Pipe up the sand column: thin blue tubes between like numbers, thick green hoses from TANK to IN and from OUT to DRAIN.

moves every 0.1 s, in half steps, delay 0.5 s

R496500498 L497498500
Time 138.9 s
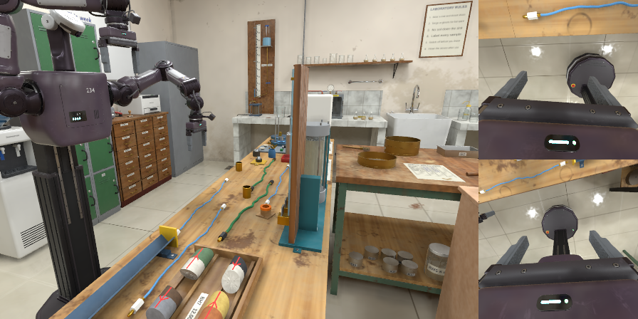C515 R399488490500600500457500410110e324434471 L443574581500600500457500410110e396479633

hold
R499502498500496500500
R500508497500492500500
R503516495498486501500
R505522493498480501500
R508528493498476501500e527508479
R509534492500470503500e532512475
R512538492500466503500e533514471
R516544494500460500500e535516467
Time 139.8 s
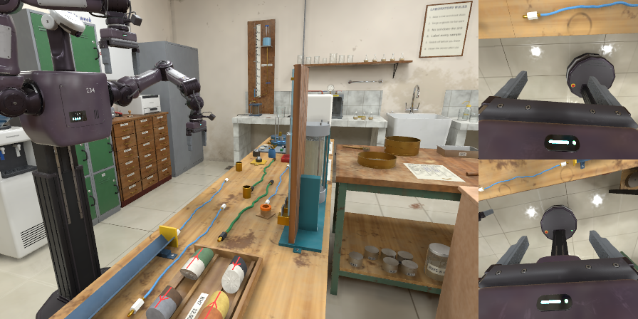C515 R400489490500600500461499408110e325434470 L443574581500600500457500410110e396479633

R517550496500456500500e537522463
R518552500502452499500e540526460
R521554503505446496500e540530455
R524558506505442493500e542536451
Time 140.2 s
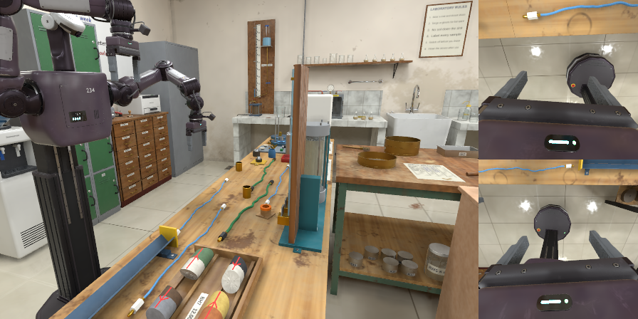C515 R402496488498600498481498402110e329435466 L443574581500600500457500410110e396479633

R526560512506442489500e543542449
R527558516508440488500e542548448
R528556520510438484500e541556446
R531554526511440480500e539562445
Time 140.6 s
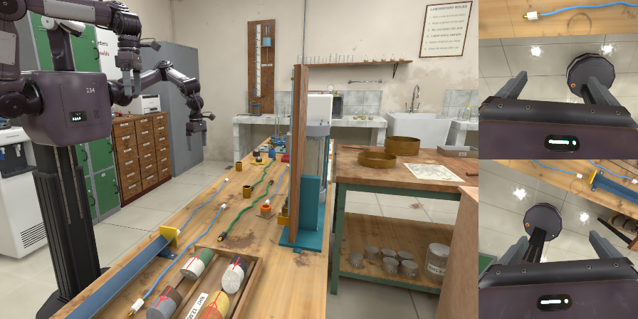C515 R407507488499600498516499401110e337440457 L443574581500600500457500410110e396479633

R532550531513440475500e537568444
R530544532512442471500e531574444
R533536532512446465500e525580446
R535528531511450461500e519586446
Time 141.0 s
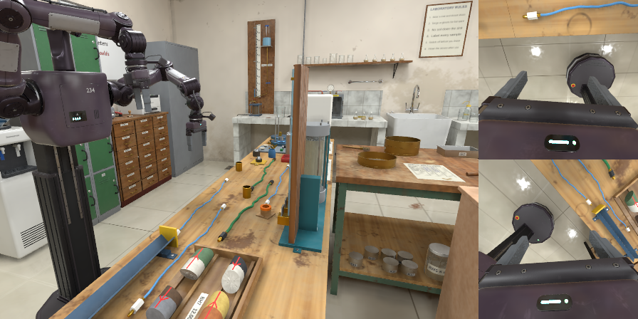C515 R414520491506600505558500419110e346448446 L443574581500600500457500410110e396480633

R537520524510456457500e512588450
R538512517508462454500e505594451
R539506508505470451500e499598456
R539500496502476451500e490600458
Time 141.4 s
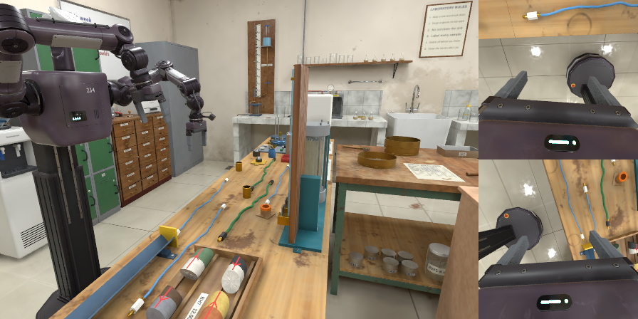C515 R422531498520596519588491453110e353463434 L443574581500600500457500410110e396480633

R537496479496484450500e480596462
R535494464492492451500e475594468
R533492450489502454500e469596474
R531490438489512457500e465590480
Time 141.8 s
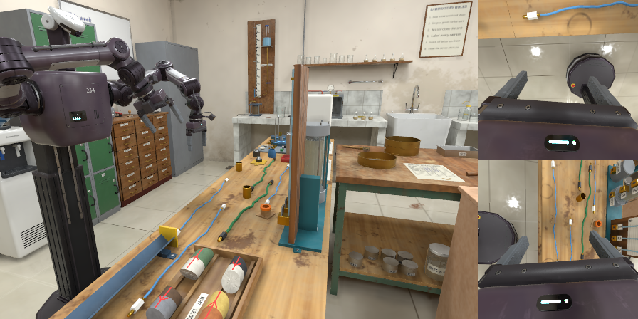C515 R430535503538586534592467478110e356482422 L443574581500600500457500410110e395480633

R531492428491522463500e460584482
R528492420501532470500e461580492
R526490414512544477500e465578499
R522492407525556481500e467574508
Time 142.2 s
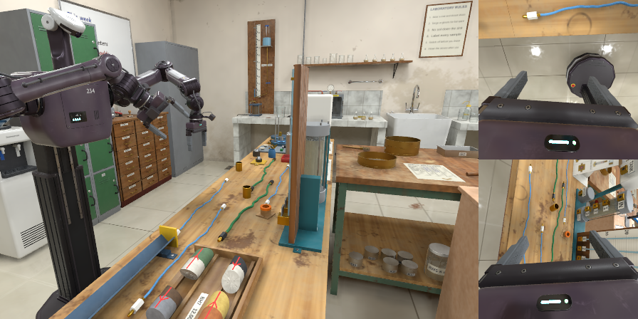C515 R440535498565565538573432492110e352503414 L443574581500600500457500410110e395480633

R517498401539564484500e468572512
R509508394552570487500e470568518
R498520391559576489500e475564519
R487532390562578489500e476560524
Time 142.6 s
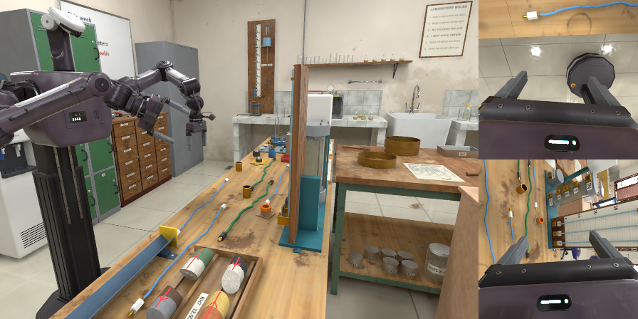C515 R447533481586547521551416481110e344522410 L443574581500600500457500410110e395480633

R472546392563578490500
R458558396560576490500
R446564404556574491500
R437568415550572494500
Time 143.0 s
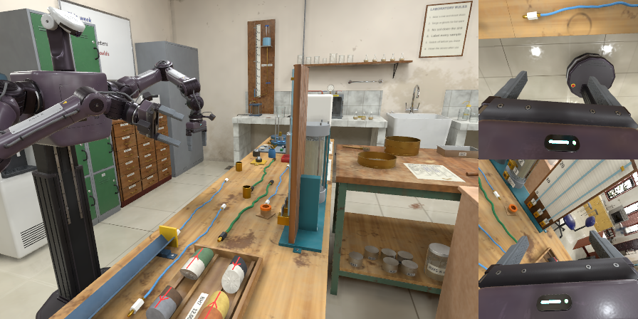C515 R450534459592537488521426436110e336538412 L443574581500600500457500410110e395480633

R430572428543570495500
R429570440537566497500
R428566451533560498500
R429560461528554499500
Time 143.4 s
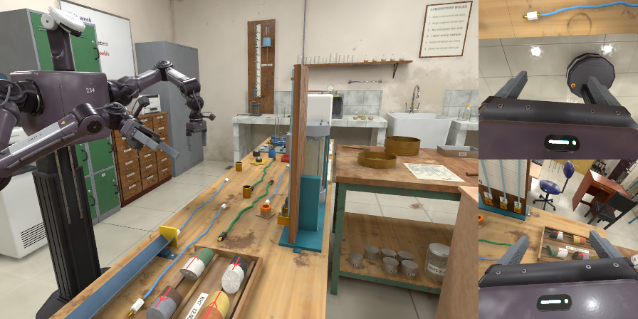C515 R444545435578544456471462412110e329551417 L443574581500600500457500410110e395480633

R434552470524548500500
R442546479518542500500e487518519
R450538485514534501500e489516515
R460528490511526501500
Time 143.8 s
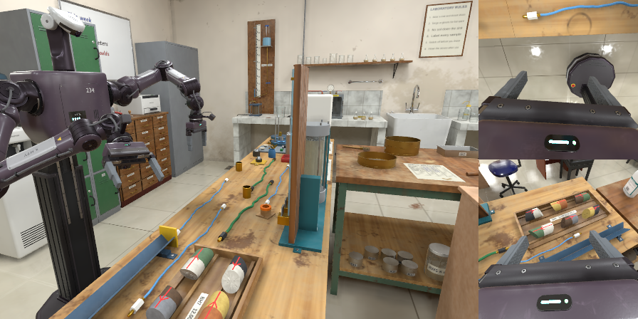C515 R431559421555558440433487427110e322559422 L443574581500600500457500410110e395480633

R469520492508520501500
R480512496504512502500
R490504498
hold
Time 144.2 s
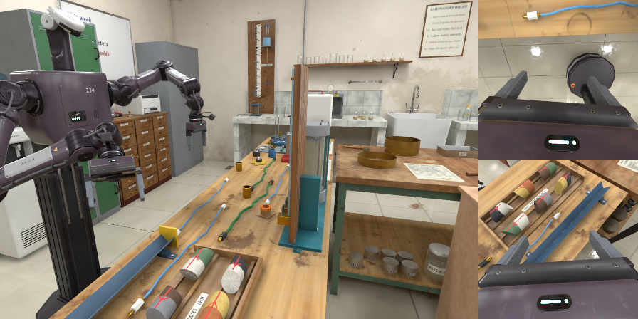C515 R415573414529571436409499458110e317564426 L443574581500600500457500410110e396480633

hold
hold
hold
R497498500
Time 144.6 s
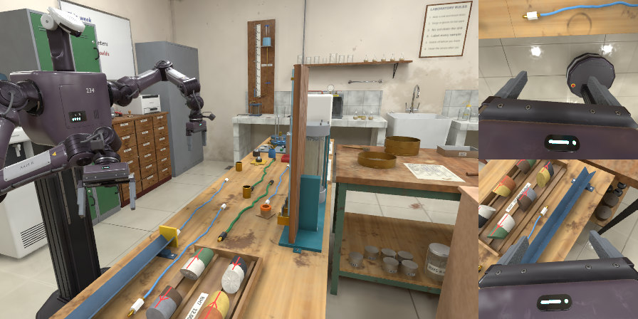C515 R410577412520574436405500470110e315565428 L443574581500600500457500410110e395480633

hold
R496498498
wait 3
L499498498
L503502497499500496500
R497500500 L515504495495500491500
L525508492491502487500
L535512488489502481500
L547514483486500475500e494542518
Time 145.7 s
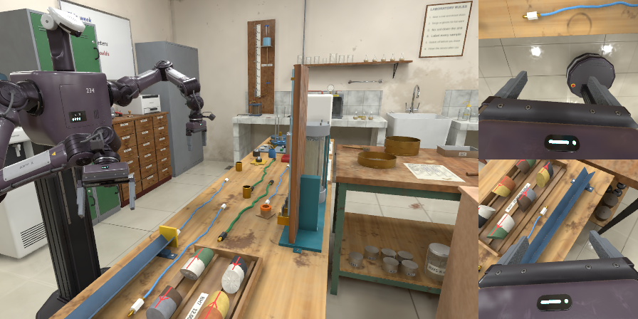C515 R409577412520574436405500470110e315565428 L443574581500600500457500410110e395480633

L555514478485498471500e494554521
L561512476485498468500e494560518
L567510471484496463500e495570515
L569506467484492461500e496582514
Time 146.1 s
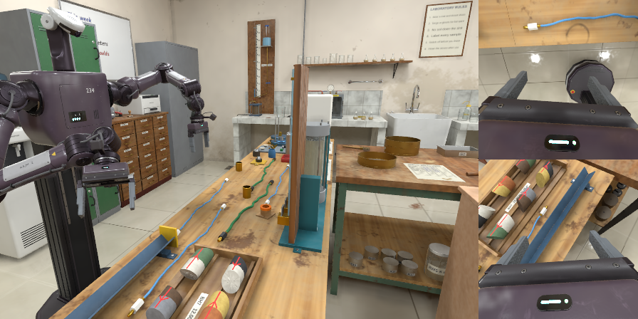C515 R409577412520574436405500470110e315565428 L447576579508600495456499410110e395482635

Re503498500 L571502465486488459500e494590508
L569500464486484459500
L565494459487480461500
L557492459488476465500
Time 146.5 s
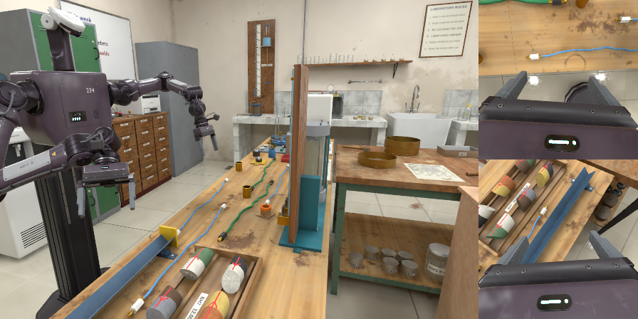C515 R409577412520574436405500470110e315565427 L461579575530594485457499410110e393494639

L547490454488472468500
L536490453492470472500
L523490451494468478500
L509490447495468485500e516588436
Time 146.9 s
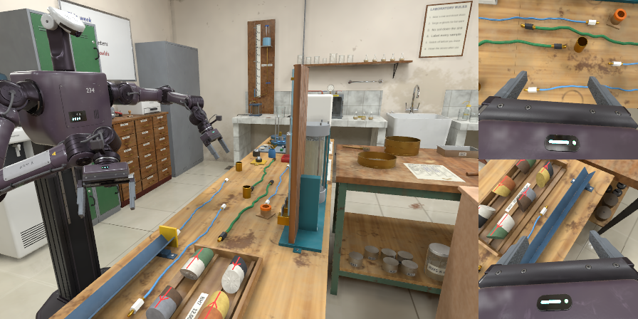C515 R409577412520574436405500469110e315565428 L477580567557579480467500406110e392512641

L497490444495470491500e514582427
L488490444497472497500e516568427
L480490446498474501500e520554425
L475490447498478507500e520546425
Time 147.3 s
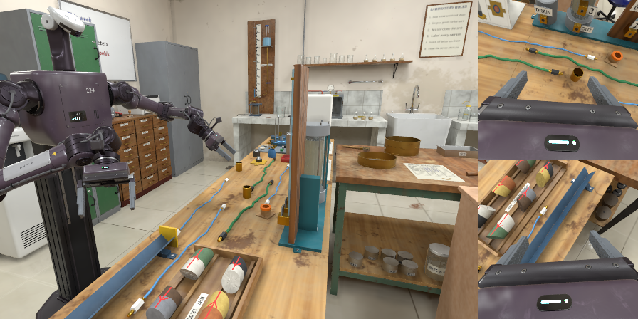C515 R409577412520574436405500470110e315565428 L487579557576564490487499401110e393534635

L472494453498480510500e515536429
L472496458501482513500e513528436
L471498464502486514500
L474500470499490514500
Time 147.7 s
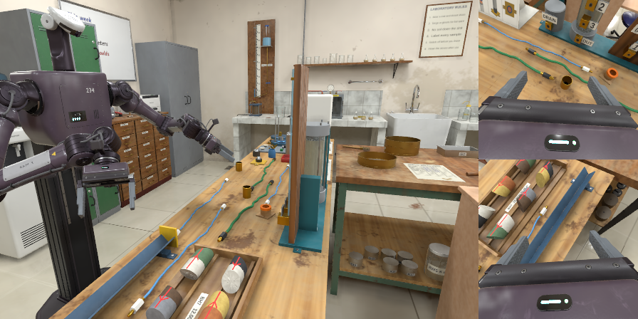C515 R409577412520574436405500470110e315565427 L487577545579560506510496401110e396552620

L476502476498492513500
L481502482499494511500e505506466
L487500488501498507500
L492498497
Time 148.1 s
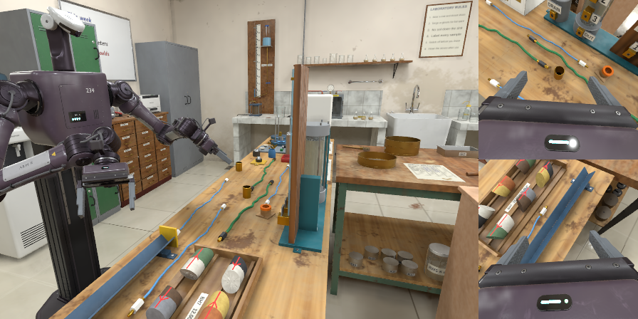C515 R409577412520574436405500470110e315565427 L481576535572567517525498403110e399561604

L494500500
hold
hold
hold
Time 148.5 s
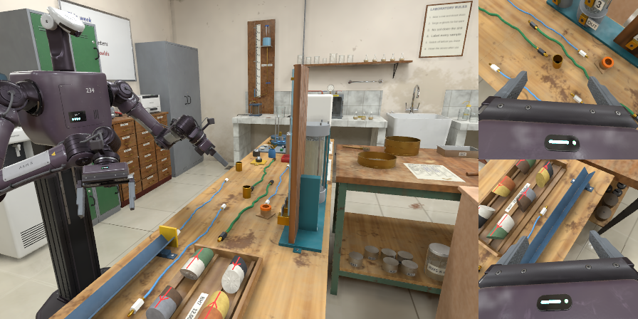C515 R409577412520574436405500470110e315565427 L477577530565573520530499405110e400564595

hold
L498498501
hold
L497496503
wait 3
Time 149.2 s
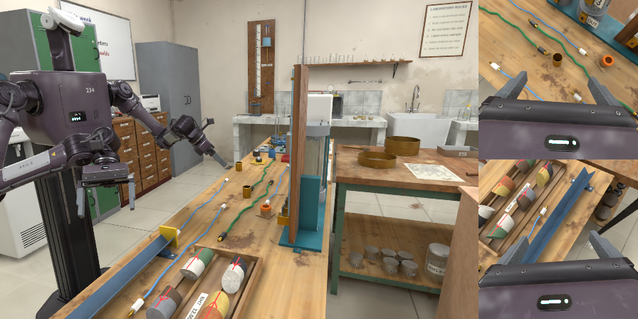C515 R409577412520574436405500470110e315565427 L476577529564574520530500405110e400564594

B501502501
B506510504
B513522509
B520534513
B525543517
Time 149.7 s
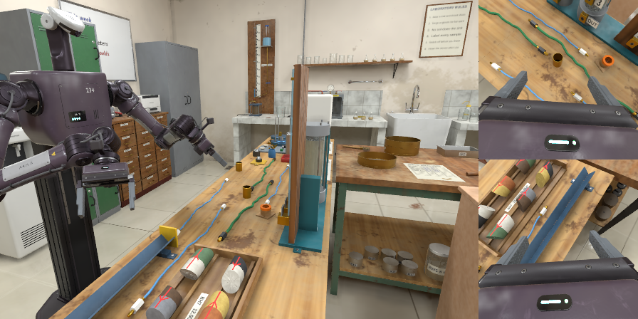C515 R409577412520574436405500470110e315565427 L476577529564574520530500405110e400564594

B528549520
B530551521
B529550520
B527546518
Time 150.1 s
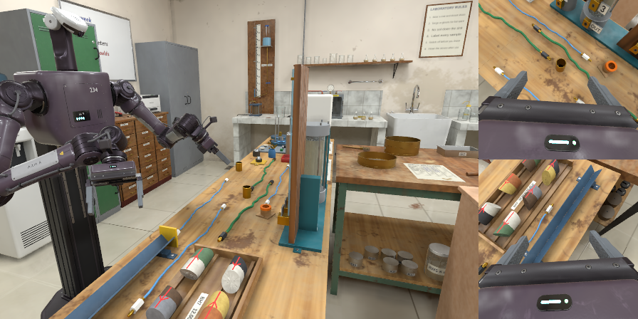C515 R417577417522574437405500468110e320565430 L481576536564574521531500405110e403564598

B522539515
B517530512
B511519508
hold
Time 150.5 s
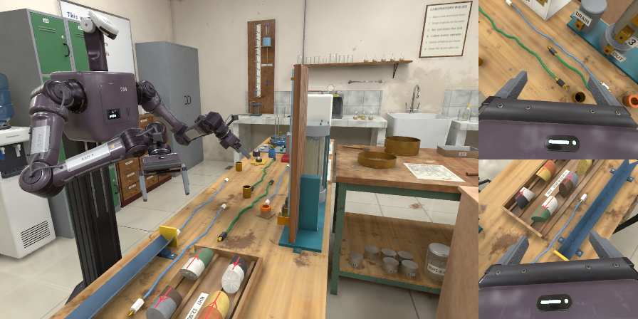C515 R442577436525574438407500463110e346565445 L500577558562574524536500407110e419564617

hold
hold
hold
L504504505
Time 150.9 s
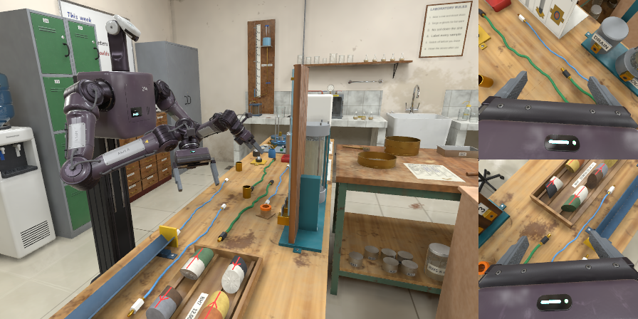C515 R464577456528574439409499458110e366565458 L516577580561574527541500409110e431564634

hold
hold
hold
hold
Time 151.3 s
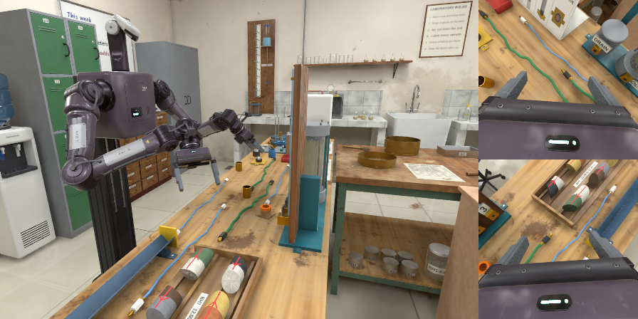C515 R464577455528574439409500458110e368565459 L516576580561574528541500409110e433564635

hold
R502502499502504499460 L501502502500496500460
R505506496503508500460 L506506500498492501460
R509512495506516500460 L509510498497488503460
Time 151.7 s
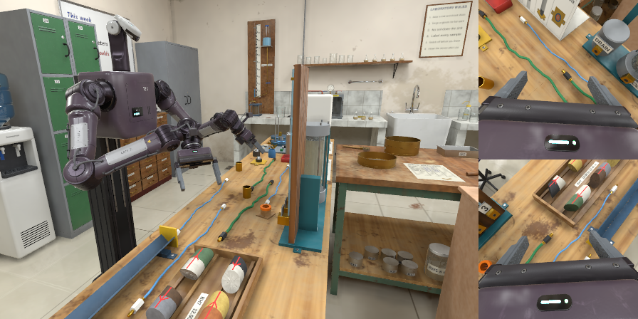C515 R465577456528574439409500458110e369565459 L517577580561574528541500409110e433564635

R513516491509522498500 L511512498495484504500
R516520488510528496500 L514516498495478504460
R518522490510530496460 L519520497495476504460
R518524490510532499460 L519522497494474505460
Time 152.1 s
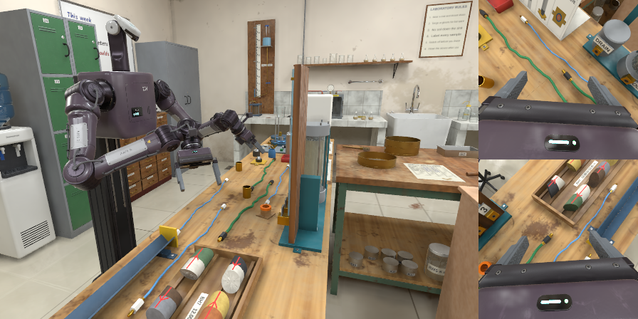C515 R465577455527575439408500460110e369565459 L517577580560574529543500410110e433564635

R516524491510532499463 L519522497494474505473
R518524493510532499500 L519522497494474505500
R517522496510532499500 L517522496494472505500
R517522498508532501500 L519522494494472505500
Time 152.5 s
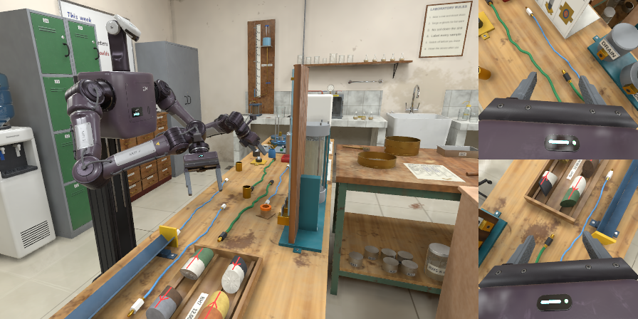C515 R469581453517578440403503477079e375565462 L520581580554577535556499417069e436563631

R517522498506532500500 L520522496494472505500
R516522500506534500500 L521524497494470505500
R515524503507532502500 L520526496494470505500
R514530504505528503500 L517532496494474502500
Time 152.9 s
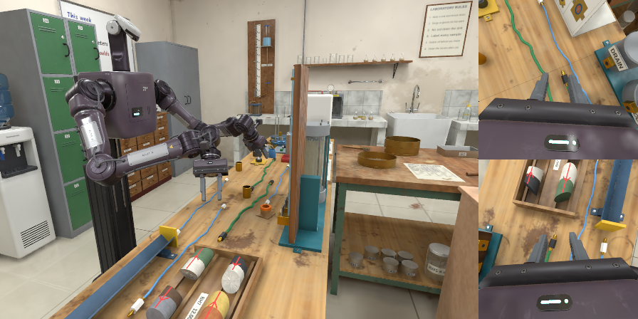C515 R473587451502583444400504503034e384564465 L525586579542581541571498430035e441561623

R511536504504524502500 L515538495494480502500
R505540503501516502500 L509542498497486503500
R503540503500510500500 L503542497498490501500
R498534501 L500534500
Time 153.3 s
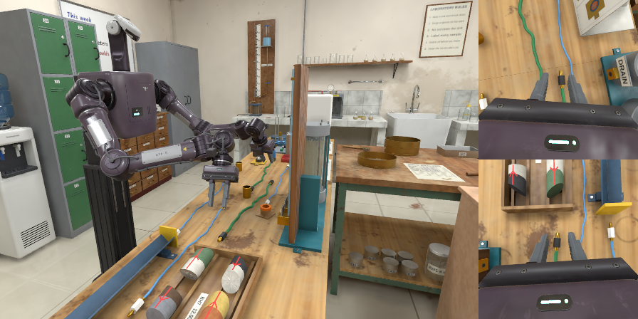C515 R477593451487586450404502528035e393561470 L530592578528584546586499448035e445558613

R497524503 L497524500
R496512501 L497512503
hold
hold
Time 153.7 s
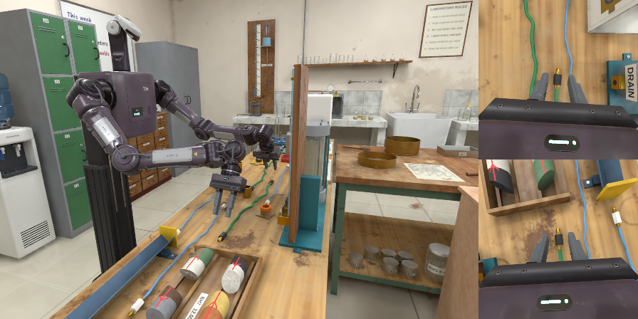C515 R480601451478586455410500543035e400558474 L533601577519586547592500461035e448555605

hold
R500512500500498500500 L497510500
R500526500500494500500 L497524500500502500500
R498536501500492500500 L497536500
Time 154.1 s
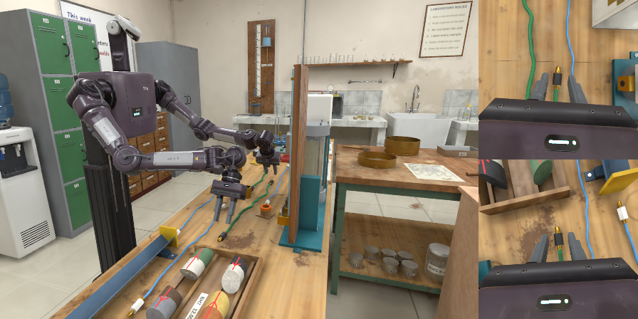C515 R480606452478586455410500544035e401559476 L533606577519586547593500462035e448555603

R498542501502494499500 L497542500497502500500
R498538501 L497538500497502500500
R498530501500498500500 L496530501
R498522501 L496522501
R498516501 L497514500
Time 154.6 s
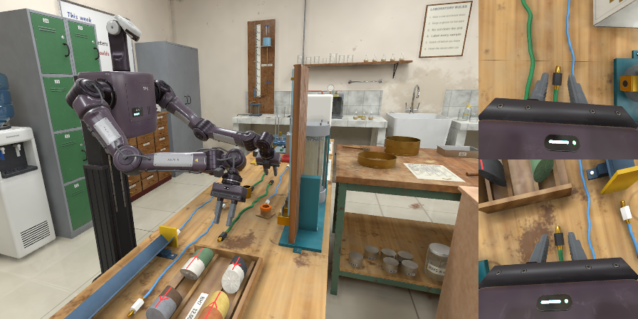C515 R480609451479586455409500542035e401560476 L533609577519586547592500462035e447555602

L497504500
hold
R497498500500500500466 L497498503500500500466
hold
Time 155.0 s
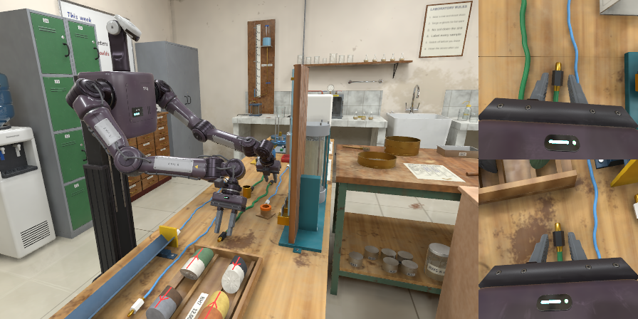C515 R480617451480587455408500540035e401561478 L533617576519587546592500461035e447555600

hold
hold
hold
hold
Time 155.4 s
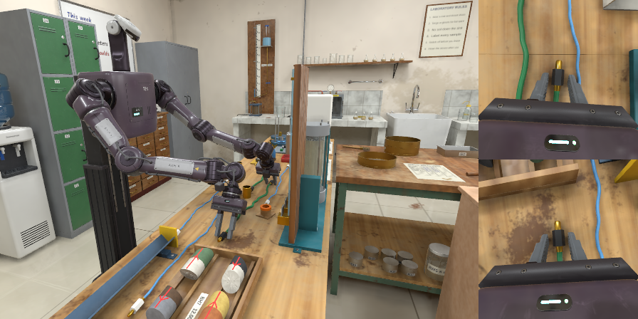C515 R480620452480587454408500539035e401561479 L533620576520587545592500461035e446555599

hold
hold
hold
hold
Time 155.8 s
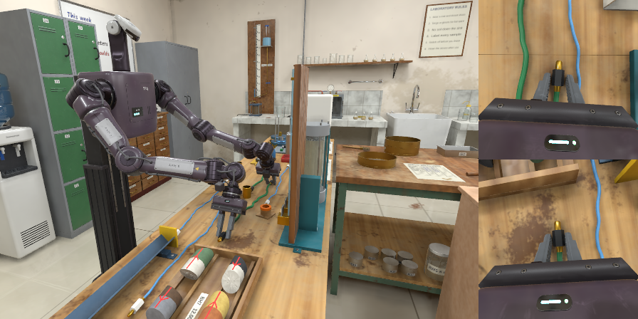C515 R480620451480587454408500539021e401561479 L533620576519587546592500461022e447555599

hold
hold
R497498503
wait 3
R497490503 L496488501
R497478503 L496476501
R497462503499498498500 L494460500500502500500
R500448503499494498500 L495448497500504500500
R501436504497486497500 L495438497500508500500
R503430503498480494500 L497432497500512500500
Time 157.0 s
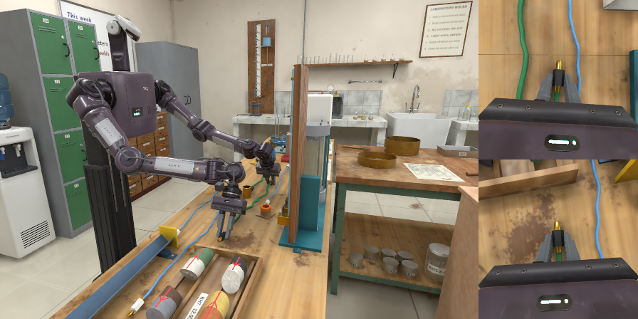C515 R480620452480587454408500539020e401561479 L533620576519587546592500461020e447555599

R503430503498474494500 L497430497500516500500
R506430500495468494500 L499428496500518500500
R507430502493466492500 L499430496500518500500
R507430505493466492500 L498430494500518500500
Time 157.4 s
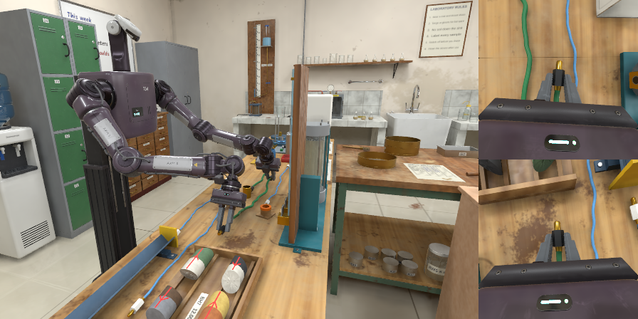C515 R481612452482586453407500537020e399561477 L533612576520587545591500459020e446556602

R507434508495468494500 L495436494502520499500
R505442512495468494500 L493442495502522499500
R504452520495466494500 L488452492500526497500
R504462526495466497500 L482462489500528494500
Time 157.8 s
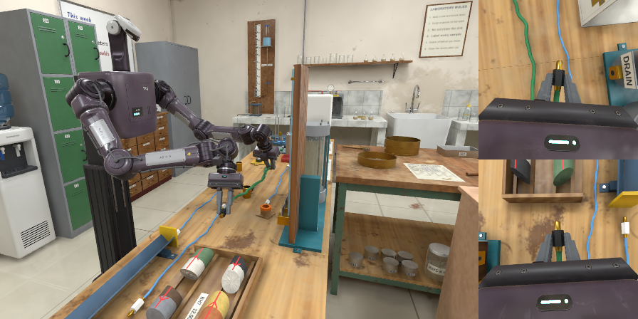C515 R482597453496586448402506518020e394562471 L533597575526587542586500449020e447556607

R503472534493468498500 L477472486502530493500
R504478541493468498500 L474480483502532493500
R503482543493468498500 L473484481503534492500
R503482543493468498500 L473482481503534492500
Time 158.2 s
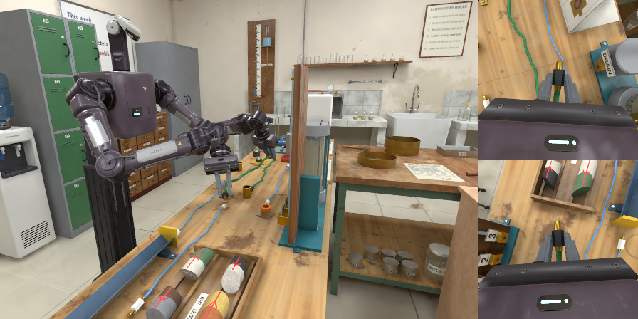C515 R484583454514583446401511492020e390562468 L532583574533586538577500436020e447556610

R503482543493468498500 L472482480502534493500
R501484544493468498500 L470482481501534492500
R502482546493468498500e495512515 L470482481501534492500
R502482546494468500500 L471482482503534492500
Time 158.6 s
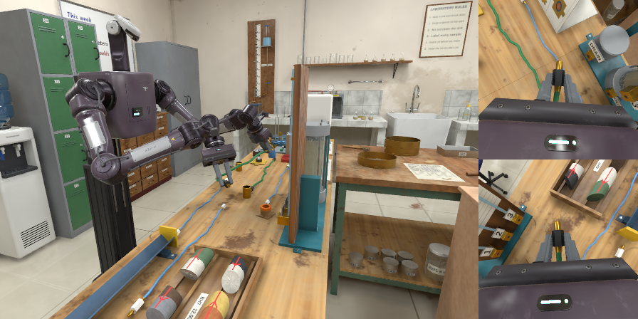C515 R485577461529580447407512466020e386564467 L528577570545584530560497420020e443560615

R502482546494468500500 L472484480503534492500
R501482544493470498500 L470484478502534493500
R501482544493470498500 L469482479502534493500
R501482544493468498500 L469482479501532492500
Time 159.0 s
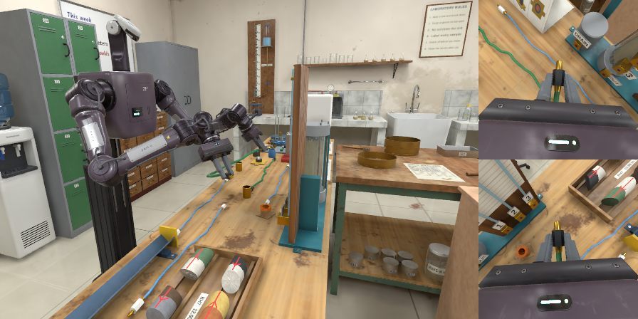C515 R486573471543576452418511444020e383566468 L522573566557580518536495407020e437565620

R502484546493468498500 L469482479501534492500
R501484544493468498500 L469482479503534492500
R501484541493470498500 L471484482503530492500
R499486535494476500500 L476486484502526493500
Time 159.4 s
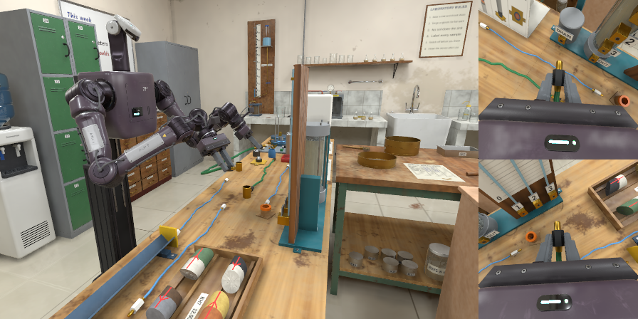C515 R486570481554574460434508425020e382569471 L516570561565576503510496401020e431569622

R500488527496482498500 L481490487500520494500
R499494517497488500500 L486494493500512497500
L493496498
R498498501500498500500
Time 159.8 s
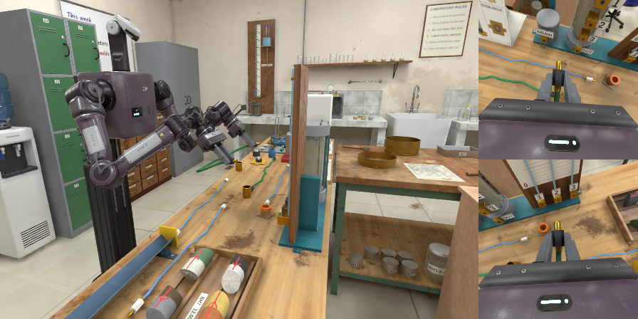C515 R487566490564571470454504411020e380571475 L510566557568572487484498401020e422574621

L499498498500500500500
hold
hold
hold
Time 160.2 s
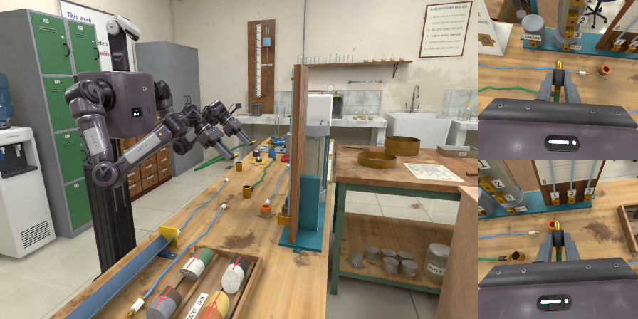C515 R487564496568570477468501405020e380573480 L506564554569569477469500405020e415577617

hold
L497500500
hold
hold
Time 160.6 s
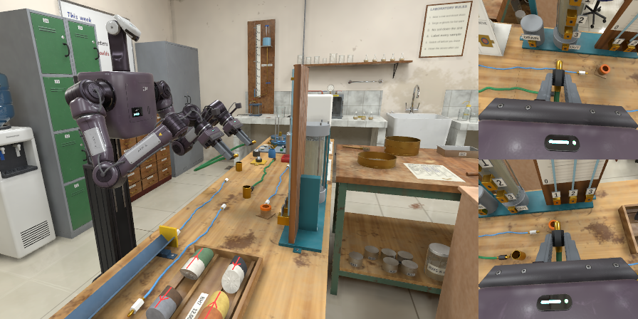C515 R487564497568570478469501405020e380573480 L506564554569569477469500405020e415577616

L497498500
hold
B501503500
B505513500
B510528500
B515541500
B518549500
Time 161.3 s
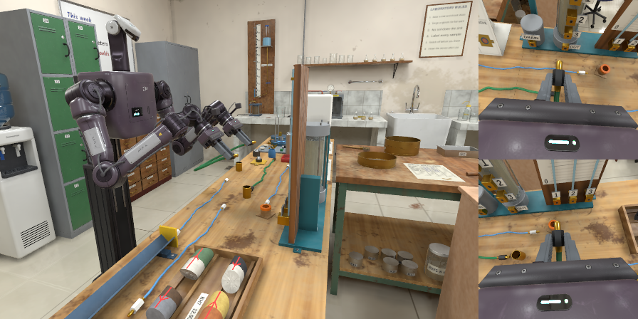C515 R487564497568570478469500405020e380573480 L506564554568569477469500405020e415577617

L502500506498502501500 B520553500
B519553500
B518549500
L493496498 B515540500
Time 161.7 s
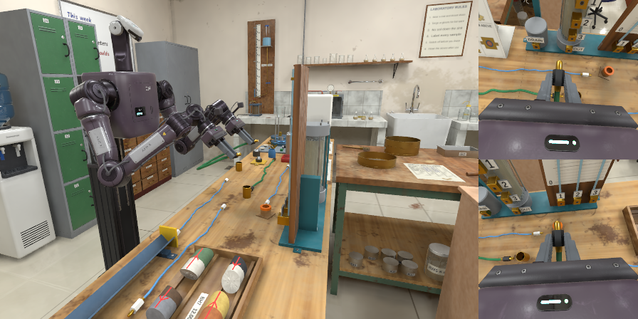C515 R492564502569569478469501405020e384573485 L511563559569569478469501405020e419577621

B510529500
B505515500
hold
hold
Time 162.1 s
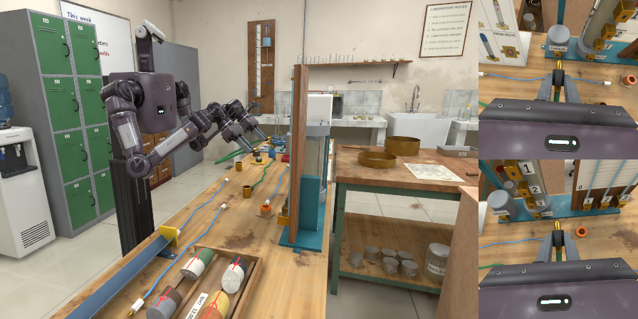C515 R508564523568570478469500405020e399573504 L527564580568569476468499405020e433578639

hold
hold
hold
hold
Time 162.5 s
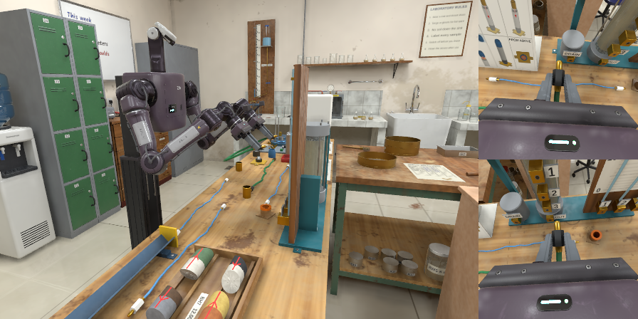C515 R515564532568570478469500405020e407573515 L534564589568569476468499405020e442578651

hold
hold
hold
R498500501 L499500498
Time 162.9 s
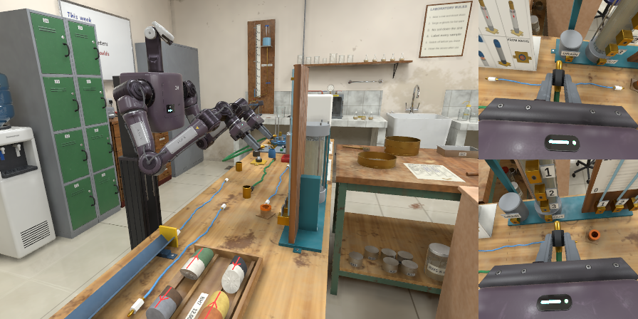C515 R515564531568570478469501405020e407573515 L533564588568569477468500405020e442578650

R505508506500500503500 L503508497500500503500
R514522509502500506500 L506520492502500506500
R524540516504500510500 L514538483504500510500
R535556522503500513500 L522554476505500515500
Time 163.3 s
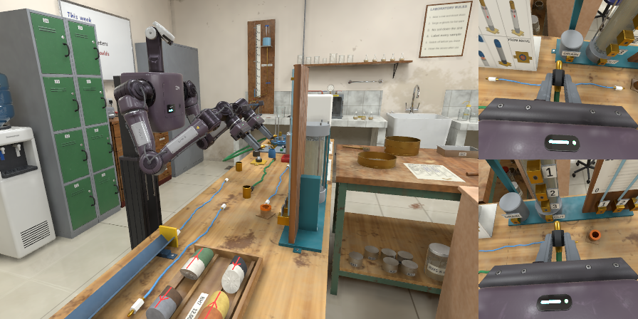C515 R515564531568570478469501405020e407573515 L534564588568569477468500405020e442578650

R546568529506500516500 L525568471506500516500
R549578532507500518500 L526574466507500518500
R547580533507498518500 L526576466506500519500
R544578526506498516500 L525576468506500519500
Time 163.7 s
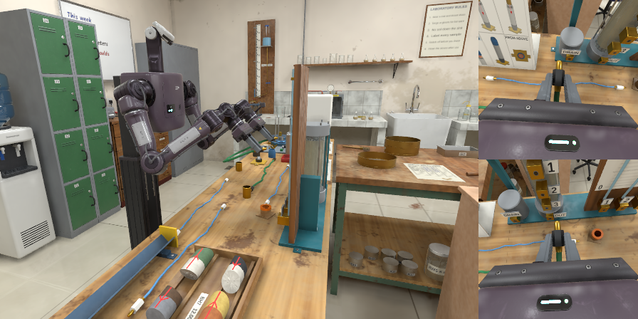C515 R517568533566572479469500405020e409573515 L535567587566572478468500405020e443577649

R535578512506500513500 L519576467505500515500
R524578497504500510500 L514576467504500510500
R511572485502500506500 L506570471
R503560476 L503560476
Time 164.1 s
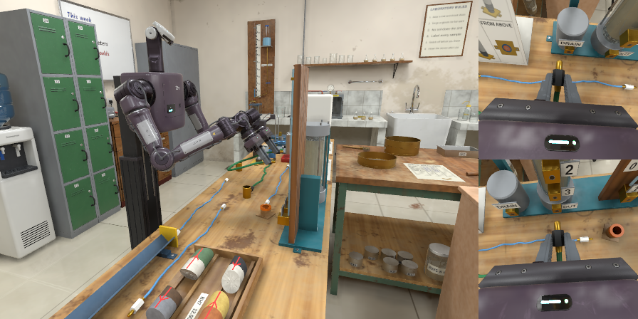C515 R528584539556581481469500405020e416571519 L542583580556581481468500405020e448576645

R496544477 L500542484500500500500
R497528484 L499528490
R498512494 L498512494
L497502500
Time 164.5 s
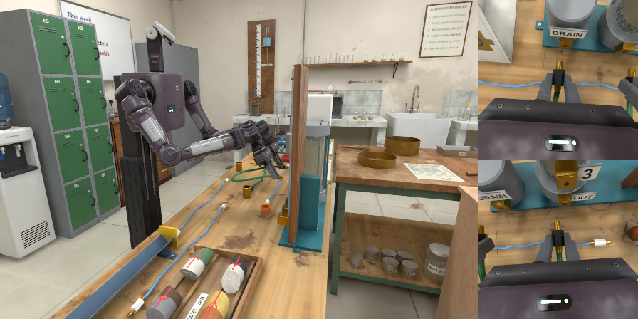C515 R535600541548586484469500405020e423568523 L546599574547587484468500405020e453573640

R497498500
hold
R499498498 L500498500
R506496498 L506498498
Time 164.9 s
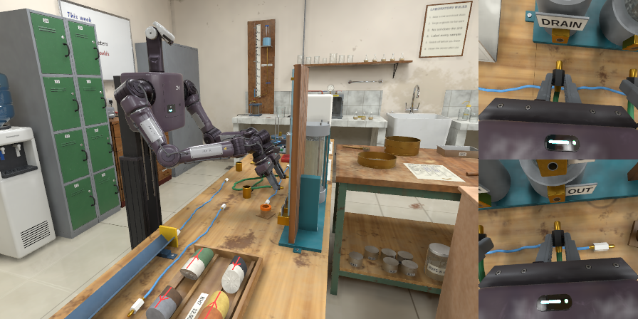C515 R535611536548587485469500405020e422568521 L547610569547587485468500405020e455572640

R515496495 L513498494500498500500
R523498490 L523496493
R528498486 L530498492
R526496488 L528498492
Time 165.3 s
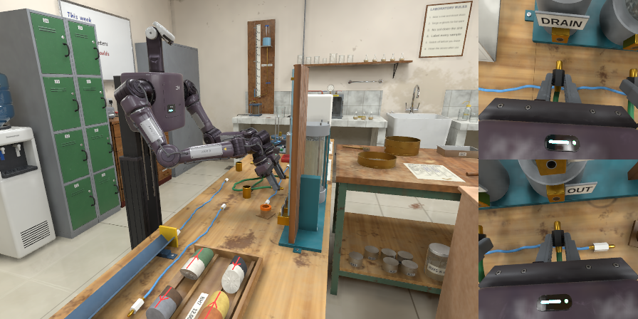C515 R535611536548586485469500405020e422568521 L547610570547587484468500405020e455572640

R522498492 L523498493
R518496493 L519496494
R516496494 L515496495
R512498495 L510498496
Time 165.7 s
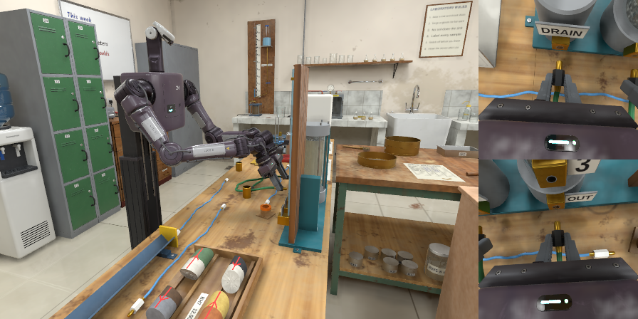C515 R540611534548587485469500405020e425566522 L551610568547587485469500405020e457570638

R507498496 L510500496
hold
R505498496
hold
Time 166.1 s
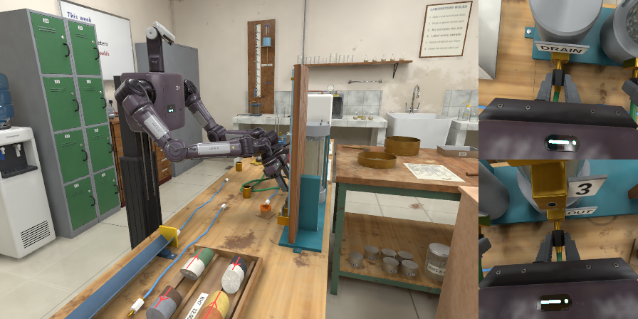C515 R545611532548587485469500405020e430563523 L557610567547587485469500405020e461567634

hold
R510498494 L509498498
R519498491 L518498493
R523498490 L526498491
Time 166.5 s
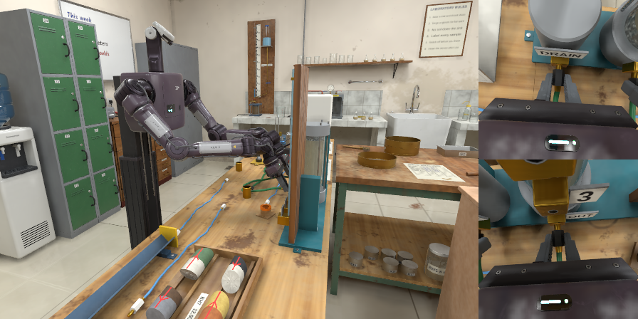C515 R546611532547587485469500405020e432561523 L558610566547587485469500405020e463565633

R528498489 L531498489497498497500
R526498491 L523498490
hold
L522496492
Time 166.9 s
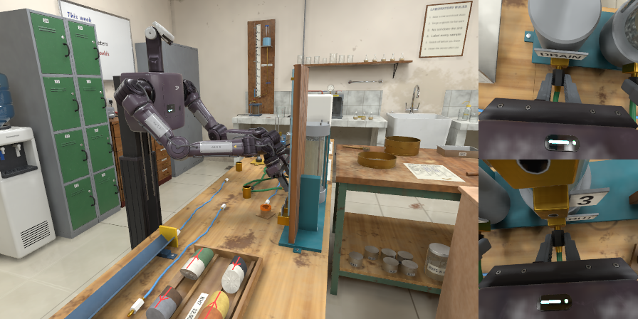C515 R547611532547587485470500405020e432561524 L558610566546587485469500405020e463565632

hold
R516498494 L519496491
R506498498 L507496496
R496498501 L497496500
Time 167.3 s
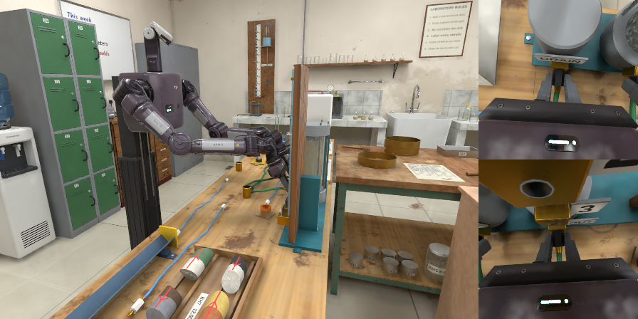C515 R549611531546587485469500405020e436558525 L560610566546588486469501405020e466562630

R493496501 L493496501
hold
L494496500499500498500
hold
hold
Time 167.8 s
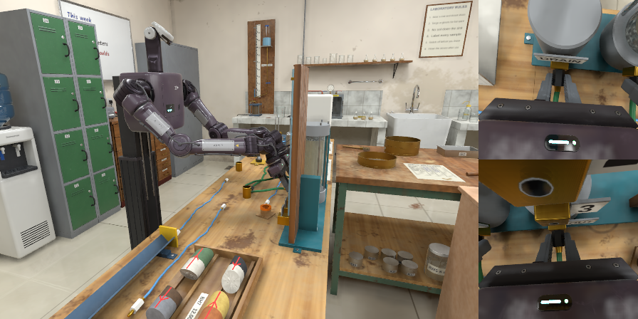C515 R549611531547587485469500405020e435558525 L560610566546588485469500405020e465563631

hold
R499498498 L499496498
R503498497500500500514 L503498497500500500514
hold
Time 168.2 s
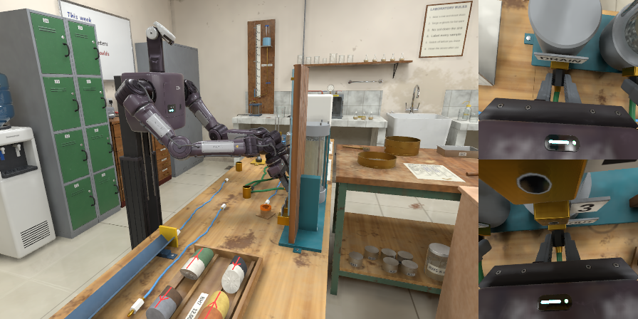C515 R549611531547587485469500405020e433560524 L560610566547587485469500405020e464565632

R503498497
hold
hold
hold
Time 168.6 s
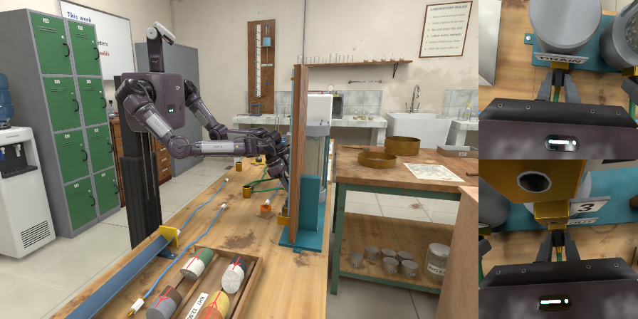C515 R549611531547587485469500405020e433560524 L560610566547587485469500405020e464565632

R494496502 L494496502
R490490504 L493490504
R484482503 L487482506
R477470507499500498500e488508489 L475468508499500498500
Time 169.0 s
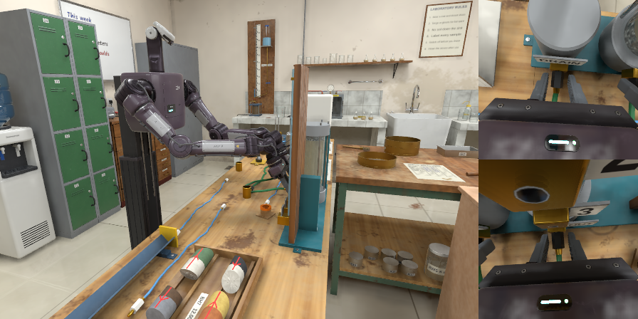C515 R550611531547587485469500405034e434559524 L560610565547587485469500405034e464564631

R465456512 L465456512499500496500
R455444515498502494500 L456446517499500493500
R451442514496506490497 L450440522496500490497
R456450507496512490500 L451444529495500488500
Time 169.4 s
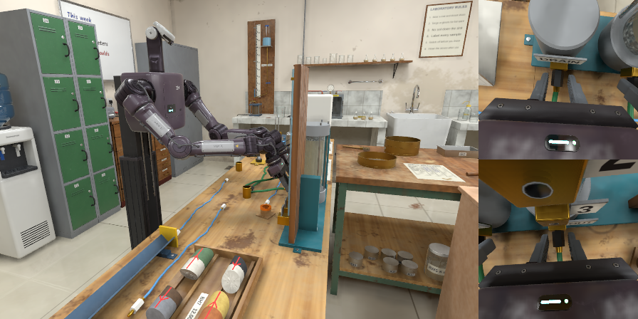C515 R549610531547587485469500405034e434560524 L560609566547587485469500405034e464564632

R465460499498520491500 L455452536497500487500
R474476491499528496500 L466466543498500491500
R483490486500532497500 L473476548499500496500
R489494481502536499500 L475480551
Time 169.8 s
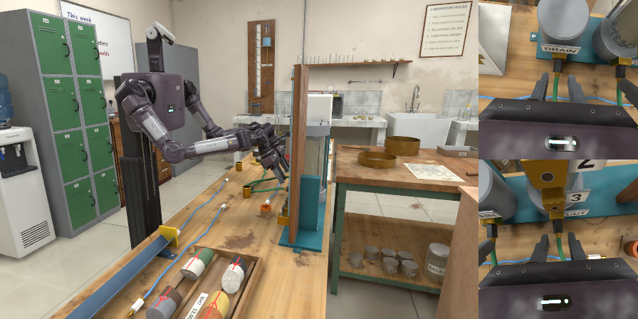C515 R541600534550585483468500405034e428564521 L552598568550585483469500405034e459569636

R487494479501536502500 L472480550499500498500
R486496481503536503500 L472480550499500498500
R484496482504536502500 L472480550500500497500
R484496482503536500500 L475480551500500497500
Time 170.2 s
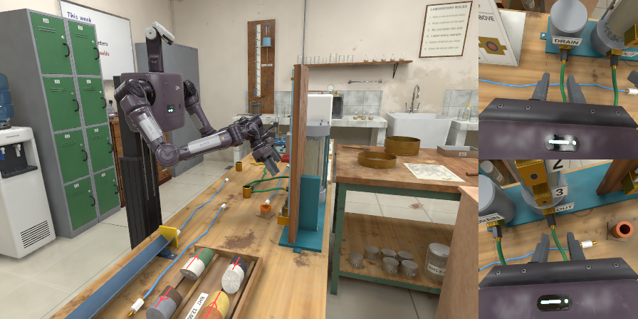C515 R534593533551582473452501412031e422567517 L543589577557580481469500405031e451574646

R486496481501538502500 L475482551500500497500
R486496481501538502500 L474482549500500497500
R484494482501536502500 L474480549
R484496482501536502500 L474480549499500498500
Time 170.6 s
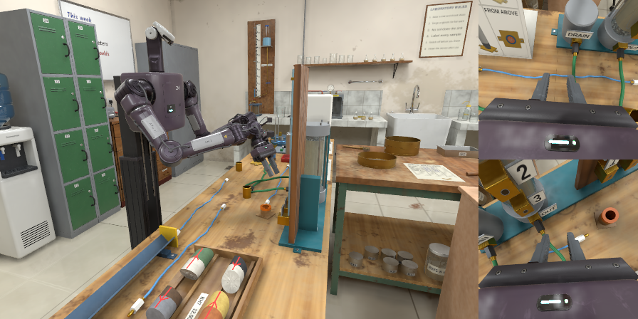C515 R531592528541583462430502429031e425564516 L537585588558579480469499405031e442578650

R484496482503536500500 L474482546
R486500483503536500500 L479484540500500497500
R485506486503536500500 L485488529
R487512488501536502500 L490492516
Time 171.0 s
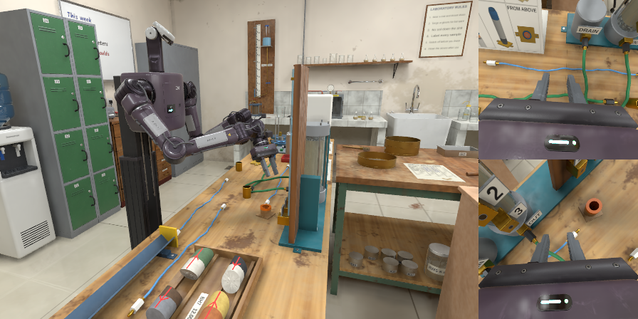C515 R529592524528584453413502451031e429561517 L532581599560578480468500405031e431580650

R488516489503536503500 L494496508
R488518489504536502500 L497498503
R486518491503536500500
R486520491501536502500
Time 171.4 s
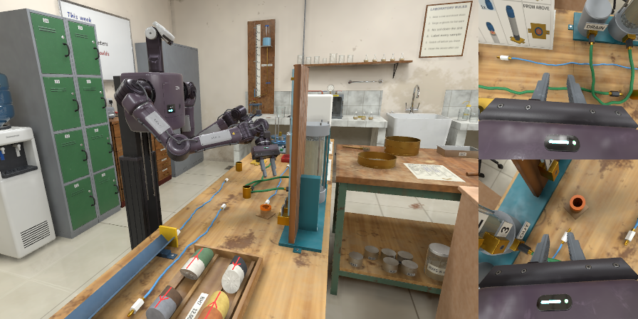C515 R526592521514585449403502477031e433558518 L527577609561577479468500405031e421582643

R488524492501534502500
R490528495502526499500
R492532497502518499500
R492530497500510500500
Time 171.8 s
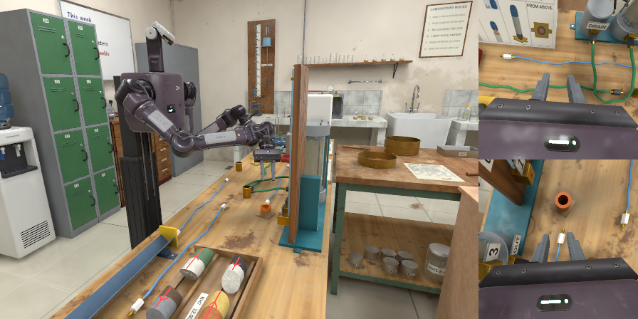C515 R523595518498586449400501505031e437555521 L526577610561577479468500405031e419582641

R496522498500504500500
R497512500
hold
hold
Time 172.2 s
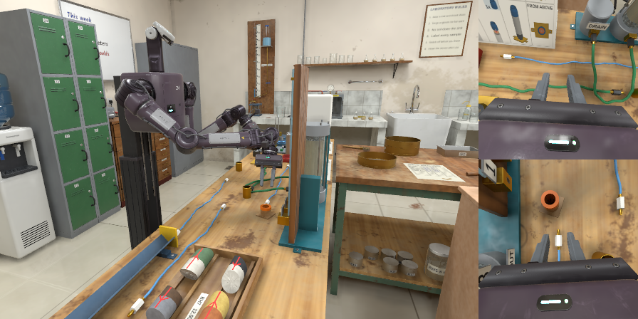C515 R522602517486586452404500528031e440553526 L526577610561577480468500405031e419582641

hold
hold
hold
R497498497
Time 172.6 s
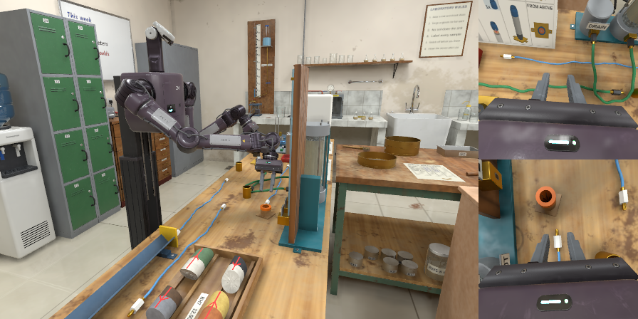C515 R521606516484586452405500531031e441553528 L526577610561577480468500405031e419582641

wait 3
R500510503
R502524506
R504536507
R504542507
R500538506
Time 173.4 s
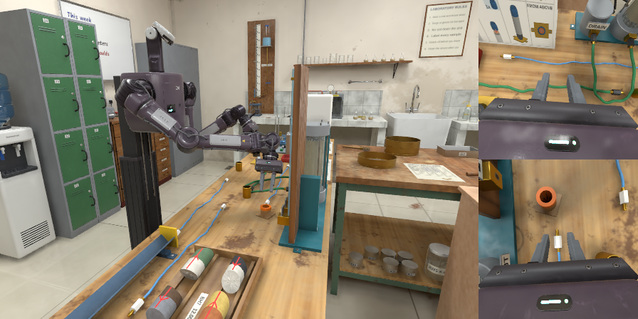C515 R521606516484587452405500531031e441553528 L526577610561577480468500405031e419582641

R497530503
R497522500
R497516500502500499500
hold
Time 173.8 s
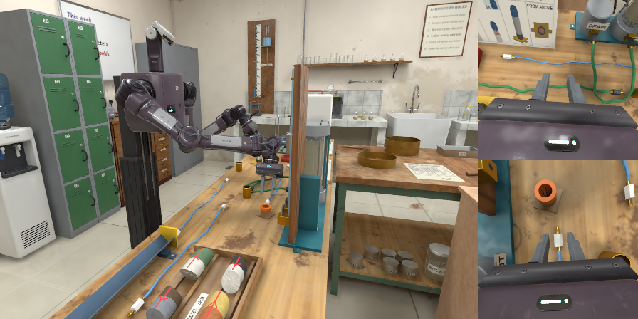C515 R522611517484586452405500531031e442552531 L526577610561577480468500405031e419582641

hold
hold
R496498498500500500469
hold
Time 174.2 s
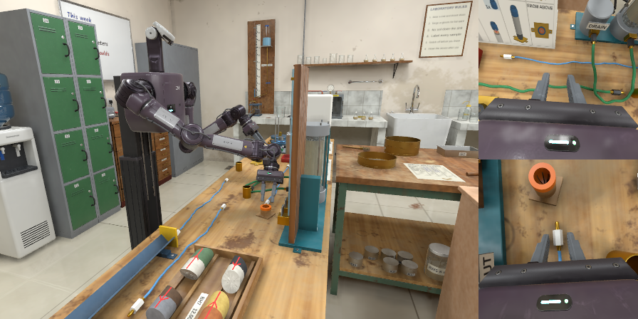C515 R523618518484586452405500531031e444550535 L526577610561577480468500405031e419582641

hold
hold
hold
hold
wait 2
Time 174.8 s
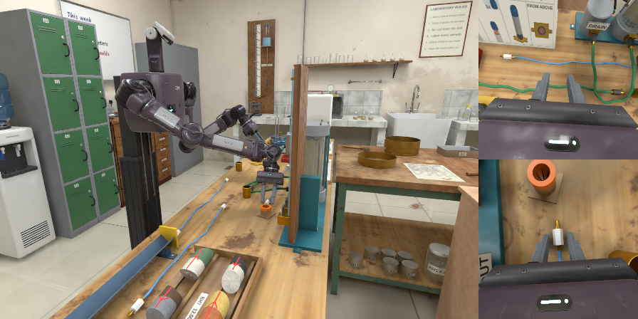C515 R523620518484587453405500531031e444550536 L526577610561577480468500405031e419582641

hold
hold
R494498500
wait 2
R493490498
R492482497
R485472492500500497500
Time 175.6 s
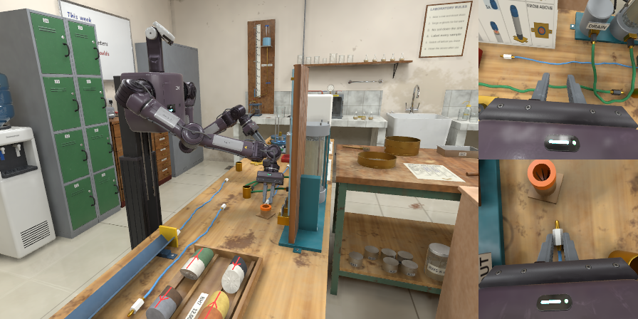C515 R523620518484587453405500531017e444550536 L526577610561577480468500405031e419582641

R476466484498500494500
R455470473496500490500
R440476465498500489500
R432482455498500489500 L496498495500498500500
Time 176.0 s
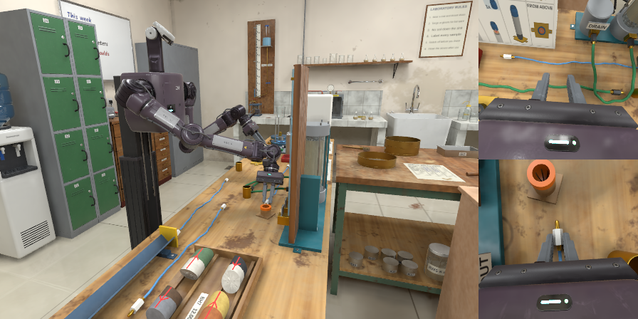C515 R523619518484587453405500531017e444550535 L526577610561577480468500405031e419582641

R433484447496502490500 L496498493
R441486438 L497498487499496498500
R448488431 L496498483499494498500
R451488426501500504500 L494500478502494499500
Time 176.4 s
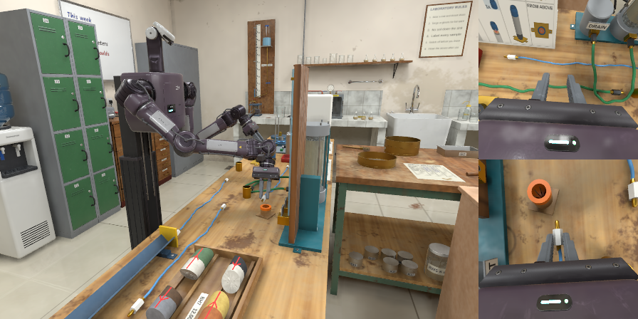C515 R518613515489587452405505531017e436558525 L526577610561577479468500405031e419582641

R454488423501500504500 L495500476502494499500
R457488420500500506500 L493500474500494500500
R459488422501500507500e464504483 L492498472499494498500
R457488423 L495498473499494498500
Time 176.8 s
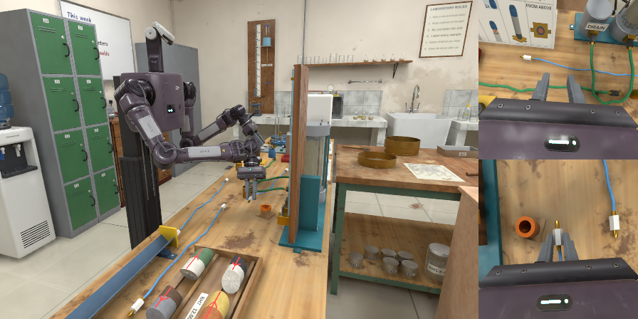C515 R504610503495587450406512531017e420565509 L526577609561576480470499405031e420582645

R456488422500500506500 L493498474499494498500
R457488423500500506500 L493498474500494500500
R457488423502502506500 L493500474500494500500
R461488425501500504500 L494500471499494498500e542488503
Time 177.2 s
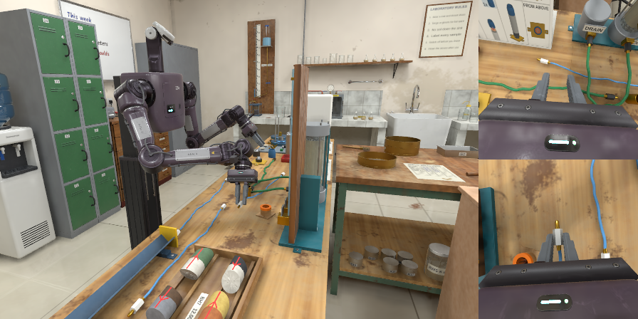C515 R494607486492587451405509531017e410566501 L525577603563576484475500403031e427580657

R465486429500500506500 L491498465499492498500e548484498
R478482445 L491498453500488500500e564476492
R493480458500500503500 L489498438499484498500e578470480
R509478474 L487500430499482498500e578470462
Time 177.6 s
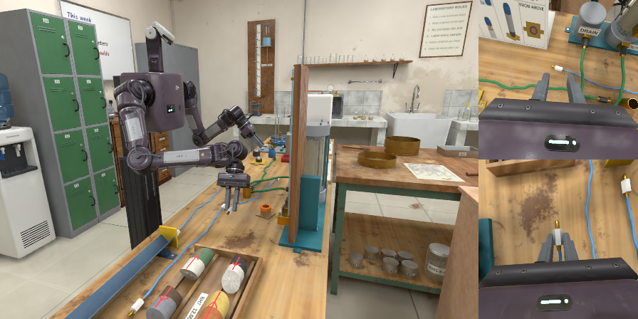C515 R485605469488587452405504531017e402566498 L524577597564576487480500402031e436577664

R518478487 L487500430499482498500
R519482497 L487498445499486498500
R511488501 L491496465500492500500
R503492503 L494498484500496500500
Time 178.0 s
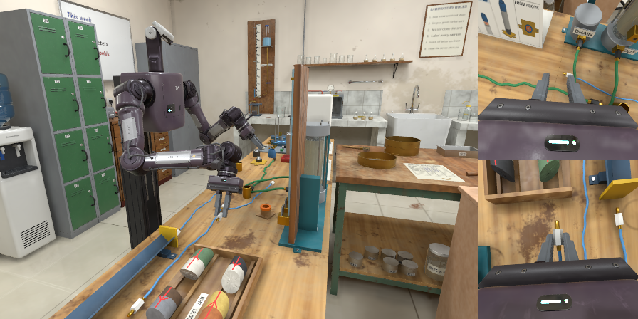C515 R479602453485587453405501531017e399565495 L522577588565575492487500401031e448573665

hold
hold
hold
hold
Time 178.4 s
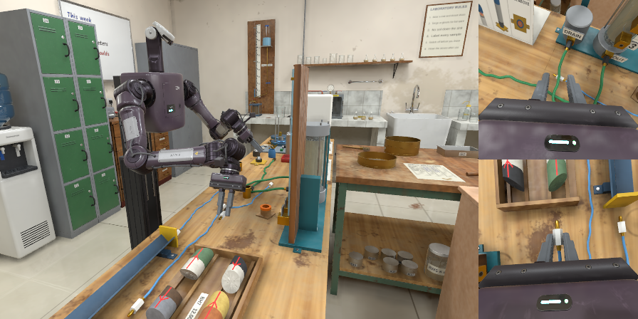C515 R482599449484587453405500531017e403563494 L520577574567574500500500400031e463566657

hold
R501496504
R502496506 L498498504
hold
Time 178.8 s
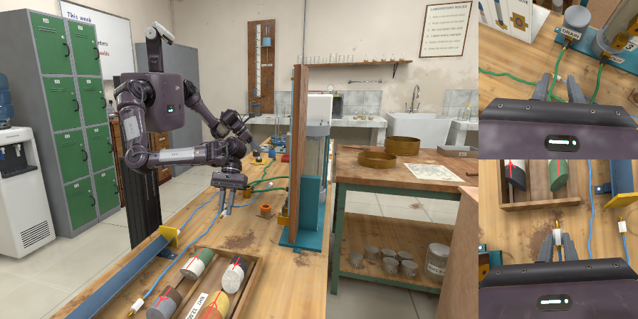C515 R482598449485587453405500531017e404563494 L520577571567574502502500400031e464566654

hold
hold
B500498500
B499491500
B498482500
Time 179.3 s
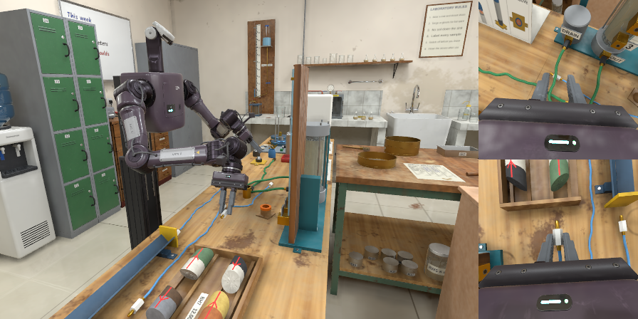C515 R483598450485587453405500531017e404563494 L520577572567574502502500400031e464566654

B497471500
B496462500
R495502494 B495454500
B494449499
B494445499
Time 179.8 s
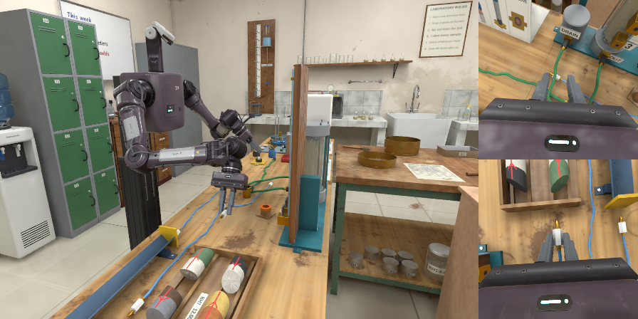C515 R482597448485586452405500531017e403563493 L519577570567574501502500400031e463566653

B494443500
B493442500
B493443500
B494447500
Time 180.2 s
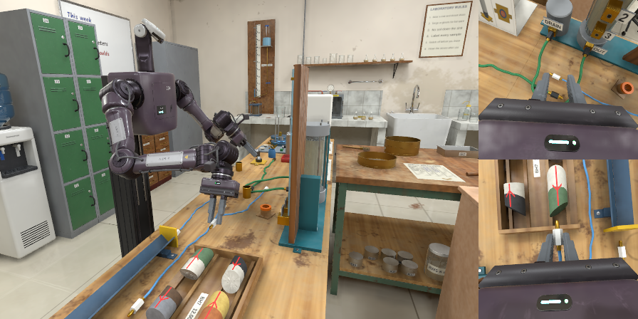C515 R475598431485587452405500531017e397563479 L511577553567574501502500400031e457566638

B495452500
B496459499
B497467499
B497477500
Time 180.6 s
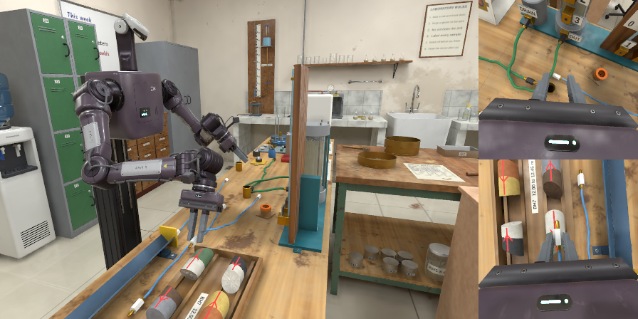C515 R464598408485587453405500531017e386563456 L501577530567574501502500400031e446566615

B498487500
hold
hold
hold
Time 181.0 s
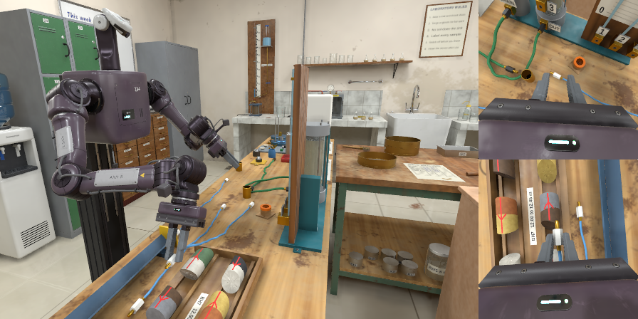C515 R455598389485587453405500531017e377563436 L492577511567574501502500400031e437566596

hold
hold
hold
hold
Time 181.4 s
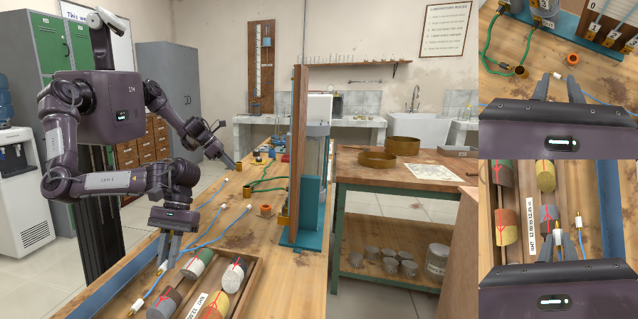C515 R453598384485587453405500531017e374563430 L490577506567574501502500400031e434566590

hold
L503502503498496501500
L507506502497490503500
L513508502495480504500
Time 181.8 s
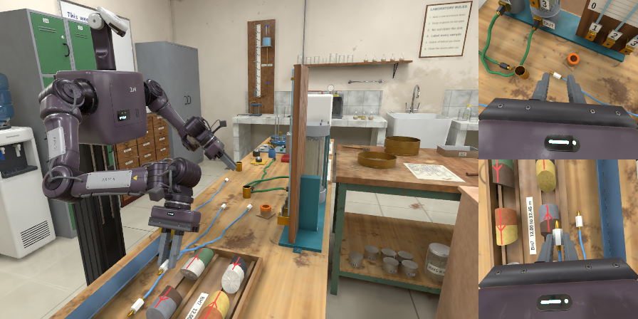C515 R453598385485587453405500531017e374563430 L490577507567574501502500400031e434566590

L518514503494472505500
L522518504492468507500
L522518504492466507500
L521518506492466507500
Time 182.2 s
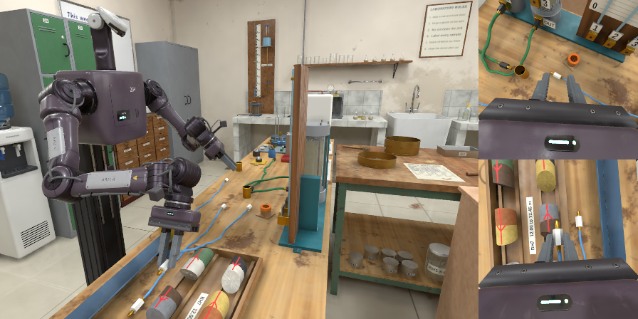C515 R453598385485587453405500531017e374563430 L491577507567575502504500400031e434566589

L520518504492464507500
L518520503494464508500
L515520503494464508500
L513520502495464507500
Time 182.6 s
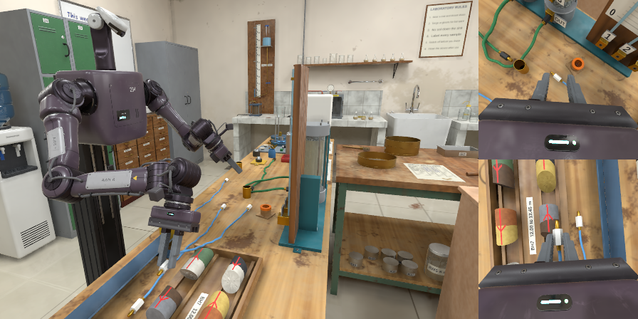C515 R453598385485587453405500531017e374563430 L495581507562578513525496403031e436565584

L513520502495464507500
L510520502497464505500
L507520502497464505500
L506518500500464506500
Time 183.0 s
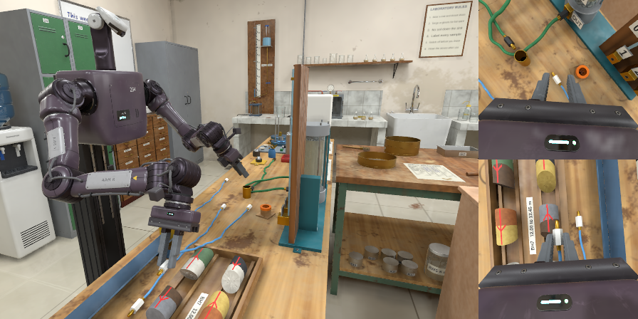C515 R453598385485587453405500531017e374563430 L500585507552582525551493414031e438563576

L503520500500464506500
L501524502501468504500
L501530502501472504500
L498540501500478503500
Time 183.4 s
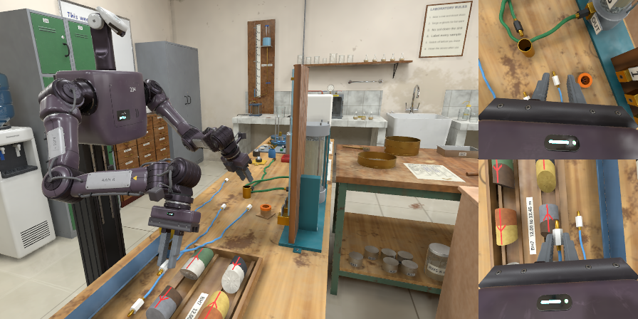C515 R453598385485587453405500531017e374563430 L502590507539585535573495432031e439560568

L498546501500486503500
L497540503501494502500
L498528501
L497514503499500498500
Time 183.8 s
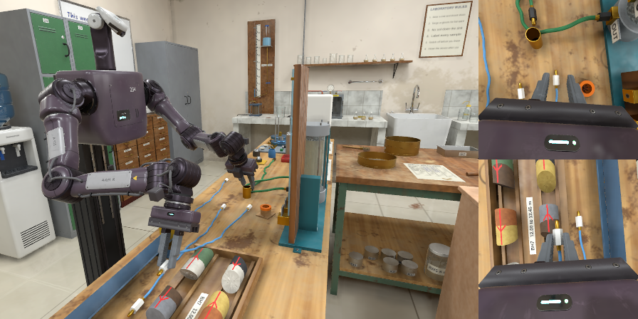C515 R453598385485587453405500531017e374563430 L503596507525586544589498454031e440557560

L497502503
hold
hold
L500510503500502500500
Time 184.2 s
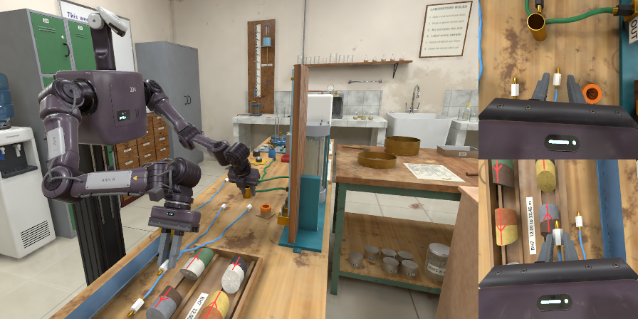C515 R453598385484587453405500531017e374563430 L503605506519586547593500462031e439555554

L500526503
L497538503500504500500
L496540501
L497538503
L500530503
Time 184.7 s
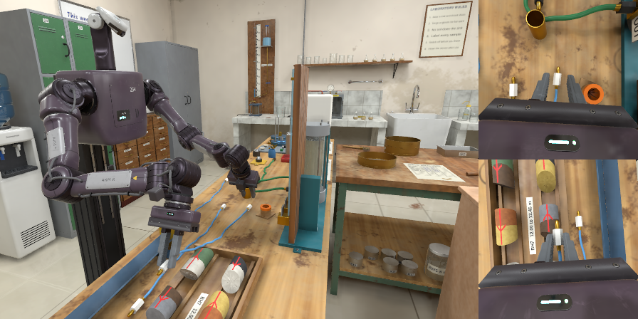C515 R453598385484587453405500531017e374563430 L503606506519586546593500462031e439555554

L498522501
L497514503
L498506504
L498500504
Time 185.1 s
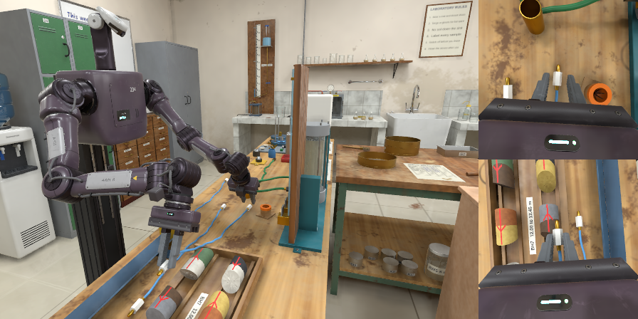C515 R453598385484587453405500531017e374563430 L503614506520586546592500460031e437556552

hold
L498498504498500501469
hold
hold
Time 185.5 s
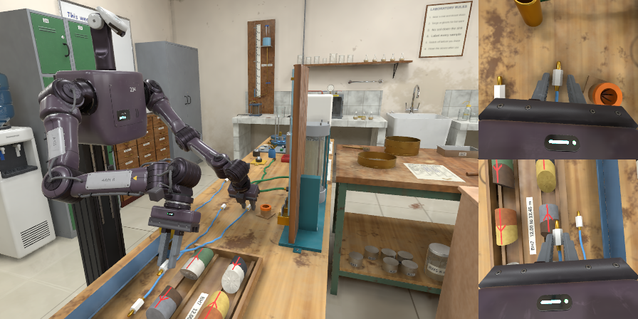C515 R453598385485587453405500531017e374563430 L503620506520586546592500460031e436556550

hold
hold
hold
hold
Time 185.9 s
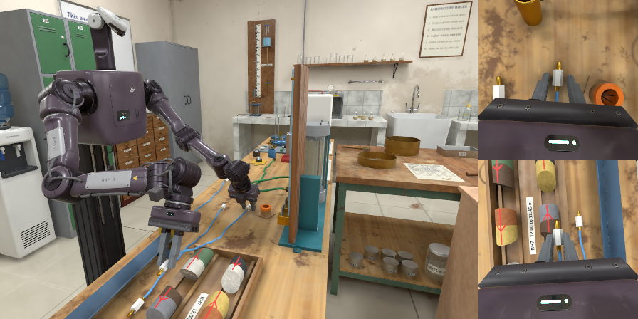C515 R453598385485587453405500531017e374563430 L503620506520587546592500460031e436556550

hold
hold
hold
hold
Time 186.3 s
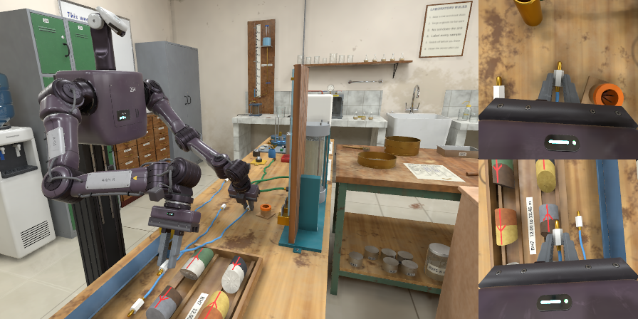C515 R453598385485587453405500531017e374563430 L504620506519587546592500460017e436556551

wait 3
L497488503
L496476501
R500494506500498500500 L496460501500504497500
R501490507500496500500 L497448500500508497500
R501484507500490500500 L499440498499514496500
R502478506500486500500 L500434497498522494500
R502474506500484500500 L502436496498530494500
R502470506500480500500 L503438497496534493500
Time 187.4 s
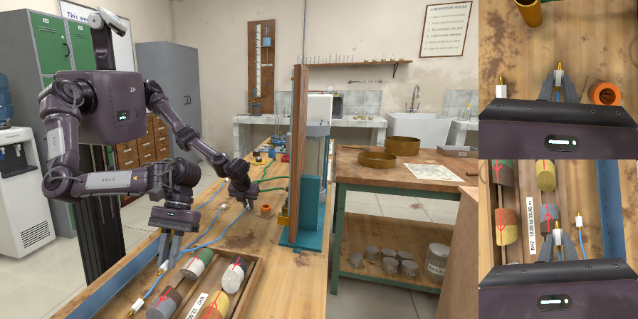C515 R453598385484587453405500531017e374563430 L503618506519587546592500460017e436556551

R502468506499478498500 L502440496498534491500
R504468507499478498500 L503442495498534491500
R509470513500478500500 L506446500498534491500
R517476525500476500500 L508454506498532494500
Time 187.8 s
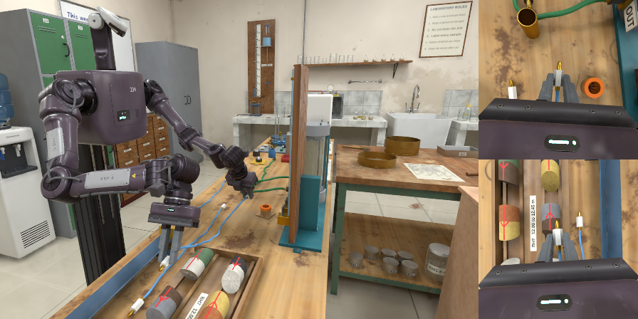C515 R453595386488587452403500525017e373563430 L503605505528586542587496450017e438558558

R525482542498470501500 L514468517500530497500
R534486555497468500500 L519480525502530499500
R544488565499466498500 L522488534503530497500
R547490570499464498500 L523492538503528497500
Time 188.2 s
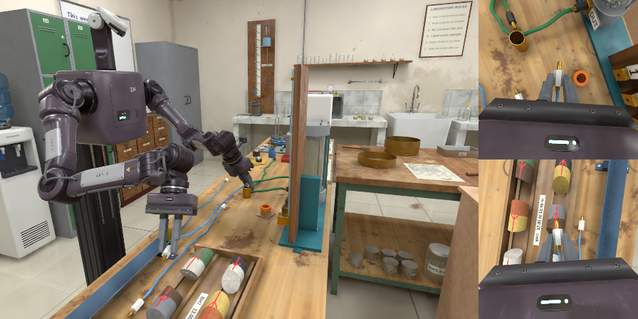C515 R454589386496587450400501509017e371564430 L504592503543585531570490429017e440560567

R549492574499462498500 L524492540504528499500
R549494574497464497500 L524492537503528500500
R547494573499464498500 L524494537503526500500
R547492573499462498500 L523494538504526499500
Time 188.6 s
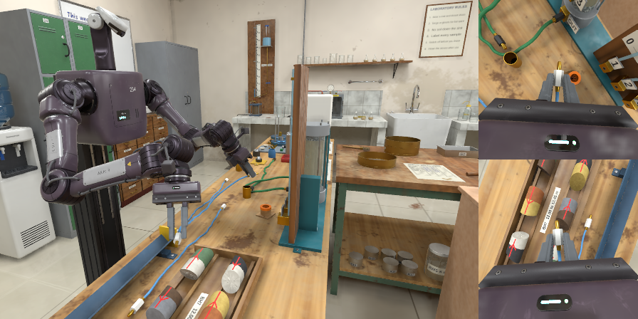C515 R460585395507586450401500487017e371566433 L507584506551584519551488415017e439562574

R546492574499462498500 L523494536504528499500
R546492574499464498500 L523494536504528499500
R546492574499464498500 L521492537504528499500
R547494576497464497500 L523492538504528499500
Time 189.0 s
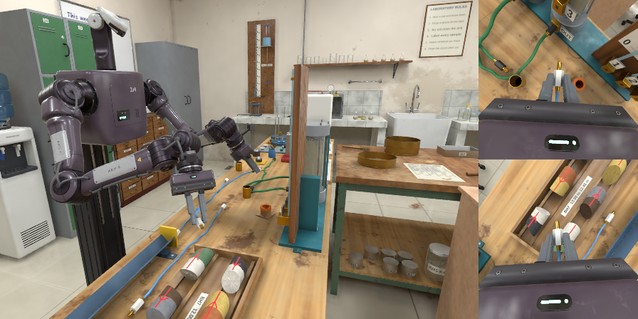C515 R471583410521585452408501460017e374568437 L513583514555583509530490405017e435566581

R547494576499464496500 L521494537504528502500
R544494573499464498500 L521494537506528500500
R544494573499462498500 L523494536504526499500
R546494571499464498500 L523494533504526499500e505496472
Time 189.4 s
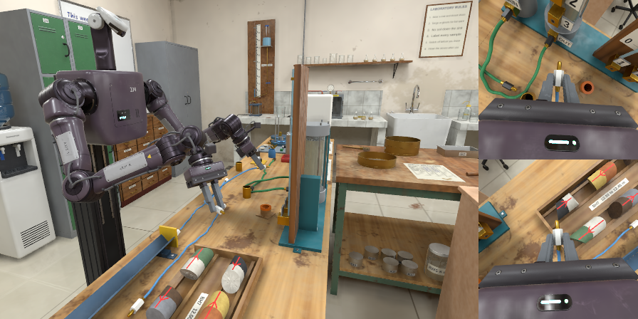C515 R481582426534585459423501436017e379570444 L518582522557582500510493401017e429570584

R544506557501470502500 L524498522504522502500e518488469
R543522537501476504500 L526506509505518506500e527482474
R538546517502484506500 L527518498504512507500e532478485
R531564505502490506500 L525528489504506507500
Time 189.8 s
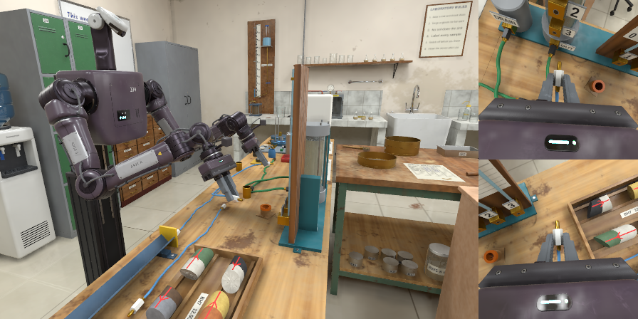C515 R492581443545584469443501418017e384571451 L524581531555583491488497401017e424573580

R521572503504496505500 L517538496502502506500
R512568505 L510540502
R504552505500500500500 L505532506
R500534503 L502520506
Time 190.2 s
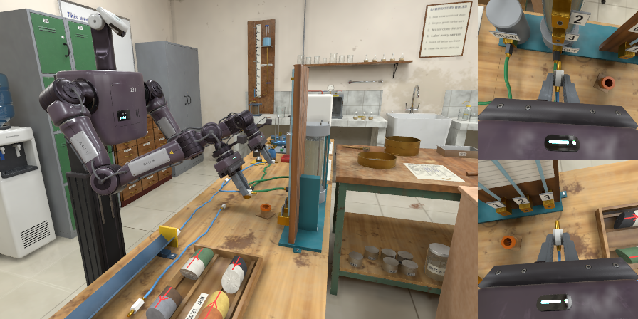C515 R502583455550584481464500407017e391570459 L530581536552584484471500404017e426571574

R498514501 L500508503500500500500
hold
R497500500 L497498500
hold
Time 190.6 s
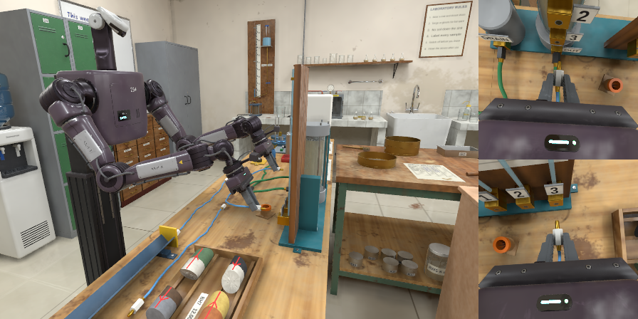C515 R508598457548587485468501405017e393569461 L534590534547587484468500405017e430569575

R497498500
hold
R496496498 L496498498
L496498495
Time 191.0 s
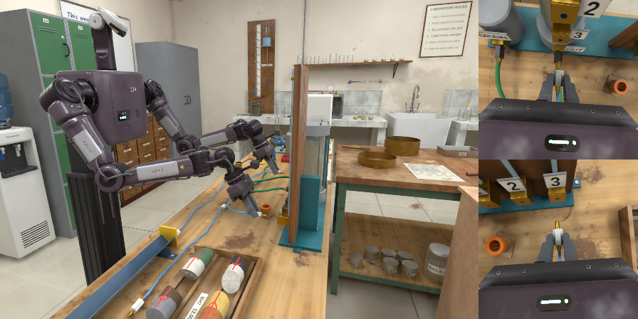C515 R509603457548587484468500405017e393569461 L535593535547587484468500405017e430569577

hold
hold
hold
R505498496 L507496499
R513498491 L516496497
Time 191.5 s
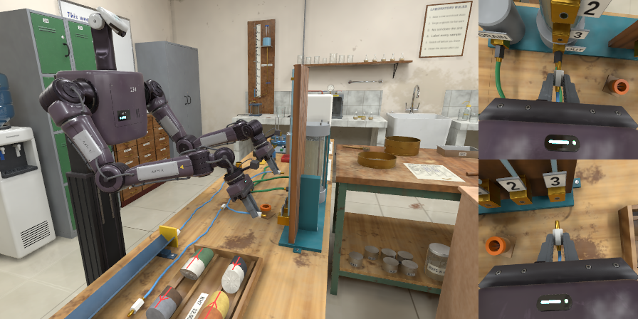C515 R509603457548587484468500405017e392569461 L535593535547587484468500405017e430569577

R522498489 L524498495
R529500488 L530498492
R526498488 L530496492
R522496489 L525496492
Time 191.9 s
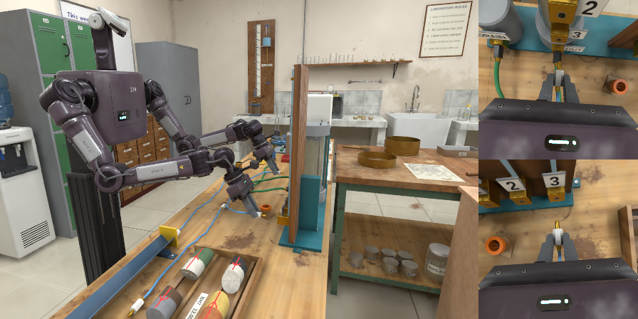C515 R508603457548587484468500405017e392569461 L535593535547587484468500405017e430569577

R519496491500500500500 L518496493
R516498494 L515496495
R512498495 L510496496
R507498496 L507496496
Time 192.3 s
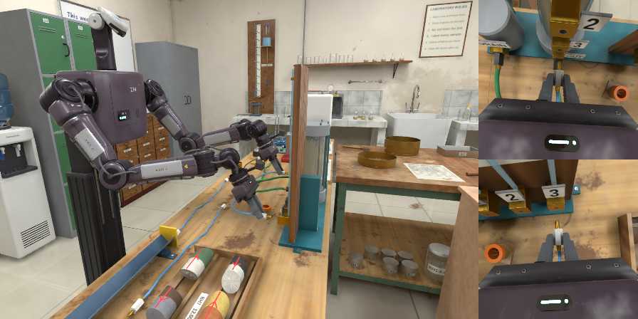C515 R514603455547587484468500405017e397566461 L541593534547587484468500405017e435566576

L507496496
hold
R503498497499500498500
hold
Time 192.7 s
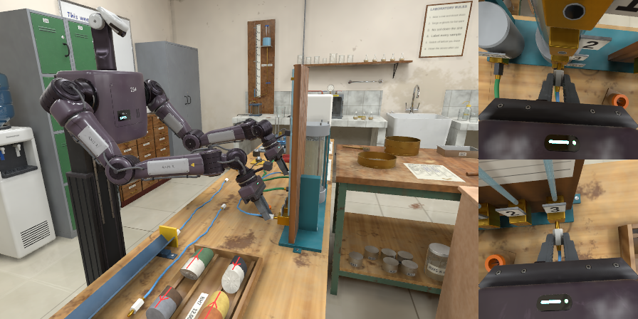C515 R519603453547587484468500405017e402562461 L546593532547587484468500405017e439562575

hold
R507498496 L507496496
R515498493 L518496493
R523498490 L526496491
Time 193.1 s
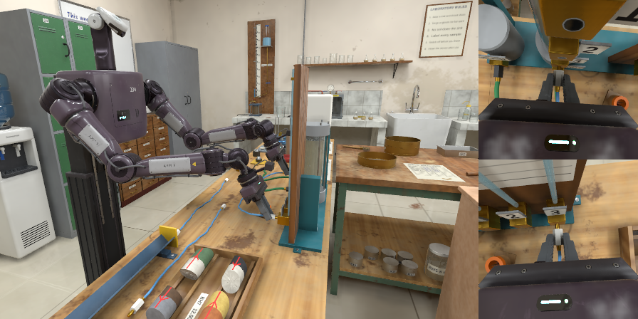C515 R519603453547587484468500405017e403561461 L547593532547587484468500405017e440561575

R529498488 L531498489
L525498492
R520498493
hold
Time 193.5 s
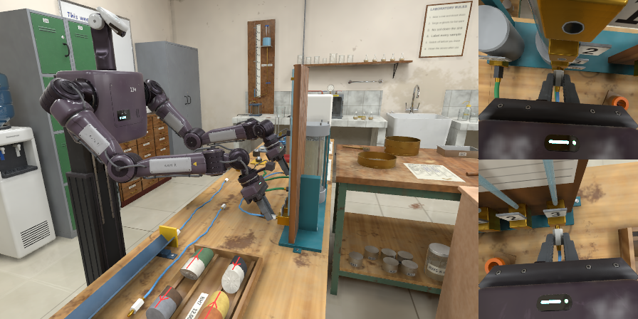C515 R520603453547587484468500405017e404560461 L547593532547587484468500405017e441560575

hold
R506498498 L509496498
R496498501 L496496501
R493496501 L494496502499500496500
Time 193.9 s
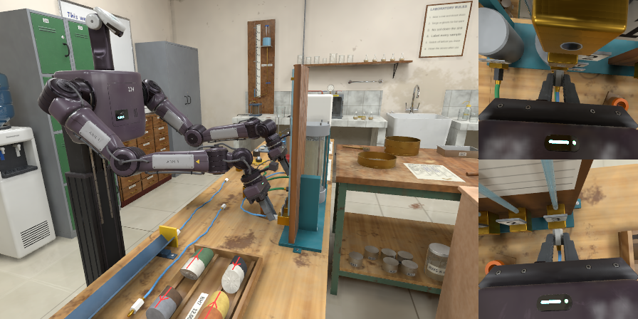C515 R522603452546588484469499405017e407556461 L548593531545588485468500405017e444557574

hold
hold
R500498497 L502496499
R505498496500500500514 L504496499499500498514
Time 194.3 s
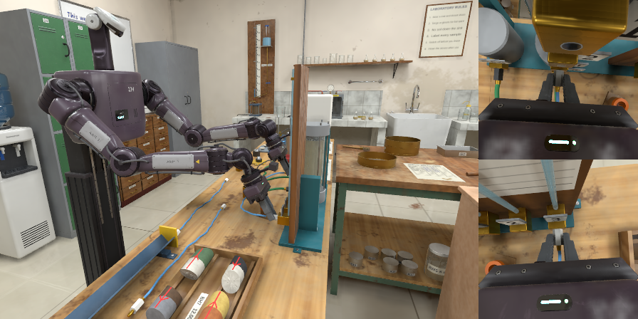C515 R522603452546587484468500405017e407557461 L548593531546588484468500405017e443558574

L504496499
hold
hold
L497500500
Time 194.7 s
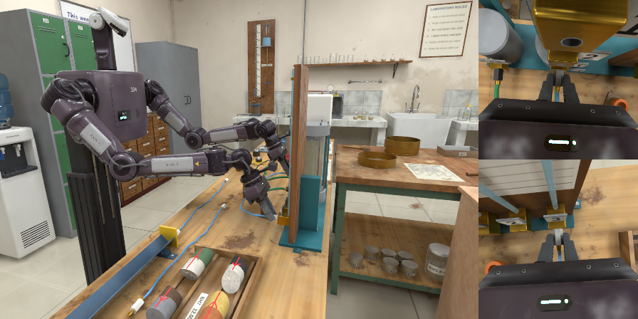C515 R522603452547587484468500405017e405560461 L548593531547587484468500405017e442560575

hold
hold
R491492502 L491490502
R487484503 L487484503
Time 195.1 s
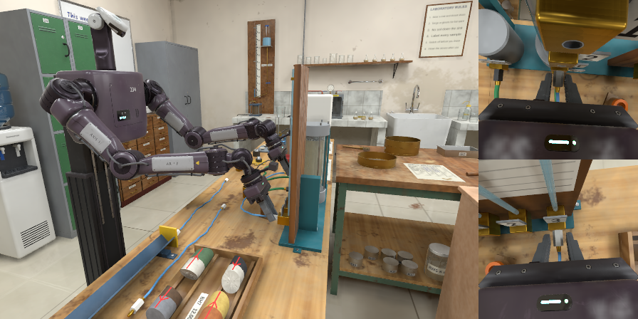C515 R522603452547587484468500405031e406558461 L549592531547587484468499405029e442559574

R478472506 L477472504
R468460509499500498500 L470460508
R460446511498500494500 L460450511499500496500
R451440511498502491500 L452446512498498491500
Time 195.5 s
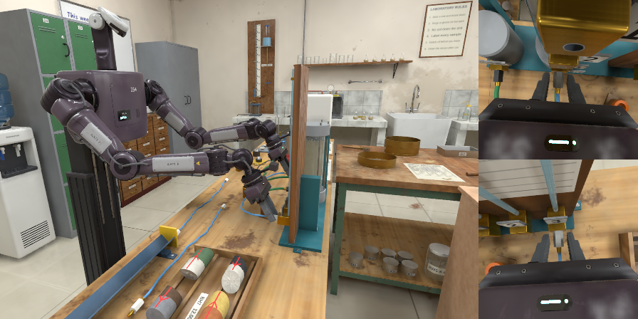C515 R522603452547587484468500405031e405559461 L549593531547587484468500405031e442559575

R442442503496506490500 L445450516498496489500
R435448493495512488500 L442458516497492487500
R427462476495518491500 L438474514498486489500
R419474462496524493500 L437488513499480493500
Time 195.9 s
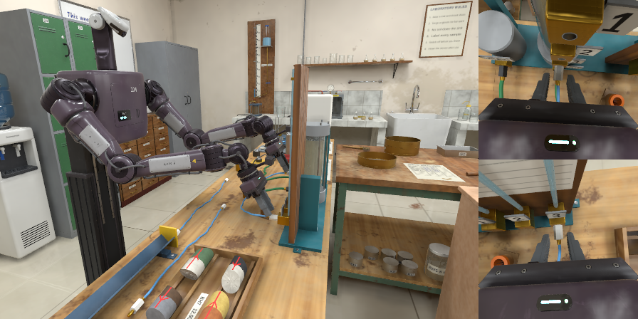C515 R518597453547587484468499405031e402562461 L545587533547587484468500405031e439562574

R414484453498530494500 L435496514500478494500
R411490450497532497500 L434500512499476496500
R410492445496532498500 L432502514499476496500
R409492444496534498500 L432504514499476496500
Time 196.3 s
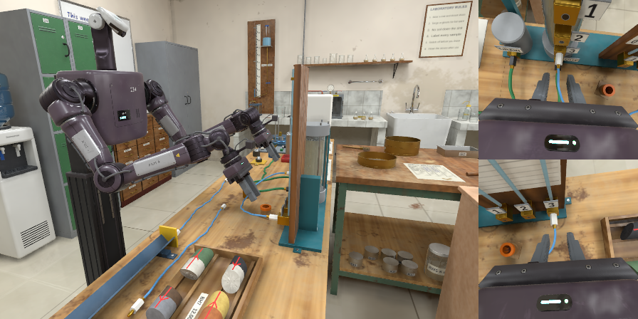C515 R506585454553582479464500407031e391569457 L534576536555582484471500404031e430569574

R409490444497534497500 L432504514500476497500
R409490447497534497500 L434502515500474497500
R409490447497534497500e441478453 L434502515500474494500
R412492447497532497500e441476459 L434502515500476494500
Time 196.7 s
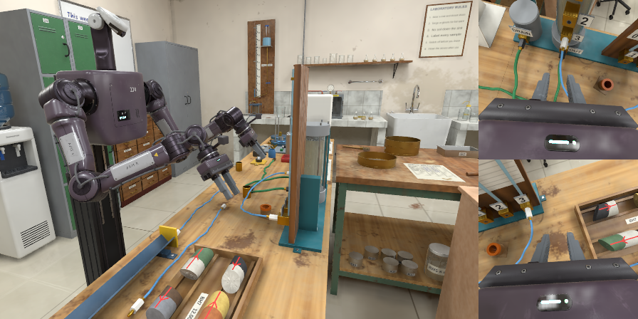C515 R488581444551579466446499416031e377572446 L520575539561579493488501401031e420575585

R418492452497530497500e447474464 L438504514500478497500e503486531
R429492458496526498500e455476470 L448502511499482498500e503492519
R448494468497520500500e469482479 L463500509500486500500e505492512
R466496479499514498500 L477500507500490500500e505496506
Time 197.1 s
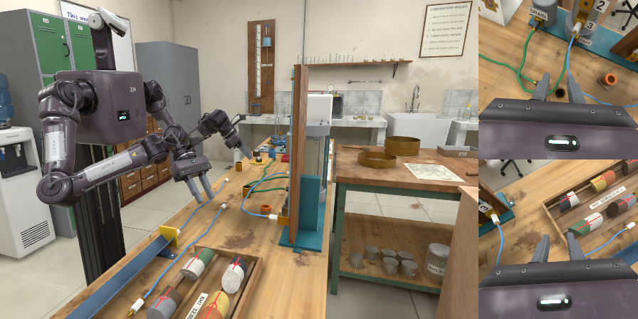C515 R468579433543577453427499432031e364568433 L505576542564577505507500400031e417574600

R482498492 L490500504e503498500
Le500500497
R498498501
hold
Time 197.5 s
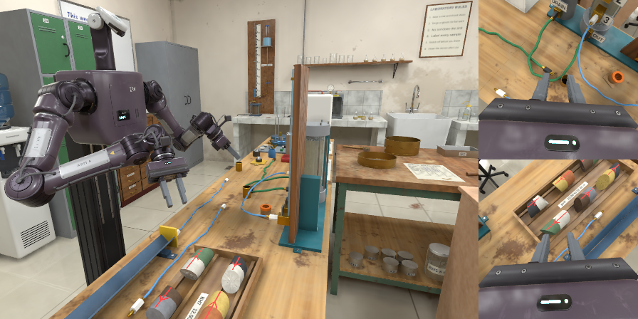C515 R451577422534575443414500449031e351563425 L492576544565575515523500403031e418570610

hold
hold
L498500501
R497500503
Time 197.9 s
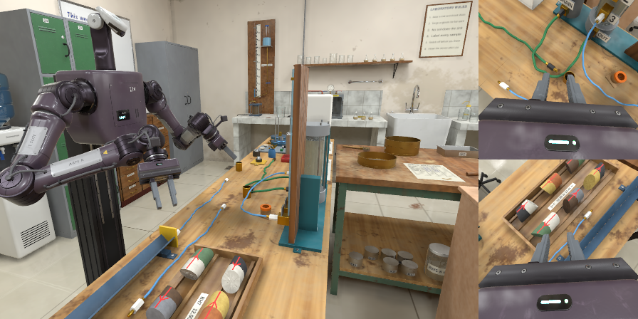C515 R447577420531574441411500454031e348561423 L489576545564575518528500404031e419569611

hold
R498500501
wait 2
R498494501 L498496501
R498484501e507488502 L498484501e502488499
R498468501e504472502 L498468501e502470499
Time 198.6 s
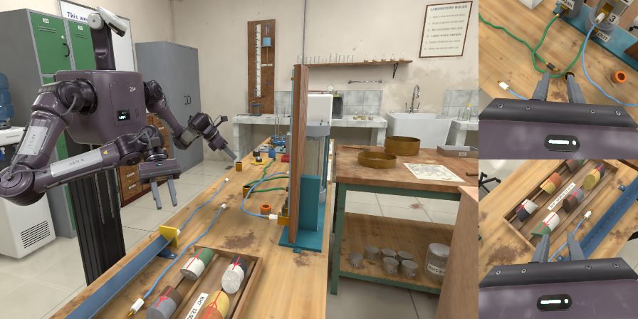C515 R447577420531574441411500454031e348561423 L489577545564575518528500404031e418569611

R498456501e504462502 L497456503e502460496
R497448503e508462503 L497448503e501462492
R497452503e507462502 L498452501e502462493
R498458501e504462502 L498460501e502460496
R500458500e504462502 L498460501e503460497
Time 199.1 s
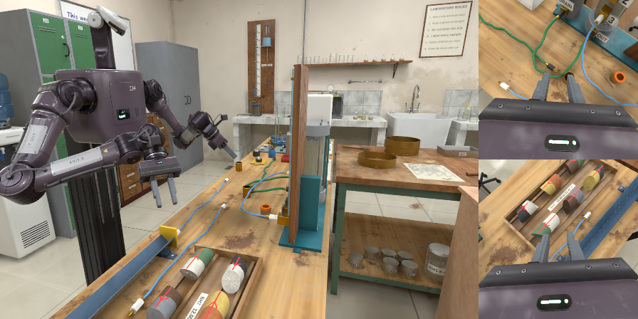C515 R447576420531574441411500454031e348560423 L489575545564575518528500404031e419568611

R498460501e504462502 L498460501e503460497
R498460501e504462502 L498460501e500462497
R498460501e504462502 L498462501e502460499
R498460501e504462502 L498462501e502460499
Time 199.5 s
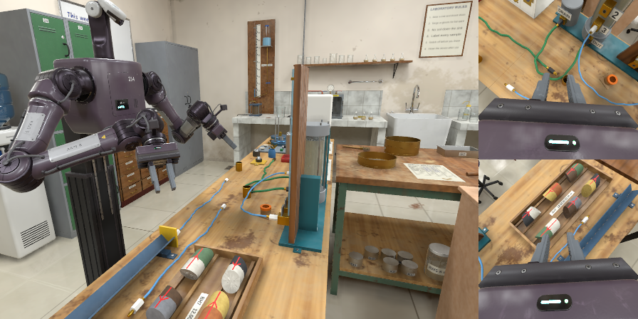C515 R447564420531574441411500454031e349551423 L489564545564575518527500404031e418559610

R497466503e501460502 L498464501e501460502
R497476503e500462500 L497474503e501460504
Re500480500 Le501478504
L498498501
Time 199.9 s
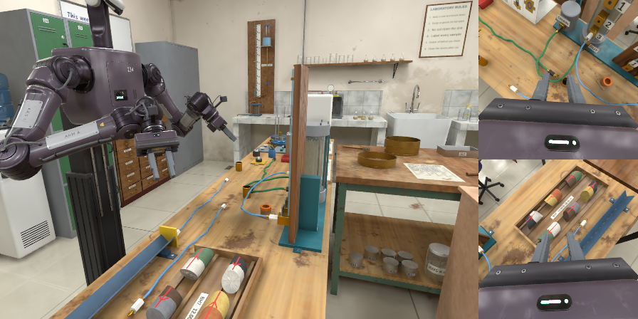C515 R447555420531574441411500454031e349543423 L489555545564575518528500404031e418551610

hold
hold
hold
B500499500
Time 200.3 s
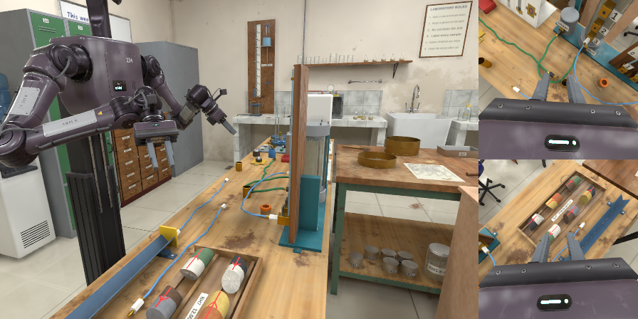C515 R447549420531574441411500454031e348534423 L489549545564575518528500404031e418542611

B498492500
R497498500 B496479499
L493496495502500499500 B493466499
B491456499
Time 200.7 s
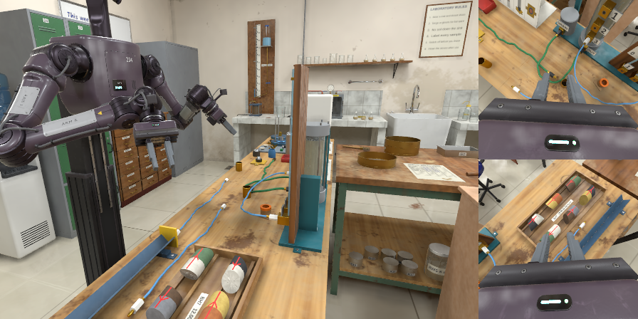C515 R447549420531574441411500454031e348533423 L489549545564575518528500404031e418541611

L494494490 B490450499
B490448499
B490451499
B492459499
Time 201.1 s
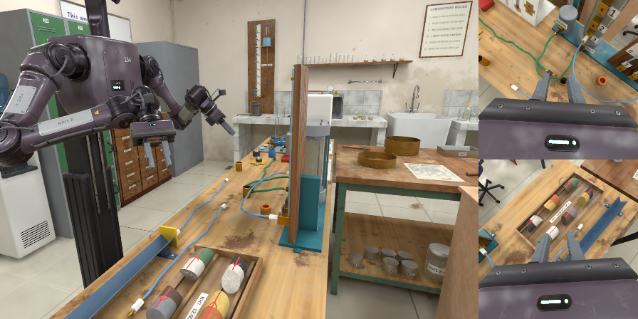C515 R444549416530574440411499454031e346533419 L487550541564575518527499404031e416541607

B494470499
B497482500
hold
hold
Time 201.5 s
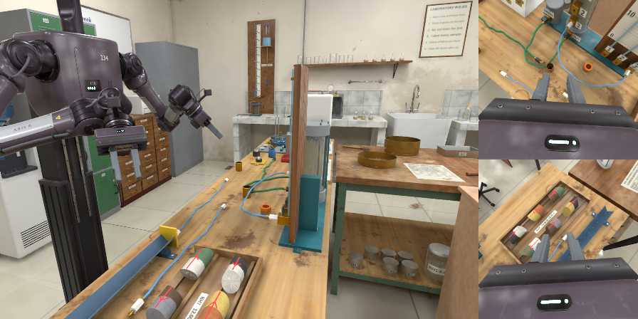C515 R432549394531574441411500455031e335533401 L474549519564574518527500404031e407541589

hold
hold
hold
hold
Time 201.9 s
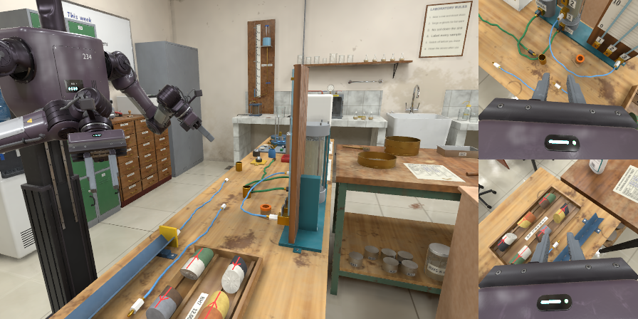C515 R426549383531574441411500455031e328533388 L469549509564574518527500404031e399541576

hold
hold
hold
hold
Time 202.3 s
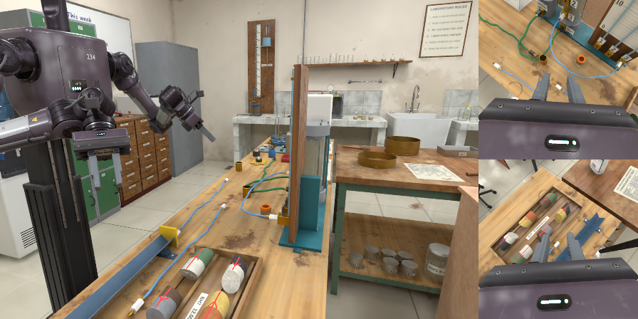C515 R427549385530574440411500455031e328533389 L470549510564574518527500404031e399541576

R498506501500504500495 L498506501498496501500
R500514497503508500500 L500516500497490503500
R505526496503512500500 L503528500494482505500
R507538496506518500500 L506540500491476508500
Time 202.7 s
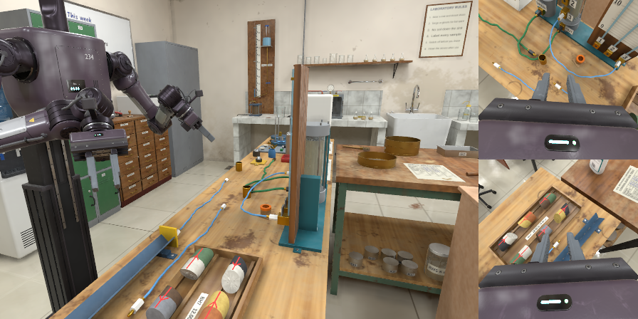C515 R426549384530574440411500455031e328533388 L469549509564574518527500404031e399541576

R509548495506524500500 L506550500491470508500
R509552495507526499500 L506554500489466509500
R509554495507526499500 L506556500491466511500
R507556496508526501500 L506554498492466509500
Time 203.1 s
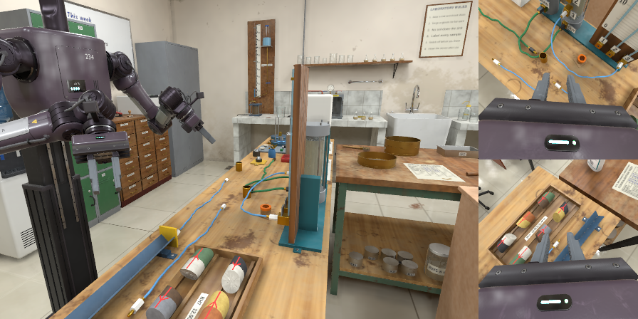C515 R426551384528575440410500457031e329533388 L469551510563575520530499405031e400541575

R509556495508526501500 L506556498492464507500
R510556496508528501500 L506558500494464505500
R510556496508528501500 L506558500497464505500
R510556496507528499500 L507558499498464507500
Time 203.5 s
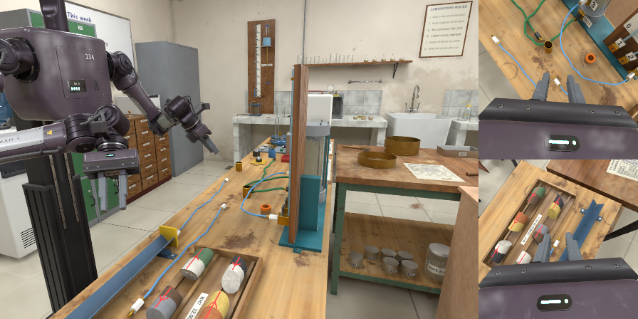C515 R429563383516578440403502476026e334534389 L471563509551582528554495416031e401542571

R510558496507528499500 L507558499497464505500
R510560496508528501500 L507558499498466504500
R510562496508526501500 L507560499501468502500
R509564498506522500500 L504564499501470502500
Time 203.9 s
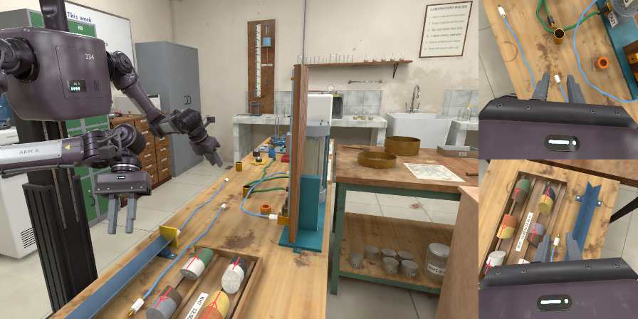C515 R431574381505581442400502494026e341537393 L473574509539585535573495431031e403543565

R506562498504516499500 L503564500501478502500
R503558500502510499500 L500560500501488502500
R500546503502506499500 L498546501500494500500
R498530501 L498530501
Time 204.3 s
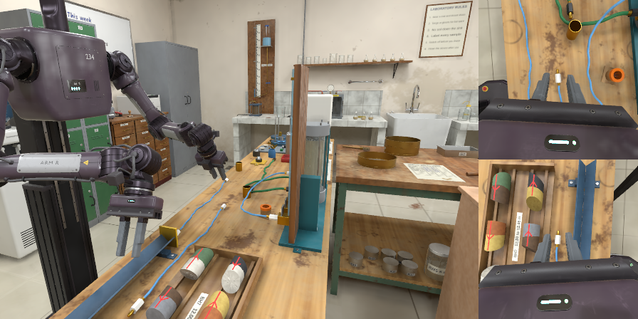C515 R434590380490585448402500519026e349541400 L475589508522587544590499457031e406544556

R497512500 L498512501
R498502501
hold
L498500501
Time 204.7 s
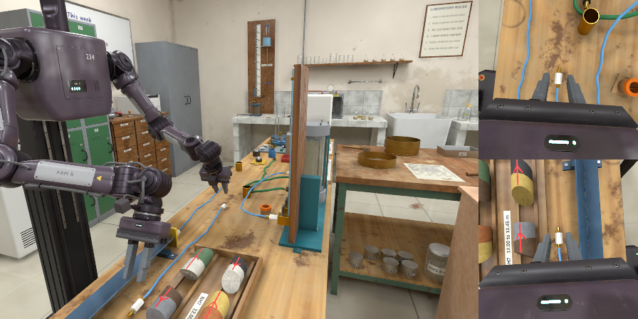C515 R436603380485586452405500530026e355543407 L476604508514586548596501471031e408543549

R498500501 L498502501
R498510501 L500512500500502500500
R498522501 L501524502
R497534500 L503534503500502500500
R499540498 L504540502499504498500
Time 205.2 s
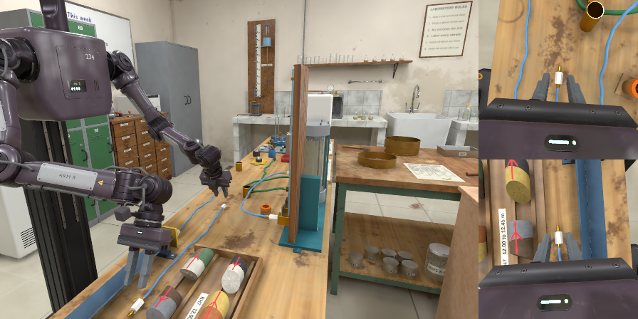C515 R436606379485587453405500530026e355543408 L476606508514587548596500471031e407544548

R498538501 L501538502
R498530501 L498532501
R498522501 L498522501
R498516501 L498514501
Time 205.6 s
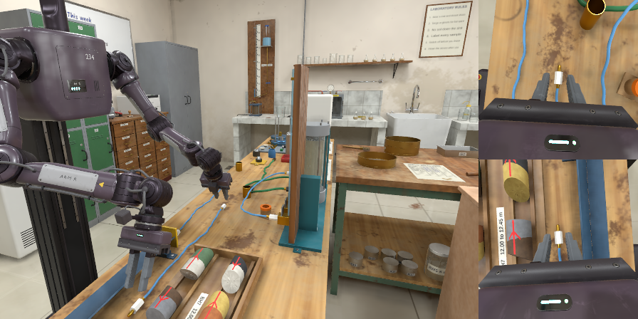C515 R436609379485587453405500530026e356544409 L476609508515586548596500470031e407544547

L498506501
hold
R497498500499500498474 L497500503500500500469
hold
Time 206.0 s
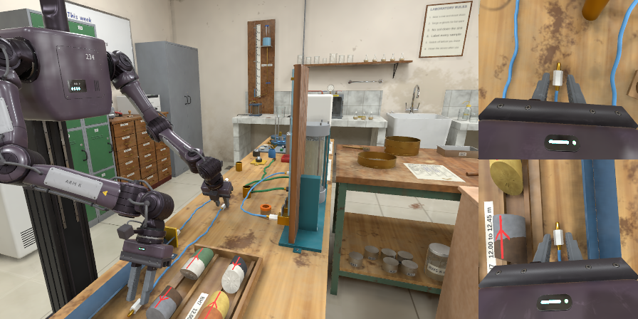C515 R436618379485587453405500530026e358544412 L477618508516587548595500469031e407544544

hold
hold
hold
hold
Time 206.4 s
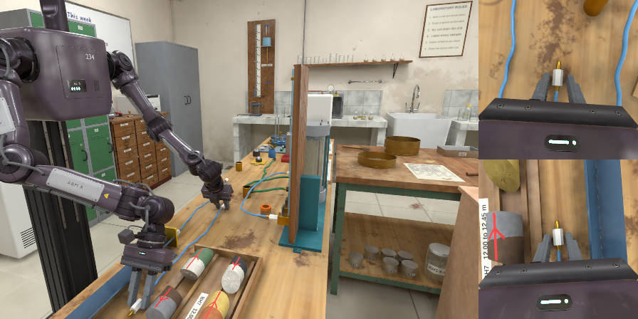C515 R436620379485587453405500530026e359544413 L477620508516587547595500469031e408543543

hold
R500498503
hold
hold
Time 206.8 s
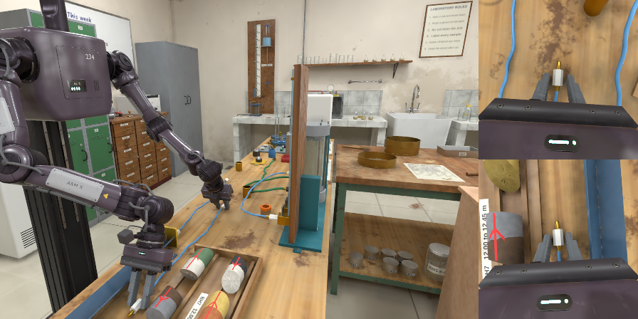C515 R436620379485587452405501530019e359544413 L477620508516586548595500469025e407543543

hold
R498488501 L500490500
R500476503 L499476498
R498456504500496500500 L497456497500504500500
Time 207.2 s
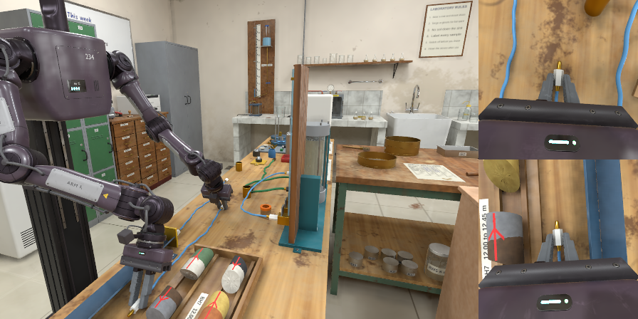C515 R436620379485587452405501530017e359544413 L477620508516587548595500469017e407543543

R500436506500492500500 L497436497500508500500
R500418506498484501500 L499418496500516500500
R502410506500476503500 L499408496500524500500
R505408509501470502500 L499408493501530502500
R508410512500466500500 L501412492501534502500
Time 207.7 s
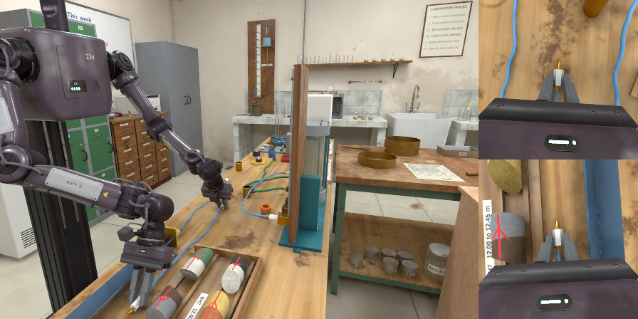C515 R436618379485587452405501530017e358544412 L477618508516587547595500469017e407544544

R513426521498464501500 L504428489500536500500
R516446528497464500500 L505446490502536499500
R520464535499464498500 L506466489502536499500
R523478541499464498500 L507478486500538497500
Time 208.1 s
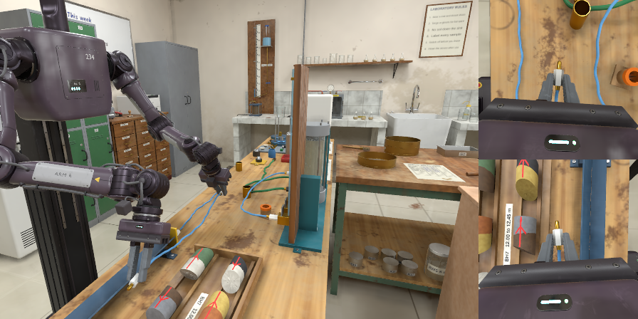C515 R437601380491586450402500518017e352543406 L477601506522587545590499457017e407544552

R524482543499464498500 L505482485500538497500
R522484544499464498500 L507482486500536497500
R524484546499464498500 L505484485500536500500
R524482546499464498500 L505484485500538500500
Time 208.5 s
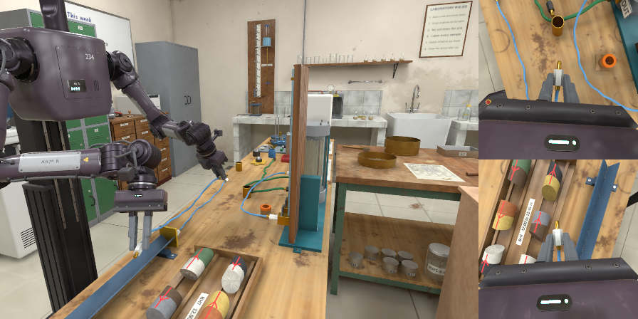C515 R439586384503586449400500495017e347542402 L478586504532587539578500437017e407543557

R524482546499464498500 L505484485500536497500
R522484544499464498500 L504484486500536497500
R522484544499464498500 L505482485500538497500
R522484547499464498500 L504484483500536497500
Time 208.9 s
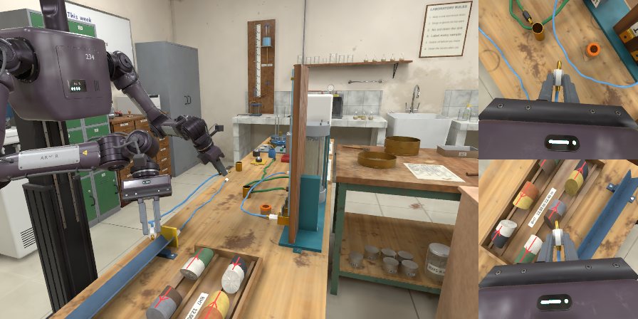C515 R445581394519585452407501464017e346543403 L480581501544586527554499416017e405543561

R522482547499464498500 L504484483500536497500
R521482545497464497500 L503482485500536497500e488508489
R521484545497464497500 L503482485500536497500e490508485
R522484547499466498500 L501484483502536499500e486510481
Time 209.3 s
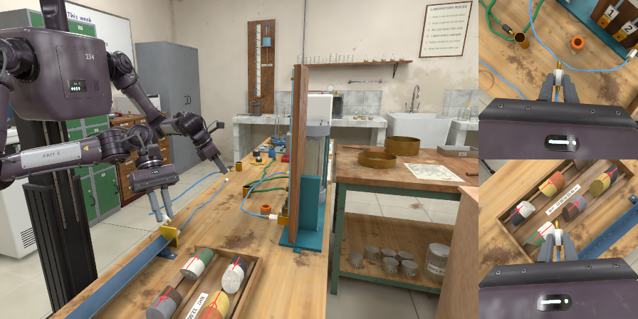C515 R450577404533585458420501440017e345544405 L481577497551585514528499404017e403544563

R521484543499468498500 L500486484500534500500e485510476
R516486537499470498500 L501486486499530498500
R511490528500478500500 L501488492502522499500
R506494519500486500500 L499492496502514499500
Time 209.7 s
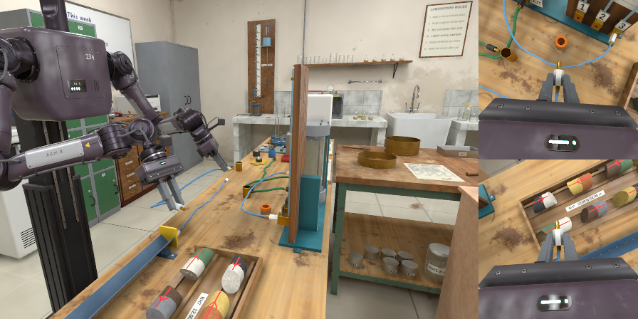C515 R456574414544584467440501420017e345547410 L483574493555584499500499400017e399546563

R502496509 L499496496
L499498498500502500500
L497498500
R497498500
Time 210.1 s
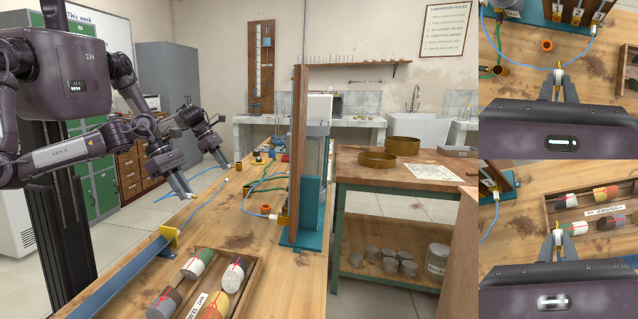C515 R460571423552583478462500408017e346549417 L483571490553583485474499403017e396548560

hold
hold
B501503500
B503511500
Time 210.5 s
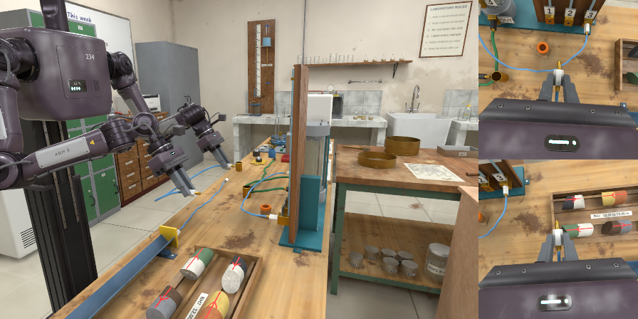C515 R462570426553583482468500405017e347550419 L484570489553583482468500405017e395548558

B505522500
B508533501
B511543501
B513551501
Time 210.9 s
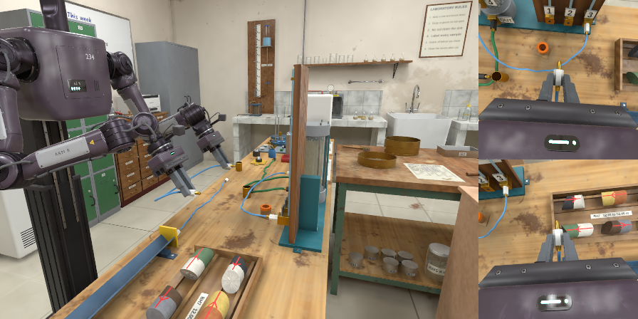C515 R461570426553583482467500405017e347550419 L484570489553583482468500405017e395548558

R500498503498500501500 B514556501
B514557501
B514557501
B514554501
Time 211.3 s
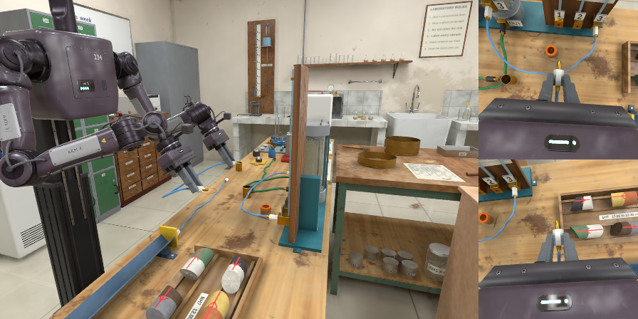C515 R467570435553583482468500405017e352550427 L489570498553583483468501405017e400548565

B512549501
B510542501
B508533501
B506522500
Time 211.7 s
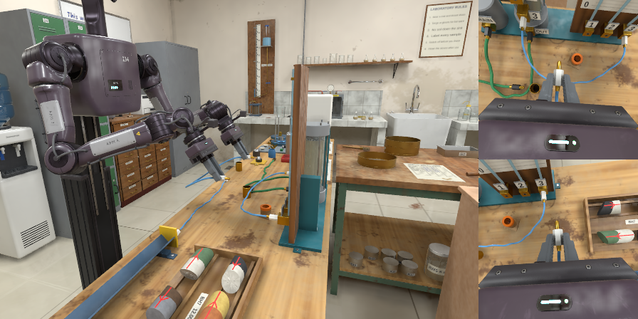C515 R482570457553583482468499405017e366550447 L504570521553583482468500405017e413548586

B503511500
hold
hold
hold
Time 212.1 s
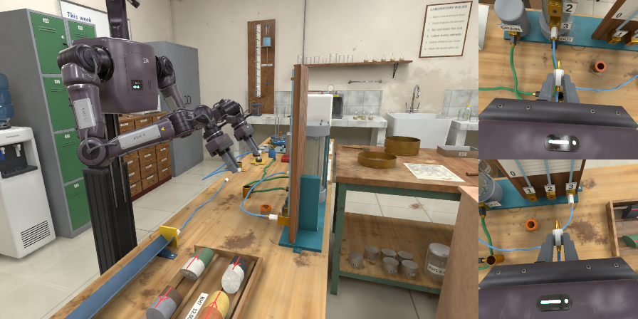C515 R494570476553583481468499405017e378550466 L515570540553583482468500405017e425548606

hold
hold
hold
hold
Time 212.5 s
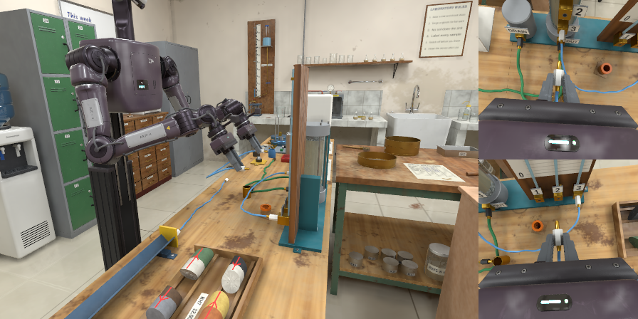C515 R496570479553583482468499405017e381550472 L517570543553583483468500405017e429548611

hold
R505506496 L505500496
R513516494501500502500 L512502492501500502500
R526530491503500503500 L526506488501500504500
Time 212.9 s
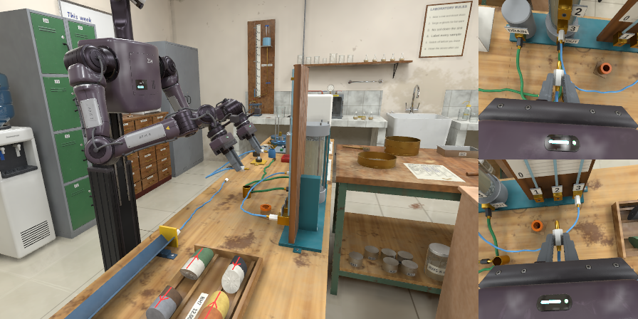C515 R496570479553583482468499405017e382550472 L517570543553583483468500405017e428548611

R538544486501500504500 L537508481501500504500
R545556482502500506500 L544510478501500504500
R545564479 L546512476501500504500
R539570484503498503500 L538514480501502504500
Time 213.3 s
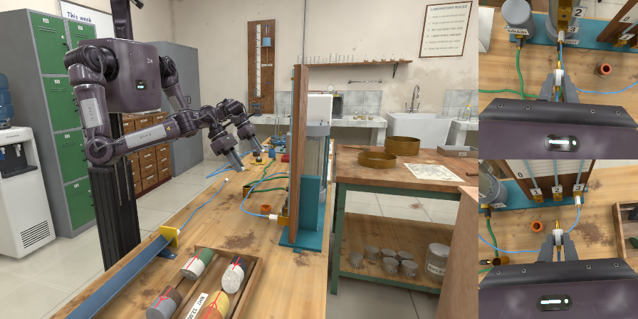C515 R497571479553583482468499405017e382549472 L518570543553583483468500405017e429548611

R529572488 L529514485
R518566493501500502500 L519510491500500500500
R510558496 L510508496
R504542499 L504506499
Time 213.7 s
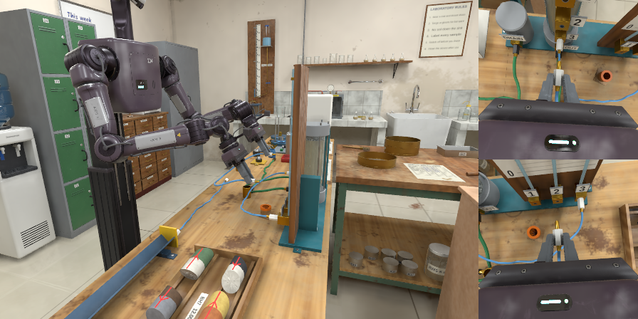C515 R505580476549585483468500405017e389548473 L526573539550585484468500405017e436546605

R502526499 L504504499
R499512498
hold
hold
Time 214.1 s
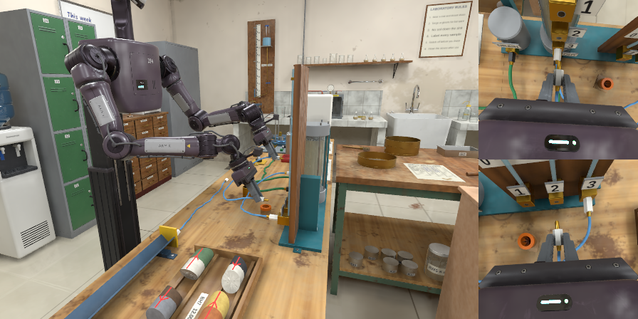C515 R513598473547587484468500405017e395546474 L534576535548586484468500405017e442543602

hold
hold
R506498498 L504498499
R515498495 L513498497
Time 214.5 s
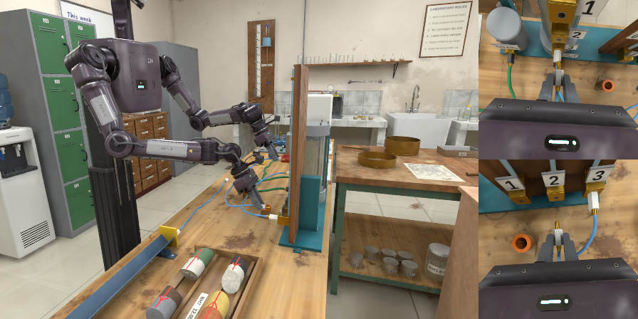C515 R513603472548587484468500405017e397545474 L535578535548586484468500405017e443542602

R525496492 L524498495
R531498489 L530498492498500501500
R531498489499500498500 L528496492
R523496490 L523496493
R518496493 L519496494
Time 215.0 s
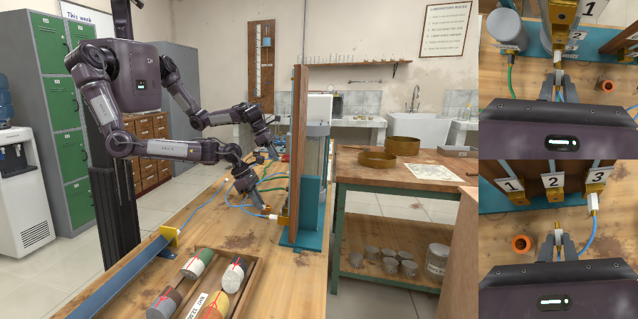C515 R514603472548587484468500405017e397545474 L536578535548586484468500405017e444542602

R515496495 L515496495
R512498495 L511496498
R509496495 L509498498
L506498498
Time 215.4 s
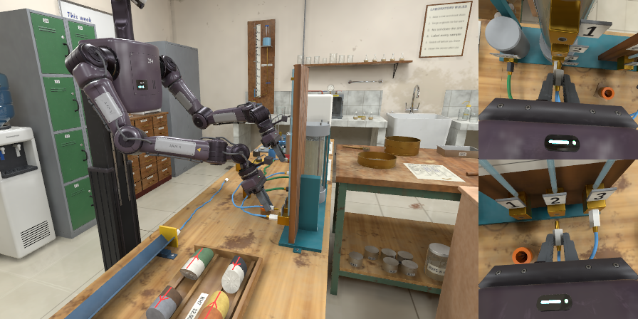C515 R521603469548586484468500405017e404542475 L542578533547587484468500405017e448539599

R504498499 L503498497500498500500
hold
hold
R511498498 L512498495
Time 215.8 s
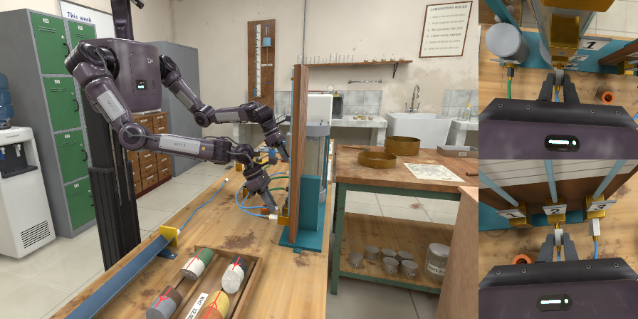C515 R524603468548586484468500405017e408539475 L546577532547587484468500405017e451536597

R520498493 L520498493
R525498492 L525498492
R528498492 L529498491
R528498492
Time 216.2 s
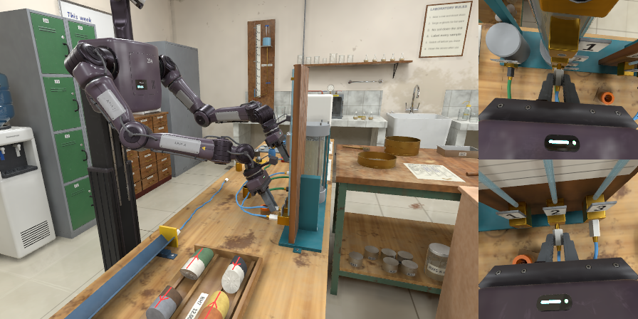C515 R525603468547587484468500405017e409539476 L546577532547587484468500405017e452536596

L520498493
hold
hold
R507498499 L506498498
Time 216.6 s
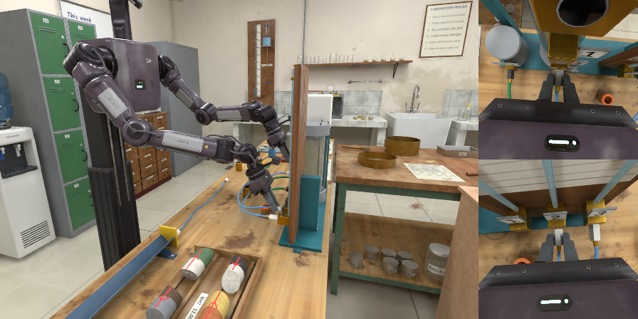C515 R527603467547587484468500405017e413536476 L548577531546588485468500405017e454534594

R495498504 L496498501
R493496504 L491498502
hold
hold
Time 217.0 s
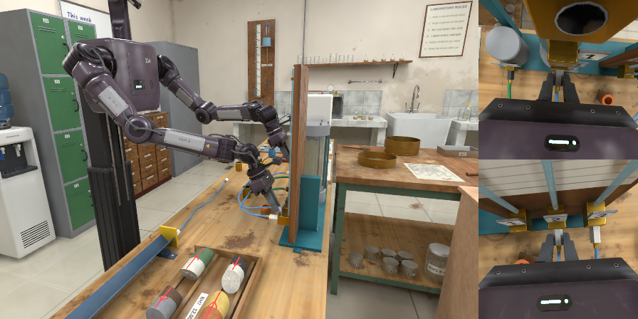C515 R527603467546587484468499405017e415534477 L548577531546588485468500405017e455532593

R500498500 L500498500
R504498499500500500514 L504498499500500500514
hold
hold
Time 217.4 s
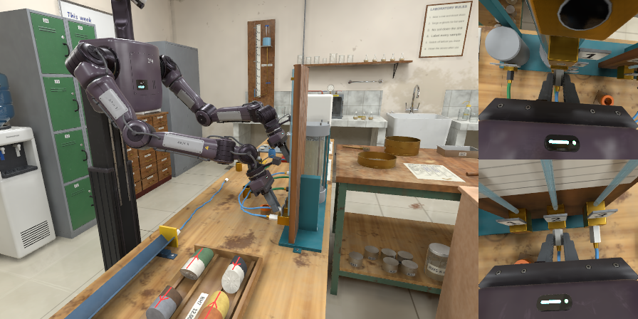C515 R527603467547587484468500405017e411537476 L548578531547587484468500405017e453535595

hold
hold
hold
hold
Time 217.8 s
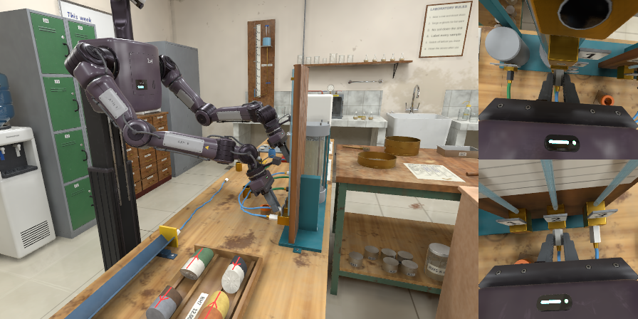C515 R527603467547587484468500405017e412537476 L548578531547587484468500405017e453534595

R491490502 L491490502
R487484503 L487484503
R478472506 L478474506
R471456509499500498500 L471464509
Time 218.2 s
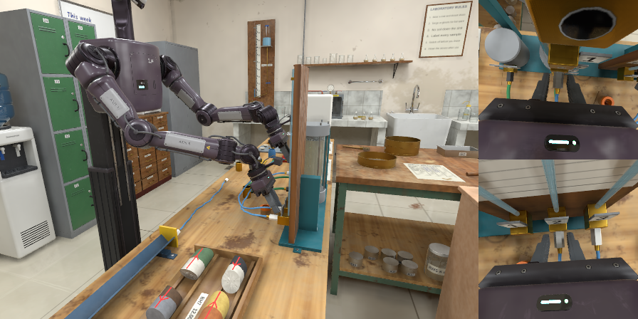C515 R528603467547587484468500405031e412536476 L549578531547587484468500405031e453534595

R467440510499500496500 L465458509500500497500
R464428510499500496500 L464456510499500496500
R467418510498500494500 L466460513496500493500
R468412509498500491500 L469466513496498490500e486512520
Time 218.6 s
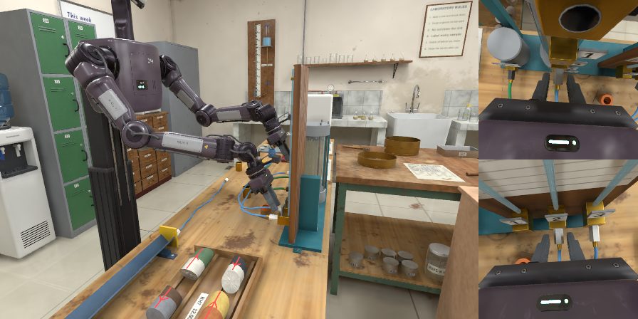C515 R526601468547587484468500405031e411538476 L547575532547587484468500405031e452535595

R466416506498504491500 L469470516498496491500e486510523
R459428499496510493500 L467474523499492493500
R451446489498516494500 L465482536499482496500
R440462480499522498500 L463490546499474496500
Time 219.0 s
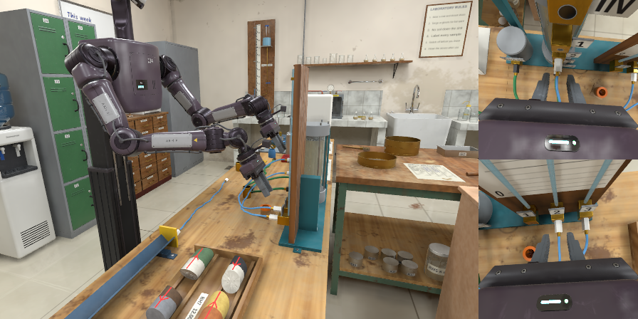C515 R519587470550585483468500405031e402543474 L540566534549586483468500405031e447539596

R432476474500528500500 L461496553500470497500
R430484471500530500500 L460500558500468500500
R428488469500532500500 L460500561500466500500
R427490468500532500500 L459500562500466500500
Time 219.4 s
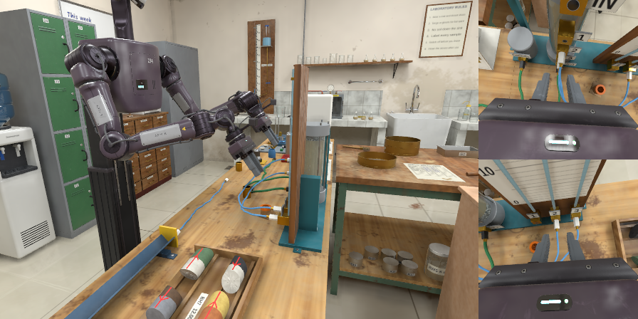C515 R511570470554581479464500407031e394546472 L533560538555582485473500404031e442543601

R427490468500532500500 L459502562500466500500
R426490469498532501500 L459500562500464500500
R426488469498534501500 L457500561501464502500
R427488471500532500500e471484470 L457500561501466502500
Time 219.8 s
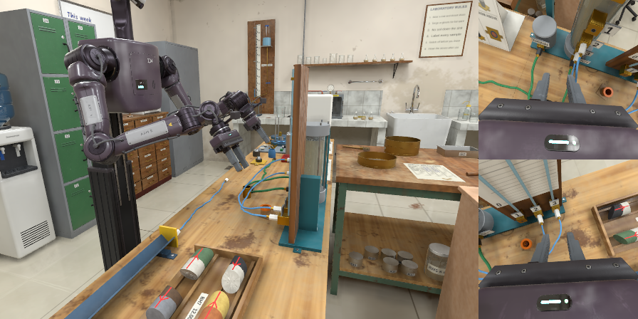C515 R496565465549581468445500417031e385546465 L525560550558581498497500400031e435546609

R434490473500528500500 L461500555500468500500
R442492476500526500500 L467500547500472500500
R457492484501520502500 L475500535502480499500
R472496490500512503500 L484500522502488499500
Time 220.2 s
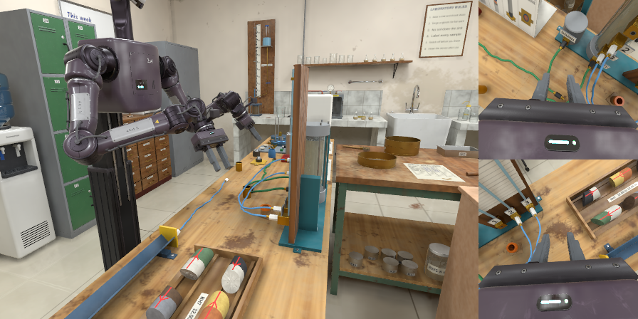C515 R480563458540581456426500432031e376543454 L516560564557581513523499403031e430546619

R488498495498506501500 L494500511
hold
hold
hold
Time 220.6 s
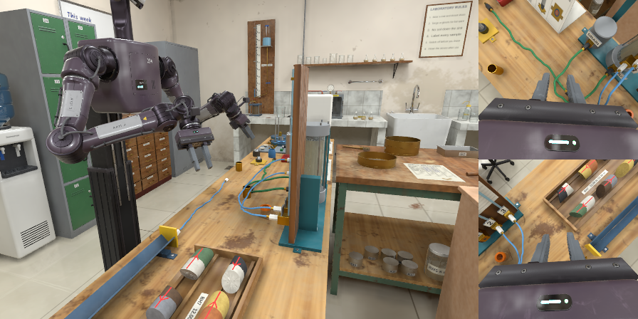C515 R467561452531581449414501449031e369539448 L508560575552581526544499410031e425546625

B499500500
B492500500
B478499499
R491496502 B463498499
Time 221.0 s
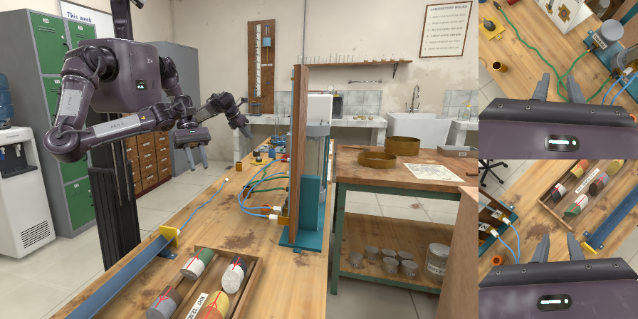C515 R465560451528581448412500453031e368538446 L507561577552581528547500412031e424545627

B451497499
L485492505500500500500 B445497498
B444497498
B449498498
B459498499
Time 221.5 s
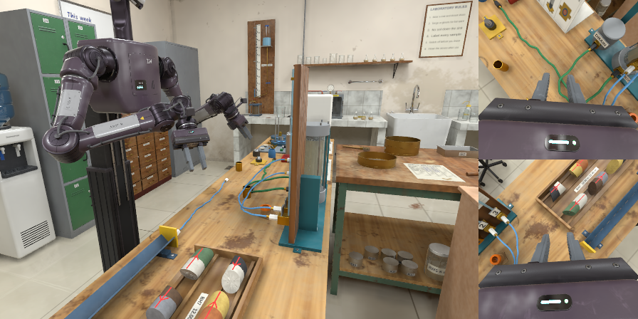C515 R462561452527581448412499453031e364538447 L504561578551581528547500412031e420545628

B472499499
B487499500
hold
hold
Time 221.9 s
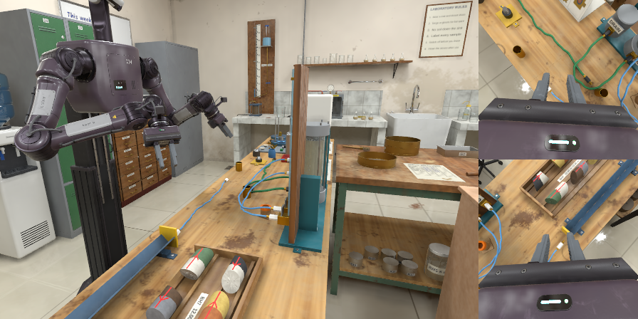C515 R436560458528581448412500453031e341538453 L479560584552581528547500412031e398546634

hold
hold
hold
hold
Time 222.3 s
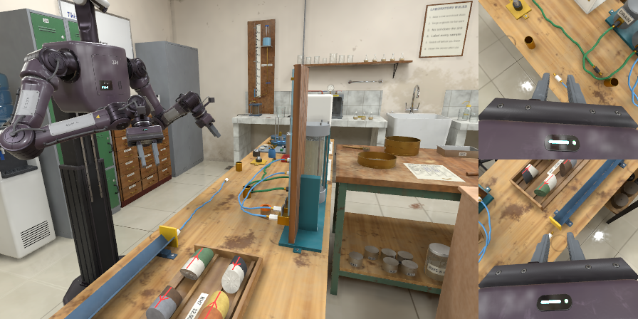C515 R424560461528581448412500453031e328538457 L467560587552581527547500412031e386545637

hold
hold
hold
R500506500500504500500 L498506501500496500500
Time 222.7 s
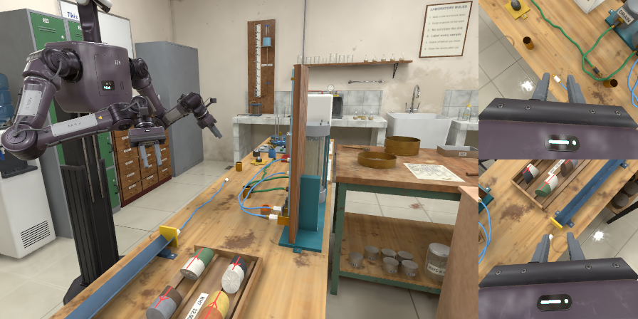C515 R426561461527581448412500453031e329538457 L469561586551581528547500412031e386546637

R502512499502510499500 L500512503500490500500
R509524498503516500500 L504524505498482501500
R515536495503522500500 L505536503496474501500
R519546494503526500500 L508546503496470501500
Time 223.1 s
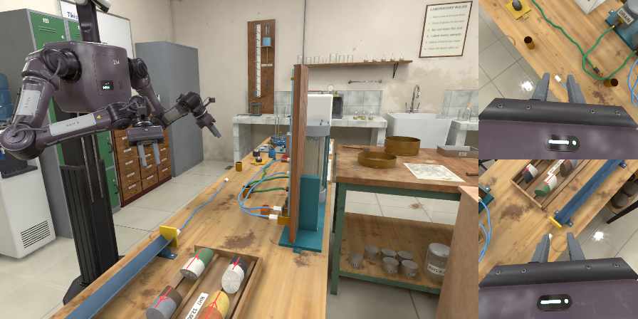C515 R425560461527581448412500453031e328538457 L468560587552581528547500412031e386545637

R520550493506530500500 L508550503497466503500
R519550494506532500500 L508550503497464503500
R519550494504530499500 L507550502497466503500
R519550494504530499500 L506550500496466501500
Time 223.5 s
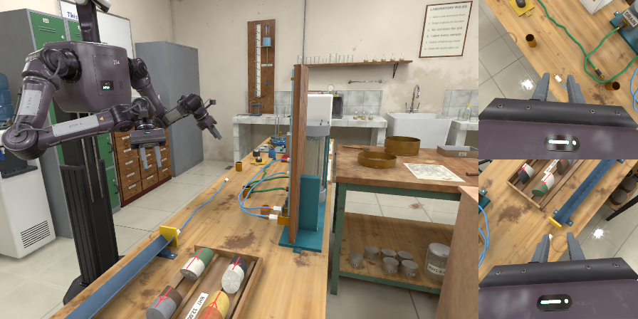C515 R426564460524581447409500460031e331538457 L469564587549582531553500415031e388545637

R520552496506532500500 L506550500496464501500
R520550496506532500500 L507552502494464502500
R520552496504530499500 L507552502495466504500
R517554496504526499500 L506554500497470503500
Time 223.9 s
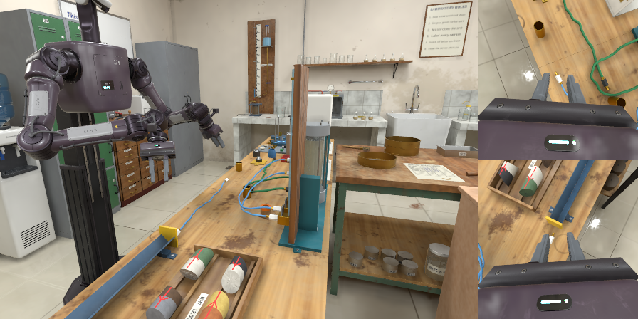C515 R431575459511583446402500481031e340539460 L471575588538583540573499432031e393544634

R514556498503522500500 L504556502497474500500
R510556499502516499500 L503556500497482500500
R504554499502510499500 L500554500498488501500
R500542500 L497542500
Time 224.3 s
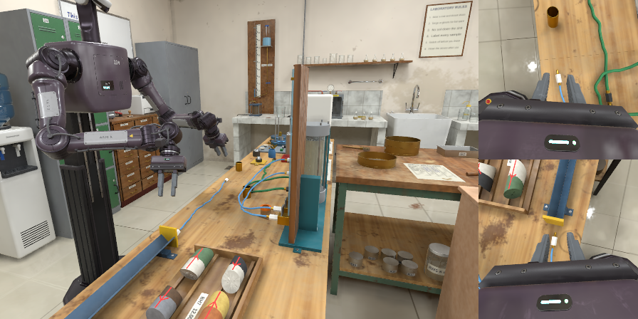C515 R436586458497585448400500505031e349541466 L473587588525585546589499454031e397544628

R498526501 L498526501
R497512500 L498512501
hold
hold
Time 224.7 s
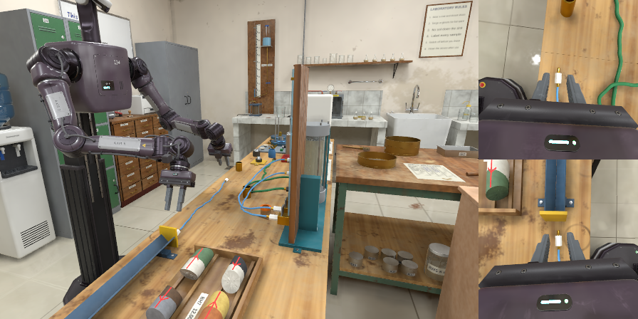C515 R440599457488586451403500523031e357542474 L475599588514586549596500473031e399544622

hold
R498510501500502500500 L498512501
R498524504 L501526502499502498500
R501536507500504500500 L503536503499504498500
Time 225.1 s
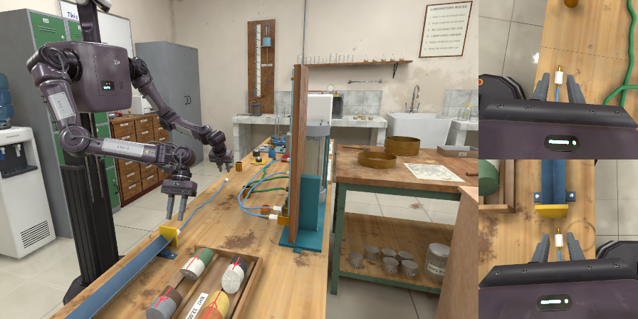C515 R440606457487586451403500525031e358542477 L475606588512586549597500475031e400544620

R501542507 L501540504
R500538506 L500538503
R497530500 L500530500
R497522500502500499500 L499522498
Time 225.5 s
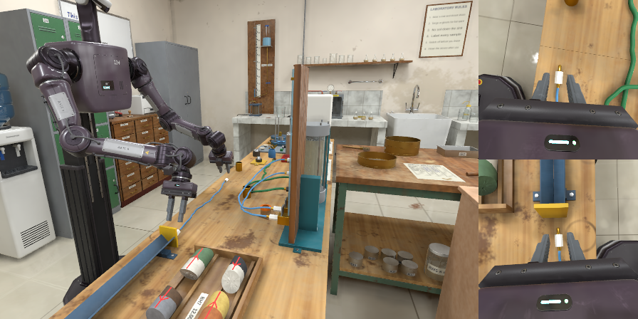C515 R440608457487587452403500525031e359542477 L475608588512586549597500475031e400544620

R497514500 L497514500
R497506500 L497506500
hold
R496500501
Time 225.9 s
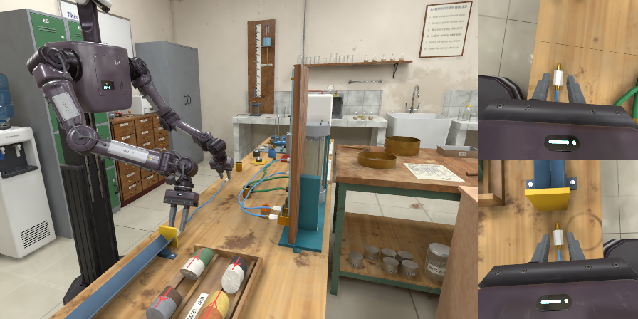C515 R441617458486586452404500527031e362542481 L476617589513587548596500474031e400544618

R497500503500500500469 L497498500500502500470
hold
L498498501500500500500
hold
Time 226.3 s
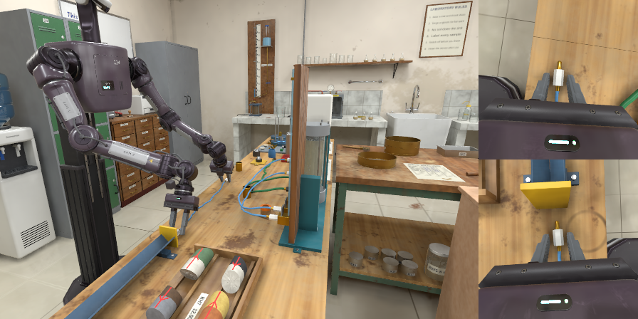C515 R440620458487587452404500527031e363542483 L476620588514587548596500473031e401544617

hold
R497500500
hold
hold
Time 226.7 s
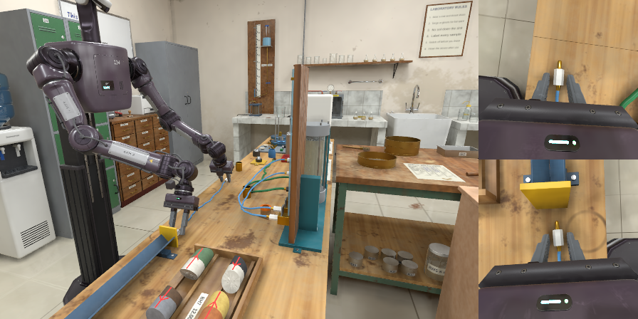C515 R440620458486587452404500527030e363542483 L475620588514587548596500473031e401544617

R497490500 L497490500
R498478501 L497478500
R500460503500498500500 L497460497500502500500
R498442504500494500500 L497442497500506500500
R500426503500486500500 L497426497500514500500
R501416504500480500500 L498416494500522500500
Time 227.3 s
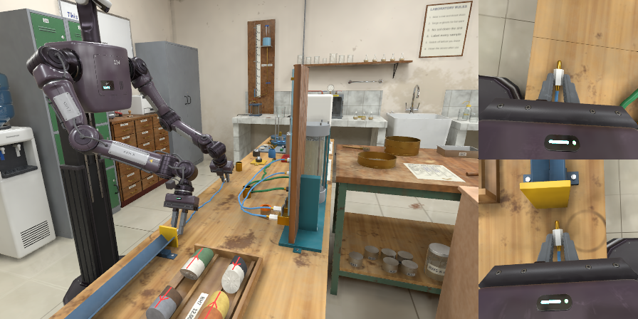C515 R440620458486587452404500527017e363542483 L476620588514587548596500473017e401544617

R502410506500474500500 L501410492500528500500
R505412506498470501500 L499412487501532502500
R507422508498468501500 L500422484502534499500
R508436512499468498500 L499438477502534499500e496502501
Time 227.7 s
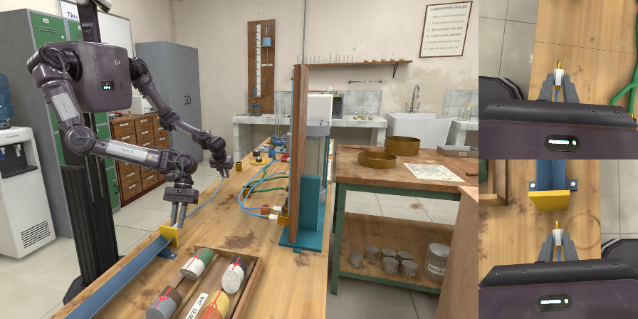C515 R441612459488587452403500525017e360543480 L476612588515587547596500471017e400544620

R509452513499468498500 L499454469502534499500
R510466515499468498500 L498464462502536499500
R510474518499468498500 L499472459502536499500
R510474518499468498500 L497474457500534497500
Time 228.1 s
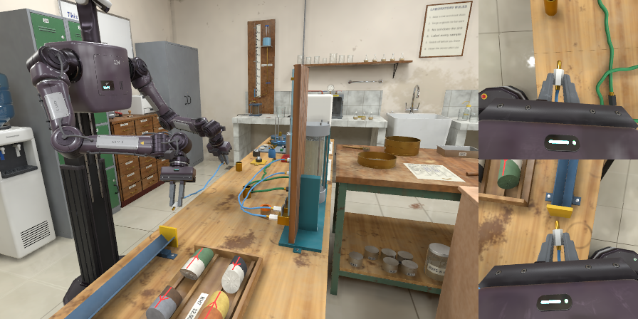C515 R442593460497587450400500506017e354542472 L476593586524587543587500451017e398544626

R511474519499466498500 L496476456499534498500
R510476521499466498500 L497476457499536498500
R510476521499468498500 L496476456500536497500
R510476521499468498500 L496476456500534497500
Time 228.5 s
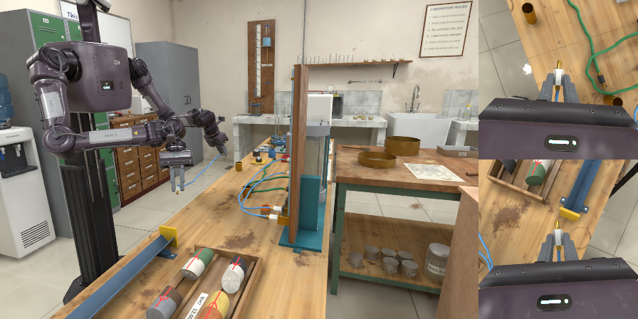C515 R444582463511586451402501480017e351541468 L476582579536586536571499430017e397545627

R513476521499468498500 L496476456500534497500
R510476521499468498500 L496476456500536500500
R510476521497468497500 L496476456500536500500
R508476522497468497500 L495476457500534497500
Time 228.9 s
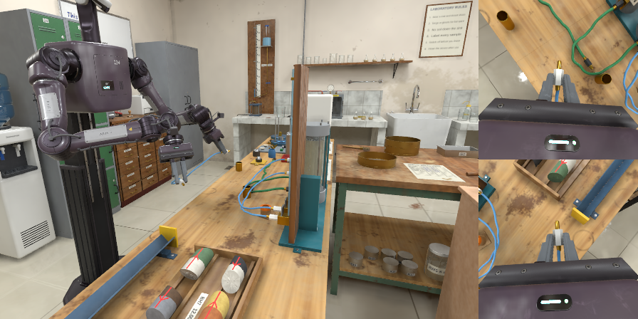C515 R447577467524586454410501456017e347543468 L476577570546585525550499413017e397545626

R508476522499468498500 L495476457500534497500
R510476523497466500500 L493474456500536497500
R510476523497466500500 L493474456500536497500
R510474523499468498500 L495476457500534497500
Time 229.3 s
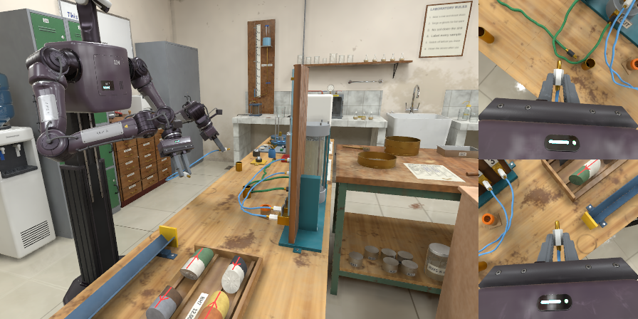C515 R450572471535585460424501435017e344545471 L476572560552585512525499403017e397545624

R509478519499472498500 L494478460502532499500
R506482516499476498500 L494480466502528499500
R503484513499482498500 L495486476500520500500
R501490510500488500500 L495490485500512500500
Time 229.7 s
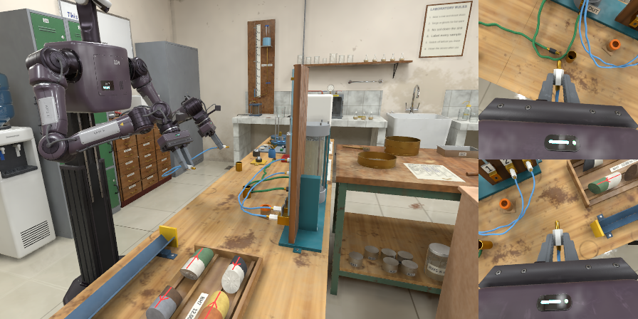C515 R452567476545584469443501418017e342548477 L475566550555584498498499400017e396547620

R500494506500494500500 L498494494499506498500
hold
L498500501500500500500
hold
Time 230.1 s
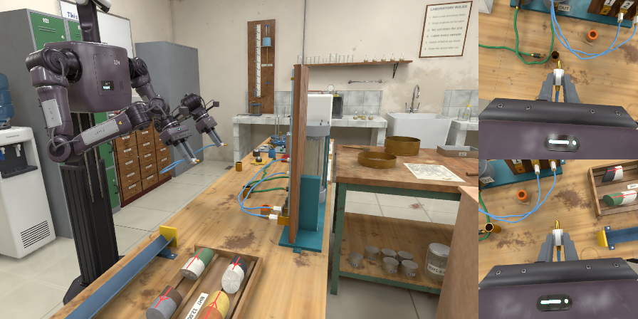C515 R454562480552583479462500407017e342551486 L474562541554583485474500404017e394548613

L497498500
B504502500
B513507500
B523512500
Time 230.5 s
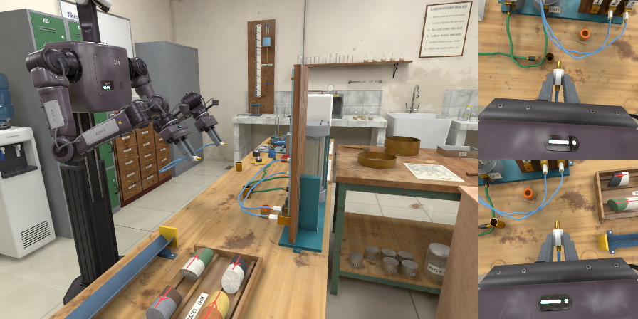C515 R455561482553583482468500405017e343551489 L474561538553583481468499405017e394548611

B532517500
B539521500
B544523500
R497498503 B544523500
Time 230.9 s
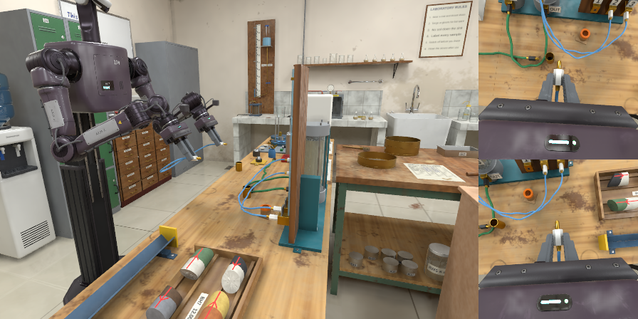C515 R455561482553583482467500405017e343551489 L474560538553583482468500405017e394548611

B542522501
B537520501
B530516500
B520511500
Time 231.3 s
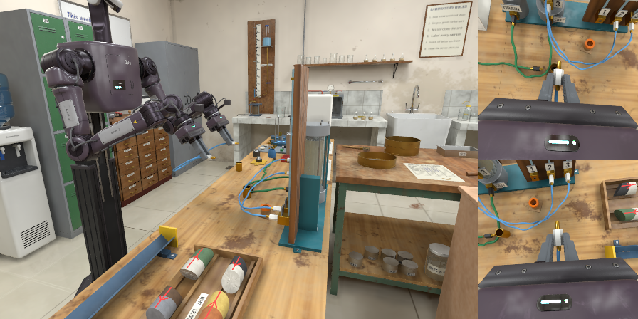C515 R470561484553583482467500405017e358551491 L489561541553583482468500405017e409548613

B510505500
hold
hold
hold
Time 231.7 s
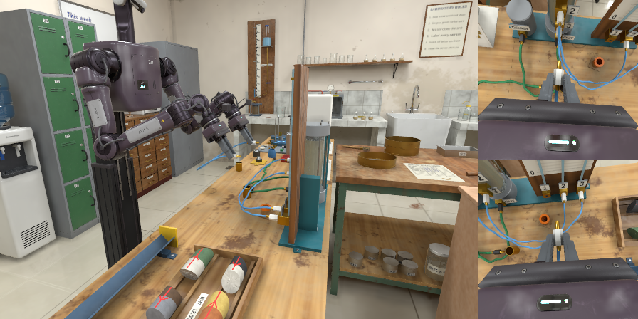C515 R491561488553583482468500405017e379551495 L510561544553583482468500405017e429548616

hold
hold
hold
hold
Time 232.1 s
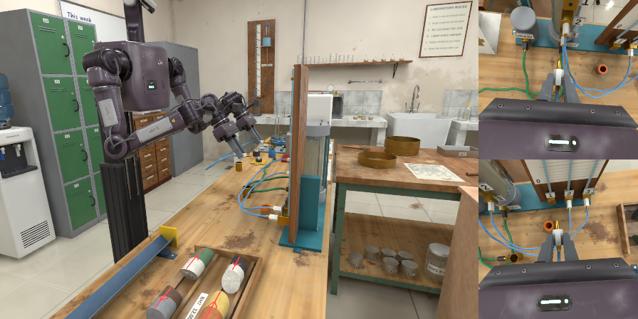C515 R497561489553583482468500405017e385551496 L517561546553583482468499405017e435548618

hold
hold
hold
R506508500 L506500498
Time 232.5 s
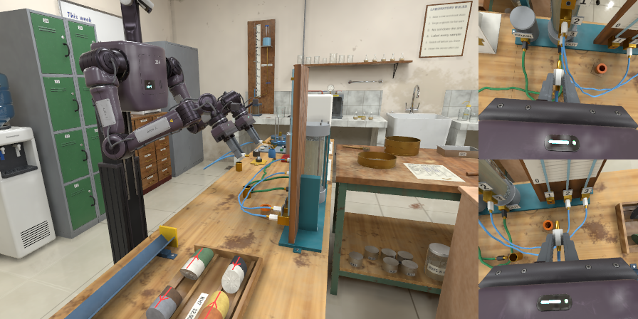C515 R496561488553583482468500405017e385551496 L516561545553583482468500405017e436548617

R517518501501500502500 L513500494501500502500
R527532500501500504500 L521500487501500504500
R538544501 L530500479501500504500
R548556501501498504500 L538500477501500504500
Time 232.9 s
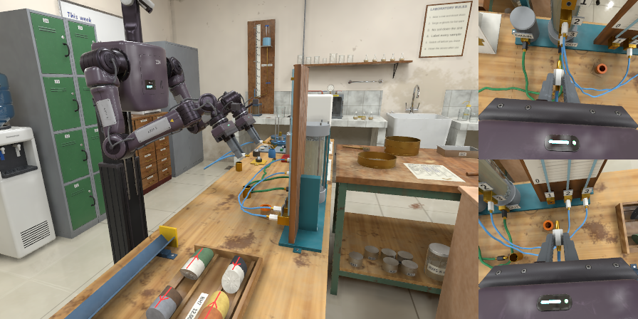C515 R497561488553583482468500405017e385551496 L516561545553583482468500405017e436548617

R552564502502498506500 L543500476501500504500
R551570504 L540502476501500504500
R542572503501500502500 L534502478503500503500
R530574501501498502500 L525500486501500502500
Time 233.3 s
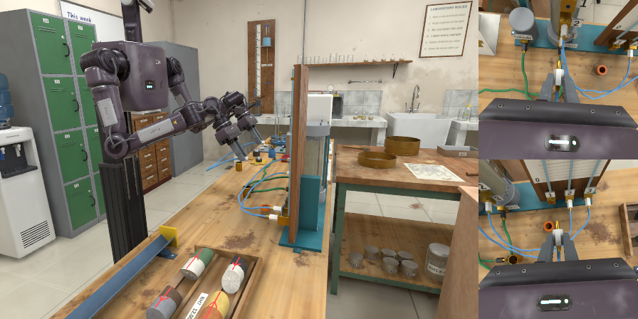C515 R500565488551584483468500405017e387550495 L519561544552584482468500405017e438547615

R521574500 L518498493
R513570499500500500500 L512500495
R507560499 L509500498500500500500
R503542500 L504500499
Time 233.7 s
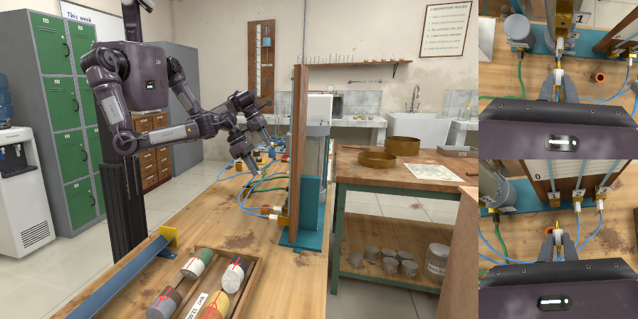C515 R512579489548586484468500405017e396547493 L528562538548586483468500405017e446543608

R502524499
R500510500 L498498501
L498498501
hold
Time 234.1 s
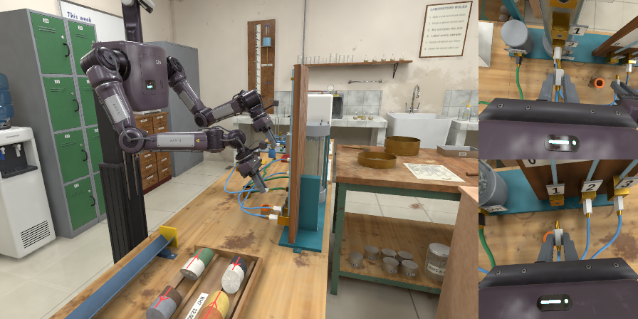C515 R518596488547587484469500405017e401545493 L533562535548586484468500405017e450539606

hold
R504500499 L506498500
R513500494 L516498497
R523498490 L526498493500502500500
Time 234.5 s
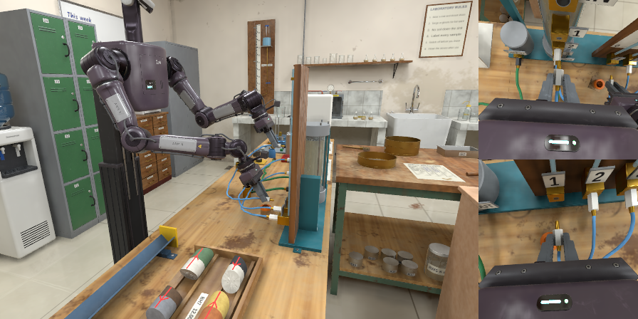C515 R519603488547587484469500405017e402545493 L534563535547587484468500405017e450539606

R529496488 L530498492
R528498489 L529496494
R523498490 L523496493
R519496494 L519498494
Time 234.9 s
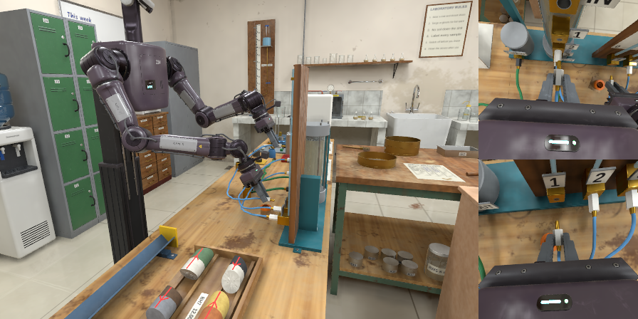C515 R520603487547587484468500405017e403544493 L536563535547587484468500405017e451538606

R515494495 L515496495
R510496496 L510496496
R507498496 L507498496
L506498498
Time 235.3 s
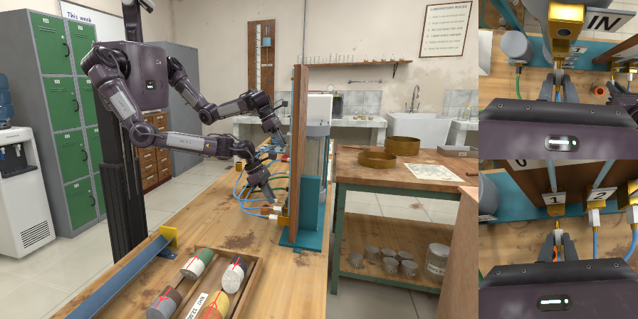C515 R526604485547587484469500405017e409541494 L543563533547587484467500405017e455534604

hold
hold
hold
R510498496 L509498498
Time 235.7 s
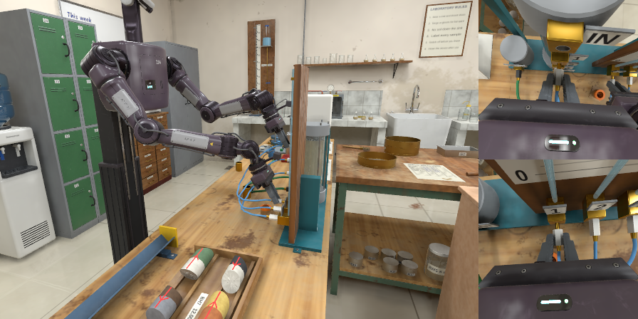C515 R529603484547587484468500405017e414538494 L545563532547587484467500406017e458532602

R520498493 L519498494
R525500492 L525498492
R528500492 L529498491
R525500492 L525498492
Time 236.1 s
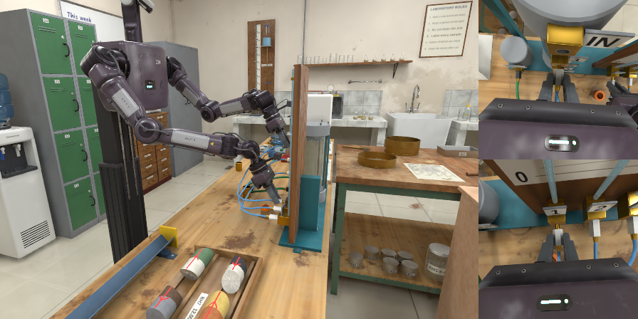C515 R530603484547587484468500405017e415537494 L546563532547587484467500406017e459531602

hold
hold
R504500499 L506498498
R494498502 L496498501
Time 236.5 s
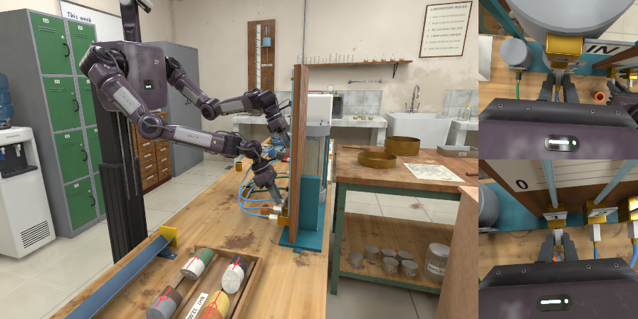C515 R532603483547587484468500405017e419534495 L548563531546587485467501406017e460528600

R493498504 L493498504
R493498504
hold
hold
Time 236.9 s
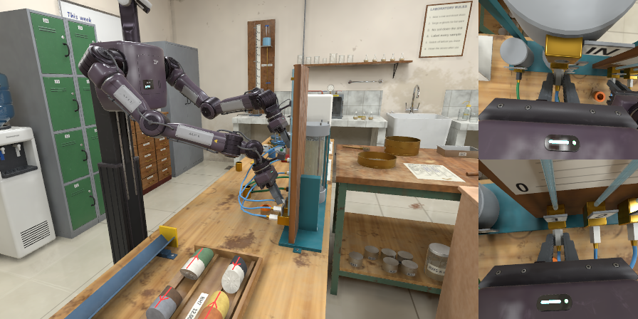C515 R532603483546587484469500405017e421532495 L548563531546588485467501406017e461527599

R498498501 L500498500
R502498499500500500514 L504498499500500500514
hold
R502500499
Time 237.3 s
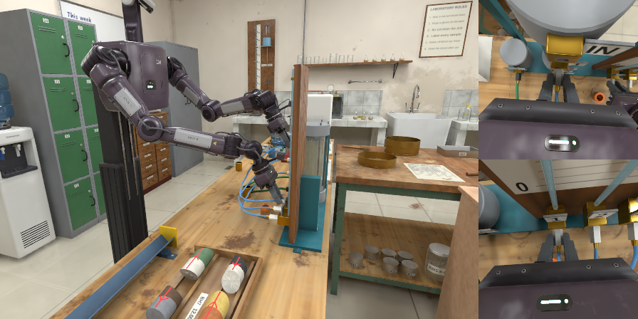C515 R532603483547587484468500405017e417536494 L548563531547587484467500405017e460530601

hold
hold
hold
R494494502
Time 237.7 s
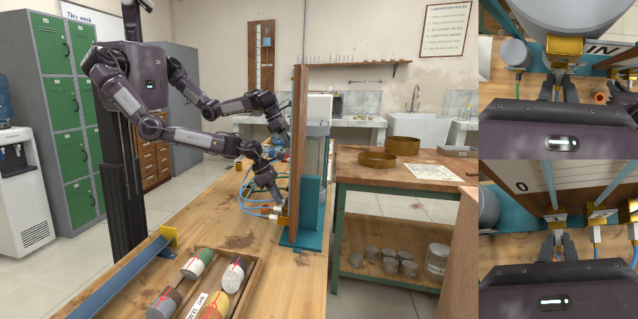C515 R532603483547587484468500405017e417535495 L548563531547587484467500406017e460530601

R490488504 L490490504
R485482505 L484482506
R477468507 L477470507
R469452511 L470462508
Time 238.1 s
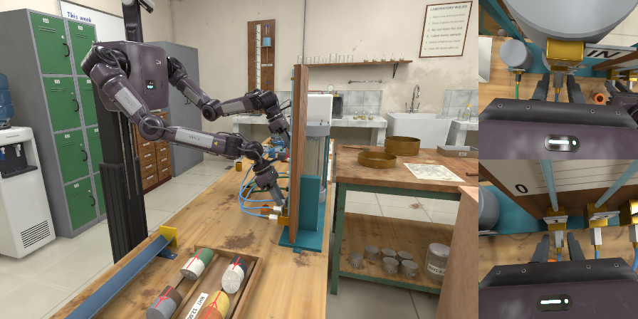C515 R533604483547587484468500405031e418535495 L549563531547587484467500405031e460529601

R465436512500500497500 L464456510499500496500
R464424510498500494500 L464456513498500494500
R467412510496500493500 L466460513496500493500
R467406510496500490504 L466464513498498491504
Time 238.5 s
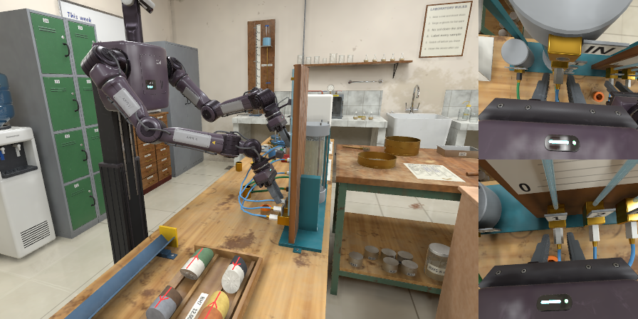C515 R531601483547587484468500405031e416537494 L547560532547587484467500405031e459530601

R461408504496500490500 L464472523498494491500
R451416498498500491500 L458478531498492491500
R436428487498500494500 L450484546498486491500
R424440479498500494500 L442492558498480491500
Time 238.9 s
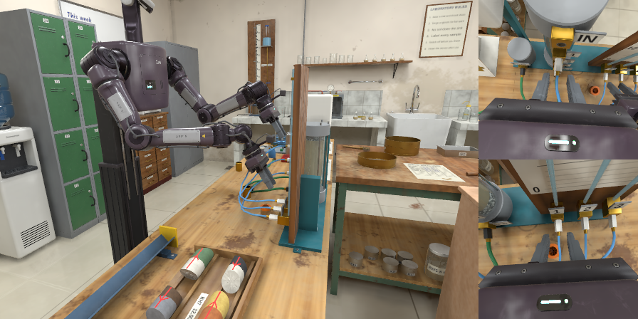C515 R524586486550585483468500405031e406543493 L540551534550585483467500406031e454535601

R415448476 L437498568499478493500e465526551
R411452474497500497500 L435500572500478494500
R413452473497500497500 L437500573500476494500
R415454473499500496500 L438502572500476494500
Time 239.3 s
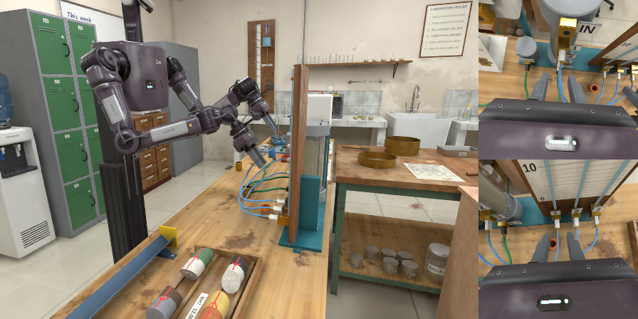C515 R516569486556581482469500405031e397547492 L533546538556581483471500404035e449540605

R420458474 L441502567499478496500
R429464477499502498500 L448500559499480496500
R447474482 L464500544500486497500
R465484488 L478502527502492499500
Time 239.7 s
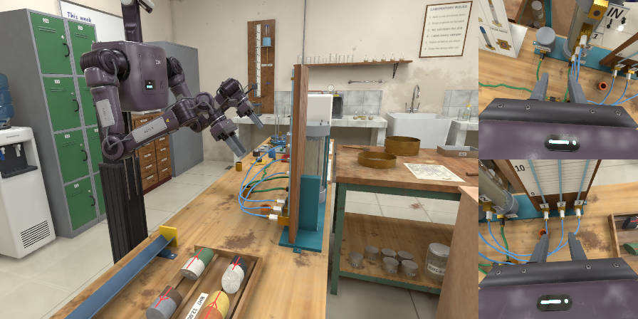C515 R495556480559578480469500405035e384552496 L518545554563577493488500401035e440546617

R483492493500500500500 L489502512
L495500504500498500500
L497498500500498500500
hold
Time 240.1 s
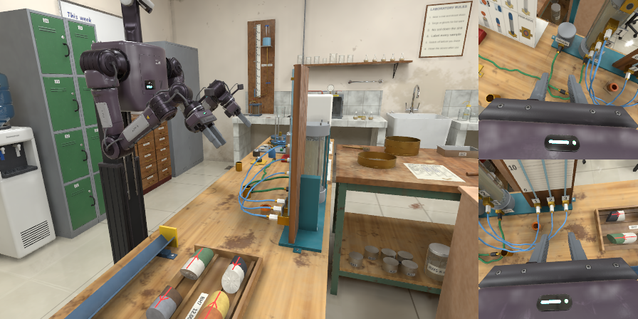C515 R479547474561577480468500405035e376554511 L505545568567575502504500400035e432548631

hold
hold
B500504500
B500510500
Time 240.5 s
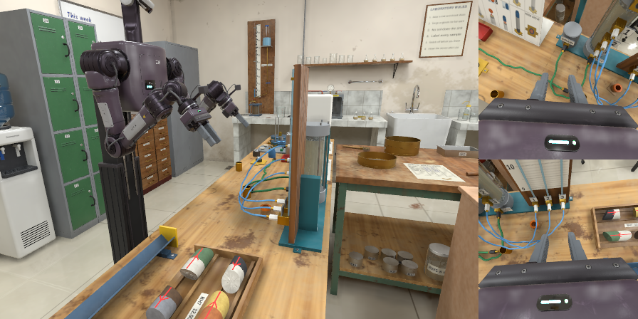C515 R476545473561577480468500405035e376554516 L504545570567574504507500400035e430548634

B499518500
B499525500
B498532500
B498538501
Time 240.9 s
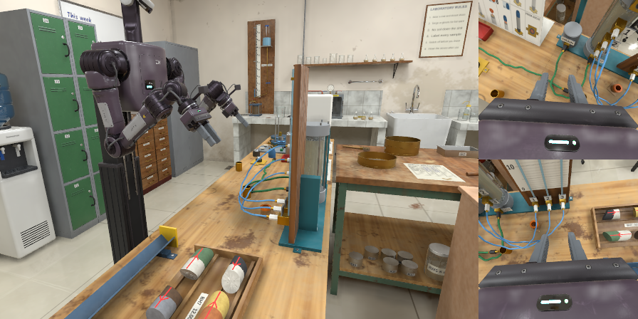C515 R476545473561577480468500405035e376554516 L504545570567575505507500400035e430548634

B498544501
B498549500
B497553500
B497557500
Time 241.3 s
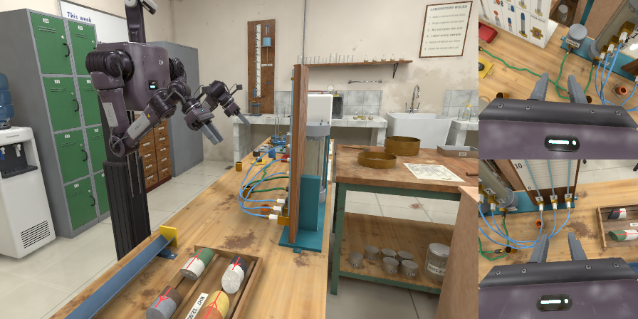C515 R479545481561577480468500405035e378554523 L506545578567574505507500400035e432548641

B497560500
B497562500
B497564501
B497564501
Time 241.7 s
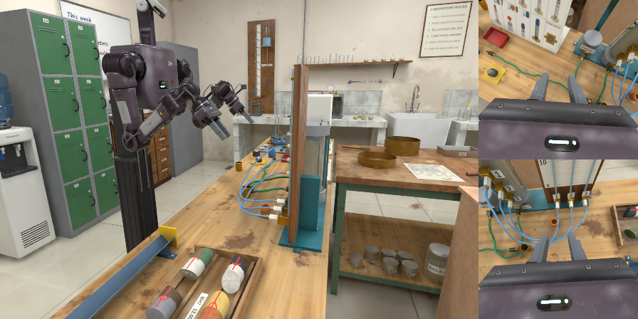C515 R484545501561577480468500405035e384554541 L512545598567574505507500400035e438548659

B497563500
B497562500
B497561500
B498558500
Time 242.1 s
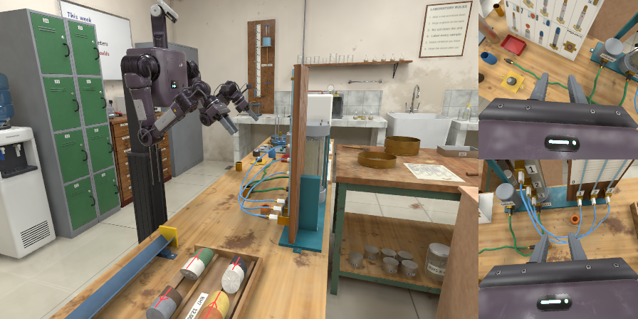C515 R492545527561577480469500405035e391554567 L519545624567574505507500400035e445548684

B498554500
B498549501
L497498497 B497544501
B498539500
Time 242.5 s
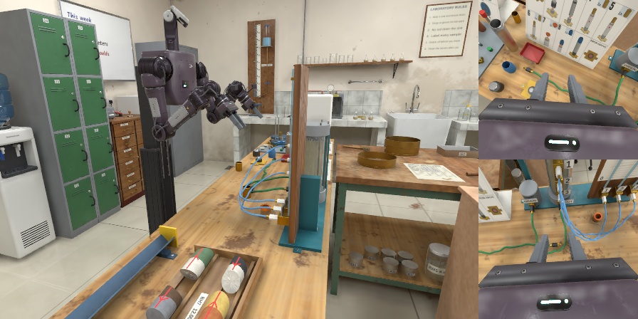C515 R500545554561577480469500405035e398554594 L527545651566575505507500400035e452548712

B498533500
B499526500
B499519500
B500511500
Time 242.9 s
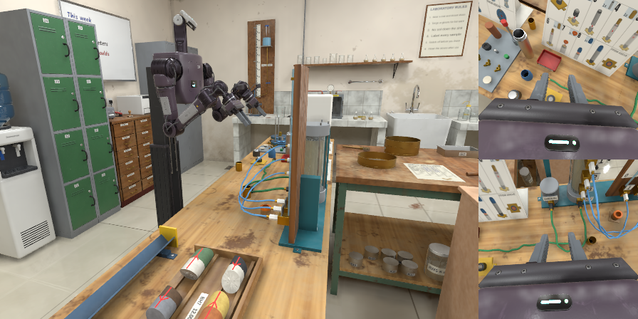C515 R507545577561577480469500405035e405554617 L533545674566575505508500400035e459548735

hold
hold
hold
hold
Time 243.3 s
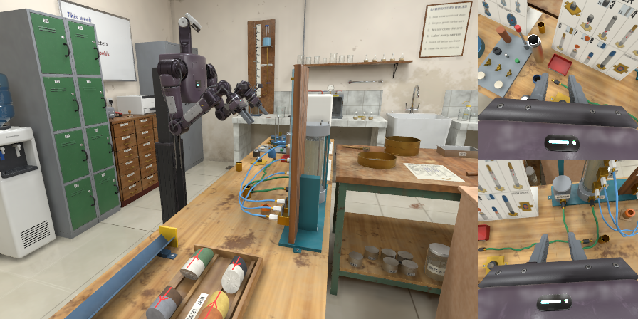C515 R510545590561577480469500405035e409554631 L537545688566575505507500400035e463548749

hold
hold
hold
hold
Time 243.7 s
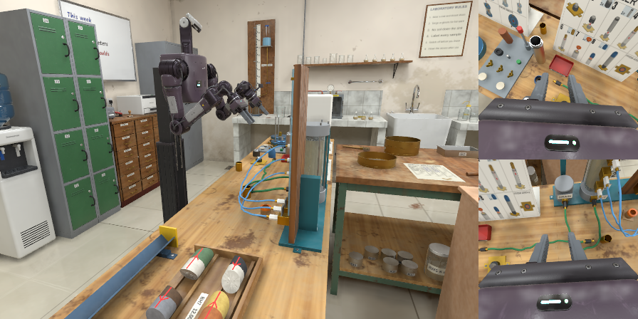C515 R510545591561577480469500405035e410554634 L537545688566575505507500400035e464548752

hold
L499504498498496501500
L500512500497490503500
L503524500495484507500
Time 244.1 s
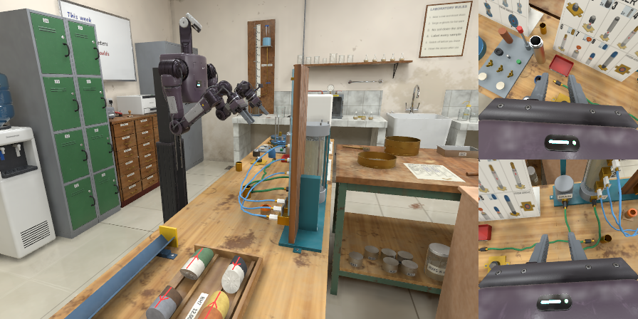C515 R510545592561577480469500405035e410554634 L537545689566575505508500400035e464548752

L506534500494478508500
L506540498492472509500
L507544496491470511500
L507546496491468511500
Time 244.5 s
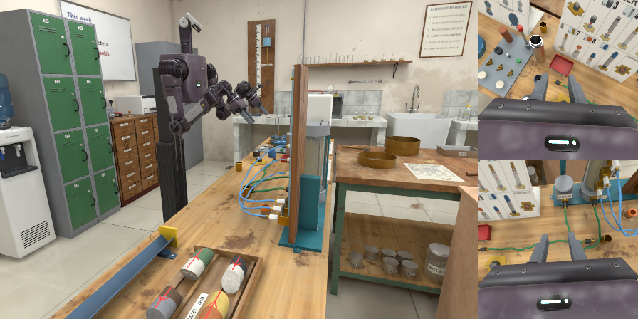C515 R510545591561577480469500405035e410554634 L538546688566575506510499400035e464548752

L506548498494468511500
L506548498494468511500
L507550496494466508500
L509548498495466507500
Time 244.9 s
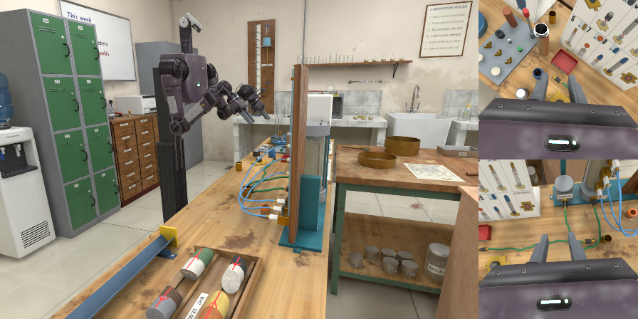C515 R510545591561577480469500405035e410554634 L539554688559580513528495404035e466547751

L509548498497466508500
L507548496498466507500
L507550496500466506500
L509550498500466503500
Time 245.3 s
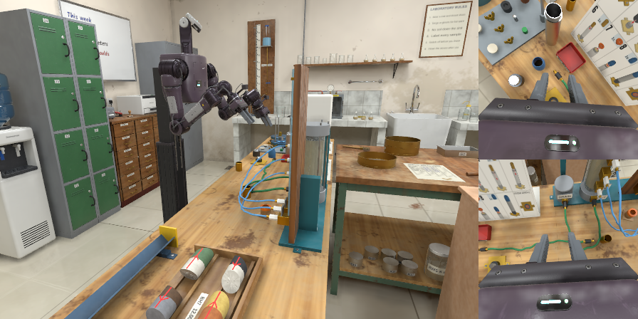C515 R510545591561577480469500405035e410554634 L541565687547585522551494414035e469547747

L507550496500466503500
L507550496503466503500
L507550496504466502500
L509552498504470499500
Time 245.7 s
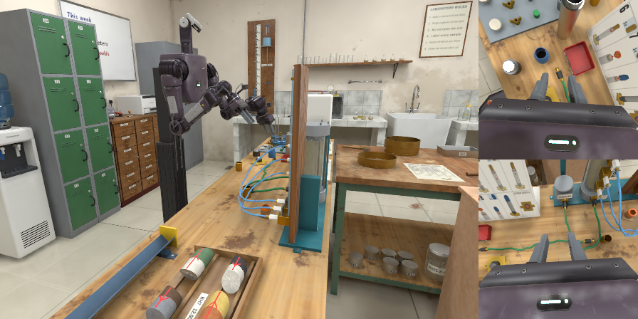C515 R510545591561577480469500405035e410554634 L544576686535588532573496431035e473546742

L506556498504474499500
L504556499503482500500
L502552499502490499500
L498542501
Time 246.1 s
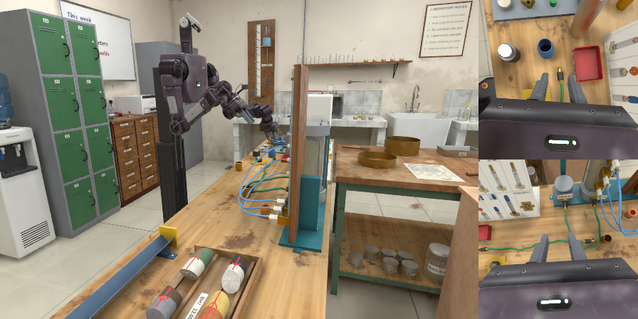C515 R510545591561577480469500405035e410554634 L546588685523588541588499453035e477544735

L498528501
L498512501498500501500
hold
hold
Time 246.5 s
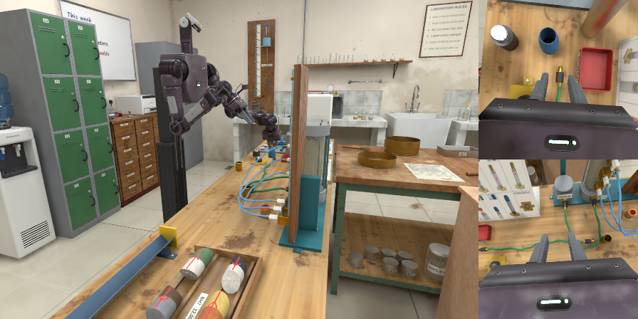C515 R510545591561577480469500405035e410554634 L548601685515586548595500469035e481542728

L501512502
L504526505
L505536506499502498500
L507542505
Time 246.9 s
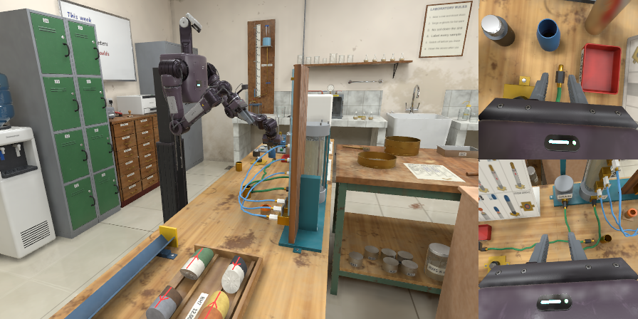C515 R510545591561577480469500405035e410554634 L548606685514587548596500470035e481541726

L504538502
L500530500
L498524501
L498516501
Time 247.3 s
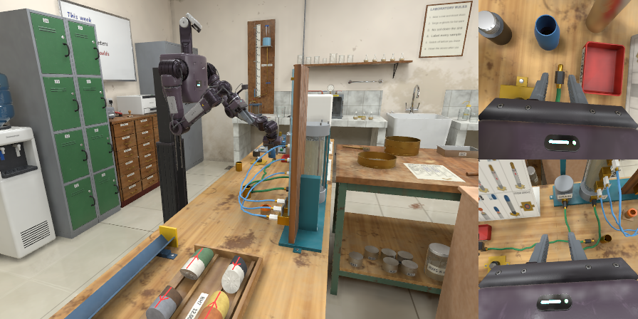C515 R510545591561577480469500405035e410554634 L548609685514587548596501470035e482541725

hold
hold
L497498503500502500465
hold
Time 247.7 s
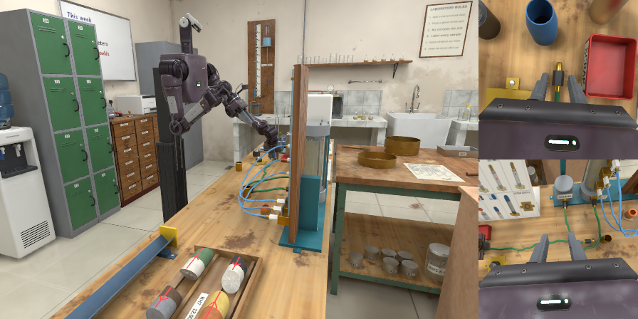C515 R510545591561577480469500405035e410554634 L549618686515587548595500470035e482540722

hold
hold
hold
hold
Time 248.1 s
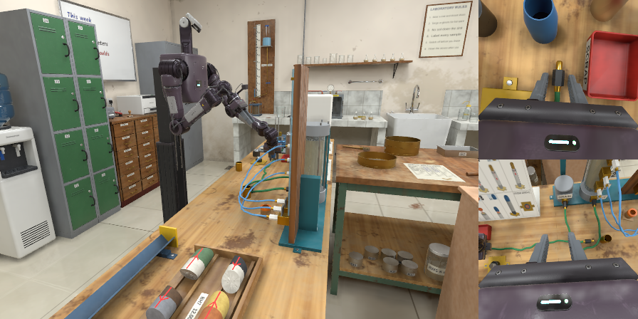C515 R510545591561577480469500405035e410554634 L549620686515587547595500469035e482539721

hold
hold
L498492501
L498482501
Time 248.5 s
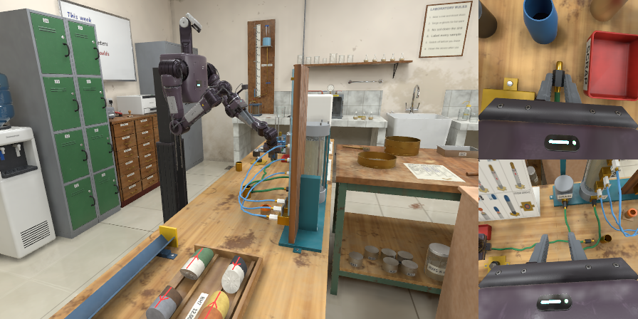C515 R510545591561577480469500405035e410554634 L549620686516587547595500469020e482540721

R501502504500506500500 L497472503
R505508509501512502500 L497466505
R508516512503518500500 L498462510
R513520515504524502500 L498462510
R516526521504530502500 L498464513
R517530522504534502500 L497468515
R516532521505534503500 L499470520
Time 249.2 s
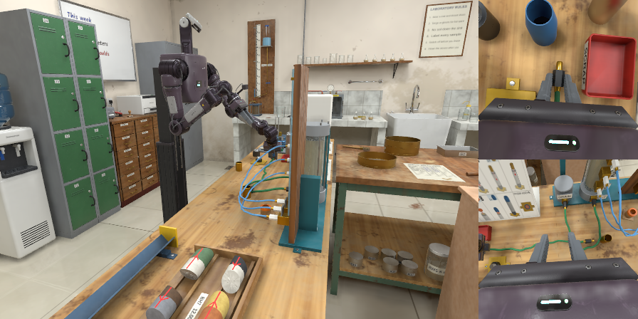C515 R511546592560577479467500406035e409554631 L549617686516587547595500469020e482540723

R516528521505532503500 L502470527
R514524522504530502500 L506470540
R513522521504528502500 L507470554
R511520519504524502500 L512468566
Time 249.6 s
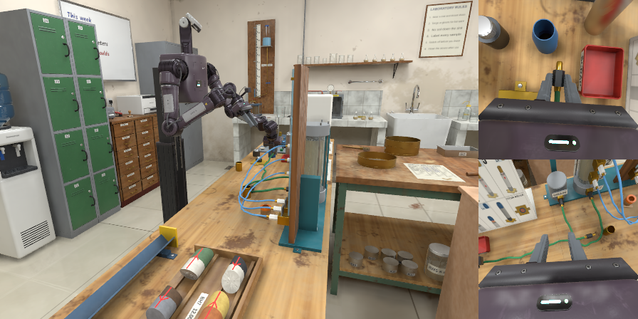C515 R514550595555578470450502413035e405552608 L549609688516587547595500469020e481541728

R510520518503522500500 L516470576
R509520516501522502500 L517470581
R510518515503522503500 L516470579
R512518516504522502500 L517468578e489500530
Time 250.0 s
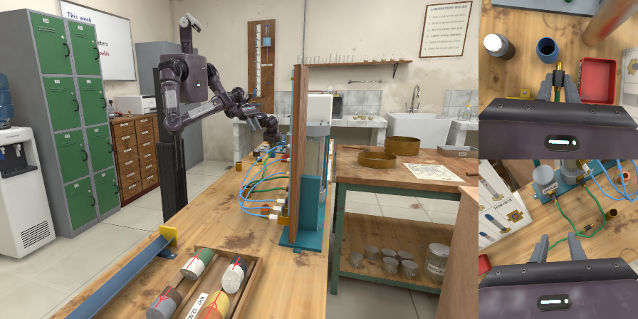C515 R518557599544580460430503429035e413545593 L550602693516587547595500469020e480543734

R510518518504524502500 L517470578e490500525
R507522515504524502500 L516472573
R507526515503524500500 L514474565
R505534512503526500500 L511478549
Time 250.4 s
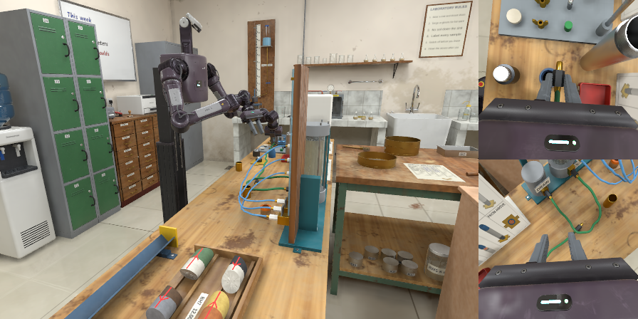C515 R520562602535582454418503443035e422542591 L553596709516587547595500469020e477544744

R504542510504530502500 L505484533
R502552509504532502500 L502490517
R499558508501534502500
R499562508501534502500
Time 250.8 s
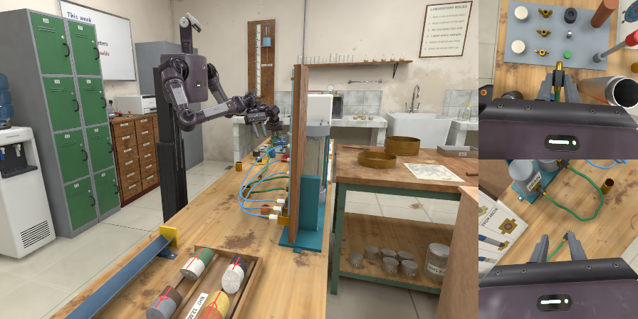C515 R523567606525583451409503459035e430541593 L557590726516587547595500469020e474544752

R499562508504534502500
R499560508504534502500
R501560510503534500500
R501556510503532500500
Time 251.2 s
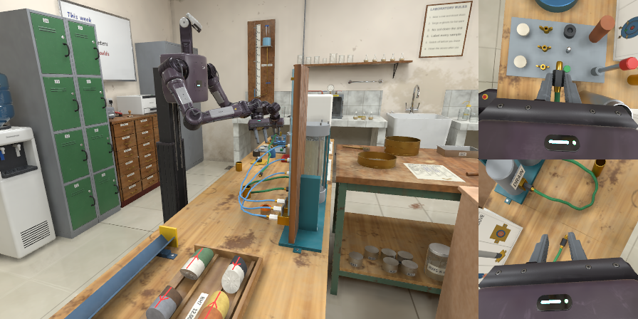C515 R524576609512585448402502480035e436540598 L559586735516587547595500469020e473543754

R500548506503528500500
R498534504502520499500
R497520503502512499500
R496508501
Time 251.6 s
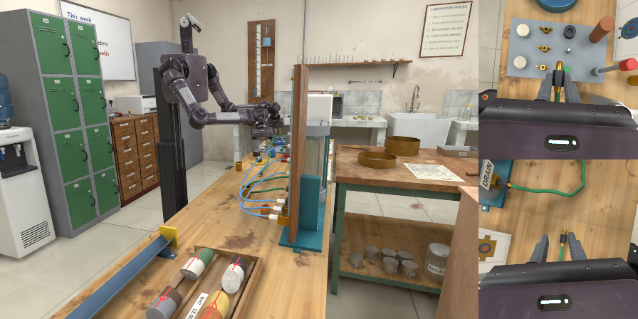C515 R525590610497586449400501507035e442540606 L559587735516587547595500469020e473543755

hold
R497498500500500500500
hold
hold
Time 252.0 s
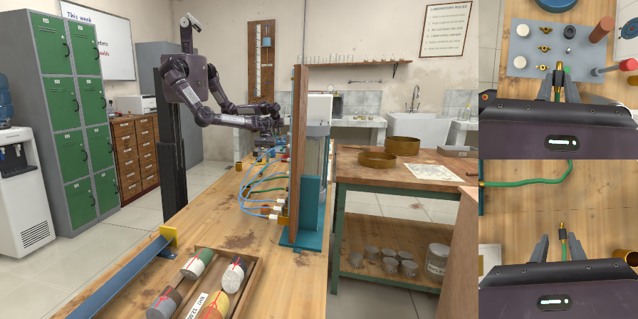C515 R525601612486586452404500528035e447539614 L559587735516587547595500469020e473543755

hold
hold
R496498495
L496496498
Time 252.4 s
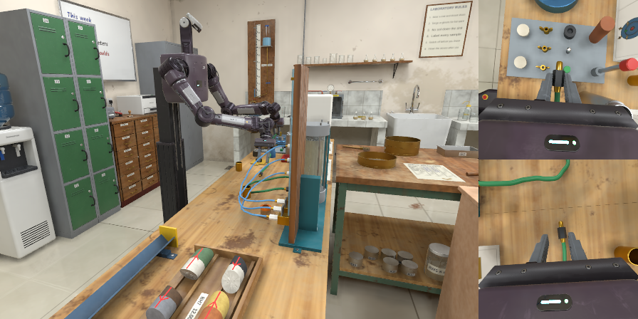C515 R525602613485587452405500530035e448539615 L559586735516587547595500469020e473543755

hold
hold
R495510497
R491522492500496500500
R485536489500494500500 L497498497
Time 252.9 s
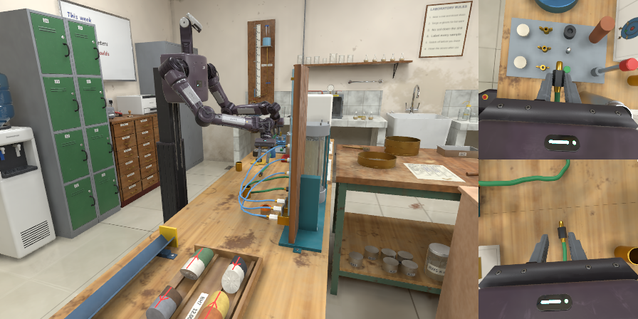C515 R525602612485586452405500530035e448539615 L559587735516587547595500469020e473543755

R484544488502494499500
R486544491502494499500
R489538494
R493532498499498498500
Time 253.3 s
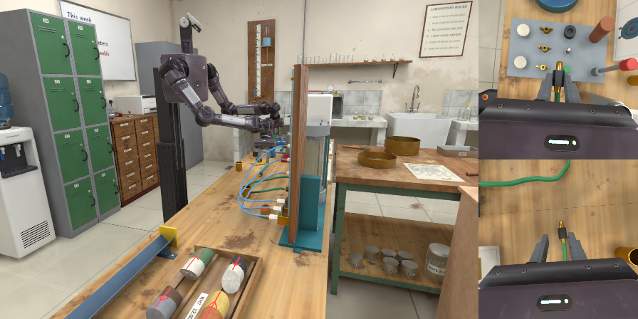C515 R525603612485586452405500530035e448539615 L559586735516587547595500469020e473543755

R496528498
R497520497
R499512498
hold
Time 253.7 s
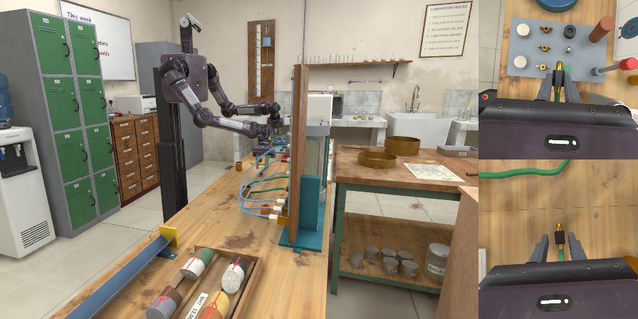C515 R523612610487587452404500526035e445541615 L559586734516587547595500469020e473543754

R497500500
R496500498500500500465
hold
hold
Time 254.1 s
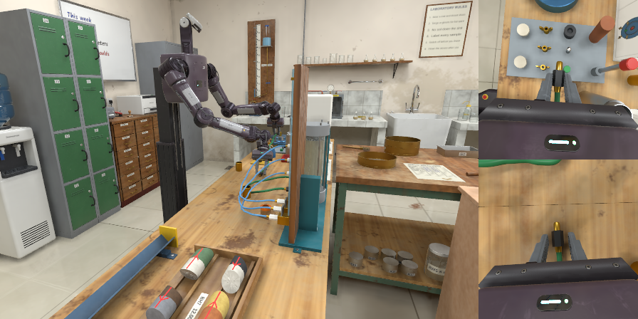C515 R522619610487586451403500525035e446541618 L559587734516587547595500469020e473543754

hold
hold
hold
hold
hold
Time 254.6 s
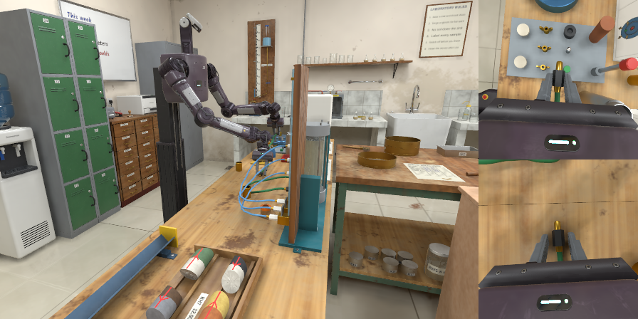C515 R522620610487586451403500525034e446540618 L559586734516587547595500469020e473543754

R497490500
R497478500 L496496498
R498458501502496499500 L496494495
R500442503500492497500 L496490495499504498500
R501426502499486496500 L496484493499510498500
R503418503499478496500 L496478493500514500500
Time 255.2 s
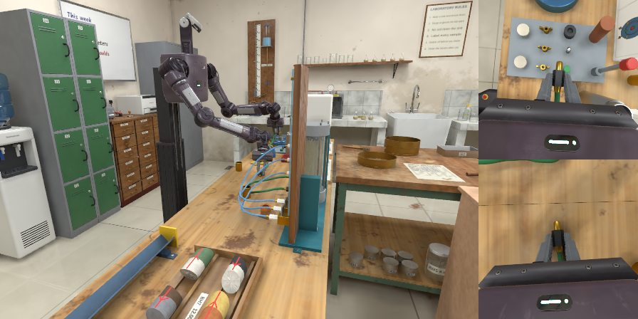C515 R522620610487586451403500525020e446540618 L559587734516587547595500469020e473543754

R504414502498472494500 L498472494500516500500
R505412503496468493500 L498466494500520500500
R505410503495466491500 L499464493500522500500
R505412503498466491500 L499466493500522500500
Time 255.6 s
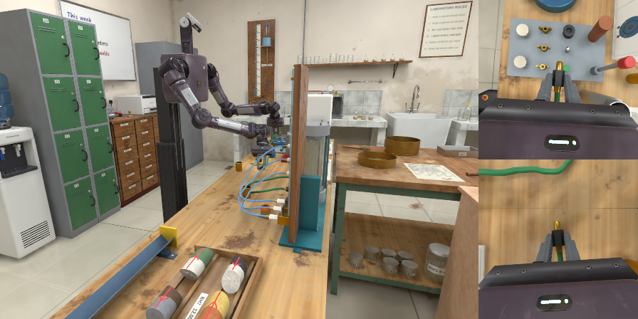C515 R523610610491587451402502521020e443542614 L559585734517587547594499467020e472544755

R507418502499468493500 L498466486500522500500
R510426499498468494500e487498482 L500466476500524500500
R513440497496470495500e489500491 L501466462500526497500
R515454495496470498500 L502466451502530496500
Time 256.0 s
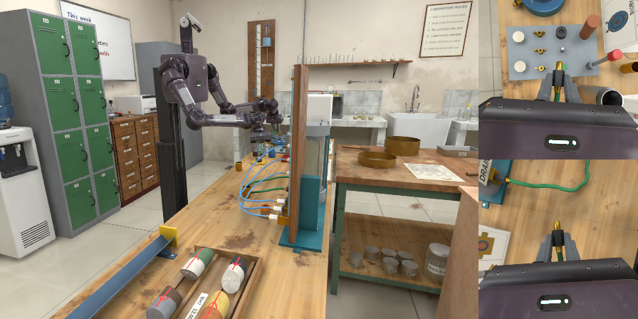C515 R524593611505586449400506502020e438541603 L559580733523587545590499456020e471544756

R517462496498472501500 L504466441502534496500
R518468493497472503500 L505466435500534494500
R518470493497472503500 L503466434500534494500
R518470493497472503500 L503466431502536496500
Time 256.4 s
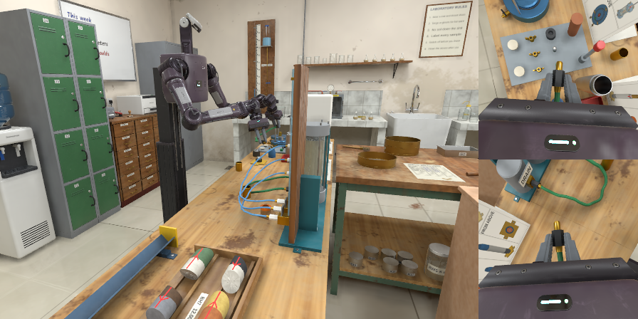C515 R526573611524584451404512473020e434540596 L560572729532586539579499438020e469545755

R518470493498472501500 L503466431502536496500
R518470493498472501500 L502466432500536494500
R516470494497474503500 L502466432500536494500
R517470496496474501500 L502466432500534494500
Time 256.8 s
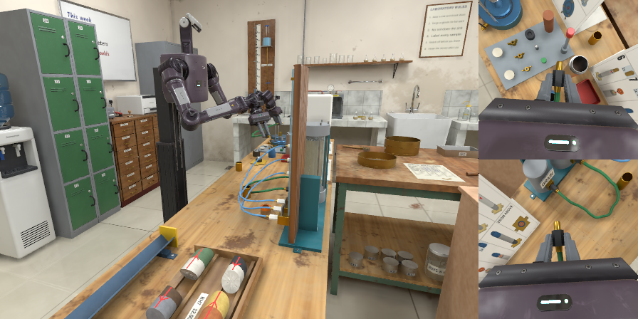C515 R531566610534583455413510452020e433540595 L561565716544584531560497420020e470545753

R519472494497472503500 L503466431500534494500
R518472493497472503500 L502466432502536496500
R516470494497472503500 L502468432502536496500
R516468494497472503500 L501466431500536494500
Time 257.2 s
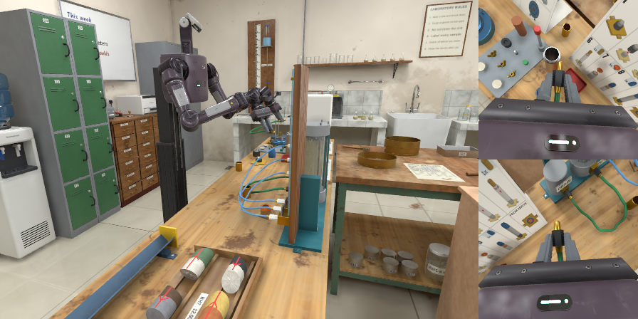C515 R535559608541583462425508434020e432542598 L563558700554582518536497407020e473545748

R517470496498474501500 L499466432500536494500
R517470496497474500500 L500466433500534494500
R515472495496474501500 L500468439502532496500
R512476495497478503500 L498472446502528496500
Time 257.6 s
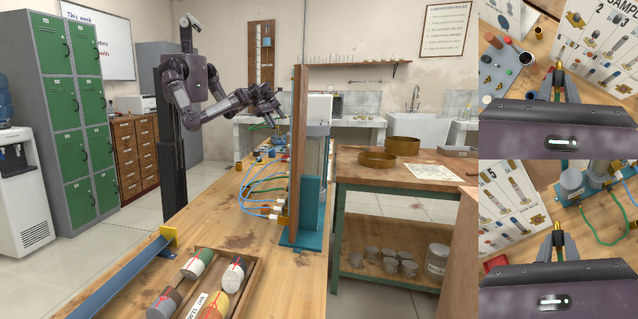C515 R539553607547583469440504420020e433544603 L564551685560580503509497400020e476545742

R507482496498484501500 L497480460500520497500e515488468
R503488500498490501500 L497488476500514497500
L498492489
R498496501
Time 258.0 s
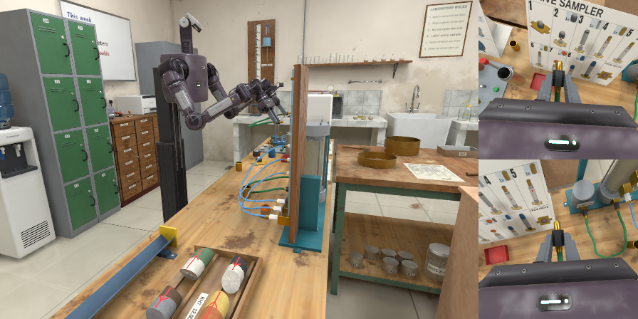C515 R544547606552583478458502409020e436545611 L565544670562578488483498402020e478544733

hold
hold
hold
hold
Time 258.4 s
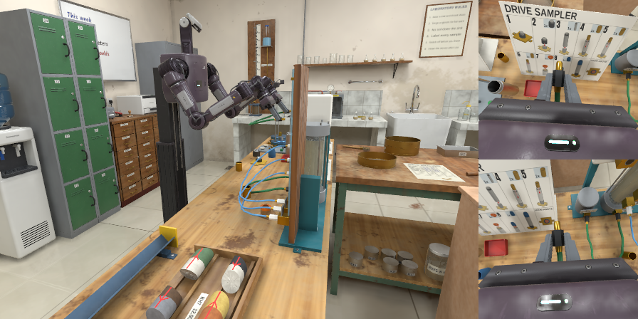C515 R546544605553583482468500405020e440544616 L565540662561576480469500405020e480542727

L498498504
R497498503 L498500504
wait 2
R498498501
hold
B500498500
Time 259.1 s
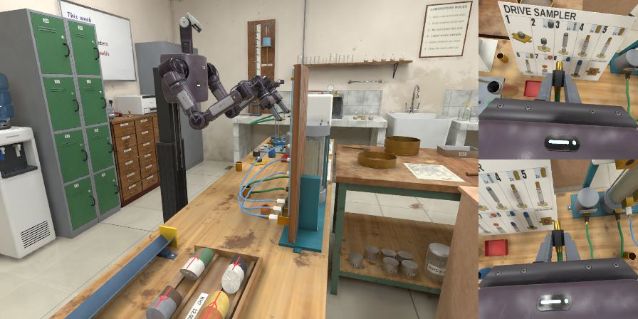C515 R546544605553583482468500405020e440544616 L565540662561576480469500405020e480542727

B499491500
B498481500
B498471499
B497463499
B496455499
L497498500501500502500 B495449499
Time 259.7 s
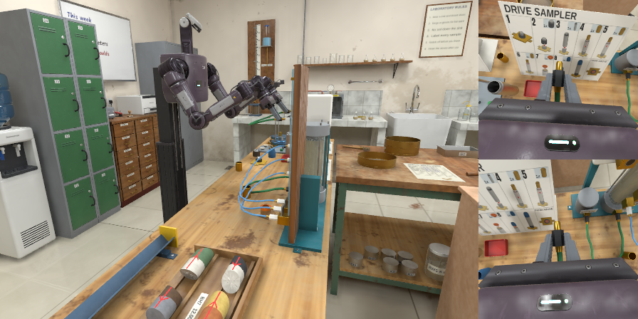C515 R546544605552583482468500405020e440544616 L565540662561576480469500405020e480542727

B495444499
L497498500 B495441499
B495439499
B495439498
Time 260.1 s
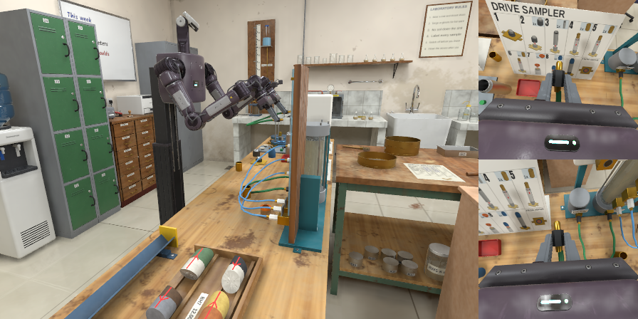C515 R541544595552583482468500405020e435544605 L560540652561576479469499405020e476542716

B495441498
B495444499
B495448499
B496454499
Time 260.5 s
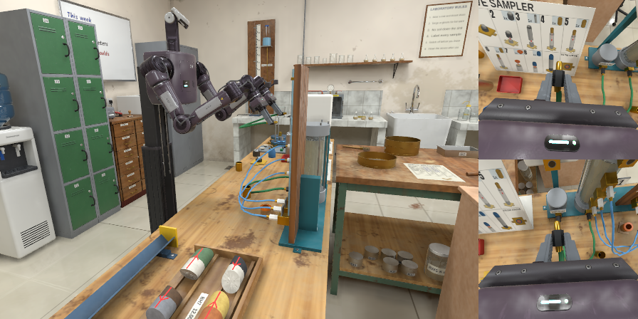C515 R531544572552583482468500405020e425544583 L550540629561577479468500405020e466542692

B497462499
B497471499
B498480500
B499489500
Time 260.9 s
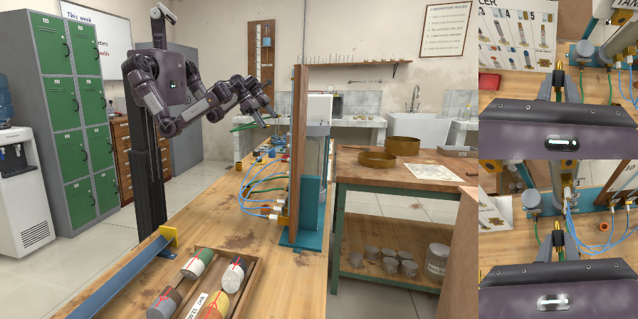C515 R521544549552583482467500405020e414544558 L541540606561577479468500405020e455542668

hold
hold
hold
hold
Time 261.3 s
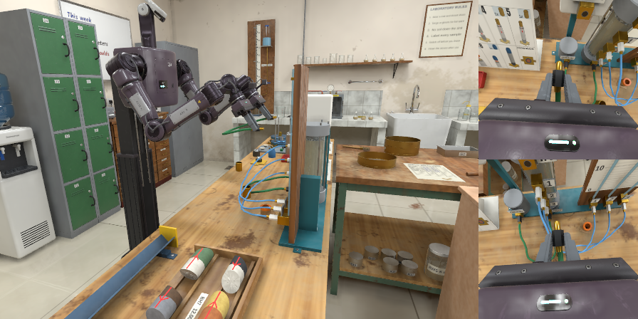C515 R512544530552583482467500406020e407544542 L532540586561577479468500405020e448542652

hold
R528498510501500502500 L514498477502500506500
R559498525501500504500 L533500456506500513500
R573500532502498506500 L542500448506500516500
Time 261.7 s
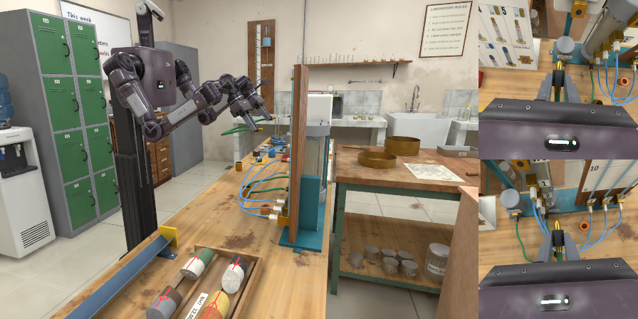C515 R511544528552583482467500406020e406544540 L531540585561577479468500405020e447542649

R573500529502498506500 L542500451506498516500
R569496525503498503500 L541496456503498513500
R560494517501500502500 L539494463502500509500
R532494509501500502500 L521496479501500504500
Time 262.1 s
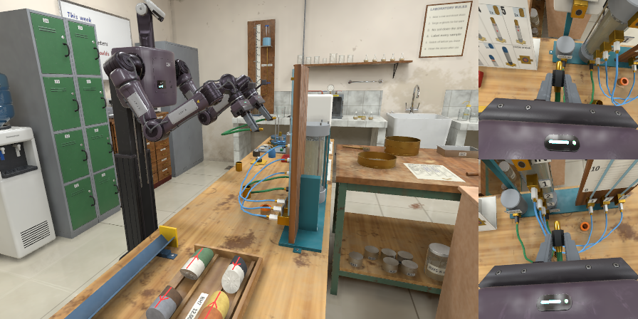C515 R514544529552583482467500406020e408543539 L533540583559578480468500405020e449541647

R507496502 L503496495
L496496501
hold
hold
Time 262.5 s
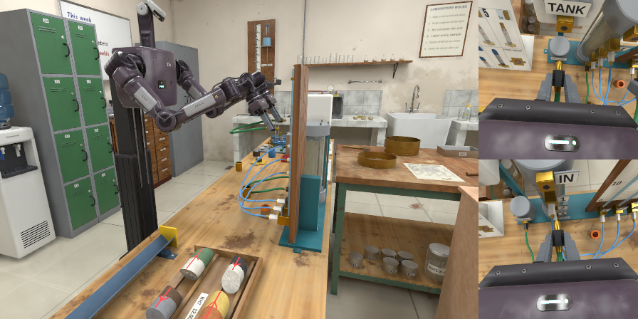C515 R531544535548586483468500405020e421533539 L543541572549585484468500405020e459529636

R498498501
R500498503
hold
R497498503
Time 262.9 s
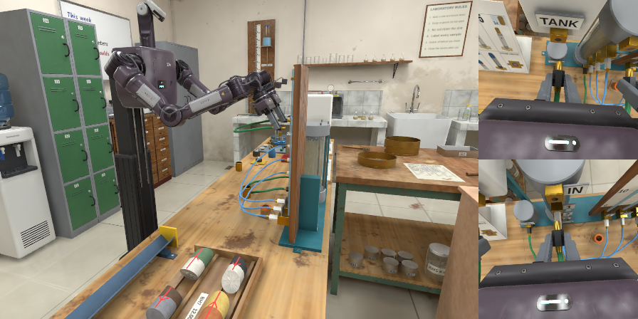C515 R535544536547587484468500405020e425529539 L546541569548586484468500405020e462525634

hold
hold
hold
R504498499 L504498499
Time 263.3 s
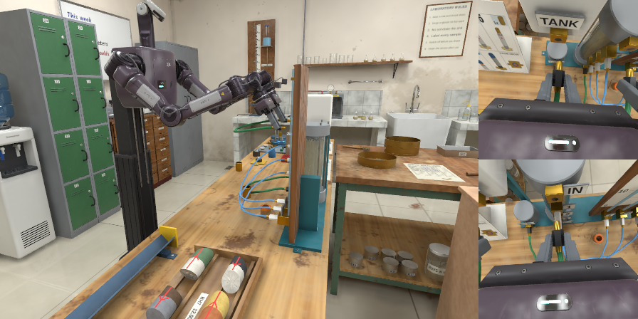C515 R535544536548587484468500405020e425529539 L546541569548587484468500405020e462524634

R515498495 L514498498
R523498490 L526498496
R528498489 L532498494498500501500
R526498491500500497500 L528498492
R522498492 L520498493
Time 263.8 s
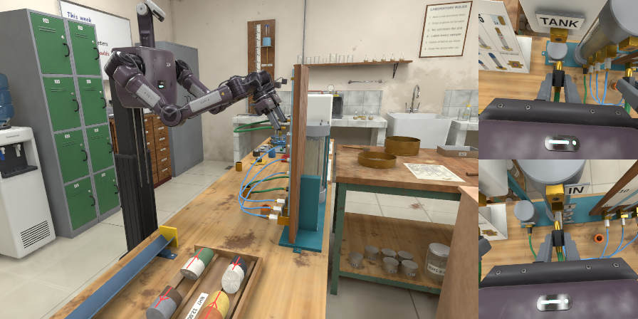C515 R535544536548587484468500405020e425529540 L546541569548586484468500405020e462525634

R516496491 L516496494
R515496495500500500500 L515494495
R510496496 L509498498
R507498499 L507498496500500500500
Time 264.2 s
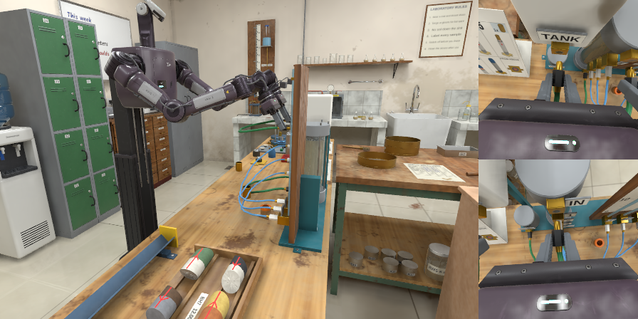C515 R542544534547587484468500405020e428524539 L553541568547587484468500405020e465520634

hold
hold
hold
R513498497 L512498495
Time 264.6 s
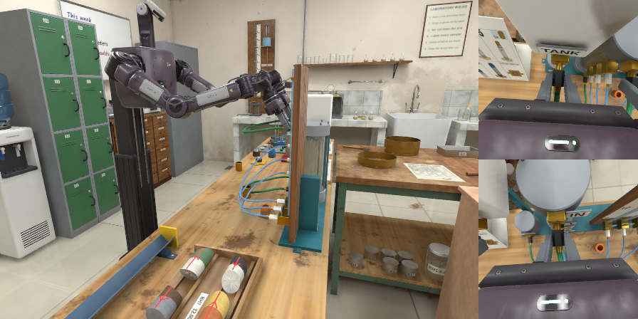C515 R546544532548586484468500405020e431520538 L557541567547587484468500405020e468515633

R520498493 L519498491
R523498493 L523498490
R529498491 L528498489
R528500492 L526498491
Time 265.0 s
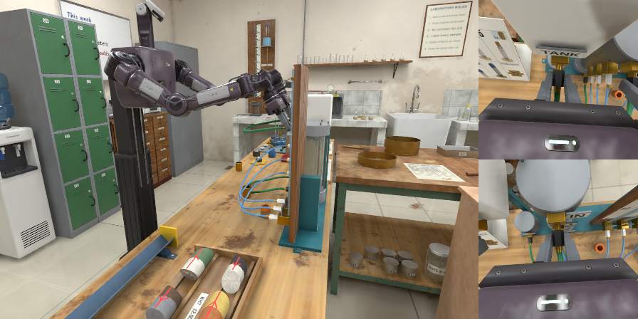C515 R546544532548586484468500405020e432518539 L558541566547587485468500405020e469513632

hold
hold
hold
R506498498 L507498496
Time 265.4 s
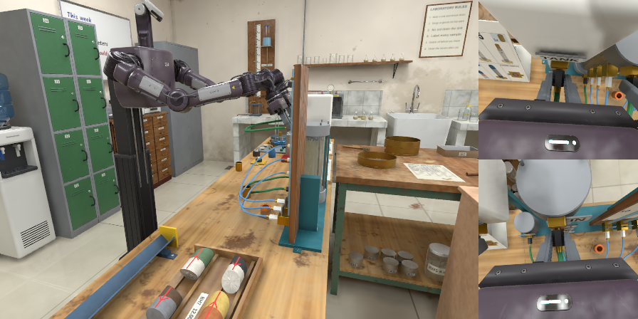C515 R548544531547587484468500405020e435514539 L560541566546588485468501405020e470509631

R494498502 L494498500
R493498504 L493498501
hold
R494498502
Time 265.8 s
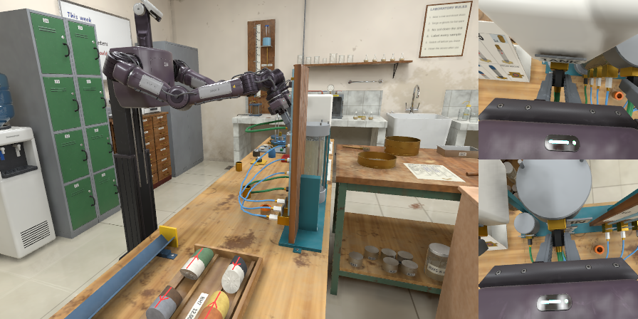C515 R549544531547587484468500405020e436512539 L560541566545588485468501405020e471507630

hold
hold
R498498501 L500498500
R503498500500500500514 L502498499499500498514
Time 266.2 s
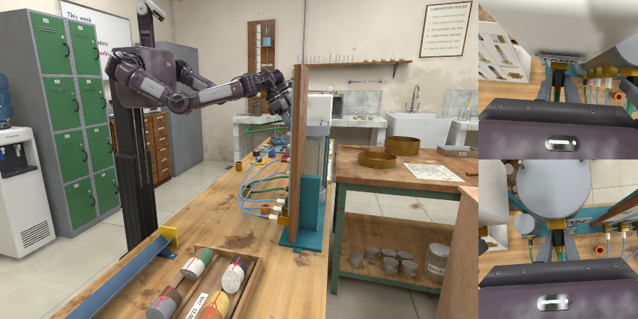C515 R549544531548586484468500405020e434516538 L560541566547587485468500405020e470511632

L503498497
hold
R502498499 L500500500500500500500
hold
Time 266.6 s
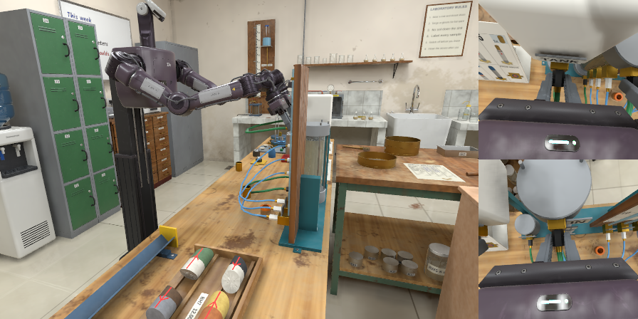C515 R549544531548586484468500405020e433517538 L560541566547587485468500405020e469512632

hold
hold
R490492504 L490490504
R485486505 L485484505
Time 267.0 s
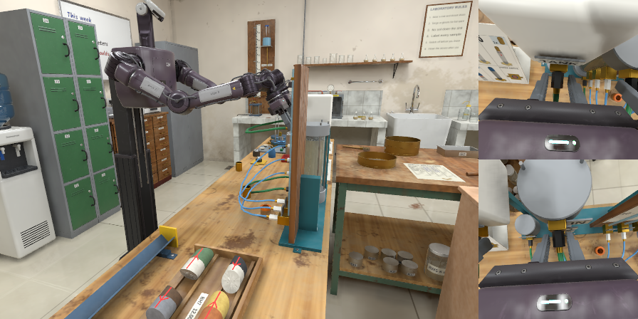C515 R549544531548586484468500405034e434516538 L561541565547587484468500405034e470510632

R478476506 L478476508
R468466506499500498532 L471468512499500498532
R453460507498500494500 L459460523498500494500
R439458503498500491500 L449456533496500490500
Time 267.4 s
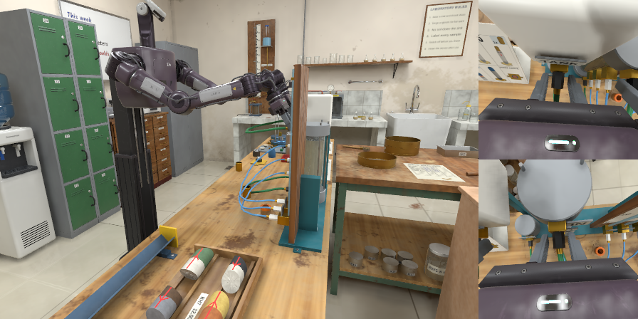C515 R549544531548586484468500405034e434516538 L560541565547587484468500405034e470511632

R428460496497500487500 L444458546496500483500
R420464493494500484500 L441462554493502477500
R414466490494502484500 L440466560492502475500
R414466490493502482500 L440466560491500474500
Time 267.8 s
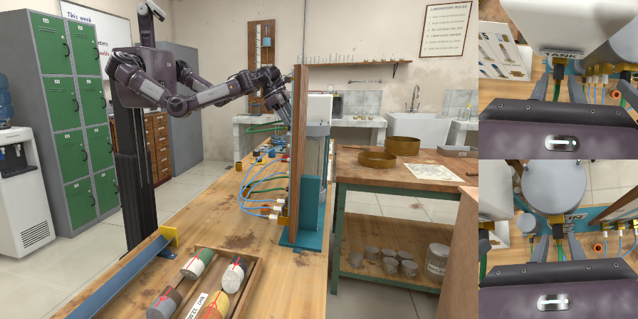C515 R544538532549585483468500405034e432519539 L556535567548586484468500405034e468514632

R421472489493502482500 L447470554492500475500
R434476491495500485500 L453474546493502480500e474530546
R454482492496500490500 L467480532495502485500e485518534
R472490495 L480488520496500490500e490508528
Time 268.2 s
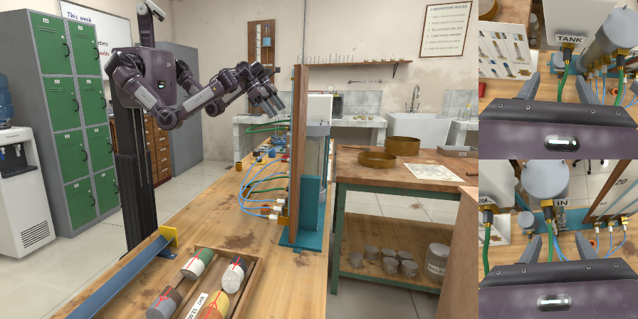C515 R528530531558579481468500405066e421532538 L544526578560577479468500405066e459529638

R486496499499500498500 L489496509
hold
hold
R497498500
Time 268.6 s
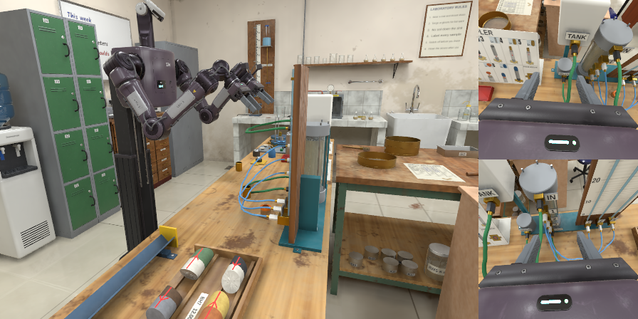C515 R512523529567570477467501405066e408542536 L533520589572564475467500406066e450540648

hold
hold
hold
R497498500
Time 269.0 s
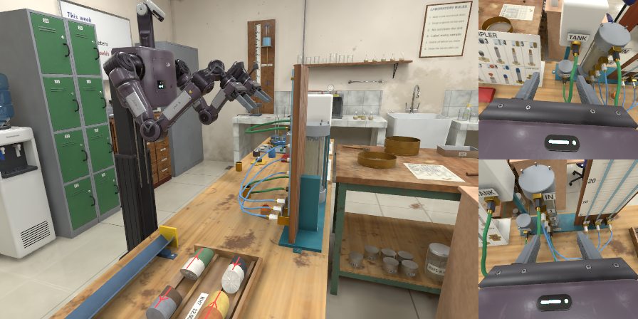C515 R510523529568569477467500405066e405543536 L531519591574562474467500405066e448542652

L497496503
hold
L497498500
hold
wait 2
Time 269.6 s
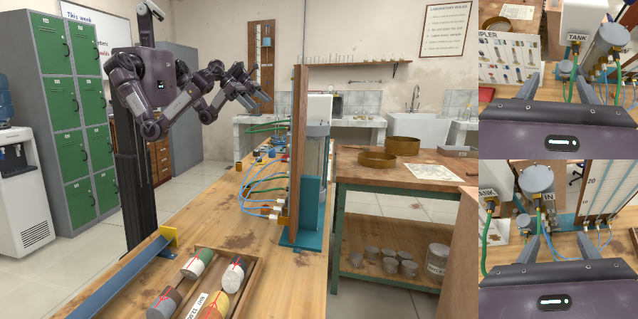C515 R510523528568569477467500405066e405543536 L531519591574562474467500405066e448542652

hold
hold
hold
hold
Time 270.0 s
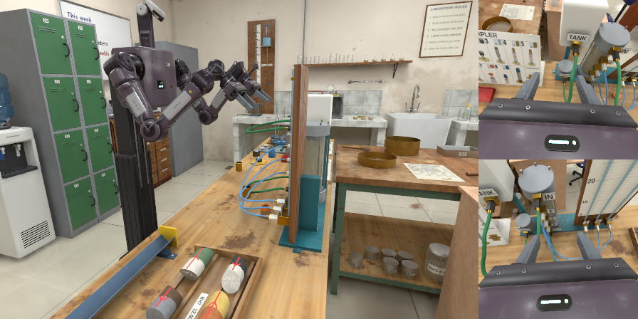C515 R510523528568569477467500405066e405543536 L531519591574562474467500405066e448542652

hold
hold
hold
hold
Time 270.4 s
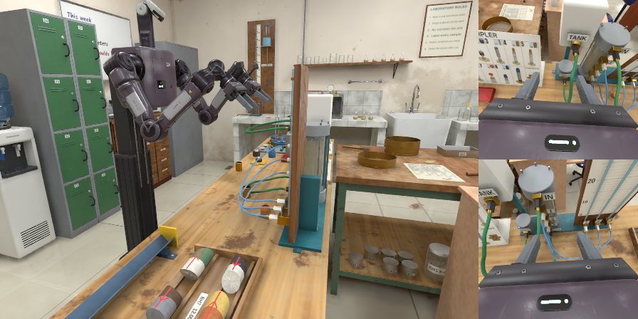C515 R510523528568569477467500405066e405543536 L531519591574562474467500405066e448542651

hold
hold
hold
hold
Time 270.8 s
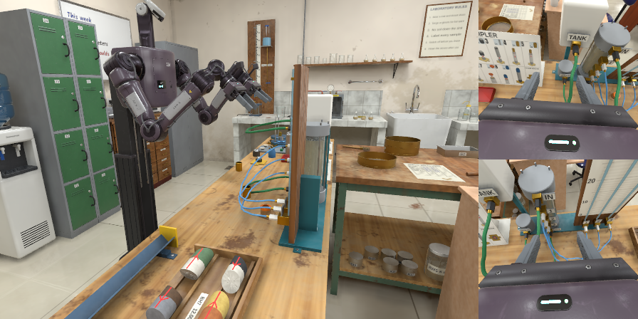C515 R510523528568569477467500405066e405543536 L531519591574562474467500405066e448542651

done
